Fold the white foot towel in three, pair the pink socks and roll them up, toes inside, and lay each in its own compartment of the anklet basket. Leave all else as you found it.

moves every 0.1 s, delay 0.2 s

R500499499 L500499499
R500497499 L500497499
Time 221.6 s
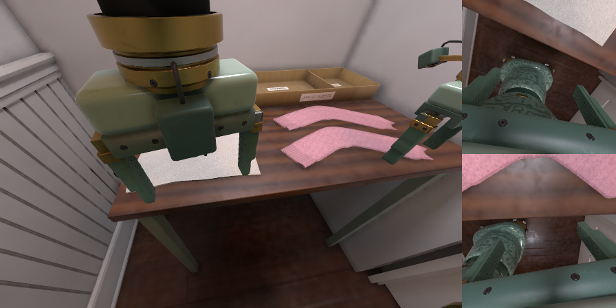C543 R585551307500600500594501534110e616483243 L488539282500600500594500534110e420484257

R500492499e497489497 L500492498e500496499
R501485498501500500500e497480497 L501485498501500500500e502487495
R501479498e499474497 L501479498e504478490
R501475498e498473498 L501475497e505474488
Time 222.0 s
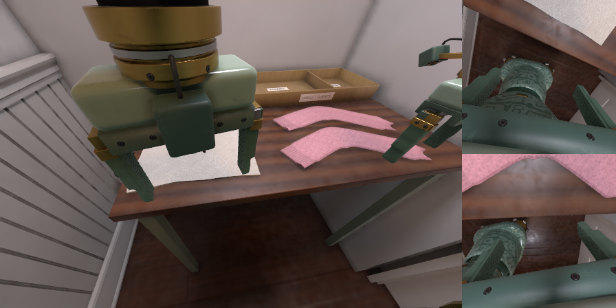C543 R585550308499600500594501534110e615483243 L488538282500600500594500534110e420485257

R500474499e498474498 L500474499e505475488
R500477499e500477499 L500477500e505477489
R500479499e502478499 L500479499e505478490
R500479499e502478500 L500479499e504478491
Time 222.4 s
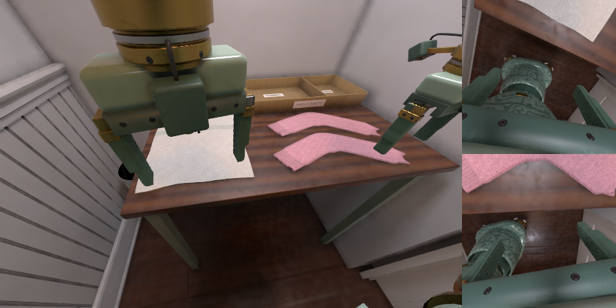C543 R583549313500600501594500534110e612482248 L486537287500600501594500534110e420485258

R500479500e502478500 L500479500e504479491
R500479500e502478500 L500480500e504479492
R500480500e502478500 L500480500e504479492
R499479500e502478500 L500479499e504479492
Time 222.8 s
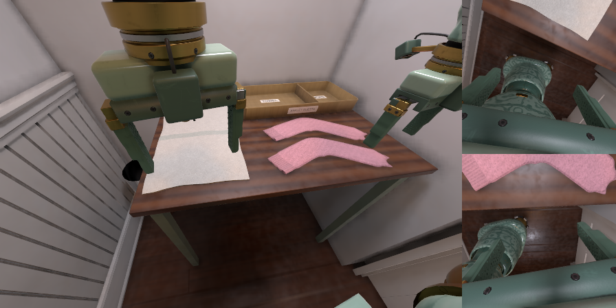C543 R581550318500600500594500534110e611481253 L484538293500600501594500534110e420485259

R499479500e501479501 L500479500e504479493
R500480500e502479501 L500480500e504480493
R500481500e502479501 L499481500e504481494
R499481500e502480502 L499481501e504481495
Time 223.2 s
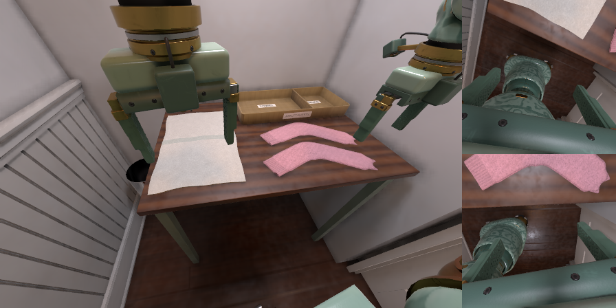C543 R579550323500600500594500534110e610481259 L483538298500600501594500534110e420485260

R499485501500500500500e502481504 L499485501e504483496
R500492501e502487504 L500492501500500500500e502489498
L500498501499500500500
hold
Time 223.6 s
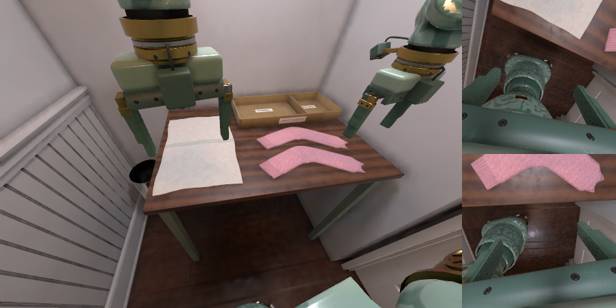C543 R577553328500600500594500534110e609482265 L481540303500600501594500534110e420486263

hold
R500498499500500500500
hold
hold
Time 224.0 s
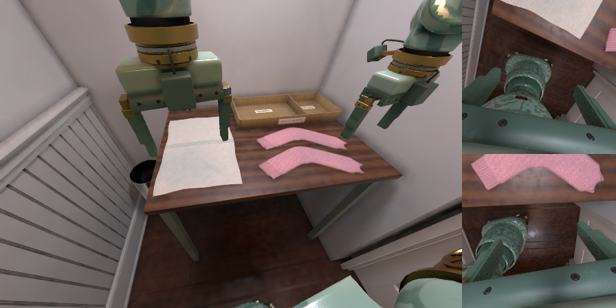C543 R577553329499600500594500534110e609481265 L480541303500600500594500534110e420486263

B502500499
B506501497
B509502494
B512502493
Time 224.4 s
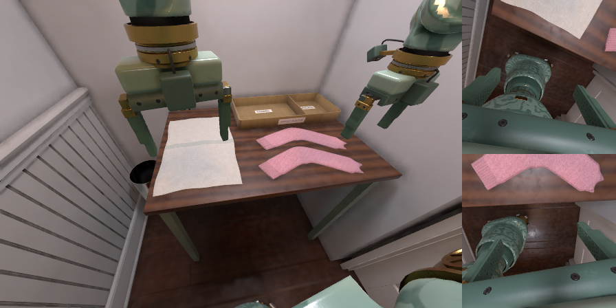C543 R577553329499600500594501534110e609481266 L480541303500600500594500534110e420486263

B515503491
B518503489
B520504488
L500500500 B522504487
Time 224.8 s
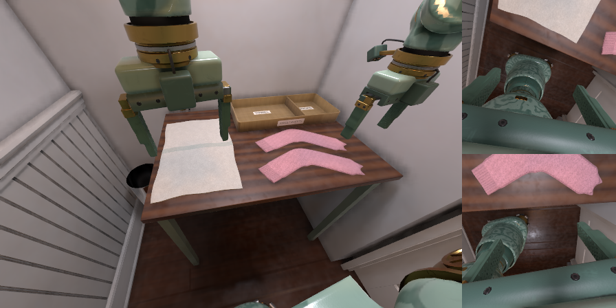C543 R577553329499600500594501534110e609481265 L480541303500600500594500534110e420486262

B524504486
B525504486
B526505485
B526505484
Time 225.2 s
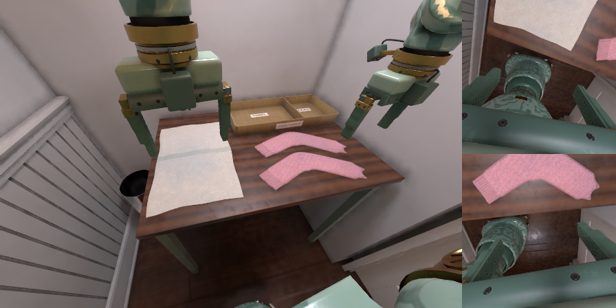C543 R577553329499600500594501534110e609481265 L480541303500600500594500534110e421486261

B526505484
B526505485
B526504485
B525504486
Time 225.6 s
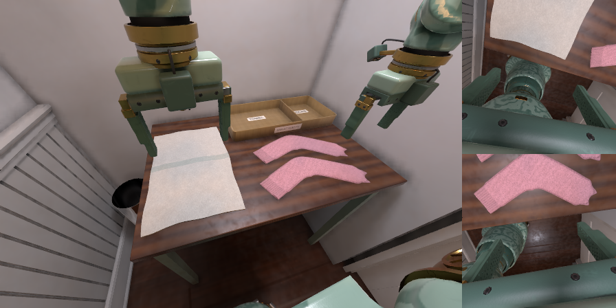C543 R577553329499600500594501534110e609481265 L480541303500600500594500534110e421486261

B523504487
B520504488
R500499499 B518503489
B516503491
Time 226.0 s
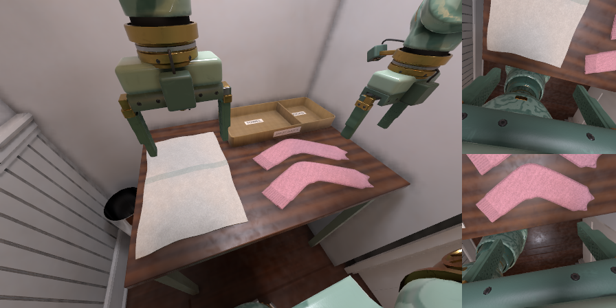C543 R577553329499600500594501534110e609481265 L480541303500600500594500534110e421486261

B513502492
B510502494
B506501496
hold
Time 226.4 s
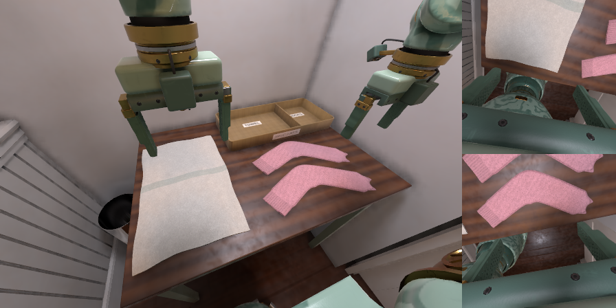C543 R577553329500600500594501534110e609481265 L480541303500600500594500534110e421486262

hold
hold
hold
hold
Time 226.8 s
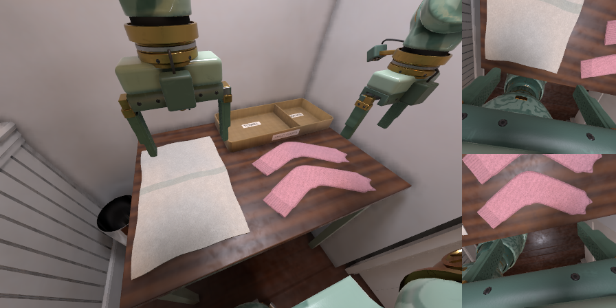C543 R577553329499600500594501534110e609481266 L480541303500600500594500534110e420486263

R501500499
R502503498500500501500
R503507496499500502500e510509499
R505512494498499504500e515516499
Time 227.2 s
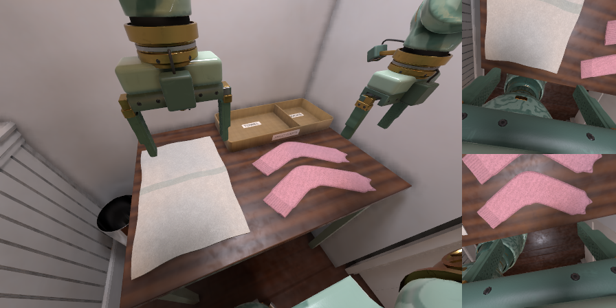C543 R577553329499600500594501534110e609481265 L480541303500600500594500534110e420486263

R506517492497499505500e520522499
R505523490496498506500e523528501
R501528489496496507500e525534502
R496532487496494508500e525541505
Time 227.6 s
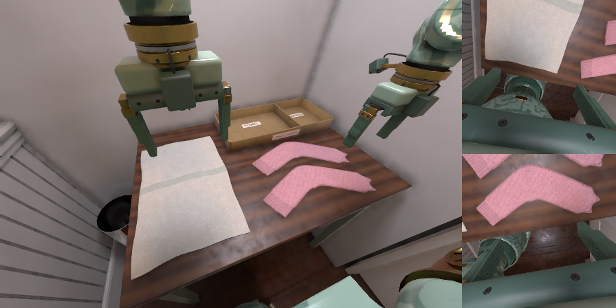C543 R579560326493600496593508535110e615488265 L480541303500600500594500534110e420486263

R489535487495492509500e523547509
R480538487495489509500e519552514
R471539487496486509500e514556519
R462536486497483509500e508559524
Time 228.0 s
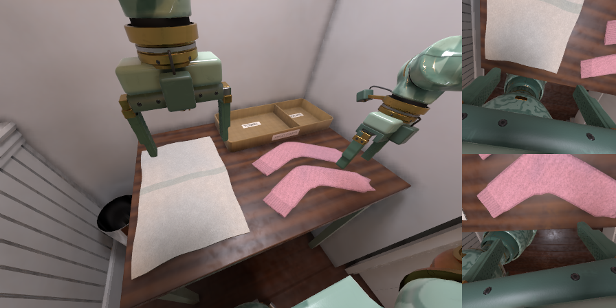C543 R576574321481597488587522543110e626505267 L480541303500600500594500534110e420486263

R454532486498480509500e500557530
R448528486500478508500
R444524485502476507500e482552539
R441517484504474506500e475544542
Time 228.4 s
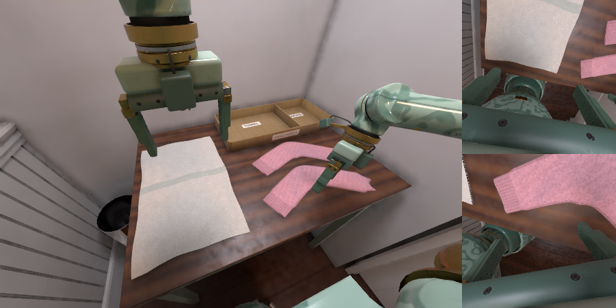C543 R558590315473594478568535564110e629530278 L480541303500600500594500534110e420486263

R441510483507472505500e466536545
R444506481508472504500e462528543
R448502481510473504500e458520540
R453499481511474503500e456512537
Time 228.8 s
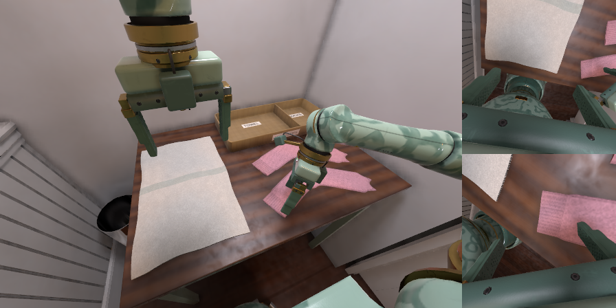C543 R533596307475593474534534588110e618550296 L480541303500600500594500534110e420486263

R459498481512475502500e456506533
R465496483512477502500e457501528
R472496485512480501500e461498523
R477496486510483501500e466495518
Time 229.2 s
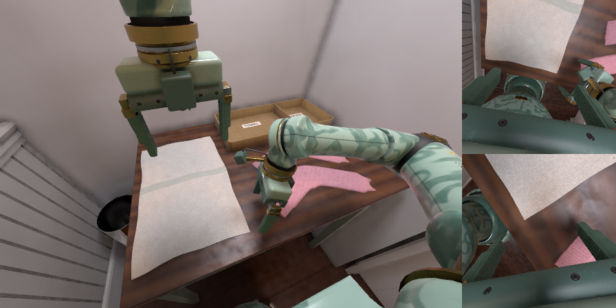C543 R514597299481596481496518598110e598556313 L480541303500600500594500534110e420486263

R482496488508486501500e472494513
R487497491507489501500e478495509
R492498494505493500500e485496506
R496499496503496500500e491498503
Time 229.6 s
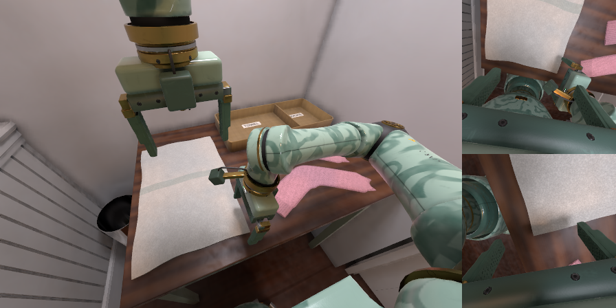C543 R505595293484598491472504596110e583554321 L480541303500600500594500534110e420486263

R498499498e497500501
hold
hold
R500500500500500500490 L498502498500502500490
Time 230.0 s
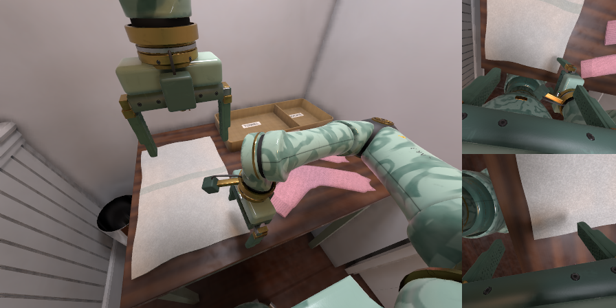C543 R503595292484599494467500594110e578554323 L480541303500600500594500534110e420486263

R500502499 L490516490501513499500
R500503499500500500490 L481531482503524498488
R500504500 L476538479504529498500
R500504500500500500490 L476539478503529498490
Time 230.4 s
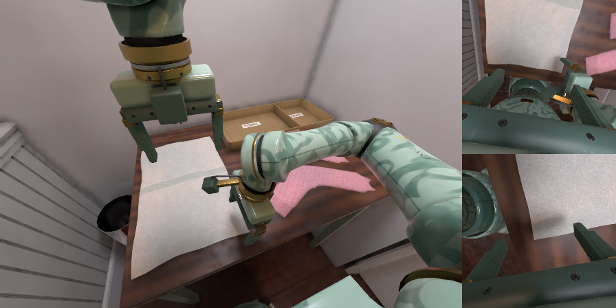C543 R503596292484598494467500594090e578554323 L477546301501600501598499522090e416488263

R501504499 L478538478503529499500
R500504499500500500490 L477538478503530499490
R500504499 L477539477503530498500
R500504500500500500490 L477539477503529498490
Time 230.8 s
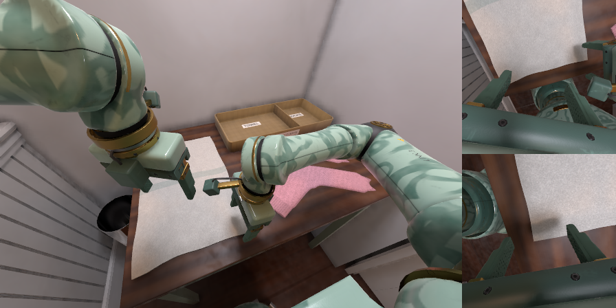C543 R503597292484598494467500594080e579555322 L468561293504600505598497483080e399503263

R501504500 L477538477503529499500e469547484
R501504499500500500490 L477538478503530499490
R500504499 L477538478503530499500
R500504499500500500490 L477538477503529499490
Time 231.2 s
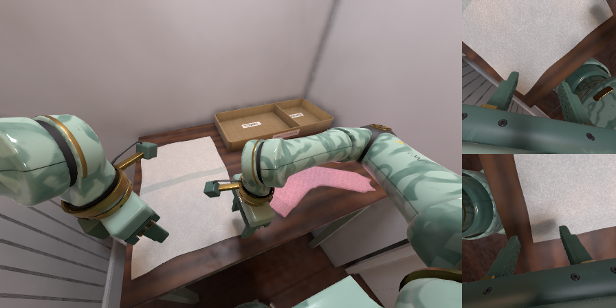C543 R503599292483598494467500594050e579557321 L457581282510599507577496437050e384523257

R500504499 L477539477504529499500
R500504500 L478536480503528499500
R500502500 L486522488501517499500
L495507496500506500500
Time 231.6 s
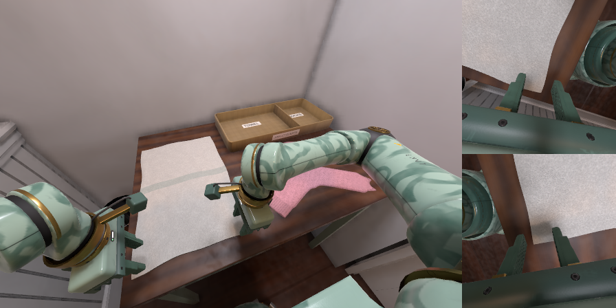C543 R503601292483598494467500594040e579558321 L447598272516599506542499409040e373542243

L500500500
hold
hold
hold
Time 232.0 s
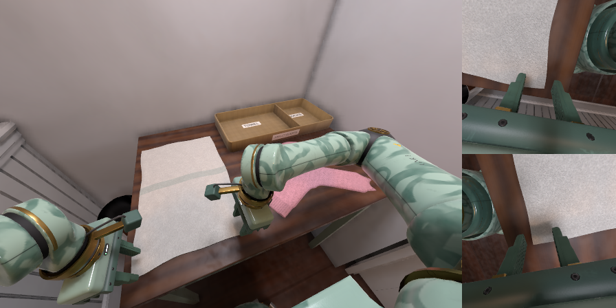C543 R503602292483598494467500594040e579559321 L444602270517598505533499406040e370547236

R500507501 L502507503501499500500
R498521504 L505521509
R498528504500499500500 L505527511501499500500
R499524503 L504523507501499500500
R500516500501499500500
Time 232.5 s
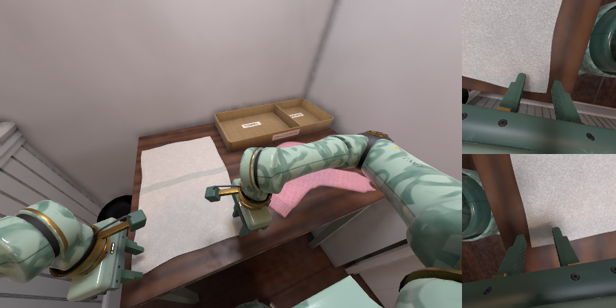C543 R503606293484598494467500594040e580562320 L445606272516598506534500406040e371550238

R501512500
R501508500 L501504500
R501505500 L501503500
R500504500
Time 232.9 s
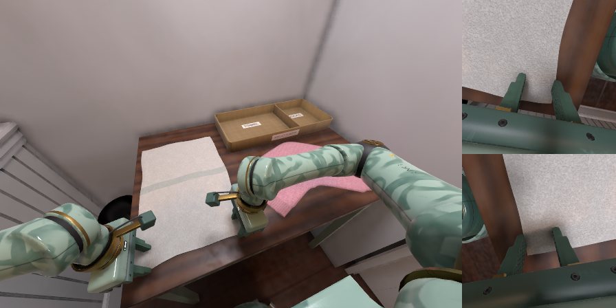C543 R502611294483598495466499594040e580566319 L446611275516598507534502406040e372553239

R500503500
R500503501 L500502502
R499502504 L499502504
R498502506500500500490 L498502506500499500490
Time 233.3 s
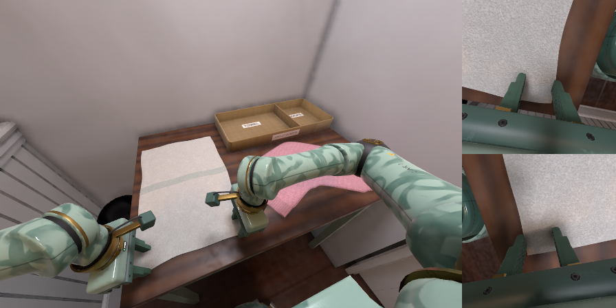C543 R502610294483598495466499594040e580565319 L446610274516598507534501406040e372553239

R498502506 L498502506
R499503505500500500490 L499502505500500499490
R499503505500500500490 L498502505
R499502504500500499490 L498502504500500500490
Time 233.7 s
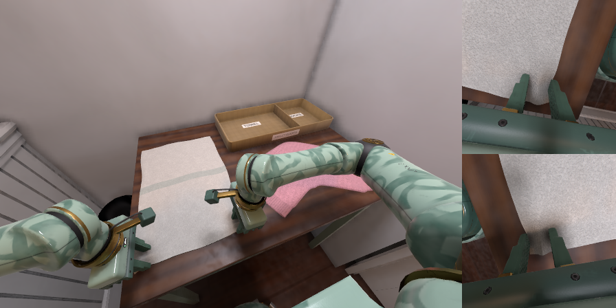C543 R502610295483598494465500594030e580565319 L445610276516598507535501406030e372553239

R499502504500500500490 L499502504
R499502504500500500494 L499502503500500500495
R499503503500500500495 L499502503500500500495
L499503502
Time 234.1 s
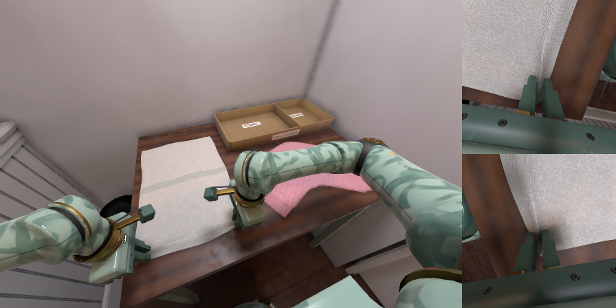C543 R501610297484598494465500594010e580565319 L445610278516598507535501406010e373553239

hold
hold
L500503500500500500490
R499503501500500500490
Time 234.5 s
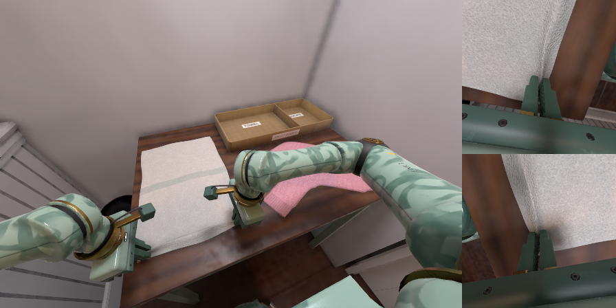C543 R501610298484598494465500594005e580565319 L445610278516598507535501406005e373553240

hold
hold
hold
R498486506498501499500 L498487506497500499500
R495469513495501498500 L495470513494500498500
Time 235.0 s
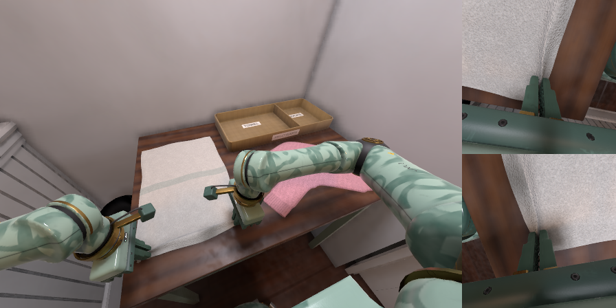C543 R501610298484599494465500594004e580565319 L445610278516598507535501406004e373553239

R492457520492500498500 L493458520492501498500
R490453525490500497500 L492454525490501497500
R488456532489500496500 L490456533488500496500
R485463540488500496500 L486462541488500496500
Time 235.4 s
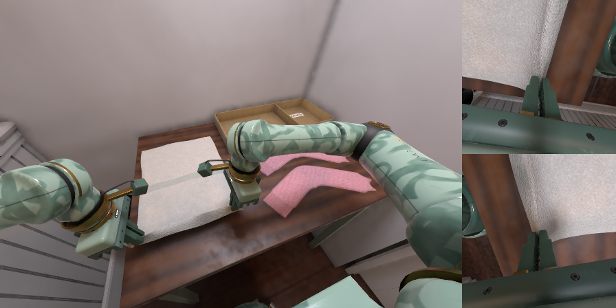C543 R499597304487598486466508594004e578556322 L442597284519598498534492406004e373545242

R483475547487500496500e470483508 L484476547488500496500
R482489550488500496500e464492506 L483491550488500496500
R482508550489500496500 L483509549489500496500
R484523547491501496500 L483523545490499497500
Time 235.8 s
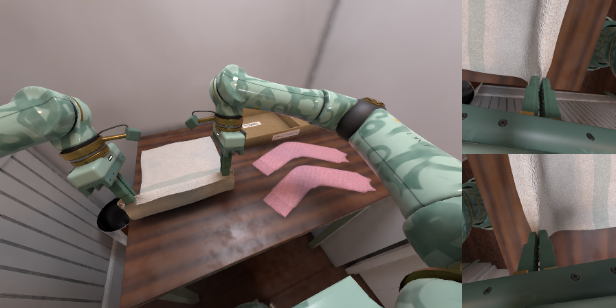C543 R492583322493594468467528590004e568544326 L436583303526595480533472410004e379535253

R487536538494501497500 L486536536493499498500
R490541530497500498500 L490541529496500499500
R493537521499500499500 L493537520
R495529514500500499510 L495529514500500501510
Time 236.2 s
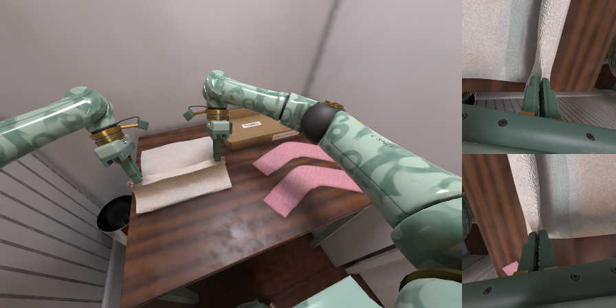C543 R485593341497589455469542585004e549546326 L430593321531589468531458415004e392539267

R498517507 L496517507
R500505502501500500519 L498506502500500501519
R501497501503500501500 L500497500501500501500
R500493502504500501505 L500492501503500502505
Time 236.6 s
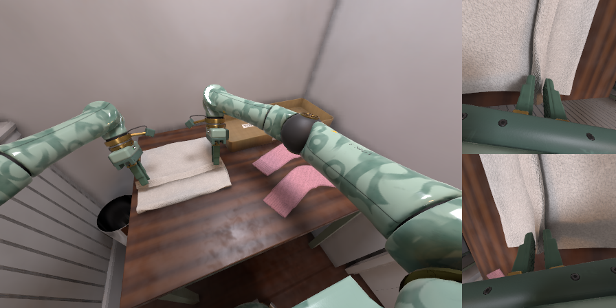C543 R483603346498589454469543585025e539551324 L427603326531589466531457415026e401547273

R498486508506501502500 L496485507507500503500
R496481515510500503505 L492481514510500504504
R493487526515500505500 L488488525514500505500
R489499537518500506504 L485500536519500506505
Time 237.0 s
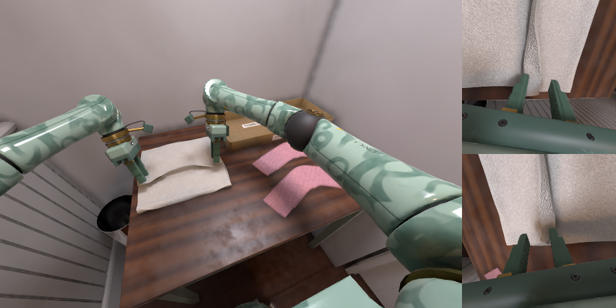C543 R482599349495592461468536588036e541550325 L426598329528592473532464412035e399545272

R483509551520500507500 L481510550521500507500
R480514557520500507500 L477514556520499507500
R487510538513500504500 L485510537512500505500
R496503514 L495503513505500502500
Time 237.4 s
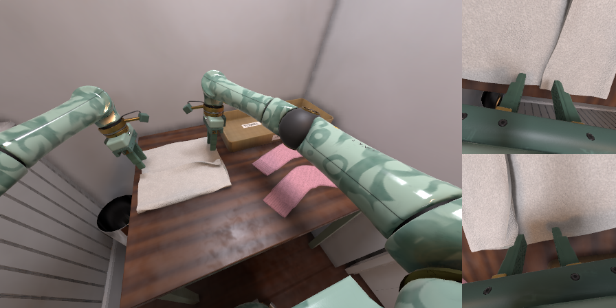C543 R476599368486598486466509593040e537548324 L419599347520598498534491406040e402544274

R500499502503500501500 L500499502
hold
hold
hold
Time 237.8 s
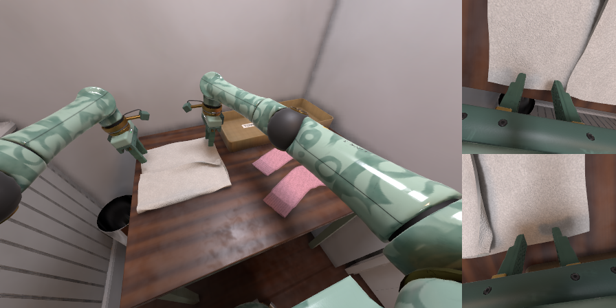C543 R474600374484598494465500594040e529547322 L416600353517598505534499406040e408545278

hold
B501500500
B503500500
B506500500
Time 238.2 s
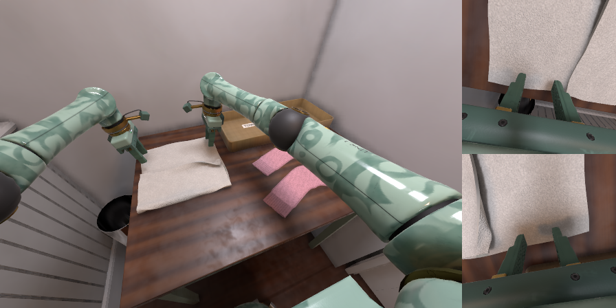C543 R474601374484598494465500594040e530547322 L416601353517598505535499406040e408545278

B509500500
B512500500
B514500500
B515500499
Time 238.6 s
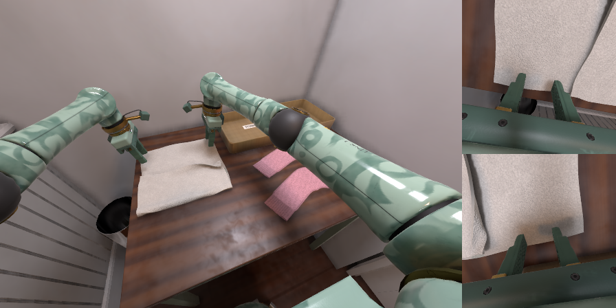C543 R474601374484598494465500594040e530547322 L416601353517598505535499406040e408545277

B515500499
B515500500
B515500500
B515500500
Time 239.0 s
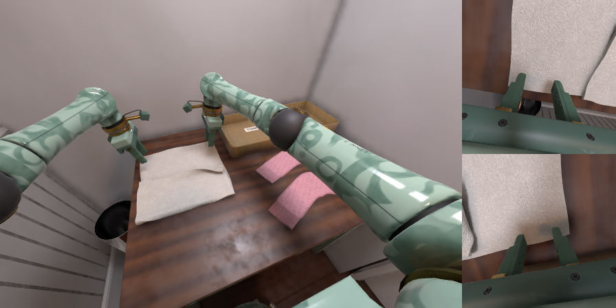C543 R474601374484598494465500594040e530547321 L416601353517598505535499406040e408545277

B513500500
B510500500
B508500500
B505500500
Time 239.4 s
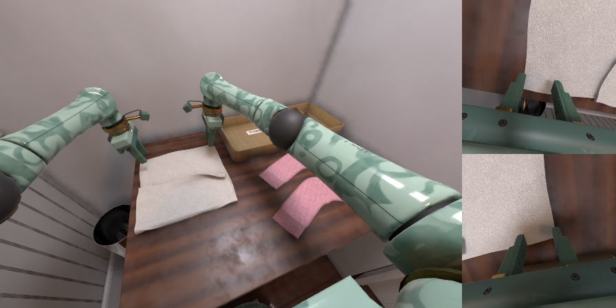C543 R474601374484598494465500594040e530547321 L416601353517598505535499406040e408545277

hold
hold
hold
R503499486500500500492
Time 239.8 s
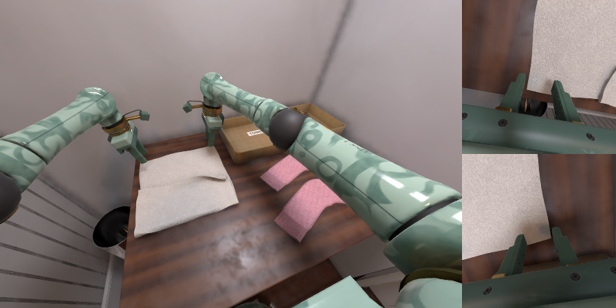C543 R474601374484598494465500594040e530547322 L416601353517598505535499406040e408545277

R506499473
R510498466
R509498465
R509499464499500500491
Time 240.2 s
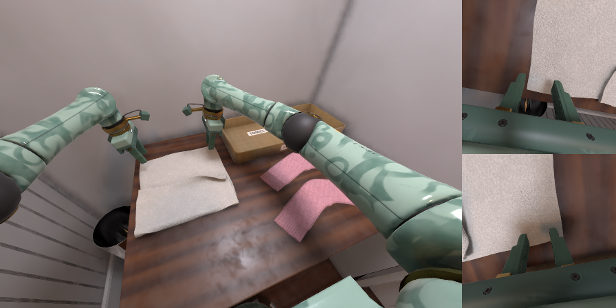C543 R475600367484598495465499594032e539551324 L416601353517598505535499406040e408545277

R511499453499500500500
R515498440499500500491
R515498438
R513498445499500500494
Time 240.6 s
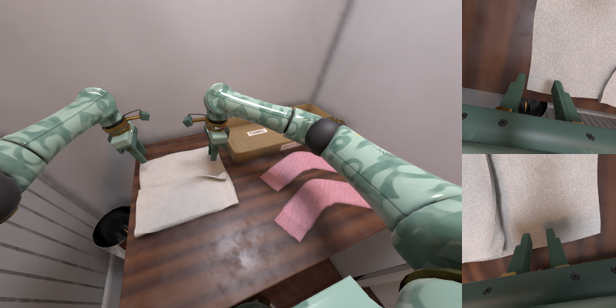C543 R480600348483598495466499594013e554555325 L416601353517598505535499406040e408545277

R510499457
R508500467499500499495
R505503479
R502507489
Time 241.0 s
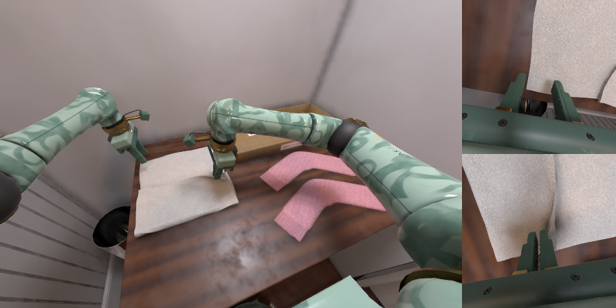C543 R485599327483598495466498594000e566555325 L416601353517598505535499406040e408545278

R501514497
R500519502
R499514509
R497505517
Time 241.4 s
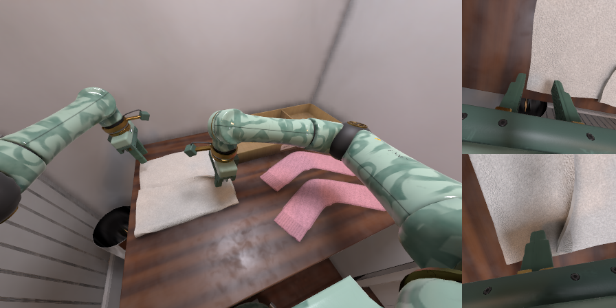C543 R486604324484598495466500594000e568557324 L416601353517598505535499406040e408545277

R496500522
R496499524500500500500
R496499526
R495499528
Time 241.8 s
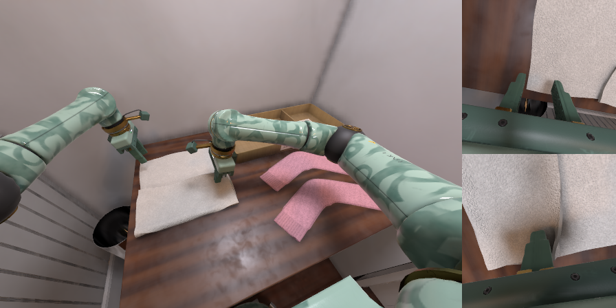C543 R485607330484598494466500594000e566559324 L416601353517598505535499406040e408545277

R495499528
R496498528500500500515
R496491528
R494483528501500500522
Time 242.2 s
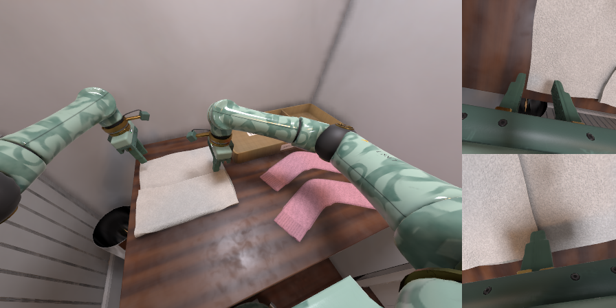C543 R483607343484598493466501594000e561558324 L416601353517598505535499406040e408545277

R491483533
R489489538501500500512
R487494536
R487496531
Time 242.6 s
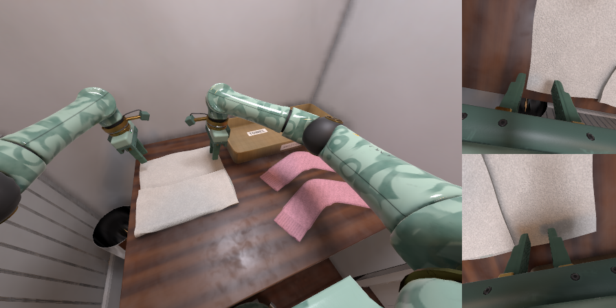C543 R479601358484598493465501594039e553554326 L416601353517598505535499406040e408545278

R488497528
R489497526
R493499516501500500500
hold
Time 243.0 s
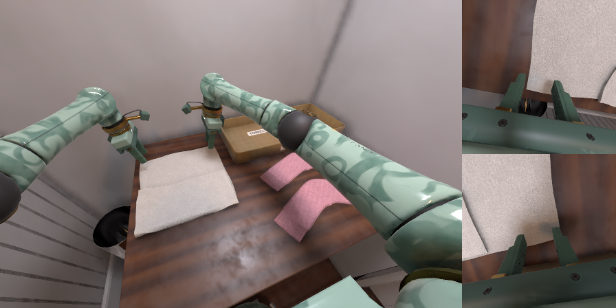C543 R474600371484598493465501594040e536549324 L416601353517598505535499406040e408545277

hold
hold
R500502499 L501502499
R501515497 L503513498
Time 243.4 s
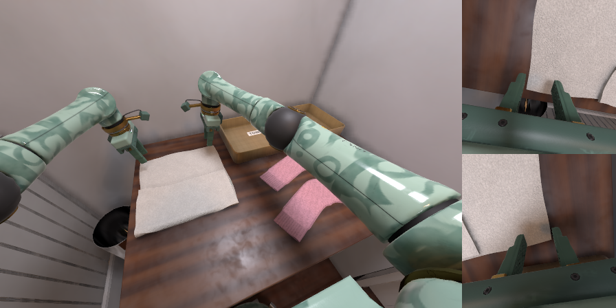C543 R473600374484598494465500594040e527546321 L416601353517598505535499406040e408545277

R503527496 L506524497
R502529496 L505525497
R501522498501500501500 L502519498501500501500
R500512499 L501512499
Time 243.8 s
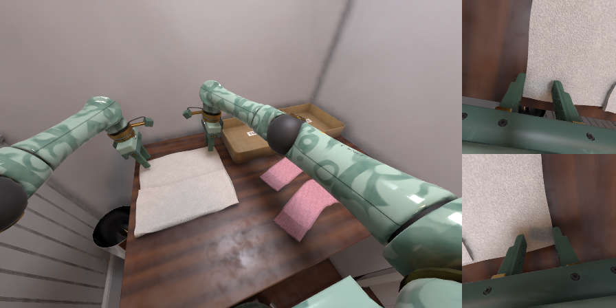C543 R473608373484599494465500594040e529550321 L418608352517598505535499406040e408548277

R501509499500500500500
R500507500 L500507500
R500506500 L500506499
R501505497 L501505496
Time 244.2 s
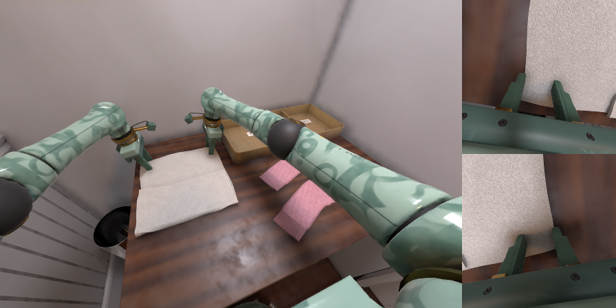C543 R473611373483598495465499594039e530553322 L418610353516599507535501406040e408551278

R502505495500500500490 L502504494500500499490
R503504494 L503504494
R503504495500500500490 L502504494499500500490
R502504495499500500490 L502504495499500500490
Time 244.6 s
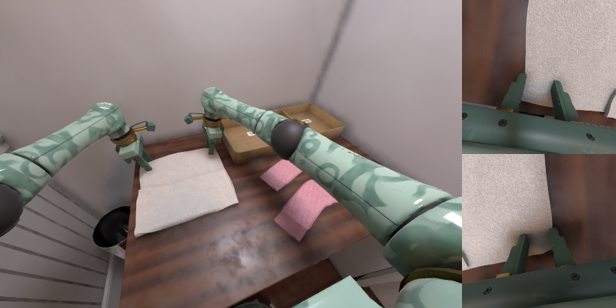C543 R474610372483598495465499594029e532554322 L418610351516598507535501406030e405551276

R502504495499500500490 L502503495499500500490
R502503496500500500490 L501503495500500500490
R502504496500500499494 L501504496500500500491
L501504497499500500495
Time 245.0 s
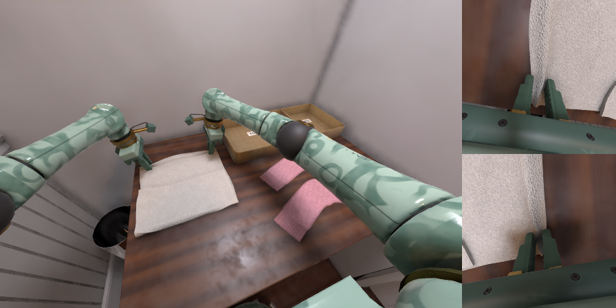C543 R474610370483598495465499594009e536555323 L419610349516599506535500406010e403551274

R501504497 L501504497499500500495
hold
R501504499
R501504499499500500500 L500504499
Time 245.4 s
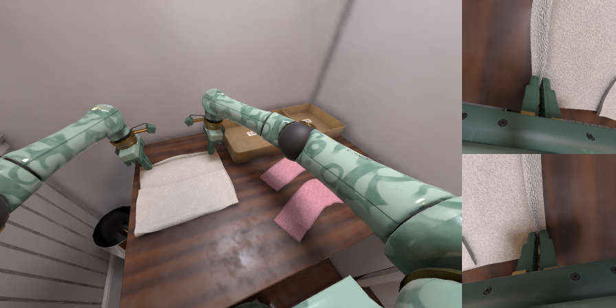C543 R475610369484599495465499594005e537556323 L419610349516599507535501406005e402551273

hold
hold
R502487494501500500500 L502487494501500500500
R504470488503500501500 L504470487503500501500
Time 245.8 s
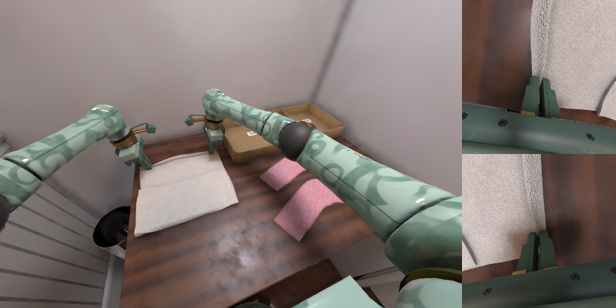C543 R475610369483598495465499594005e538556323 L419610349516599507535501406005e402551273

R506456481506500502500 L507456480507500502500
R509452473508500503500 L511452473509500502500
R512455465510500504500 L513454466510500503500
R514462459511500504500 L516461459511500504490
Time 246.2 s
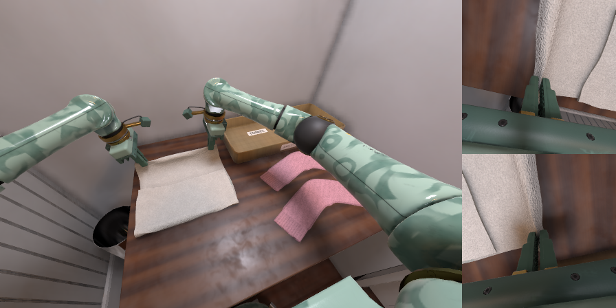C543 R477597363481598502465492593005e547554325 L422596342513598514535509407004e393547267

R516474452512500504500 L518473452511500504500
R518487448512500504500 L519487448511501504500
R519506449510500504500 L519505448511501504500
R517522453509500503500 L518521451509500503500
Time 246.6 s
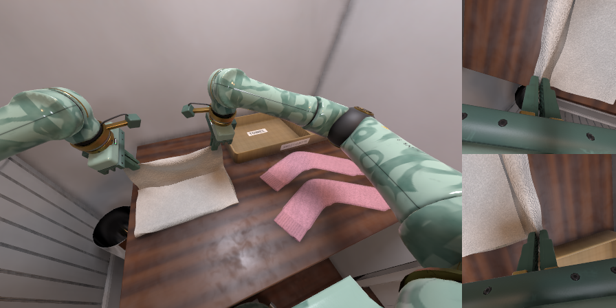C543 R483583344474595520467472590005e565549326 L429582324507595531534527410004e380539254

R514533460507500502500 L515533459507500502500
R511538467504499501500 L512538468505500501500
R509536476502499501500 L509534476
R507528483501500500508 L507527482501500500510
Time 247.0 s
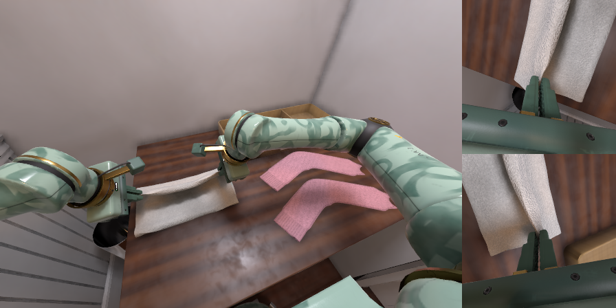C543 R490593326470590532469460586005e576554323 L436593305503590543532540414004e373543244

R504515489 L504515489500500500509
R501504495500500500516 L501504496500500500519
R501498498499500500500 L500497498499500500500
R502494498497500499504 L501493497498500500504
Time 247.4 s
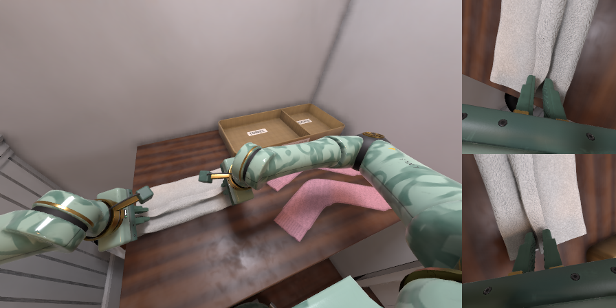C543 R492603319470589533469458585025e579562320 L438602299502590544532541415014e373551241

R503484494494501498500 L501485493495499498500
R504476491492505499500 L502478491493495496500
R504477496489520502500 L502477496492479491500
R503481505486535505500 L501482505492462487500e505477514
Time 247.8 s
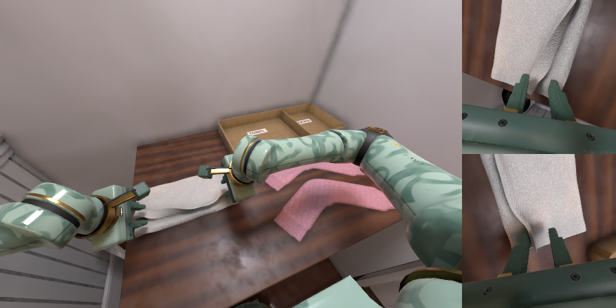C543 R493598318472592528469464588030e579559321 L438598297504592540534536413030e373548241

R501484515485543506500 L502486515492454486500
R499487522485544506503 L502488523493452486503
R498489530485545507500 L503491532493452485500
R497492533487541507500 L503494536494456486500
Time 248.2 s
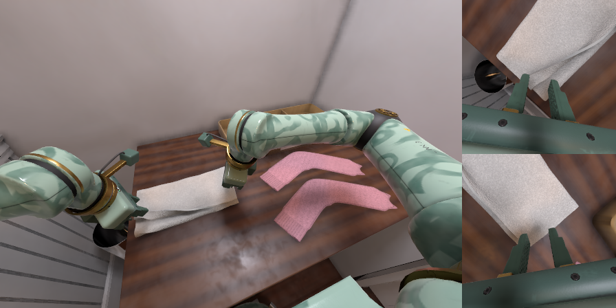C543 R494591321478595522521483596031e577549324 L439590301502595531581517444031e375539246

R498496522492526504500 L503497524496472492500
R499499507 L501498508499490497500
hold
hold
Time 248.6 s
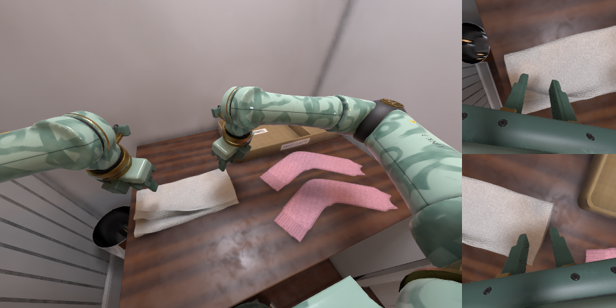C543 R493588332481597516565501576033e576544324 L440588312502597525600500492033e381534255

hold
hold
L496521500500500500467
L493541502
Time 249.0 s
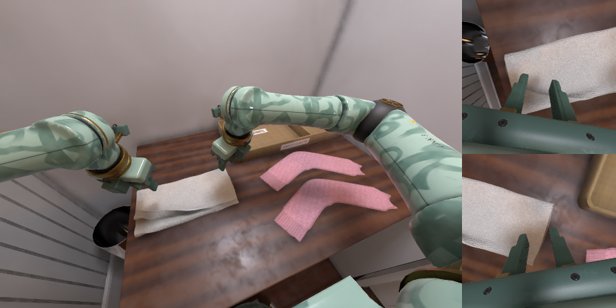C543 R493588332481597516564500577033e576544325 L440588312503597525600499492033e381534255

L495541501
L498528498
L502514489
L504505481
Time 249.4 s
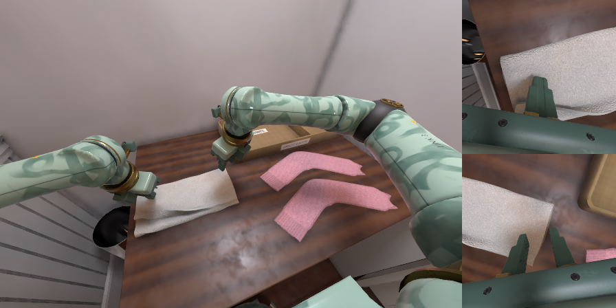C543 R493588332481597516564500577033e576544325 L438602313503597525600499492000e380542254

L504501476
L505500474
L506499473
L506499471500500500510
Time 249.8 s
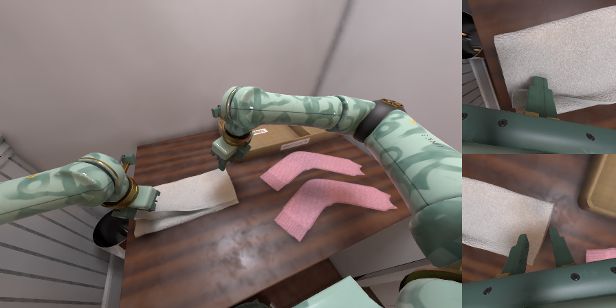C543 R493588332480597516564500577033e576544325 L440605305503597525600499492000e378544252

L506498469500500500508
L507494469500501500510
L506485477
R501499500 L504475491499500501512
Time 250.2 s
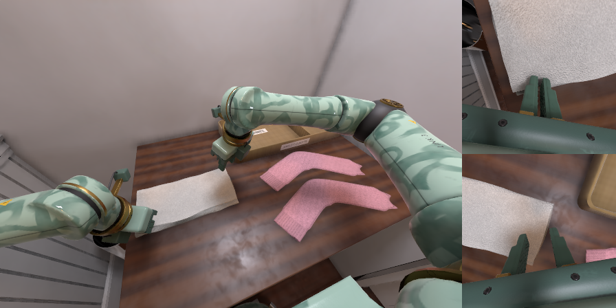C543 R493588332480597516564500577033e576544325 L442604292503597526600499492007e376544248

L502465515
L502460532
L502472525
L501489509
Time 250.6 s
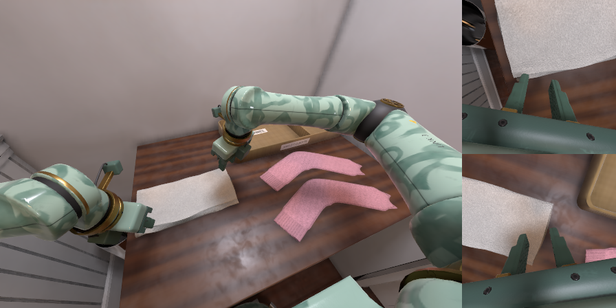C543 R493588332481597516564500577033e576544325 L444592293502597526600500491032e376536249

L500498501
hold
B500500499
B496497492
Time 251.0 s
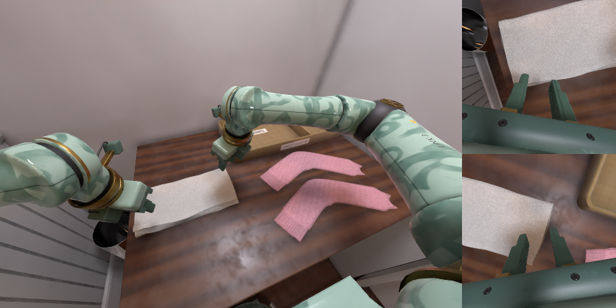C543 R493588332481597516564500577033e576544325 L444587297502597525600500491032e378532252

B489492479
B482486465
B476481452
B470478441
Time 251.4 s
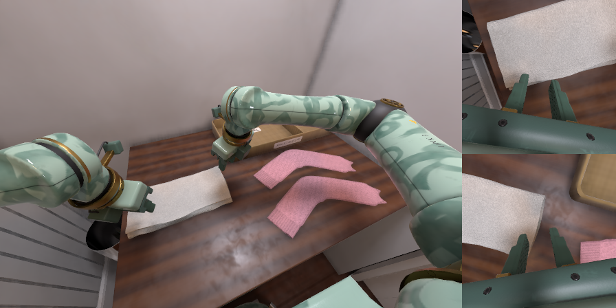C543 R493588332481597516564500577033e574544326 L444587297502597525600500491032e377532250

B466476433
B463475429
B463474429
B465475432
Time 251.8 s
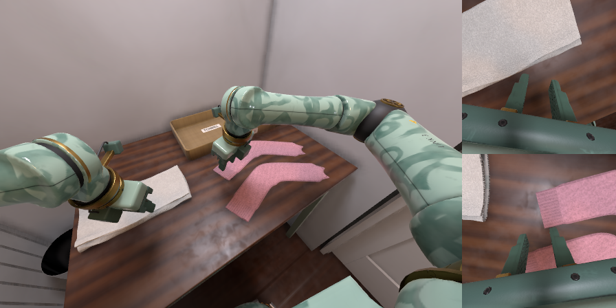C543 R493588332481597516564500577033e571544328 L444587297502597525600500491032e375532249

B468477438
B473480448
B480485460
B487490474
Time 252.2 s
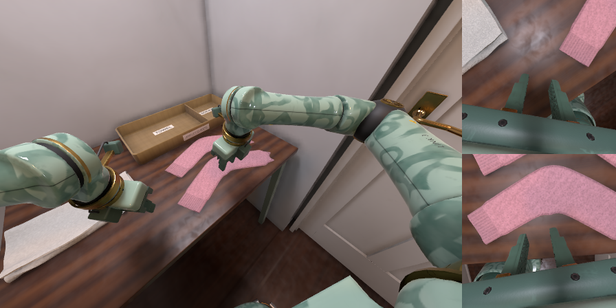C543 R493588332480597516564500577033e572544327 L444587297502597525600500491032e375532250

B494495489
hold
hold
hold
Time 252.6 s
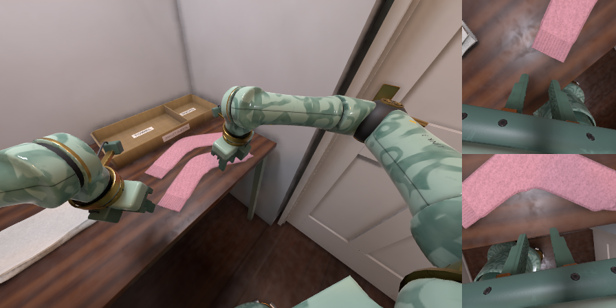C543 R493588332480597516564500577033e576544325 L444587297502597525600500491032e378532252

hold
hold
hold
R500504524500508500500 L493504517500486500500
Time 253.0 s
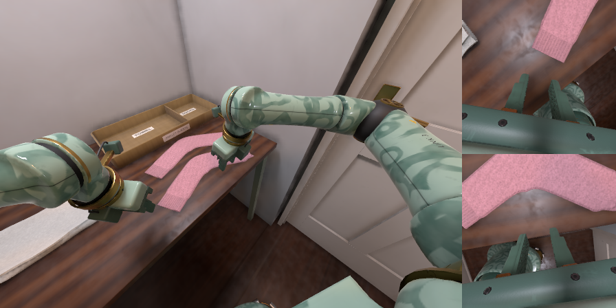C543 R493588332480597516564500577033e576544325 L444587297502597525600500491032e378532252

R499508548500515500500 L487508535500472500500
R499511558500518500500 L484511543500466500500
R500510557501518500500 L484510542501466501500
R500509556501518500500 L484509541501466501500
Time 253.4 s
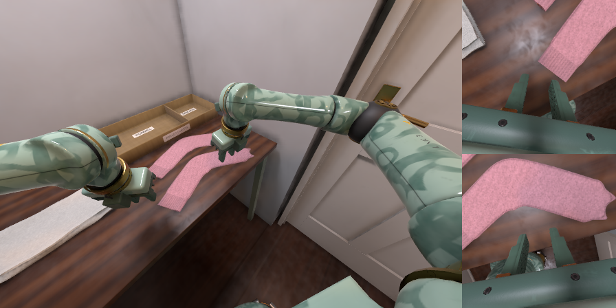C543 R493590345483597518574500567033e574544325 L440590307496597524598500518032e380531255

R500509557501518501500 L485509541501466500500
R499510557501519501500 L485510541501466500500
R499510556501519500500 L485509541501466501500
R499508551501517500500 L486508537501469501500
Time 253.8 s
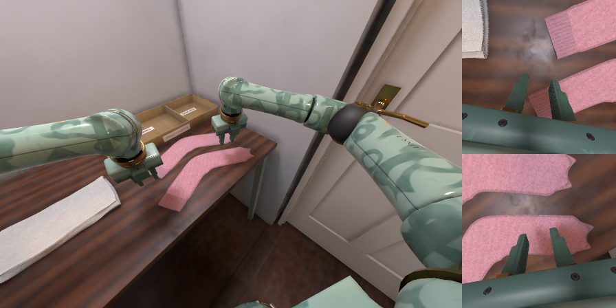C543 R492595370489597522590500545033e565546326 L434594325484597519577500564032e389530264

R499507547502515501500 L488508533501472500500
R500505535502511500500 L491506524501479500500
R501502517502506500500 L495502512501489500500
hold
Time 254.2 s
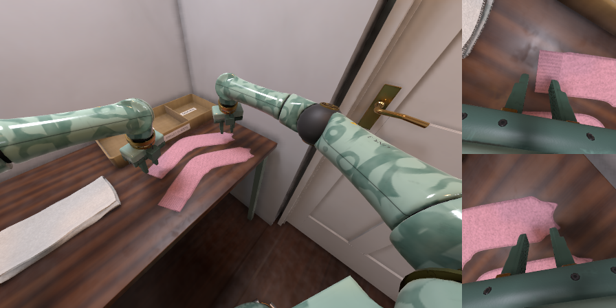C543 R491599390494597524597501524033e547547326 L428598339477597511546501589032e401532274

R500499500501500500500
hold
hold
hold
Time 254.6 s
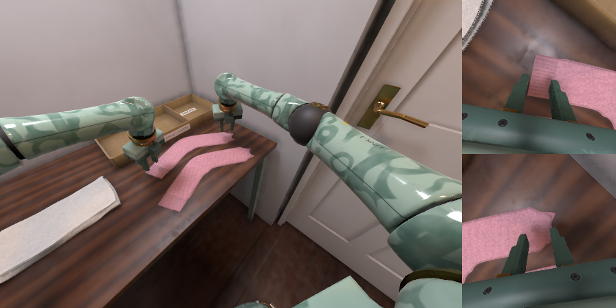C543 R491599394495597525598500519033e542546326 L427598342476597509537500593032e403533276

hold
hold
R501499499 L501499499
hold
R501498499
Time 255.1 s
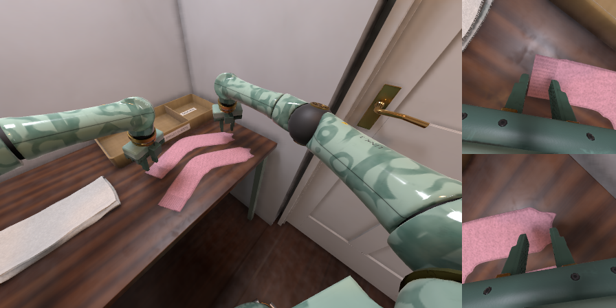C543 R491599394495597525598500519033e542546325 L427598342476597509537500593032e404533275

hold
hold
R500501499 L500501500
R500513500 L500513503
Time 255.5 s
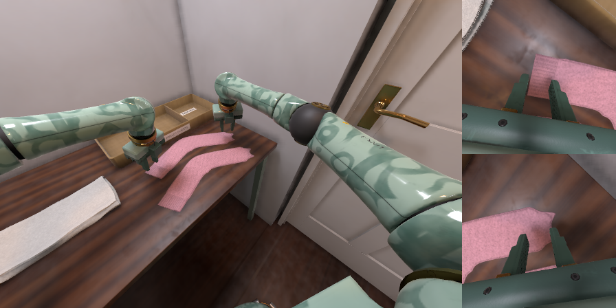C543 R492599394495597525598500519033e542546326 L427598342476597509537500593032e404532275

R501527502 L499527507
R500529502 L499529506
R500522501 L499522503
R500511499501500501500 L499512500
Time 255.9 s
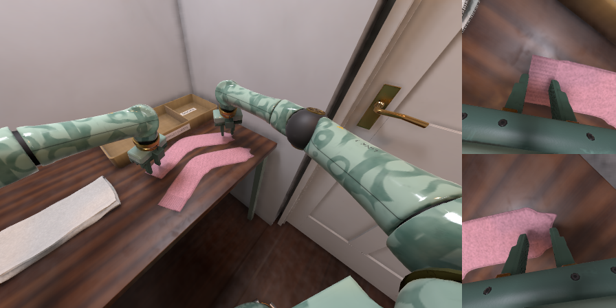C543 R492607395495597525598500519033e541549325 L427606344476597509537500593032e405537276

R501505499 L500506499
L500505500
R500504500 L500504500500500500500
R499504500 L501504501
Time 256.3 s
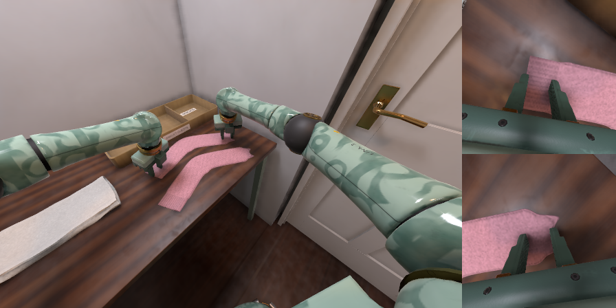C543 R491611395494596526598501519033e540552325 L426610345476597510537500593032e406540278

R498503500500500499490 L501504503500500500490
R496503499 L502503504
R495503499500500500490 L502503504500500500490
R496502499500500500490 L502503504
R496502499499500500490 L502502504500500500494
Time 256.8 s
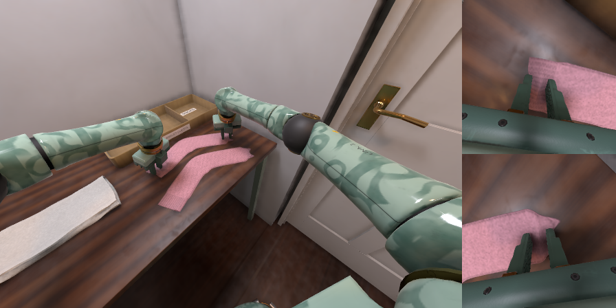C543 R490610395495596526598500519021e539552325 L427609346476597510537500593012e407540278

R496502499499500500494 L501502504500500500494
R496502499500500500495 L501503503
hold
R499503500
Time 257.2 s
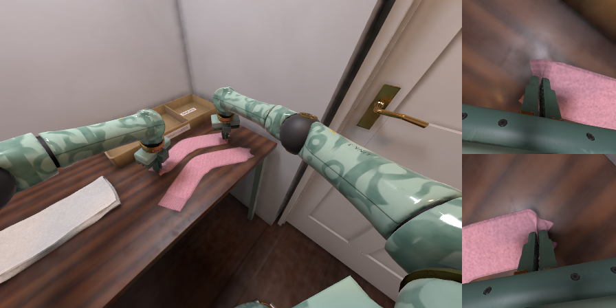C543 R489610394494597526598501519003e537551324 L428609347476597509537500593005e409541279

hold
hold
R503491495499500499500 L504490495500500499500
R507478490 L509478489
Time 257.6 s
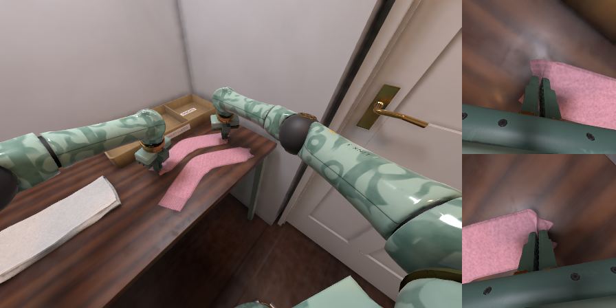C543 R489610395494596526598500519003e537551324 L428609347475596510537500593005e410541279

R513470484500499500500 L514471481500499500500
R518472476500498500500 L520473472500497500500
R522482471500498500500 L524482466
R524493469499498500500 L526492463500497500500
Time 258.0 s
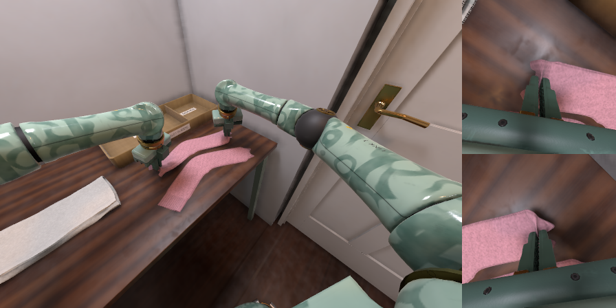C543 R492602389495597526598500520003e547550326 L432601341476597510536500593004e406535277

R524503468499498500500 L527502463499497500500
R524509468499498500500 L527509463499497500500
R523515470499498499500 L525515465499498499500
R519518474 L521518470499498499500
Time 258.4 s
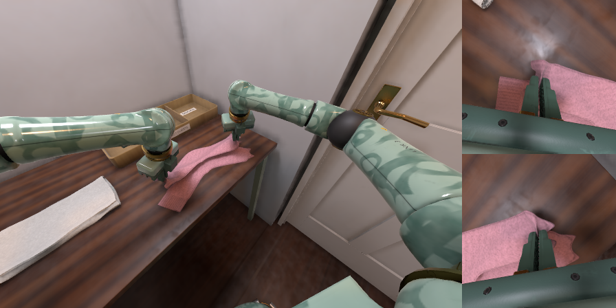C543 R502600376494596526597500523003e566550326 L444599326475597509532499595004e404528275

R511520484499499500500 L513519483
R504518495 L504518494
R502512500 L499512498
R503505500500500499508 L498505497500500500507
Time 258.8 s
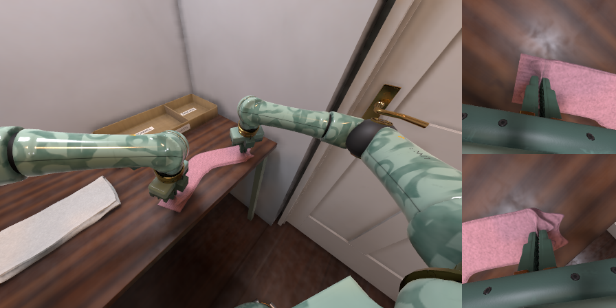C543 R509608368493597525597500525003e578554323 L451607316476597508530500595004e406529277

R506501501 L498501495
R507501502500500500523 L498501493500500500517
R506501502 L498501493
R505500501500500500505 L498500494500500500505
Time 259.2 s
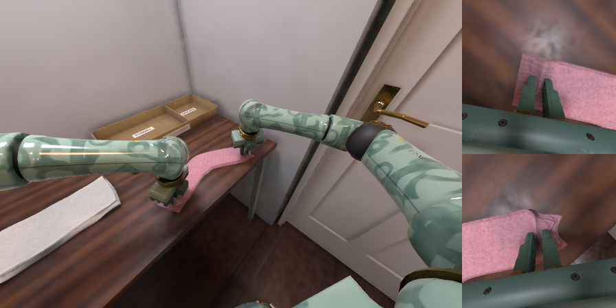C543 R510610368494597525597499525011e578555322 L450609316476597508530500595011e405531277

R505496500 L499496496
R504492500500500500504 L499492497
R501486500 L498485498500502500500
R498482499500500500515e499487503 L495478497500505500507
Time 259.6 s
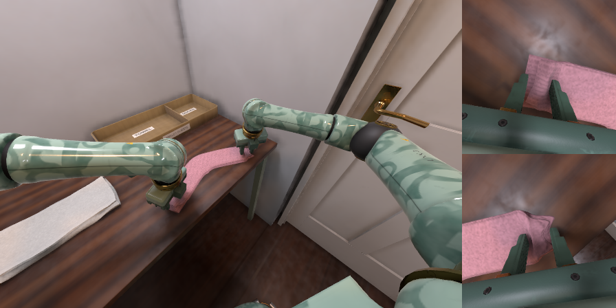C543 R513609368494597525597500525037e580555321 L450608313476597508530499595033e404530275

R490482497500499500500 L482473495500512500500
R483486495 L471472494500517500500
R487492496 L477482496500513500500
hold
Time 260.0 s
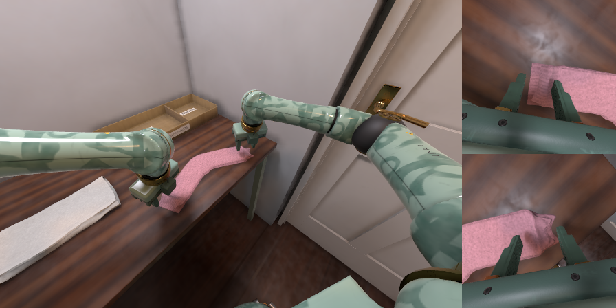C543 R510602368493597525597500526052e580551323 L444598311477597511542499591040e399525272

R501500501 L500499500
hold
R500501499
R503512499
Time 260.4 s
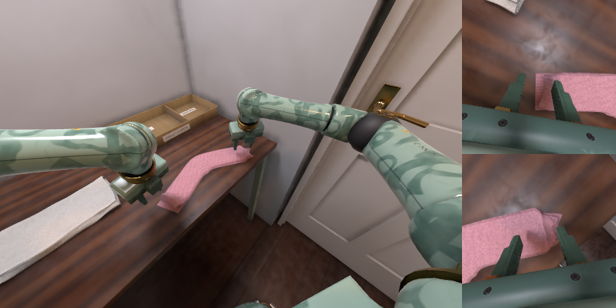C543 R508601367493597524597500526052e577550323 L440595311478597513549499587040e393523266

R507524501
R506525501
R502515500
R500506499
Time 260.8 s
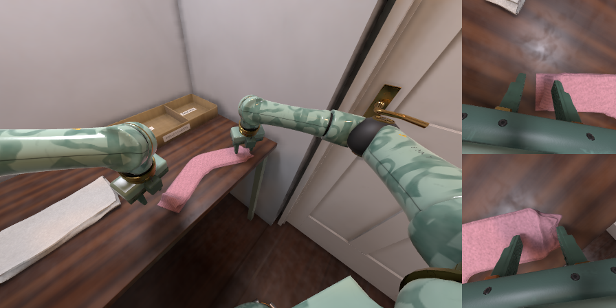C543 R509608368493597524597500526052e578553323 L440595311478597513549499587040e393523267

R500504499500500500503
R500504499500500500503
hold
R498503499500499500500
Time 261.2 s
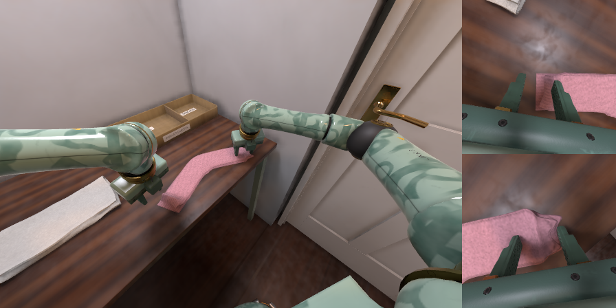C543 R509610368493597525597501526055e579555322 L440595311478597513549499587040e393523267

R496503498499499501486
R494503497499500502500
R494503498499500502490
R494503498499500502490
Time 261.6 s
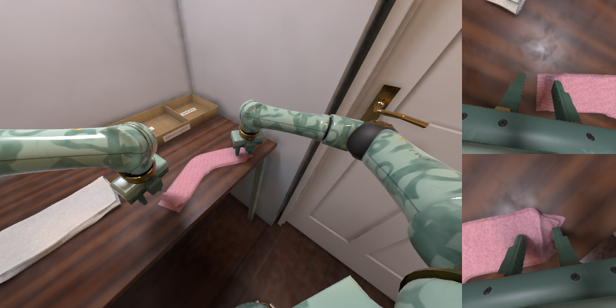C543 R508610368491597524596503527040e579555322 L440595311478597513549499587040e393523267

R494503498499500503490
R494503497499500503490
R495502498499500502490
R494503498499500502490
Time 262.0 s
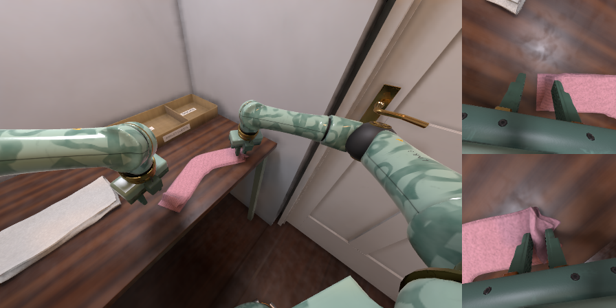C543 R506610367486596523596507526020e578556322 L440595311478597513549499587040e393523267

R495503498500500502495
R498503498500500501495
R499503499500500500495
hold
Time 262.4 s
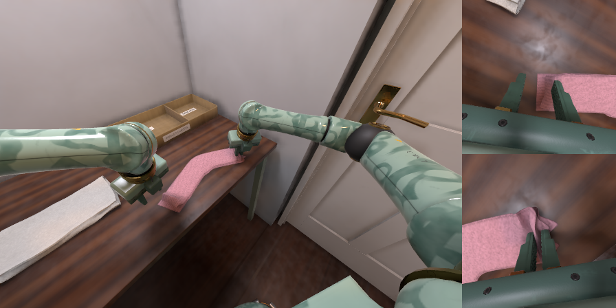C543 R504610366484596523596510526006e578556322 L440595311478597513549499587040e393523267

R500503499499500500500
hold
hold
hold
hold
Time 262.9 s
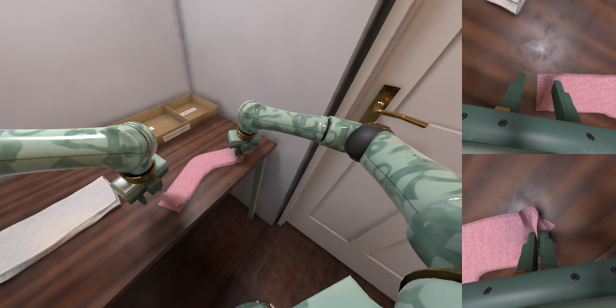C543 R504610366483596522596511526005e578556322 L440595311478597513549499587040e393523267

R497490499502499494500 L494497498500503501513
R493477497504499487500 L487495496500506501516
R484471495505499480500 L480492494501508501500
R477474493506498475500 L475490492501510501500
R471481493508497472500 L471488491501511501500e473506472
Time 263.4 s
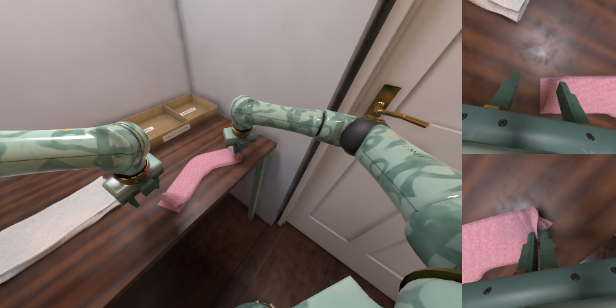C543 R502604365495596526596498527005e574553324 L436594310478596514554500584056e391523264

R466488492509496471500 L469487491501512501500e472507468
R464499490510496470500 L467487490501513501500e474504465
R466509490511496471500 L467487490502513501500
R471515491509497476500 L472490491502511502500
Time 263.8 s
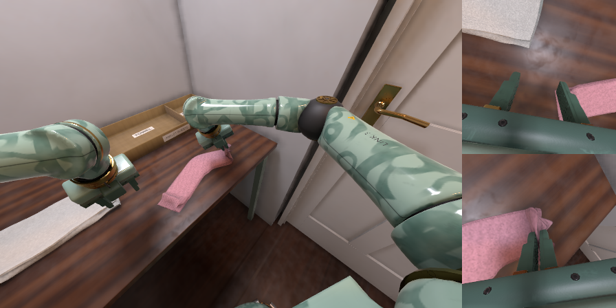C543 R489598362532587537585457529005e547543326 L424589306480596520568499573056e380525253

R477516492507497483510 L477493493501510502500
R486513495505498489504 L479496494500509501500
R494507497503498493506 L480498494501509501500
R498501498 L478499493501509501500
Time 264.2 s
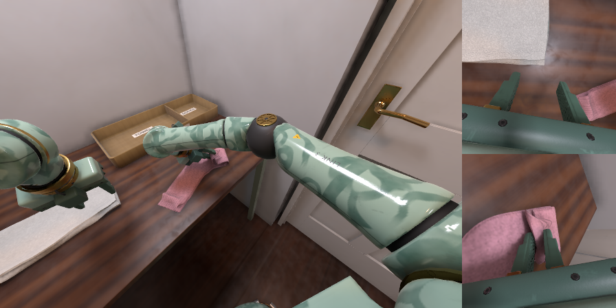C543 R479604359554569547567430525015e518548316 L413585302482595525579499562056e372526238

R498497498 L477499492501509501500
R494487494501500500503 L475499492501510501500
R490480490500500503507 L473500491501511501500
R493483493494502517500 L474499492501509501500
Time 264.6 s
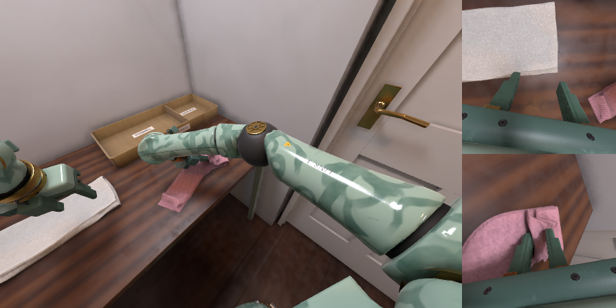C543 R477605358558565550562426525021e513550313 L403584299485595529586499550056e367530227

R500491498489503532504 L479499493501508501500
R511494504487504540500 L483499495501507501500
R520494507485504544504 L484499495501506501500
R531495512485504545500 L487499495501506501500
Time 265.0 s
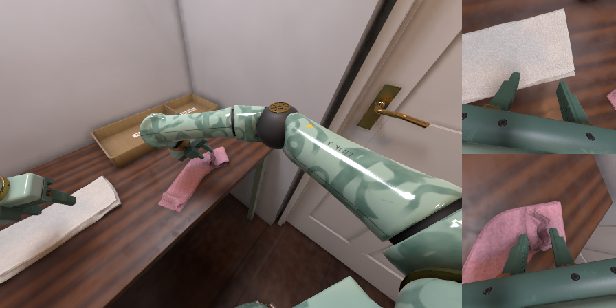C543 R474599356541580543578445528032e523543319 L393584296488594532593499537056e365533215

R537496517486504542500 L491499496500505501500
R527496513492503526500 L495499498500503501500
hold
hold
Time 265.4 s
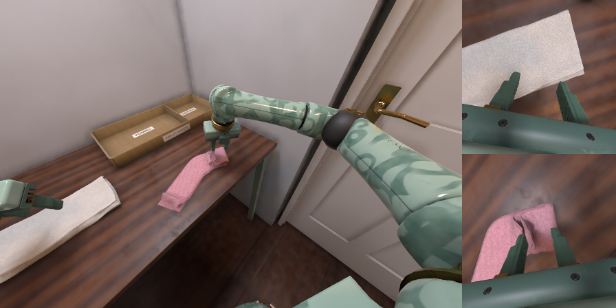C543 R487597361481596521595513527036e562550326 L386584294490593534596500528056e364534209

hold
R502500500500500501500
R502500500
hold
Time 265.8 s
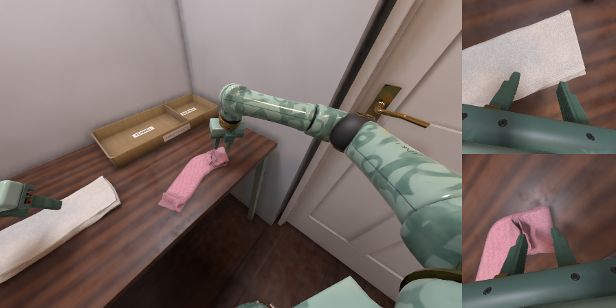C543 R488596362478595521595517527036e568551325 L386584294490593534596500528056e365535208

L501500500
L501500500
hold
hold
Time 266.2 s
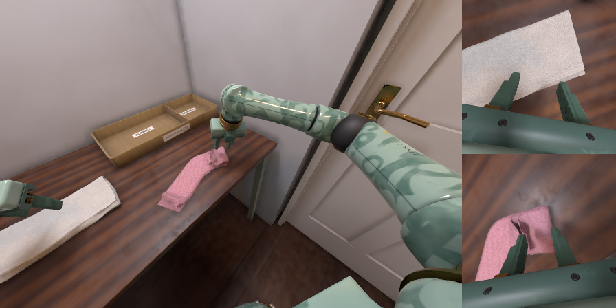C543 R488596362477595521595517527036e569552325 L386584294490593534596500528056e365535208

R500502500
R500516500
R501531500
R501529500499500500500
R501517500
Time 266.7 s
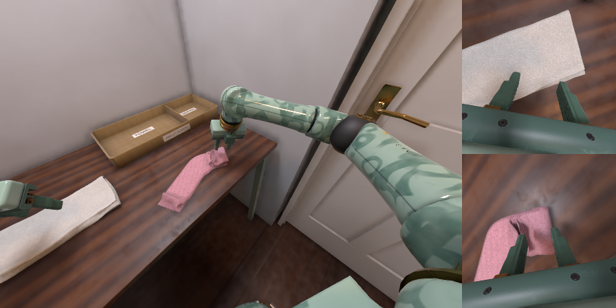C543 R488599362477595521595517527036e568553325 L386584294490593534596500528056e365535208

R500504499
R500500499
R501500500
R500502499
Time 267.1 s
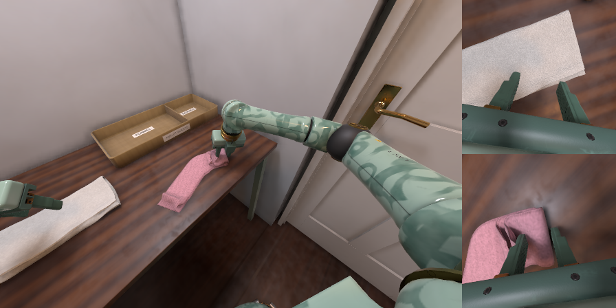C543 R488608362477595520595517527036e568558324 L386584294490593534596500528056e365535208

R499502499500500503500
R497502499499500506487
R497501499498500507500
R497500498498500507490
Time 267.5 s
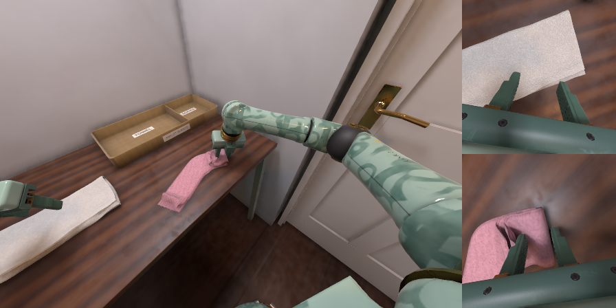C543 R488608362475595520594519527036e569559324 L386584294490593534596500528056e365535208

R496501498498500507500
R496502499498500507493
R497501499498500507493
R498501499498500506500
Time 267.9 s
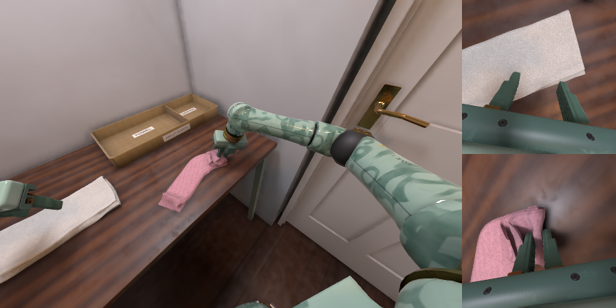C543 R486609361466592517592530526013e571561322 L386584294490593534596500528056e365535208

R498502499
hold
hold
hold
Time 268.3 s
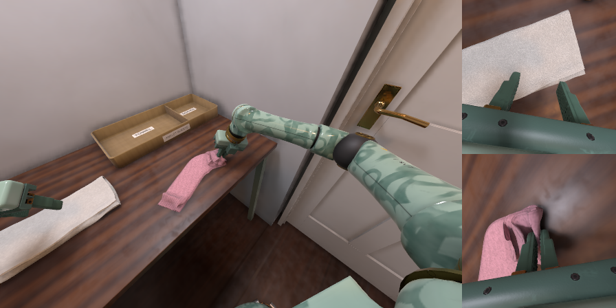C543 R485609361458590515589537525007e573563321 L386584294490593534596500528056e365535208

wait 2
R495490498503496491500
R491479497507492481500
R485475496511488474500
R481478494514484469500
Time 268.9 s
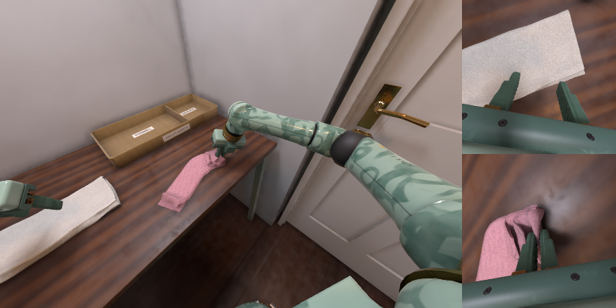C543 R484606361466593516591529530007e571561322 L386584294490593534596501528056e364535208

R478485492517483467500
R477491491519482468500
R477499490521482469500
R478506488522482471500
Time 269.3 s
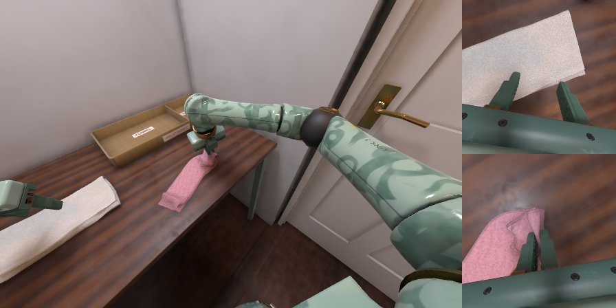C543 R476599358502594533583480552006e549549326 L386584294490593534596501528056e365535208

R482511487521483476500
R487513487517486482505
R493509491511491489500
R497502496506496495511
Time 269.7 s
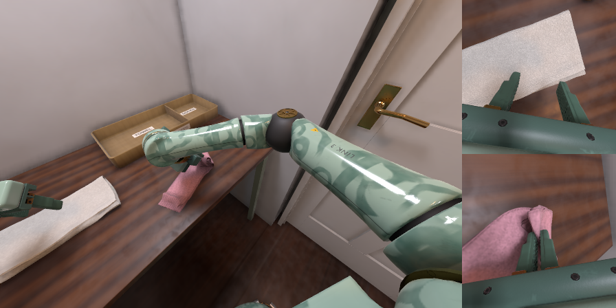C543 R468603353523574563552436556008e528548321 L386584294490593534596500528056e365535208

R499498498
R500495497
R498486492498501502500
R497478487495503506507
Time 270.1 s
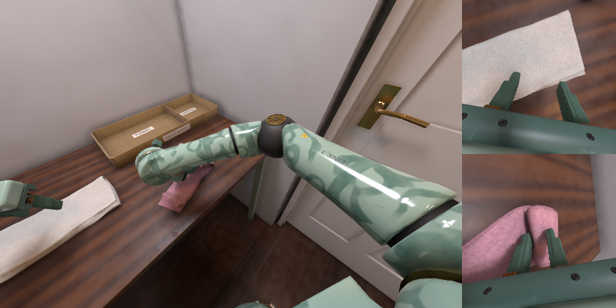C543 R466604351524567570544428553023e523549319 L386584294490593534596500528056e365535208

R500482490488509517500
R505491497480515528504
R511496506475518533500
R515497513474518534505
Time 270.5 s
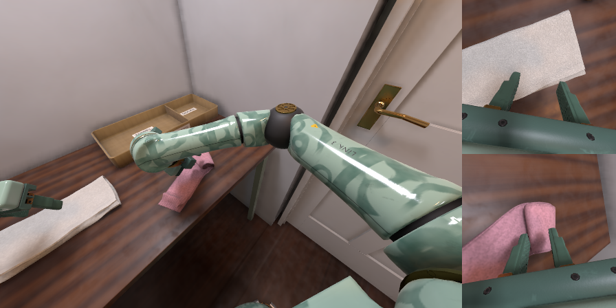C543 R466597347517579559561444557034e526544321 L386584294490593534596500528056e365535209

R519497522475518534500
R522497527477517532500
R516498520486511520500
R507499508495504507500
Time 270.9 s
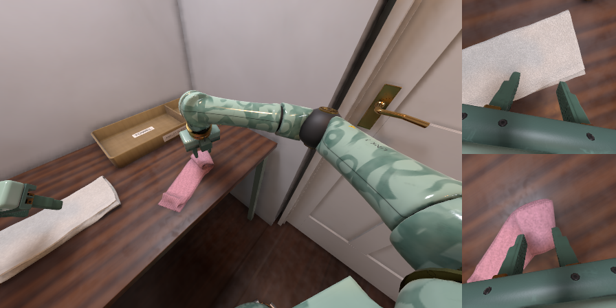C543 R472595354484596524589503546039e549549326 L386584294490593534596500528056e365535208

hold
hold
hold
hold
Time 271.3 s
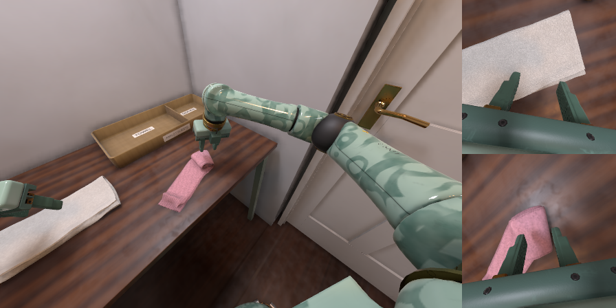C543 R475595358475595517590517540039e558552326 L386584294490593534596500528056e365535208

R500500499
R500501499
hold
hold
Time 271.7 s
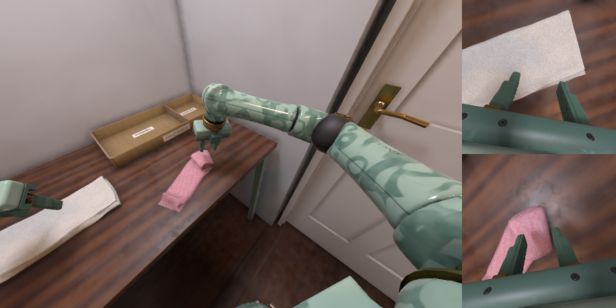C543 R475595358475595517590517540039e558552326 L386584294490593534596500528056e365535208

hold
R498509499500499500500
R494526497500497500500
R493533497500496501500
R496526497500496501500
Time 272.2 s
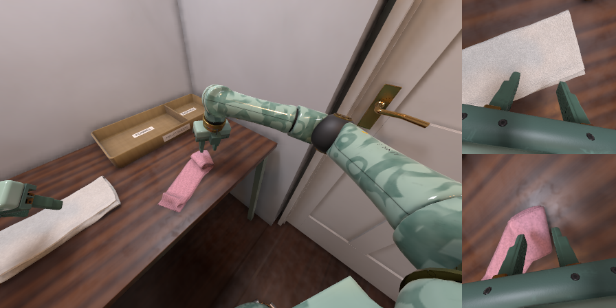C543 R474597357474595517590517540039e557554326 L386584294490593534596500528056e365535208

R499515498500497500500
R500507499500498500500
R500502499
R500501499
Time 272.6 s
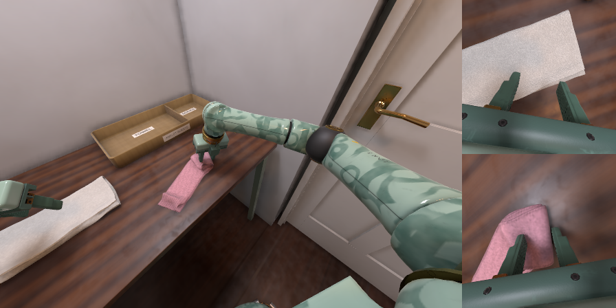C543 R472608357473595515588518545039e556560324 L386584294490593534596500528056e365535208

R499501499499500501500
R498502498498500504500
R497502498497500506488
R496501497497500506500
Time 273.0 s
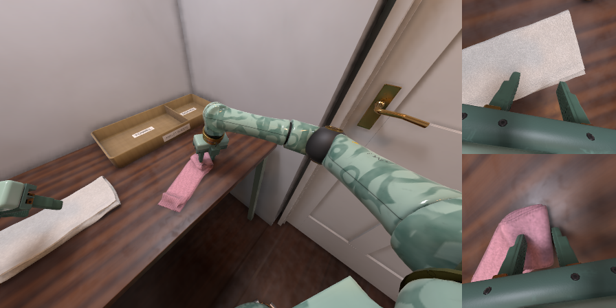C543 R472608356472595514587519545039e556560324 L386584294490593534596500528056e365535208

R497501497497500506490
R496501497497500506490
R497502498497500506491
R497501498497500505491
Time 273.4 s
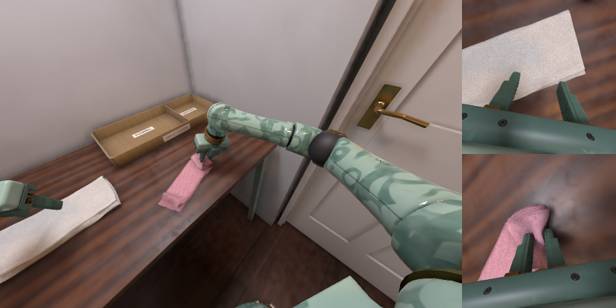C543 R470608356463592510585529544018e558563323 L386584294490593534596500528056e365535209

R498501498498500504494
R499502499499500502494
R500502499499500500495
R500502499499500500495
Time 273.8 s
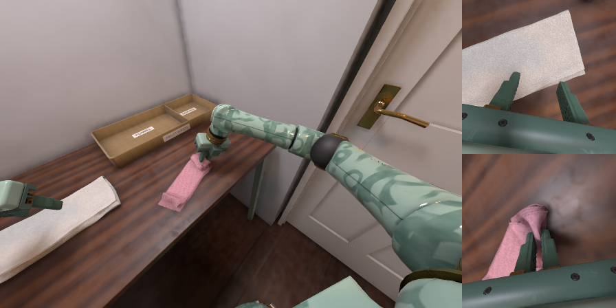C543 R469607355456589507582537543009e560564323 L386584294490593534596500528056e365535208

R500502499500500500500
hold
hold
hold
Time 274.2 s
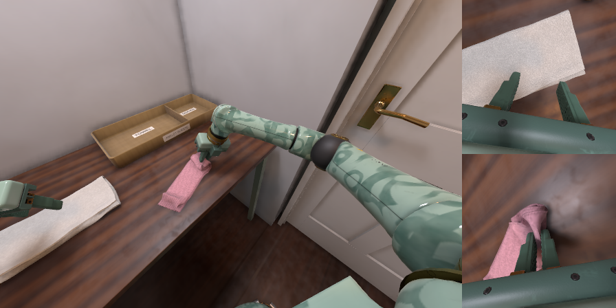C543 R469608355455589506582538543009e560565322 L386584294490593534596500528056e365535208

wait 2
R496491496504496490500
R493480493510491481500
R490476489516485475500
R489477484520481473500
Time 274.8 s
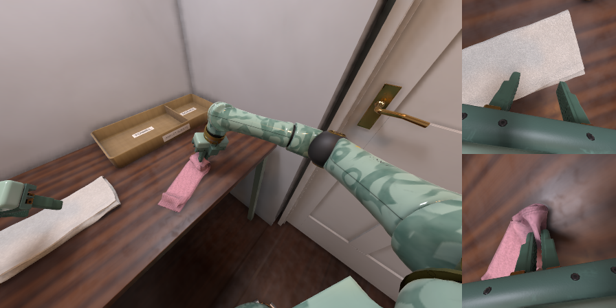C543 R468605354463593509583529548009e558563323 L386584294490593534596501528056e364535208

R488484482523479473500
R488491481525479475500
R489500479527479477500
R490507479527479479500
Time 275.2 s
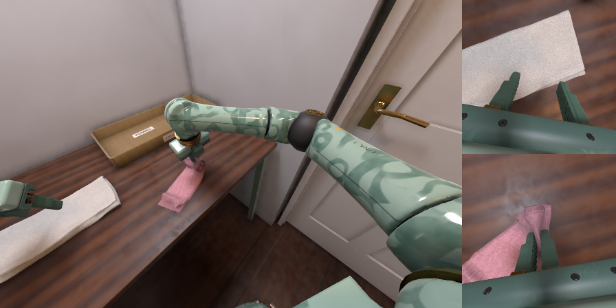C543 R463598347494594533568480571008e542550325 L386584294490593534596500528056e365535208

R491513480524480483500
R493514483521483487510
R496511489515488492500
R498505494508493496508
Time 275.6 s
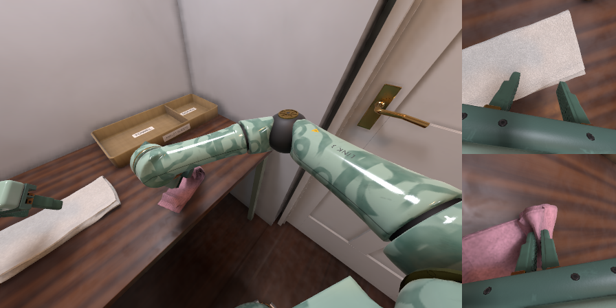C543 R459602338503575566534438570008e528548321 L386584294490593534596500528056e365535208

R499501497503497498500
R500497498
R501488493
R500479487497500501508
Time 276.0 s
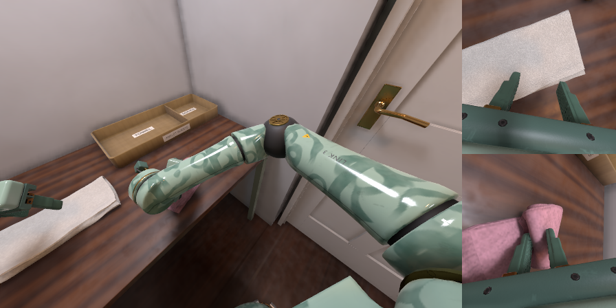C543 R458604336500567574524428565022e525550320 L386584294490593534596500528056e365535208

R501481490485503508500
R503489498471506514507
R506494510462507518500
R508495520460507520507
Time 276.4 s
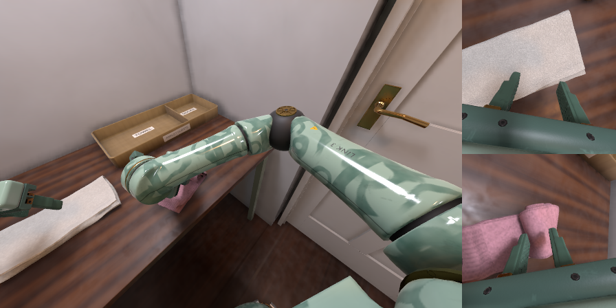C543 R459597332497577563531441574037e527546321 L386584294490593534596500528056e365535209

R511495531460507520500
R512495538462507519500
R508497527476505513500
hold
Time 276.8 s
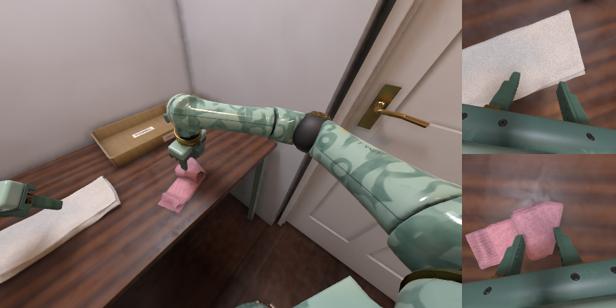C543 R462595342477597511548501588044e544551325 L386584294490593534596500528056e365535208

R500499500
hold
hold
hold
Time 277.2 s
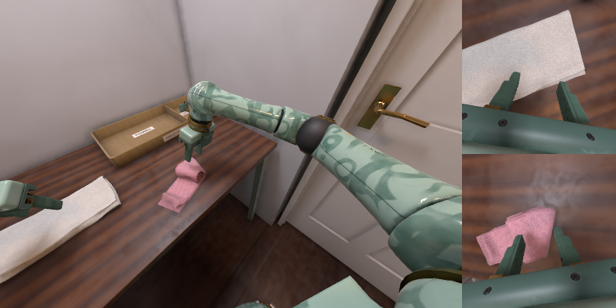C543 R463594347470595499550517585044e548554325 L386584294490593534596500528056e365535209

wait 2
R501499500
R500507499500502500500
R499525497500506500500
R499537496500510500500
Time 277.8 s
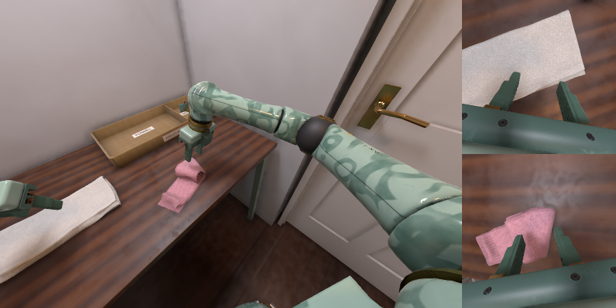C543 R463594347470595499550517585044e548554325 L386584294490593534596500528056e365535208

R500534497500511501500
R501523498500510501500
R501512499
R500506500
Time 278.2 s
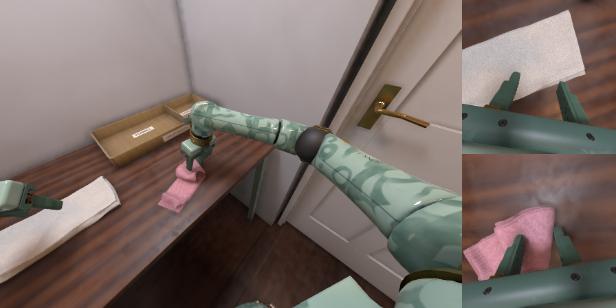C543 R463607346470595502560517578044e549560323 L386584294490593534596500528056e365535208

R500504501
R500503500500500499500
R499503497498500501500
R497502496496500504485
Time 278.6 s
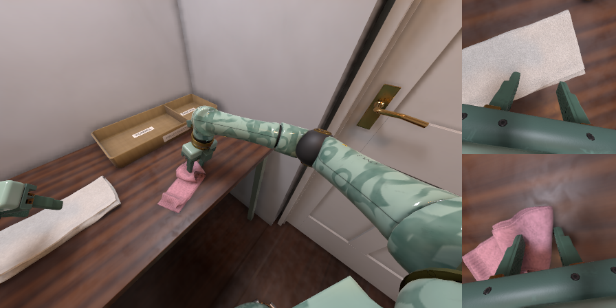C543 R463608346469595503563519575044e550562324 L386584294490593534596500528056e365535209

R497502495495500505500
R498502495494500504490
R498501495494500504490
R498502495495500504490
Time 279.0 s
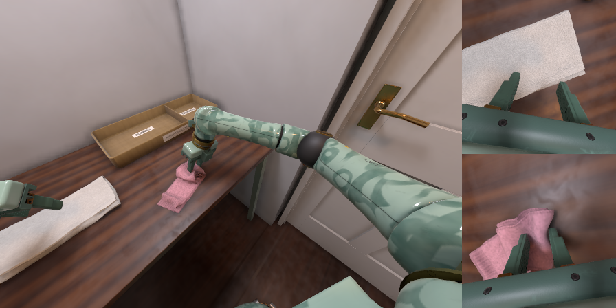C543 R462608345464593498562526574030e551563323 L386584294490593534596500528056e365535208

R498502495496500504490
R499501496496500503491
R500502498498499501494
R500502499
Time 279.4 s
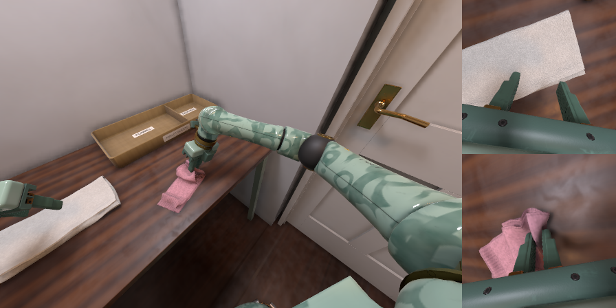C543 R461608343458590491561536571012e552565322 L386584294490593534596500528056e365535208

hold
hold
R499489496506498495500
R497477492513496489500
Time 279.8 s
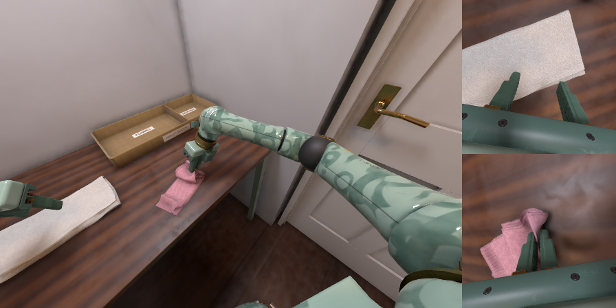C543 R461608342457589489560538571006e552565322 L386584294490593534596500528056e365535208

R494471486520493484500
R492472481525491482500
R490478477530489480500
R489487473532487479490
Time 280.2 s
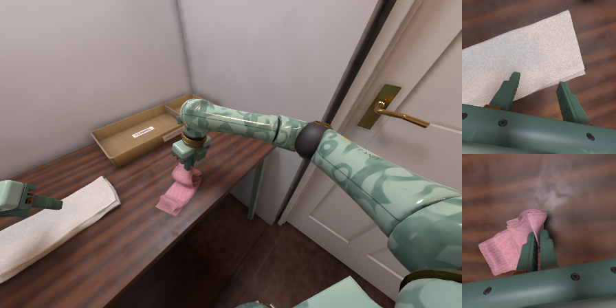C543 R459599338473596507558510581006e548557324 L386584294490593534596500528056e365535208

R490499471534486480500
R491510471534487482500
R492516475529488487500
R494517481522490491510
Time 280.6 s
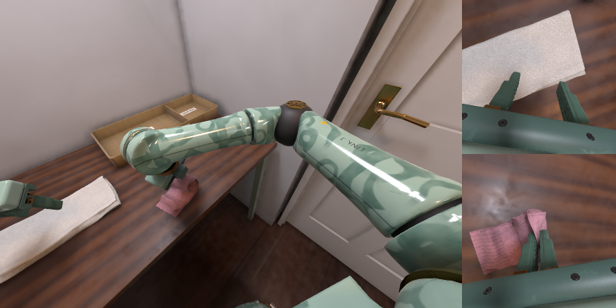C543 R455596326494586550538455581005e530544323 L386584294490593534596500528056e365535208

R497513488514494494503
R499507494508497496513
R500502498503498498500
R500498498501499500515
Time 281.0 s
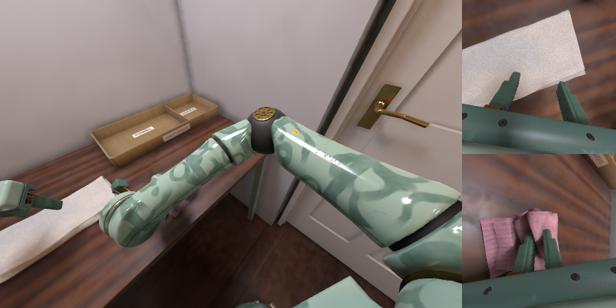C543 R453602319496568573521429567007e516543316 L386584294490593534596500528056e365535208

R501489492
R501480486497500501507
R501481490484501505500e518496510
R502488498470501509509e539513520
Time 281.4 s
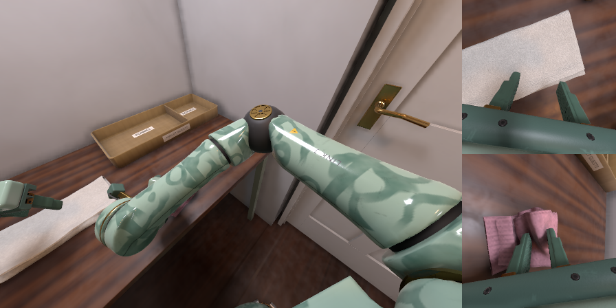C543 R453600317495567574520428567031e514542315 L386584294490593534596500528056e365535208

R505493511461501512500e553525523
R507494522457501514508
R509495535457502515500
R510496542460502514500
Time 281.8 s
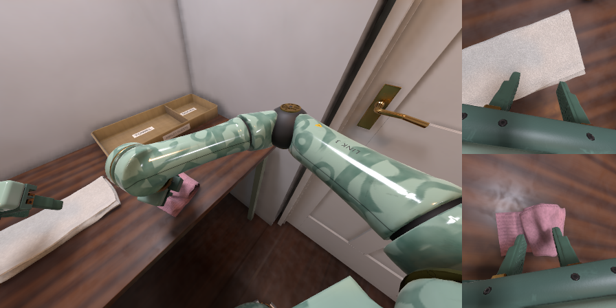C543 R454594318486592537528468590048e527545321 L386584294490593534596500528056e365534208

R507497530474501510500
hold
R500499501
hold
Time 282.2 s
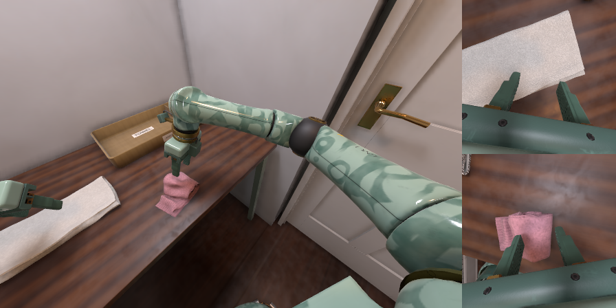C543 R457593331471596493531516594048e543554324 L386584294490593534596500528056e364535208

hold
hold
R500500499500500500496
R503512495500503500500
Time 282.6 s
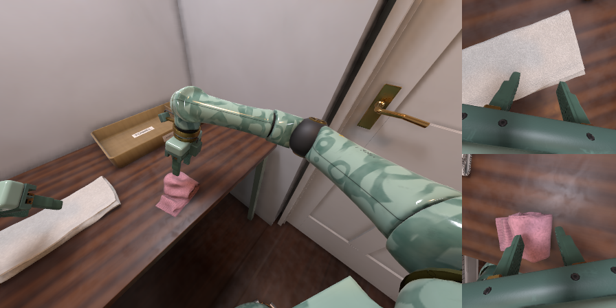C543 R457593332471595492531517593048e544554324 L386584294490593534596500528056e365535208

R507527491500508500500
R508533490500510500500
R506530491501510501500
R503523495501510501500
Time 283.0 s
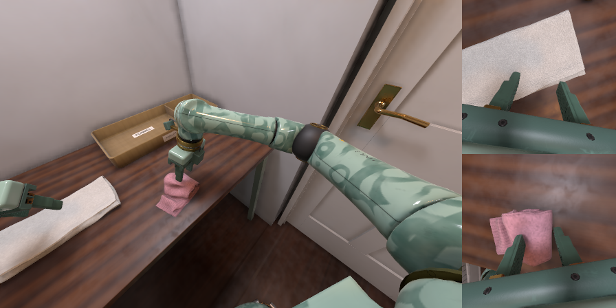C543 R459600329470595495538517591044e546558324 L386584294490593534596500528056e365535208

R502518498500509500500
R501511500500506500500
R500506499
R500504499
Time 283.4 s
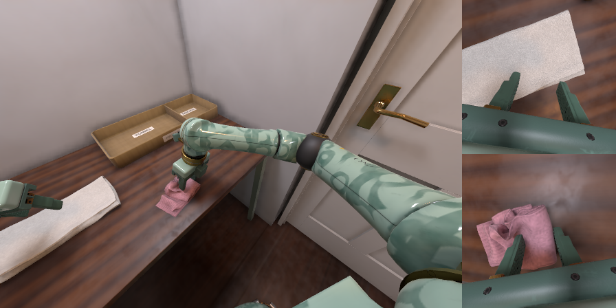C543 R460608328468595499550518585044e549564323 L386584294490593534596500528056e364535209

R500503499
R499503498498500500500
R498503496496500502490
R497502495494500503490
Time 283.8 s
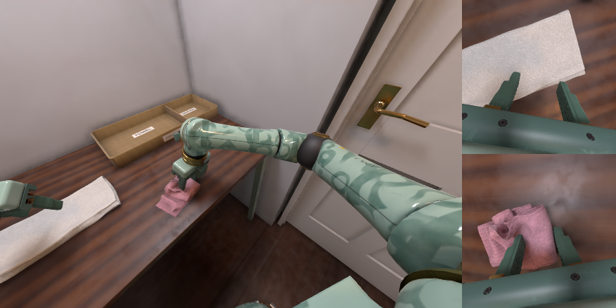C543 R460608328468595499551518584044e550564323 L386584294490593534596500528056e364535209

R498502496494500503490
R498502495494499503490
R498502495494499503490
R498502495494500503490
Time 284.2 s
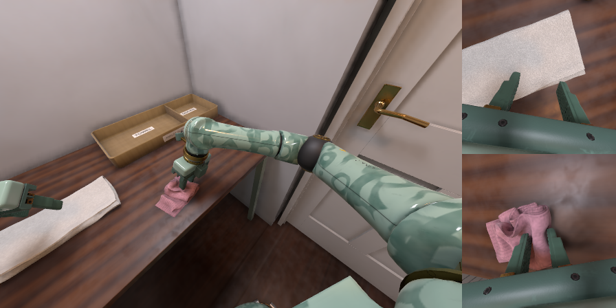C543 R459607326463592490550529582025e550565322 L386584294490593534596500528056e365535208

R498502496496500503491
R498501497497499502492
R499502498499499500494
R500502499500500500494
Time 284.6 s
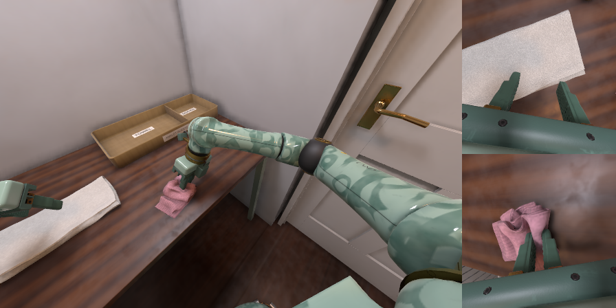C543 R458607325459590484549537579012e552567321 L386584294490593534596500528056e365535208

R500502499500500500495
R500502499500500500495
R500502499500499499495
hold
hold
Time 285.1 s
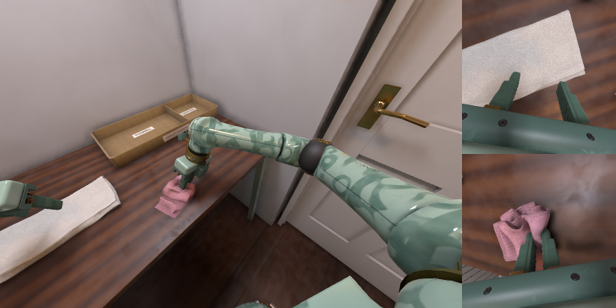C543 R458607324458589483548537579010e552567321 L386584294490593534596500528056e365535208

R498490496506500496500
R495478492513499492500
R492471486519499488500
R490470482524499485500
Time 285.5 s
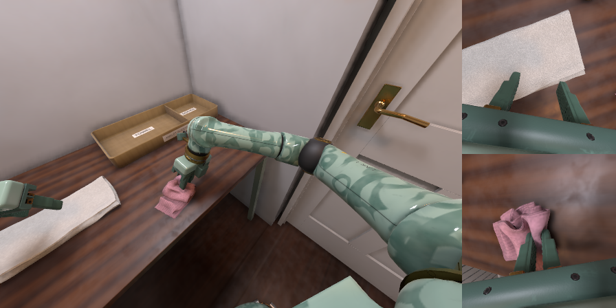C543 R458605324461591486549534580010e551565322 L386584294490593534596500528056e364535208

R487477477528498482500
R485487474530498481500
R484500473532499481500
R485511474532499482500
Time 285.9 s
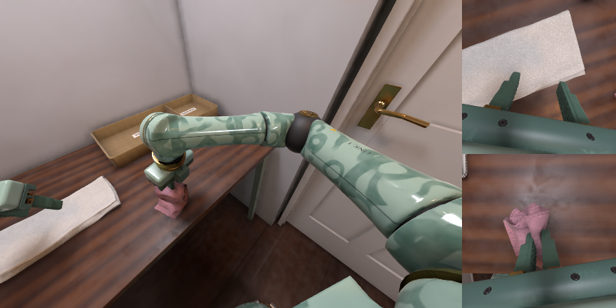C543 R454595316480596518550494586010e535548324 L386584294490593534596501528056e365535208

R488518478525499486500
R491518483517499490500
R496512490510499494500
R499505495505499497513
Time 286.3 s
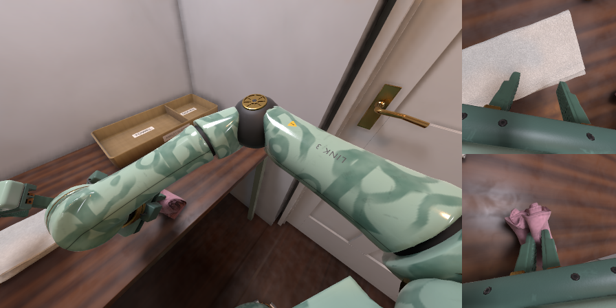C543 R448599306503581559541446573009e507535310 L386584294490593534596500528056e365535209

R500501498502500499500
R500497498
R499486493e499491498
R499477488497500501540e501486500
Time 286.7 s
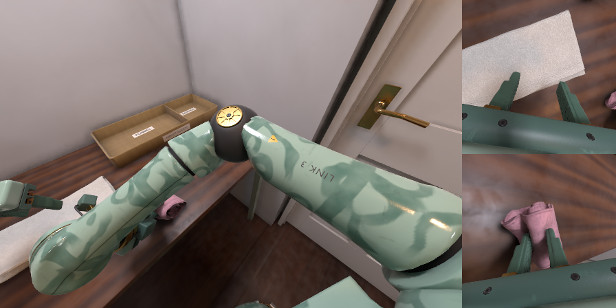C543 R446602303507574567537436567022e500536303 L386584294490593534596500528056e365535208

R501479492483500509540e525498523
R503485504468500518540
R509490521460500522540
R513493530462500521540
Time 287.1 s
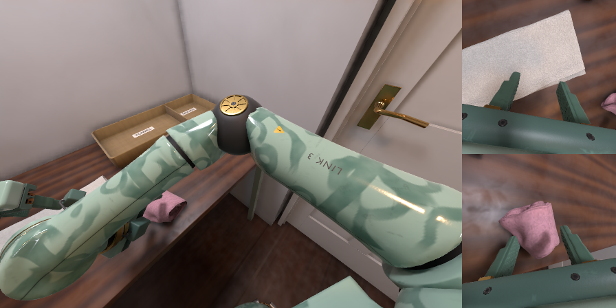C543 R446595300503581559540445573062e504533307 L386585294490593534596500528056e365535209

R510495523477500514512
R504498509492500506500
hold
hold
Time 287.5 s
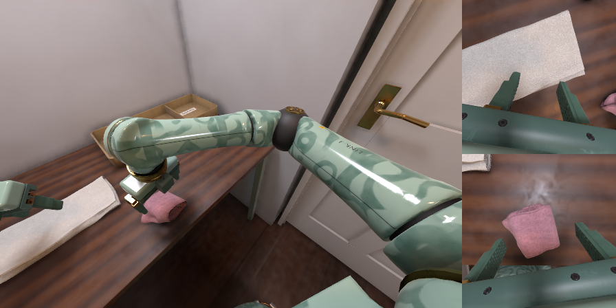C543 R449591308478597513548498588104e530547322 L386585294490593534596501528056e364535208

hold
hold
hold
hold
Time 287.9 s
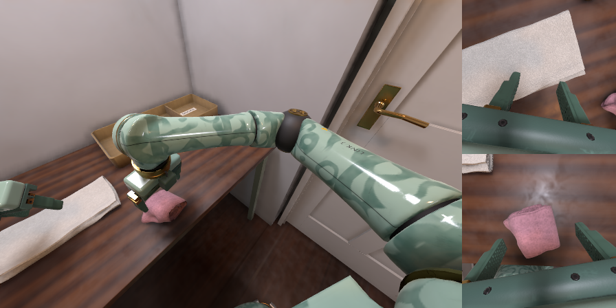C543 R449591309477597512548500588104e531548322 L386585294490593534596500528056e365535208

hold
R499514493500495500506
R497528487500490500500
R498536489500492500500
R500537496e502530493
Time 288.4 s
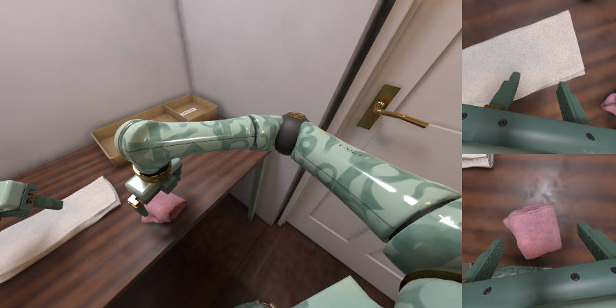C543 R449595307477597511543500590110e531550322 L386585294490593534596500528056e365535209

R501528499e502523494
R501516500501500500482e501512496
R500506500
R500502499500500500466
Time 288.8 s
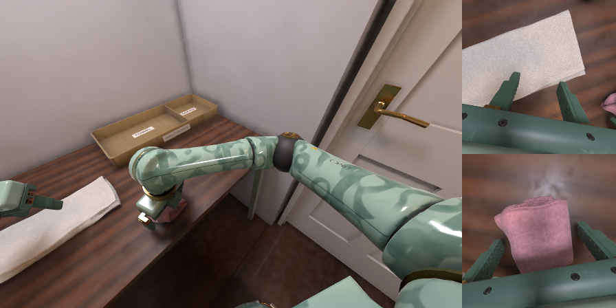C543 R449608305476597510539500592105e532562319 L386584294490593534596500528056e365535208

R500501500
R499500500500500500490
R499500500500500500490
R500500500500500500490
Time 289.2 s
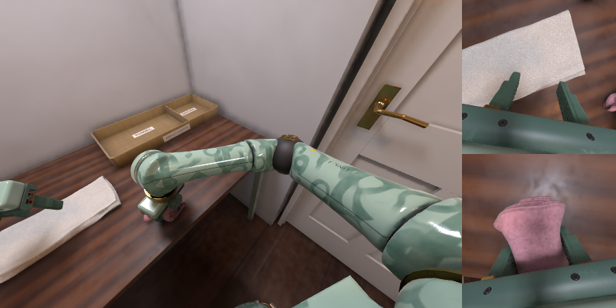C543 R449610306476597510539500592053e532563319 L386585294490593534596500528056e365535208

R500499500500500500490
R500496500500500500490
R500486499500500500490
R501474499500501501490
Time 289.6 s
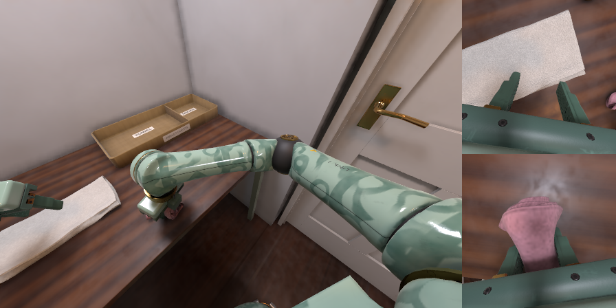C543 R448610306477597510539500592034e531563319 L386585294490593534596500528056e365535208

R504467502501505501490
R509463506501510502490
R517462516502513503500
R525461527502515503500
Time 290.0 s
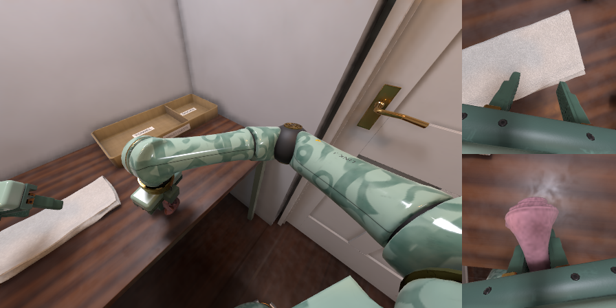C543 R450598306476596512544499590021e531556321 L386585294490593534596500528056e365535209

R534459537502516503500e535473511
R537460540502516503500
R525475526501510502506
R510491510
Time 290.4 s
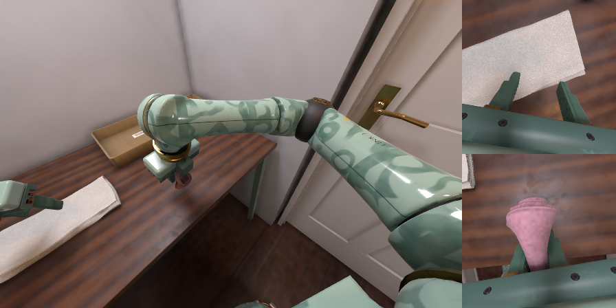C543 R461581319475594521562500578021e542544326 L386585294490593534596500528056e365535208

hold
hold
hold
hold
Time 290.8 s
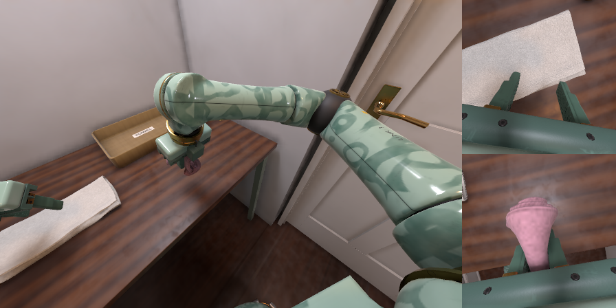C543 R465577324475594523567500575021e549540327 L386585294490593534596500528056e365535208

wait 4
B502500502
B505499506
R500500500500501500500 B508499510
B511500513
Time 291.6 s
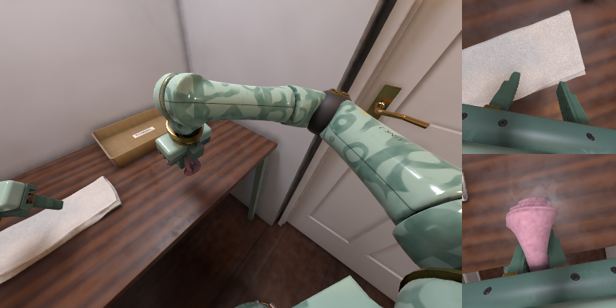C543 R465577324475594523567500575021e549540327 L386585294490593534596500528056e365535209

B513500516
R499499500 B515499520
B518499523
B520499524
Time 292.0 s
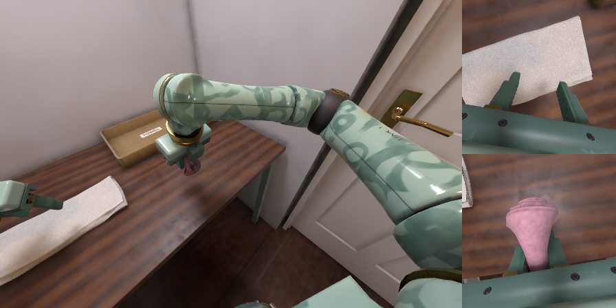C543 R466577324475594523567499574021e550540326 L386585294490593534596500528056e365535209

B521499526
B523499528
B524499529
B524499530
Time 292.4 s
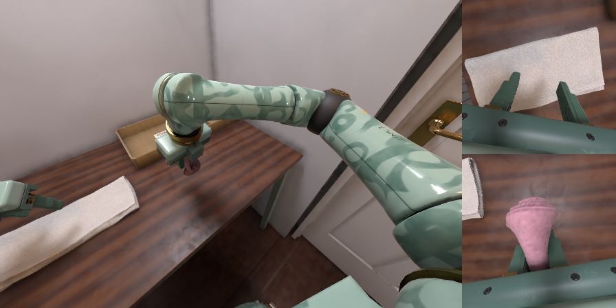C543 R465577324475594523567500574021e550539325 L386585294490593534596500528056e365535209

B524499529
B523499529
B523499529
B522499527
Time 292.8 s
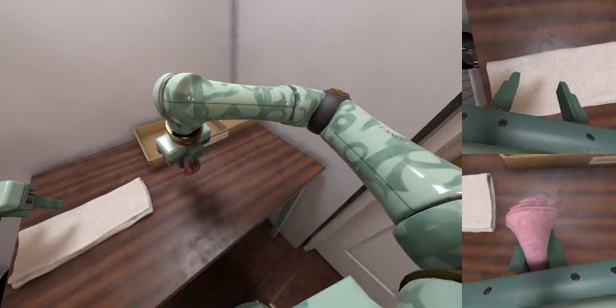C543 R465577324475594523567499574021e550539325 L386585294490593534596500528056e365535209

B521500525
B519500523
B516499521
R501499499500499501500 B514499518
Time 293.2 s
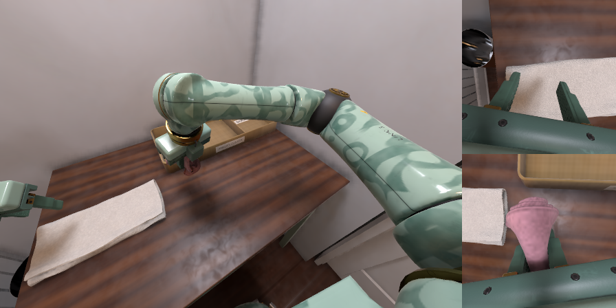C543 R465577324475594523567500574021e550539326 L386585294490593534596500528056e365535209

B512499515
B509500511
B507500508
hold
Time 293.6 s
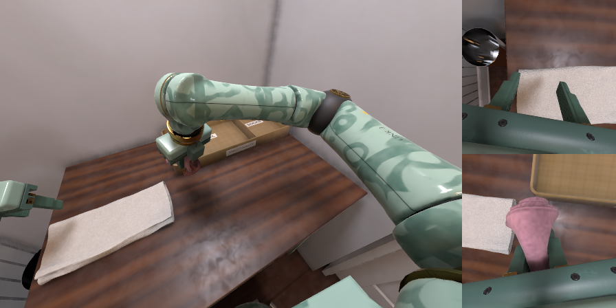C543 R465577324474594523567500574021e550540326 L386585294490593534596500528056e365535208

hold
hold
hold
hold
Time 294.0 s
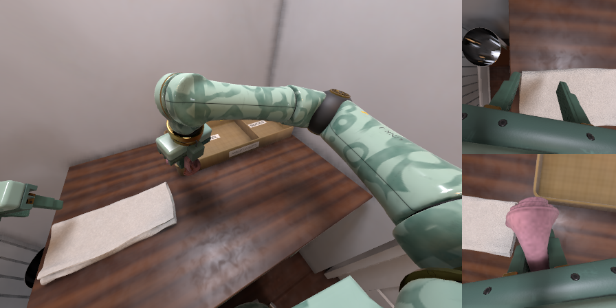C543 R465577324474594523567500574021e549540327 L386585294490593534596500528056e364535208

hold
hold
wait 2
R513500529500503500500
R526500558500507500500
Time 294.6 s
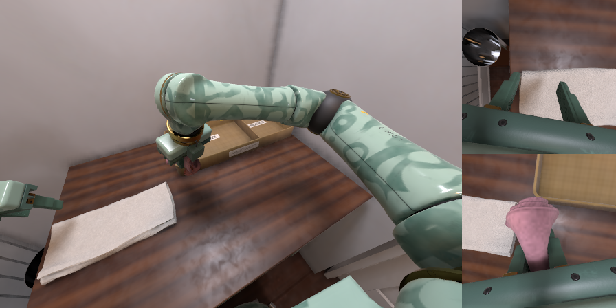C543 R465577324474594523567500574021e549540327 L386585294490593534596500528056e365535209

R532501568500509500500
R531501564501509500500
R530501560501509500500
R531502558501509500500
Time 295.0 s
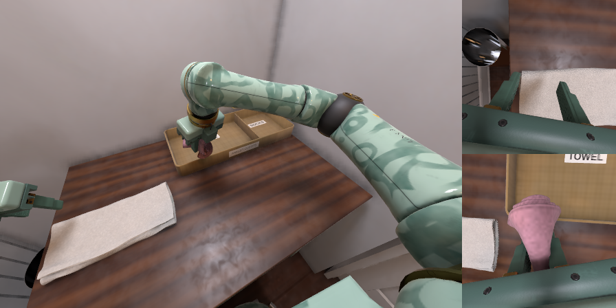C543 R474578343477594524573500568021e557542327 L386585294490593534596500528056e364535208

R533503555500509500500
R533504551500509500500
R533504546501510500500
R534504542501509500500
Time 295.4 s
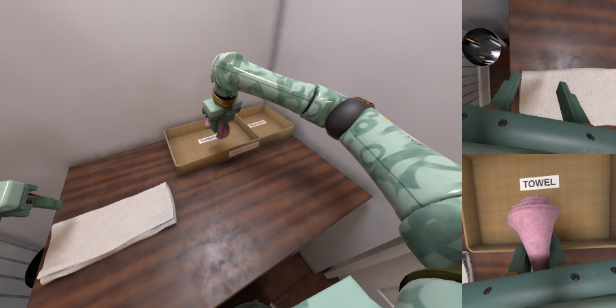C543 R487579369480594527581501558021e563544327 L386585294490593534596500528056e365535208

R536506540501507500500
R537510537501504500500
R537516535501502500500
R536521532
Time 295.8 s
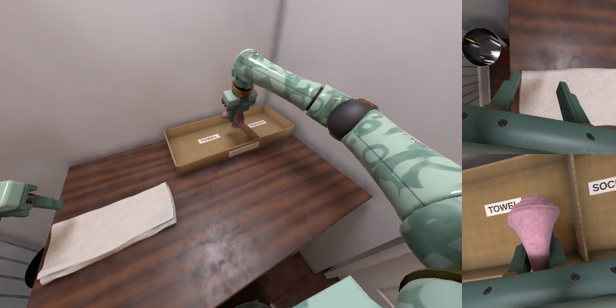C543 R501581388483594529588501548021e565545327 L386585294490593534596500528056e365535208

R530525525
R523527519
R516529512
R512531506
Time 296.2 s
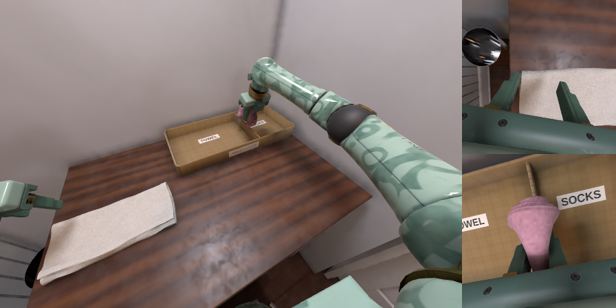C543 R516590402484594529588501547021e565548326 L386585294490593534596500528056e365535208

R509528504
R511535503
R511538503
R501505505499500500510
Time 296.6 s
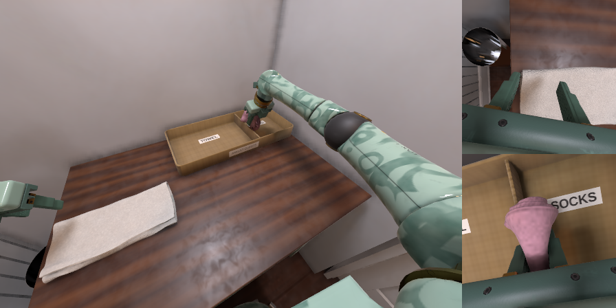C543 R520598407480593531588503547022e565552327 L386585295490593535596500528056e365535210

R501505505
hold
hold
hold
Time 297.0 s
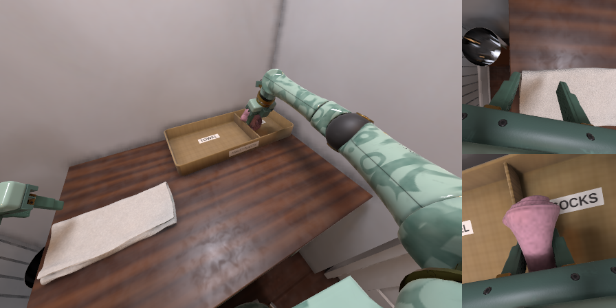C543 R520597407475592530588508548032e566552325 L386585294490593534596500528056e365535208

R501505499500500498490
R501504499
R501503500
R501502500
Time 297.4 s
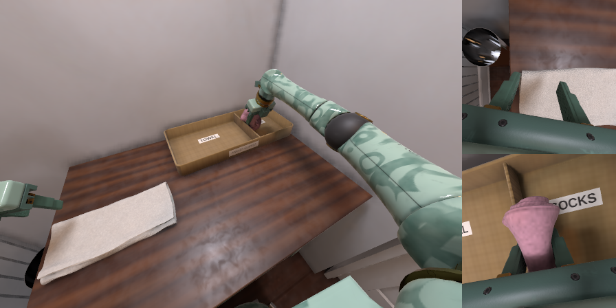C543 R520597407477592531588506547032e566552326 L386585294490593534596500528056e365535209

hold
R501501500500500499494
R503499501500500497500
R505497502499500495500
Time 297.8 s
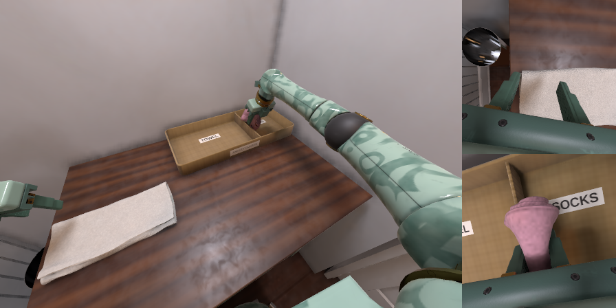C543 R520597407477592531588506547024e566552326 L386585294490593534596500528056e365535209

R509496504499500495500
R514498507500501496500 L500500499
R522502511500501497500
R526506513
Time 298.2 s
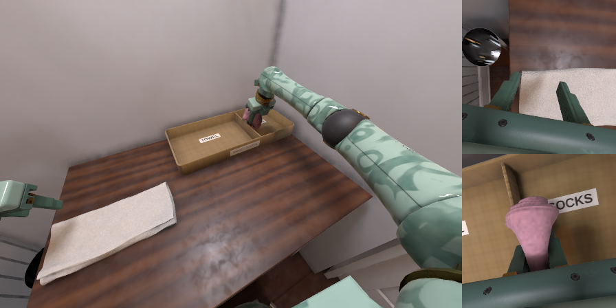C543 R522596408482594530588502547021e563550326 L386585294490593534596500528056e365535208

R523514512
R517520509e480496500
R511520505e475495500
R507517501e481498499
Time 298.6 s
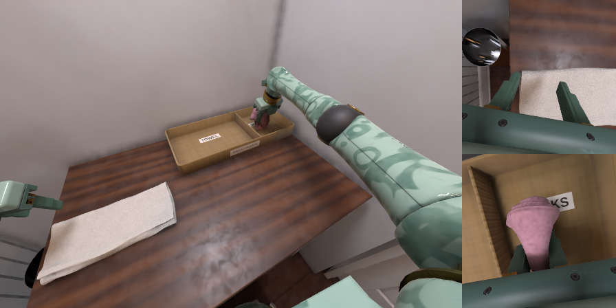C543 R532600413485594530588500547021e558547327 L386585294490593534596500528056e364535208

R504512499e491502499
R502506499500500500517
hold
R500499500500500500540
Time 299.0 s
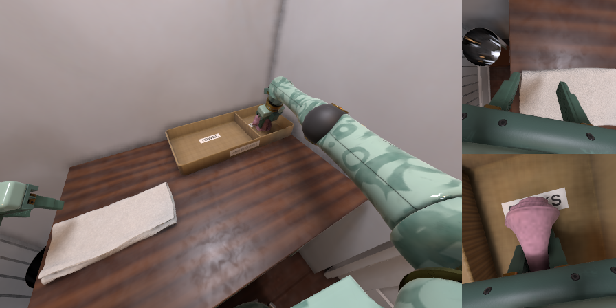C543 R535608415485594530588499547021e551547327 L386585295490593534596500528056e365535209

R500499500500500500540
R500499500500500500540
R500491500500500500533e507500501
R501480500500500500525e521503500
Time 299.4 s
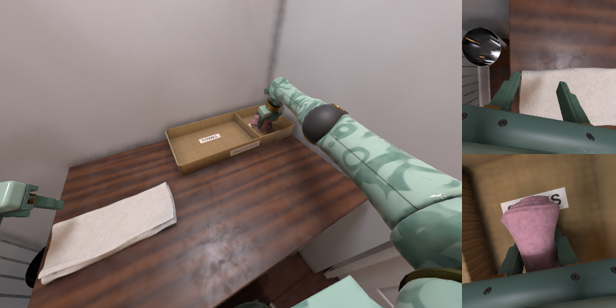C543 R535608415485594530588500547054e551547327 L386585295490593534596500528056e365535209

R503468496e534504500
R502460491500500500495
R496457481
R490461473
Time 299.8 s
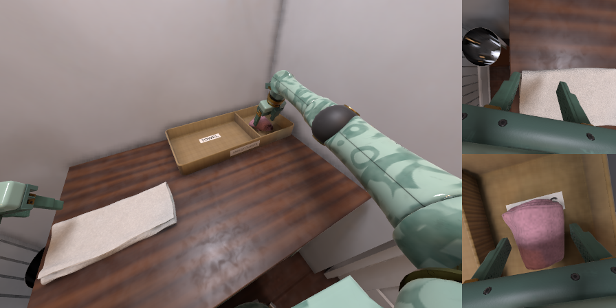C543 R536600414485594530588499547089e559548327 L386585294490593534596500528056e365535208

R492477480
R497493492
hold
hold
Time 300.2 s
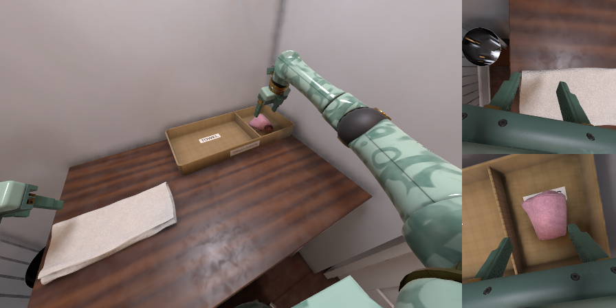C543 R533585406485594531588499547084e572548325 L386585295490593534596500528056e365535209

R500499499
hold
R499499499
R498499499
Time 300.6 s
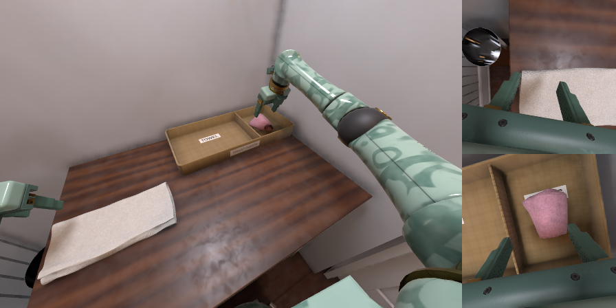C543 R533585406484594530588500547084e572548325 L386585294490593534596500528056e365535209

hold
hold
hold
R482499476501500500496 L502500498500498500500
R463499451501500500492 L504501497500497500500
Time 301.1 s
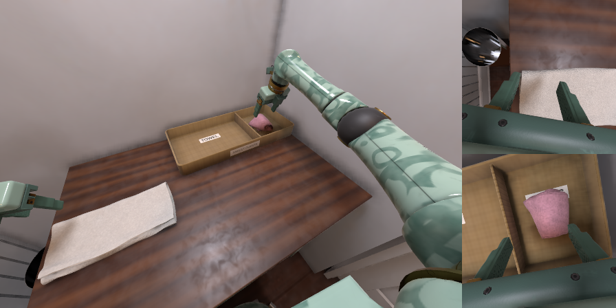C543 R532585406484594530588500547084e572548325 L386585294490593534596500528056e365535209

R456500439 L505501496500496500500
R454501438499500500496 L505502495500496500500
R454502440 L505503495500496500500
R454502442499500500496 L504503495499496499500
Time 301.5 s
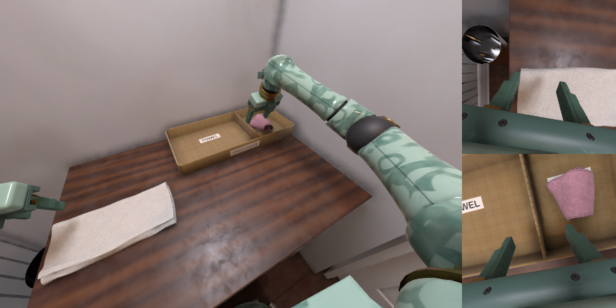C543 R520584389485594532588499547076e579553323 L387585294488593534595500531056e364535209

R455502444 L504503495499496499500
R455502446499500500495 L505504495500496500500
R455502448 L504504495500496500500
R455502451499499501496 L504504494500496500500
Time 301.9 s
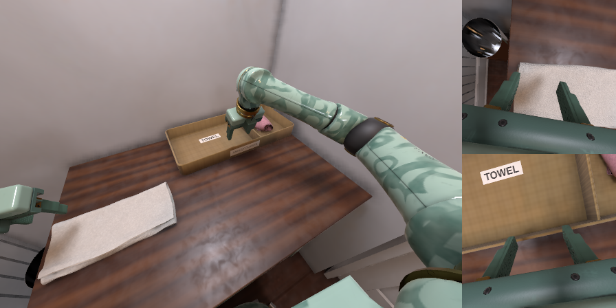C543 R501586364485594531589499546068e575553324 L389587292487594532593500537056e365535209

R456503454 L504505494500497500500
R457503456500500500497 L504505494500497500500
R457503459500500500500 L504505494500496500500
R457503462 L504506494499496499500
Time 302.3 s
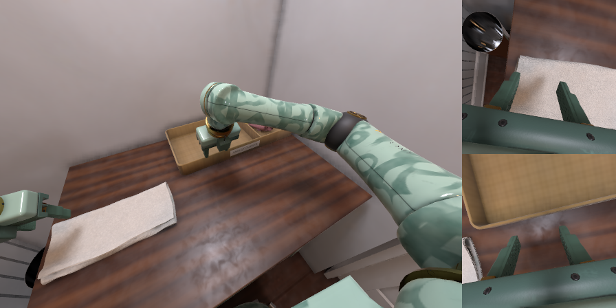C543 R482587342484594531588499547059e561551326 L391589289485594531591500542056e365535209

R458505465e455499494 L505506494
R459508467e455503490 L505507494
R460511468e458506488 L504508493
R461514469e459508485 L503508493
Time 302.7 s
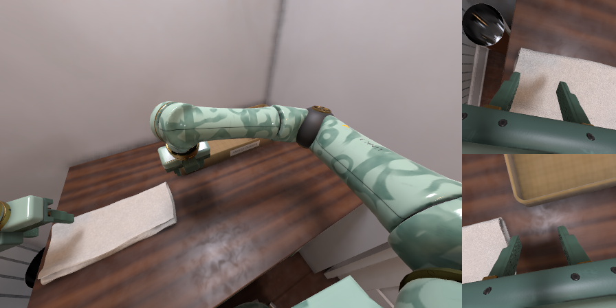C543 R466588327485594531588499547056e542548325 L393592287484594530588500547056e365536209

R463517471 L503509493
R466517473 L504509493
R478512482 L503506495
R492505493
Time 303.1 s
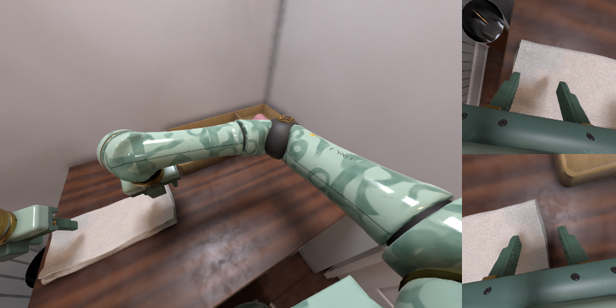C543 R446595312485594531589499547056e523551319 L394596284484594530588500547056e365537207

hold
hold
hold
hold
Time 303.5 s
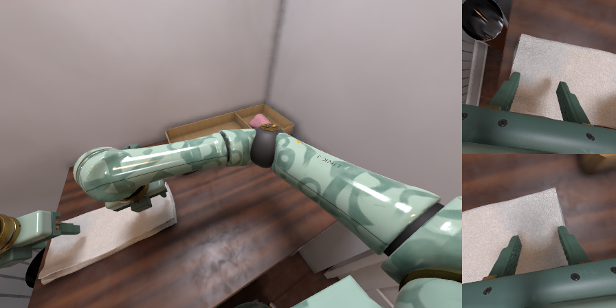C543 R441599308485594531588499547056e517553315 L395598283484594530588500547056e365538206

L500500499
L498500498
hold
hold
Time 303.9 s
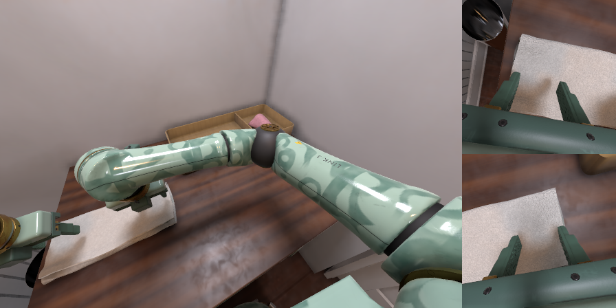C543 R441599308484594531588499547056e518553315 L395598283484594530588500547056e365538206

hold
R501503501 L499503500
R502517502 L495515500
R503529503 L492527499501500500500
R502528503 L493527499
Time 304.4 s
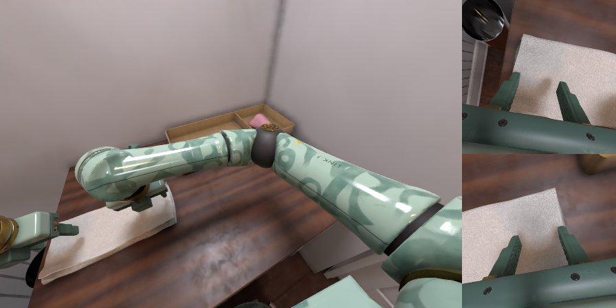C543 R441599308484594531588499547056e518554315 L394598283484594530588500547056e365538206

R501520501 L497519499
R501511499 L500511499
R501507500 L500507499500500501500
R500506500 L500505499
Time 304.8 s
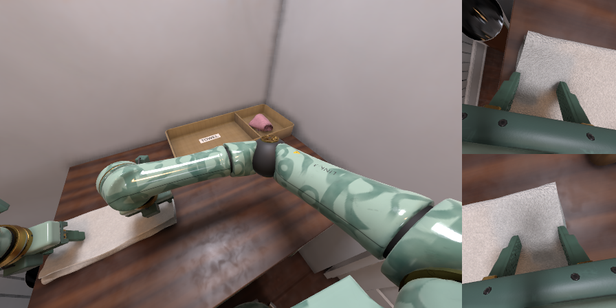C543 R441609309484594531588500547056e519560314 L391609283484594531588500547056e365541205

R500505500 L500504500
R498504499 L502504501
R496504497499500499490 L505503502499500499490
R494503497499500500490 L506503503499500499490
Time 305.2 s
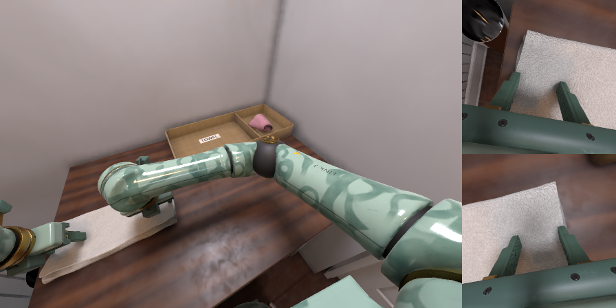C543 R441609309483594531588500547056e519561315 L391609283483593531588500547056e364541206

R494503497500500500490 L506504503500500500490
R494503497500500500490 L506503503500500500490
R493503496500500500490 L507503503499500499490
R494503497500500499490 L506503503499500499490
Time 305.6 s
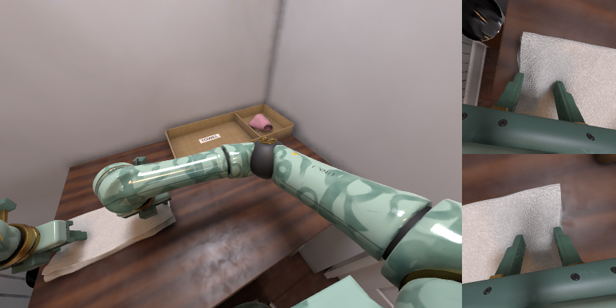C543 R439609308484594531588500547044e517560314 L393609284483593531588500547046e364542208

R494503497499500499490 L506503502500500500490
R495502497499500500490 L506503502500500500490
R495503497500500500490 L505503502499500499490
R497503499500500500490 L503504501499500499491
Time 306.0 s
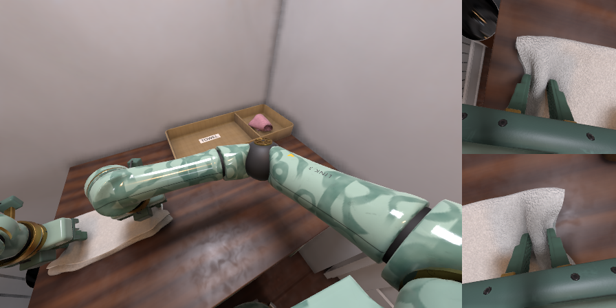C543 R437609307484594531589500546025e515560312 L396609285483594531588500547026e364542210

R499503499500500500491 L501504500500500499491
R499503499499500500493 L500504500500500500493
R499503499499500500492 L500504500499500500493
R499503499500500500493 L500505500499500500493
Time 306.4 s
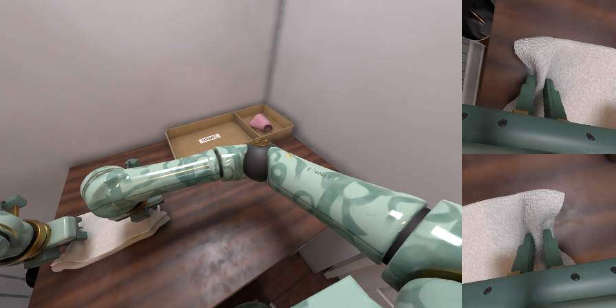C543 R436609306484594531589500546015e514560311 L397609286483594531588500547014e364542211

L500505500499500499493
L500504499499500499494
hold
hold
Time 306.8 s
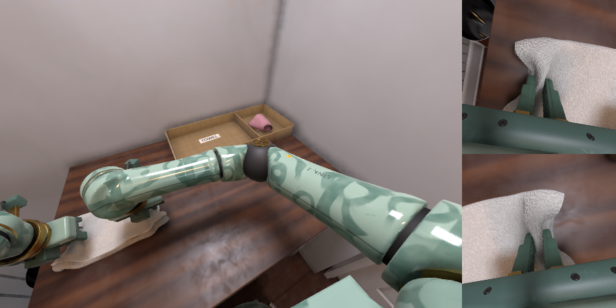C543 R436609306484594531589500546014e514560311 L397609286483594531588500547013e364542212

R499489500499499500500 L500492499499501500500
R500473501498499499500 L500477500
R503461505 L503464505499500500500
R507454510 L508456510
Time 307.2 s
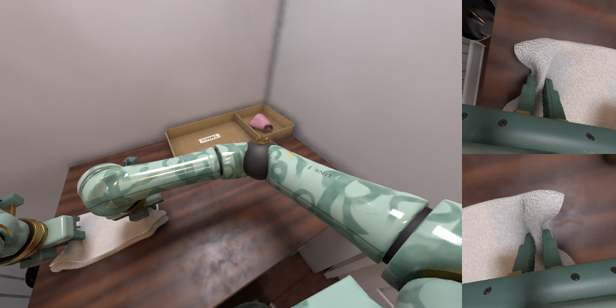C543 R436606306484594530588500547013e514559311 L397606286484594531589500546012e365541211

R513455518 L513456518
R518461525500500500500 L518460526
R522472532501500501500 L523471532501500501500
R526482537503500501500e529497514 L527482537503500502500
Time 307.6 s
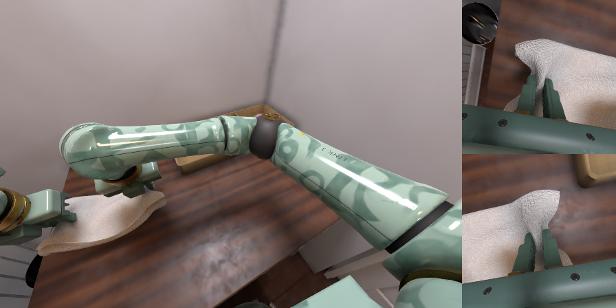C543 R440587312484594530588500547013e517547316 L401588292484594530589500546012e365536216

R531488542503500501500e534504514 L531489543503500502500e518487551
R534491547503501501500 L534491547504500501500
R536494550504501502500 L536493550504500501500
R536496551504500502500 L536495550504501502500
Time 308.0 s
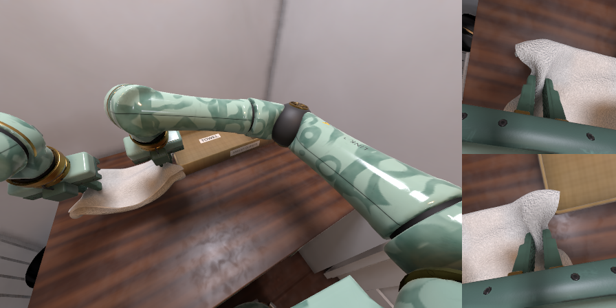C543 R452580329482593532588501547013e530544322 L413580309482593533589501547012e371530237

R536498550 L537498550
R537500550 L537500550
R537502551 L537502552502500500500
R537503552e522510500 L538503553
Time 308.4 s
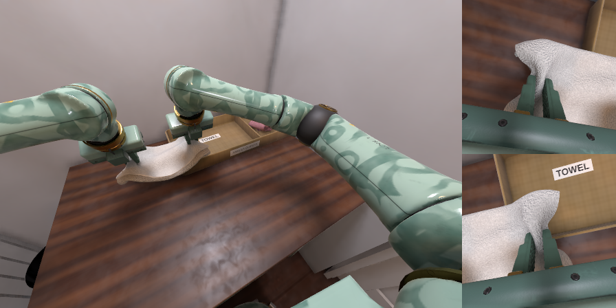C543 R467578352480591536588501547013e546547326 L429579331480591535589501546012e384527259

R537503551 L537504552
R535505548 L535505548
R530505542 L530505542
R526507536 L525508536
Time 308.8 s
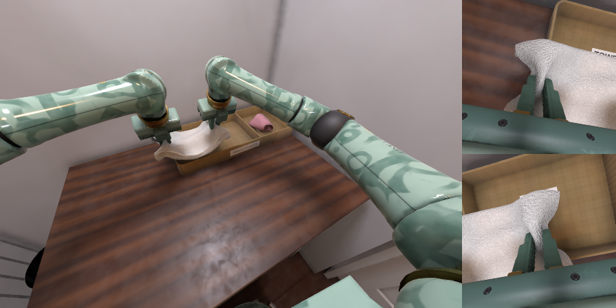C543 R482580374480591536588501547013e556551326 L444580353480591536588501547012e406529276

R521516529 L520517530
R516526522 L516527524
R511535515 L511534516
R506537509 L506537510
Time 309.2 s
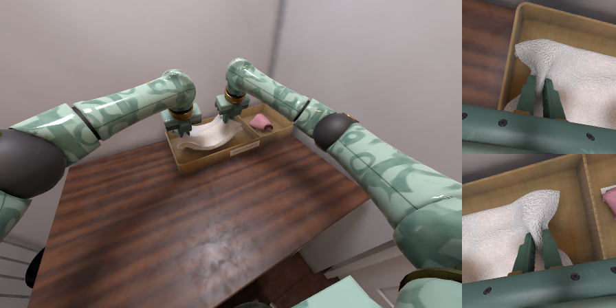C543 R493586390480591536588501547013e559552326 L455586368481591536588501547012e428535285

R502534503 L502535505
R500529499 L500530501
R499525498 L499524499
R499521498 L499520499
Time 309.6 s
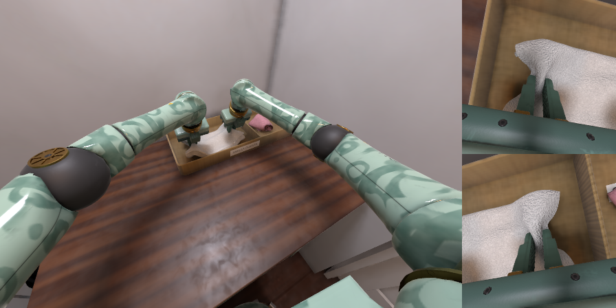C543 R496601393480591536588501547013e559559324 L458601372480591537588500547012e439544286

R500512499 L499511499
L500505499
hold
L500505499
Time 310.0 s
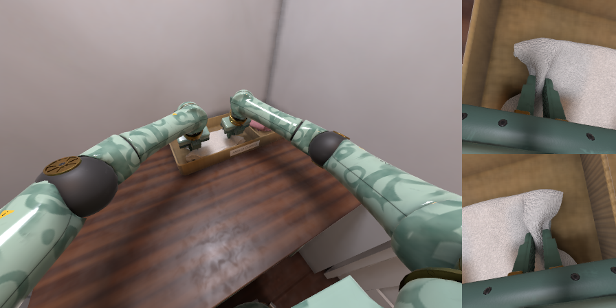C543 R496607394480591537588501547013e559563324 L457607373480590538589500546012e440548286

hold
hold
R503502500500500499500 L497505499
R506501501500500499512 L494504498499500499512
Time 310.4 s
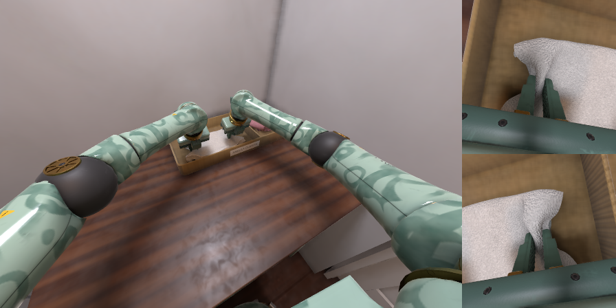C543 R496607394480591537588501547013e559563323 L457607372480590538589500546012e440548286

R508501503 L492504497
R507501503500500499521 L491504496499500500518
R507501503 L492503496
R506501503499500500515 L493503496499500500514
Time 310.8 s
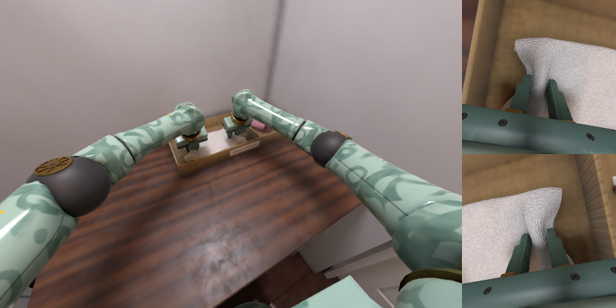C543 R498607394480591537588500547038e560563323 L455607372481591537589499546038e437548285

R507501503 L492503496e491497499
R505500503500501500504 L493502497499500500505
R504494501 L495497497
R502486499500500499500 L497489497
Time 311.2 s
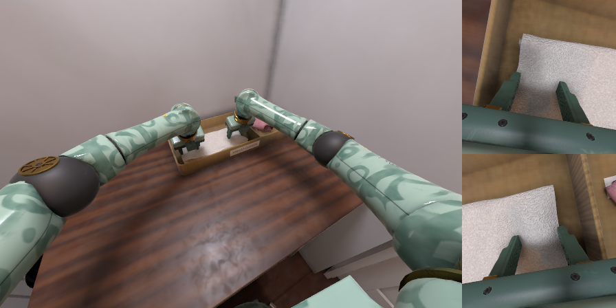C543 R501607396480591537588500547060e561563323 L453607370481591537589500546060e433548285

R501473497 L499476496
R503463494 L502465493
R510461485 L506462484
R517465477 L509466473
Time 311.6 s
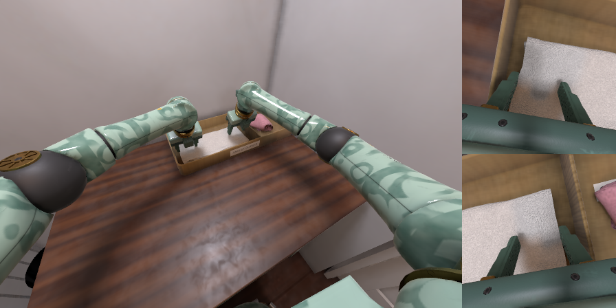C543 R502599395481591537588500547059e563560324 L453600369481591537589500546060e430544285

R523471470 L510470463e473475493
R525475466 L509475457
R521481464 L505482455
R513487463 L499487456
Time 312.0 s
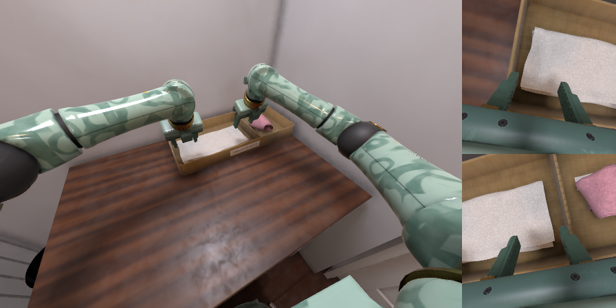C543 R510585384481591538588499547059e574556323 L456586356481591537589500546060e420535283

R504491460499500500500 L493490455
R498492456 L489492452
R492494453 L484494449
R489496455 L482496451
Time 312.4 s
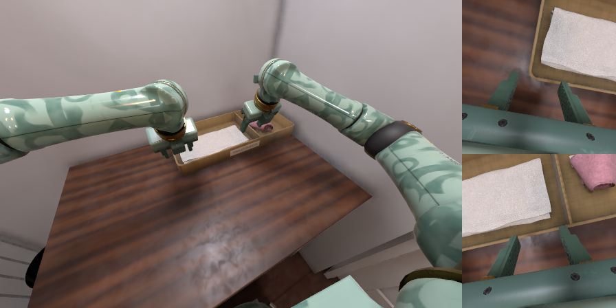C543 R514580368481591538589499547059e587553319 L456580337481591538589500546060e408526277

R492499471 L488499468
R497500489
L500500499
hold
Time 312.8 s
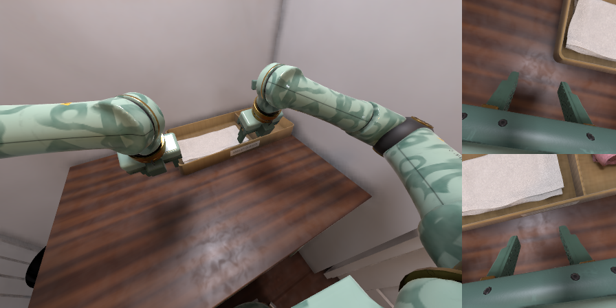C543 R511578354481591538589499546059e590550319 L450579321481591537589499546060e397521269

hold
hold
R500499499
R499499499
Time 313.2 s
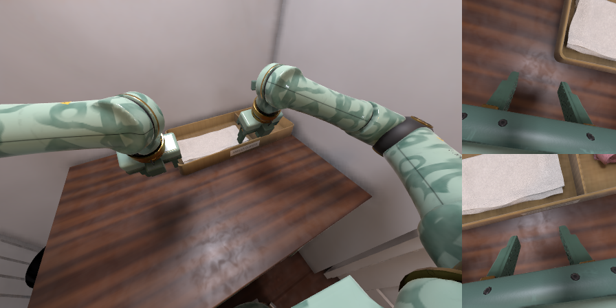C543 R511578353481591537588500547059e590550319 L450579321481591537589500546060e396521269

hold
hold
hold
hold
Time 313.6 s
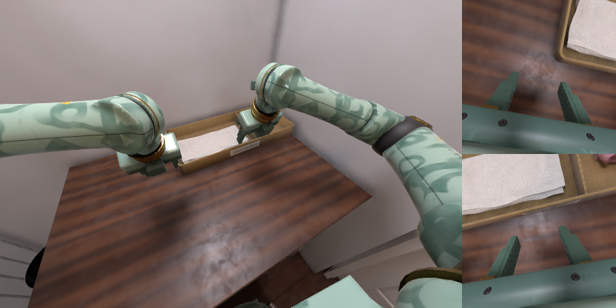C543 R511578353481591537588500547059e589550319 L450579321481591536589500546060e396521269

hold
hold
hold
hold
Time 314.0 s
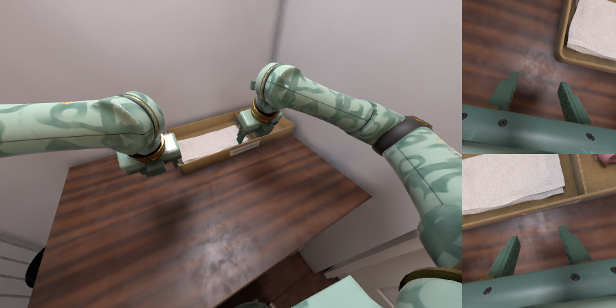C543 R511578353481591537588500547059e589550319 L450579321481591536589500546060e396521269

hold
hold
hold
hold
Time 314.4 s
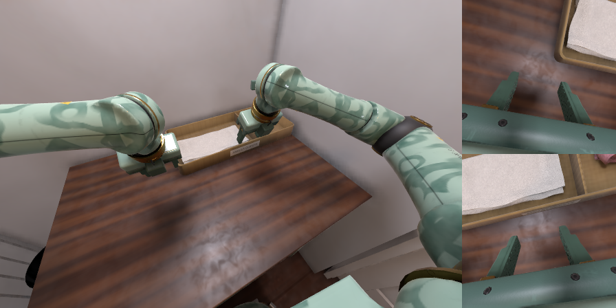C543 R511578353481591537588500547059e589550319 L450579321481591536589500546060e396521269

done
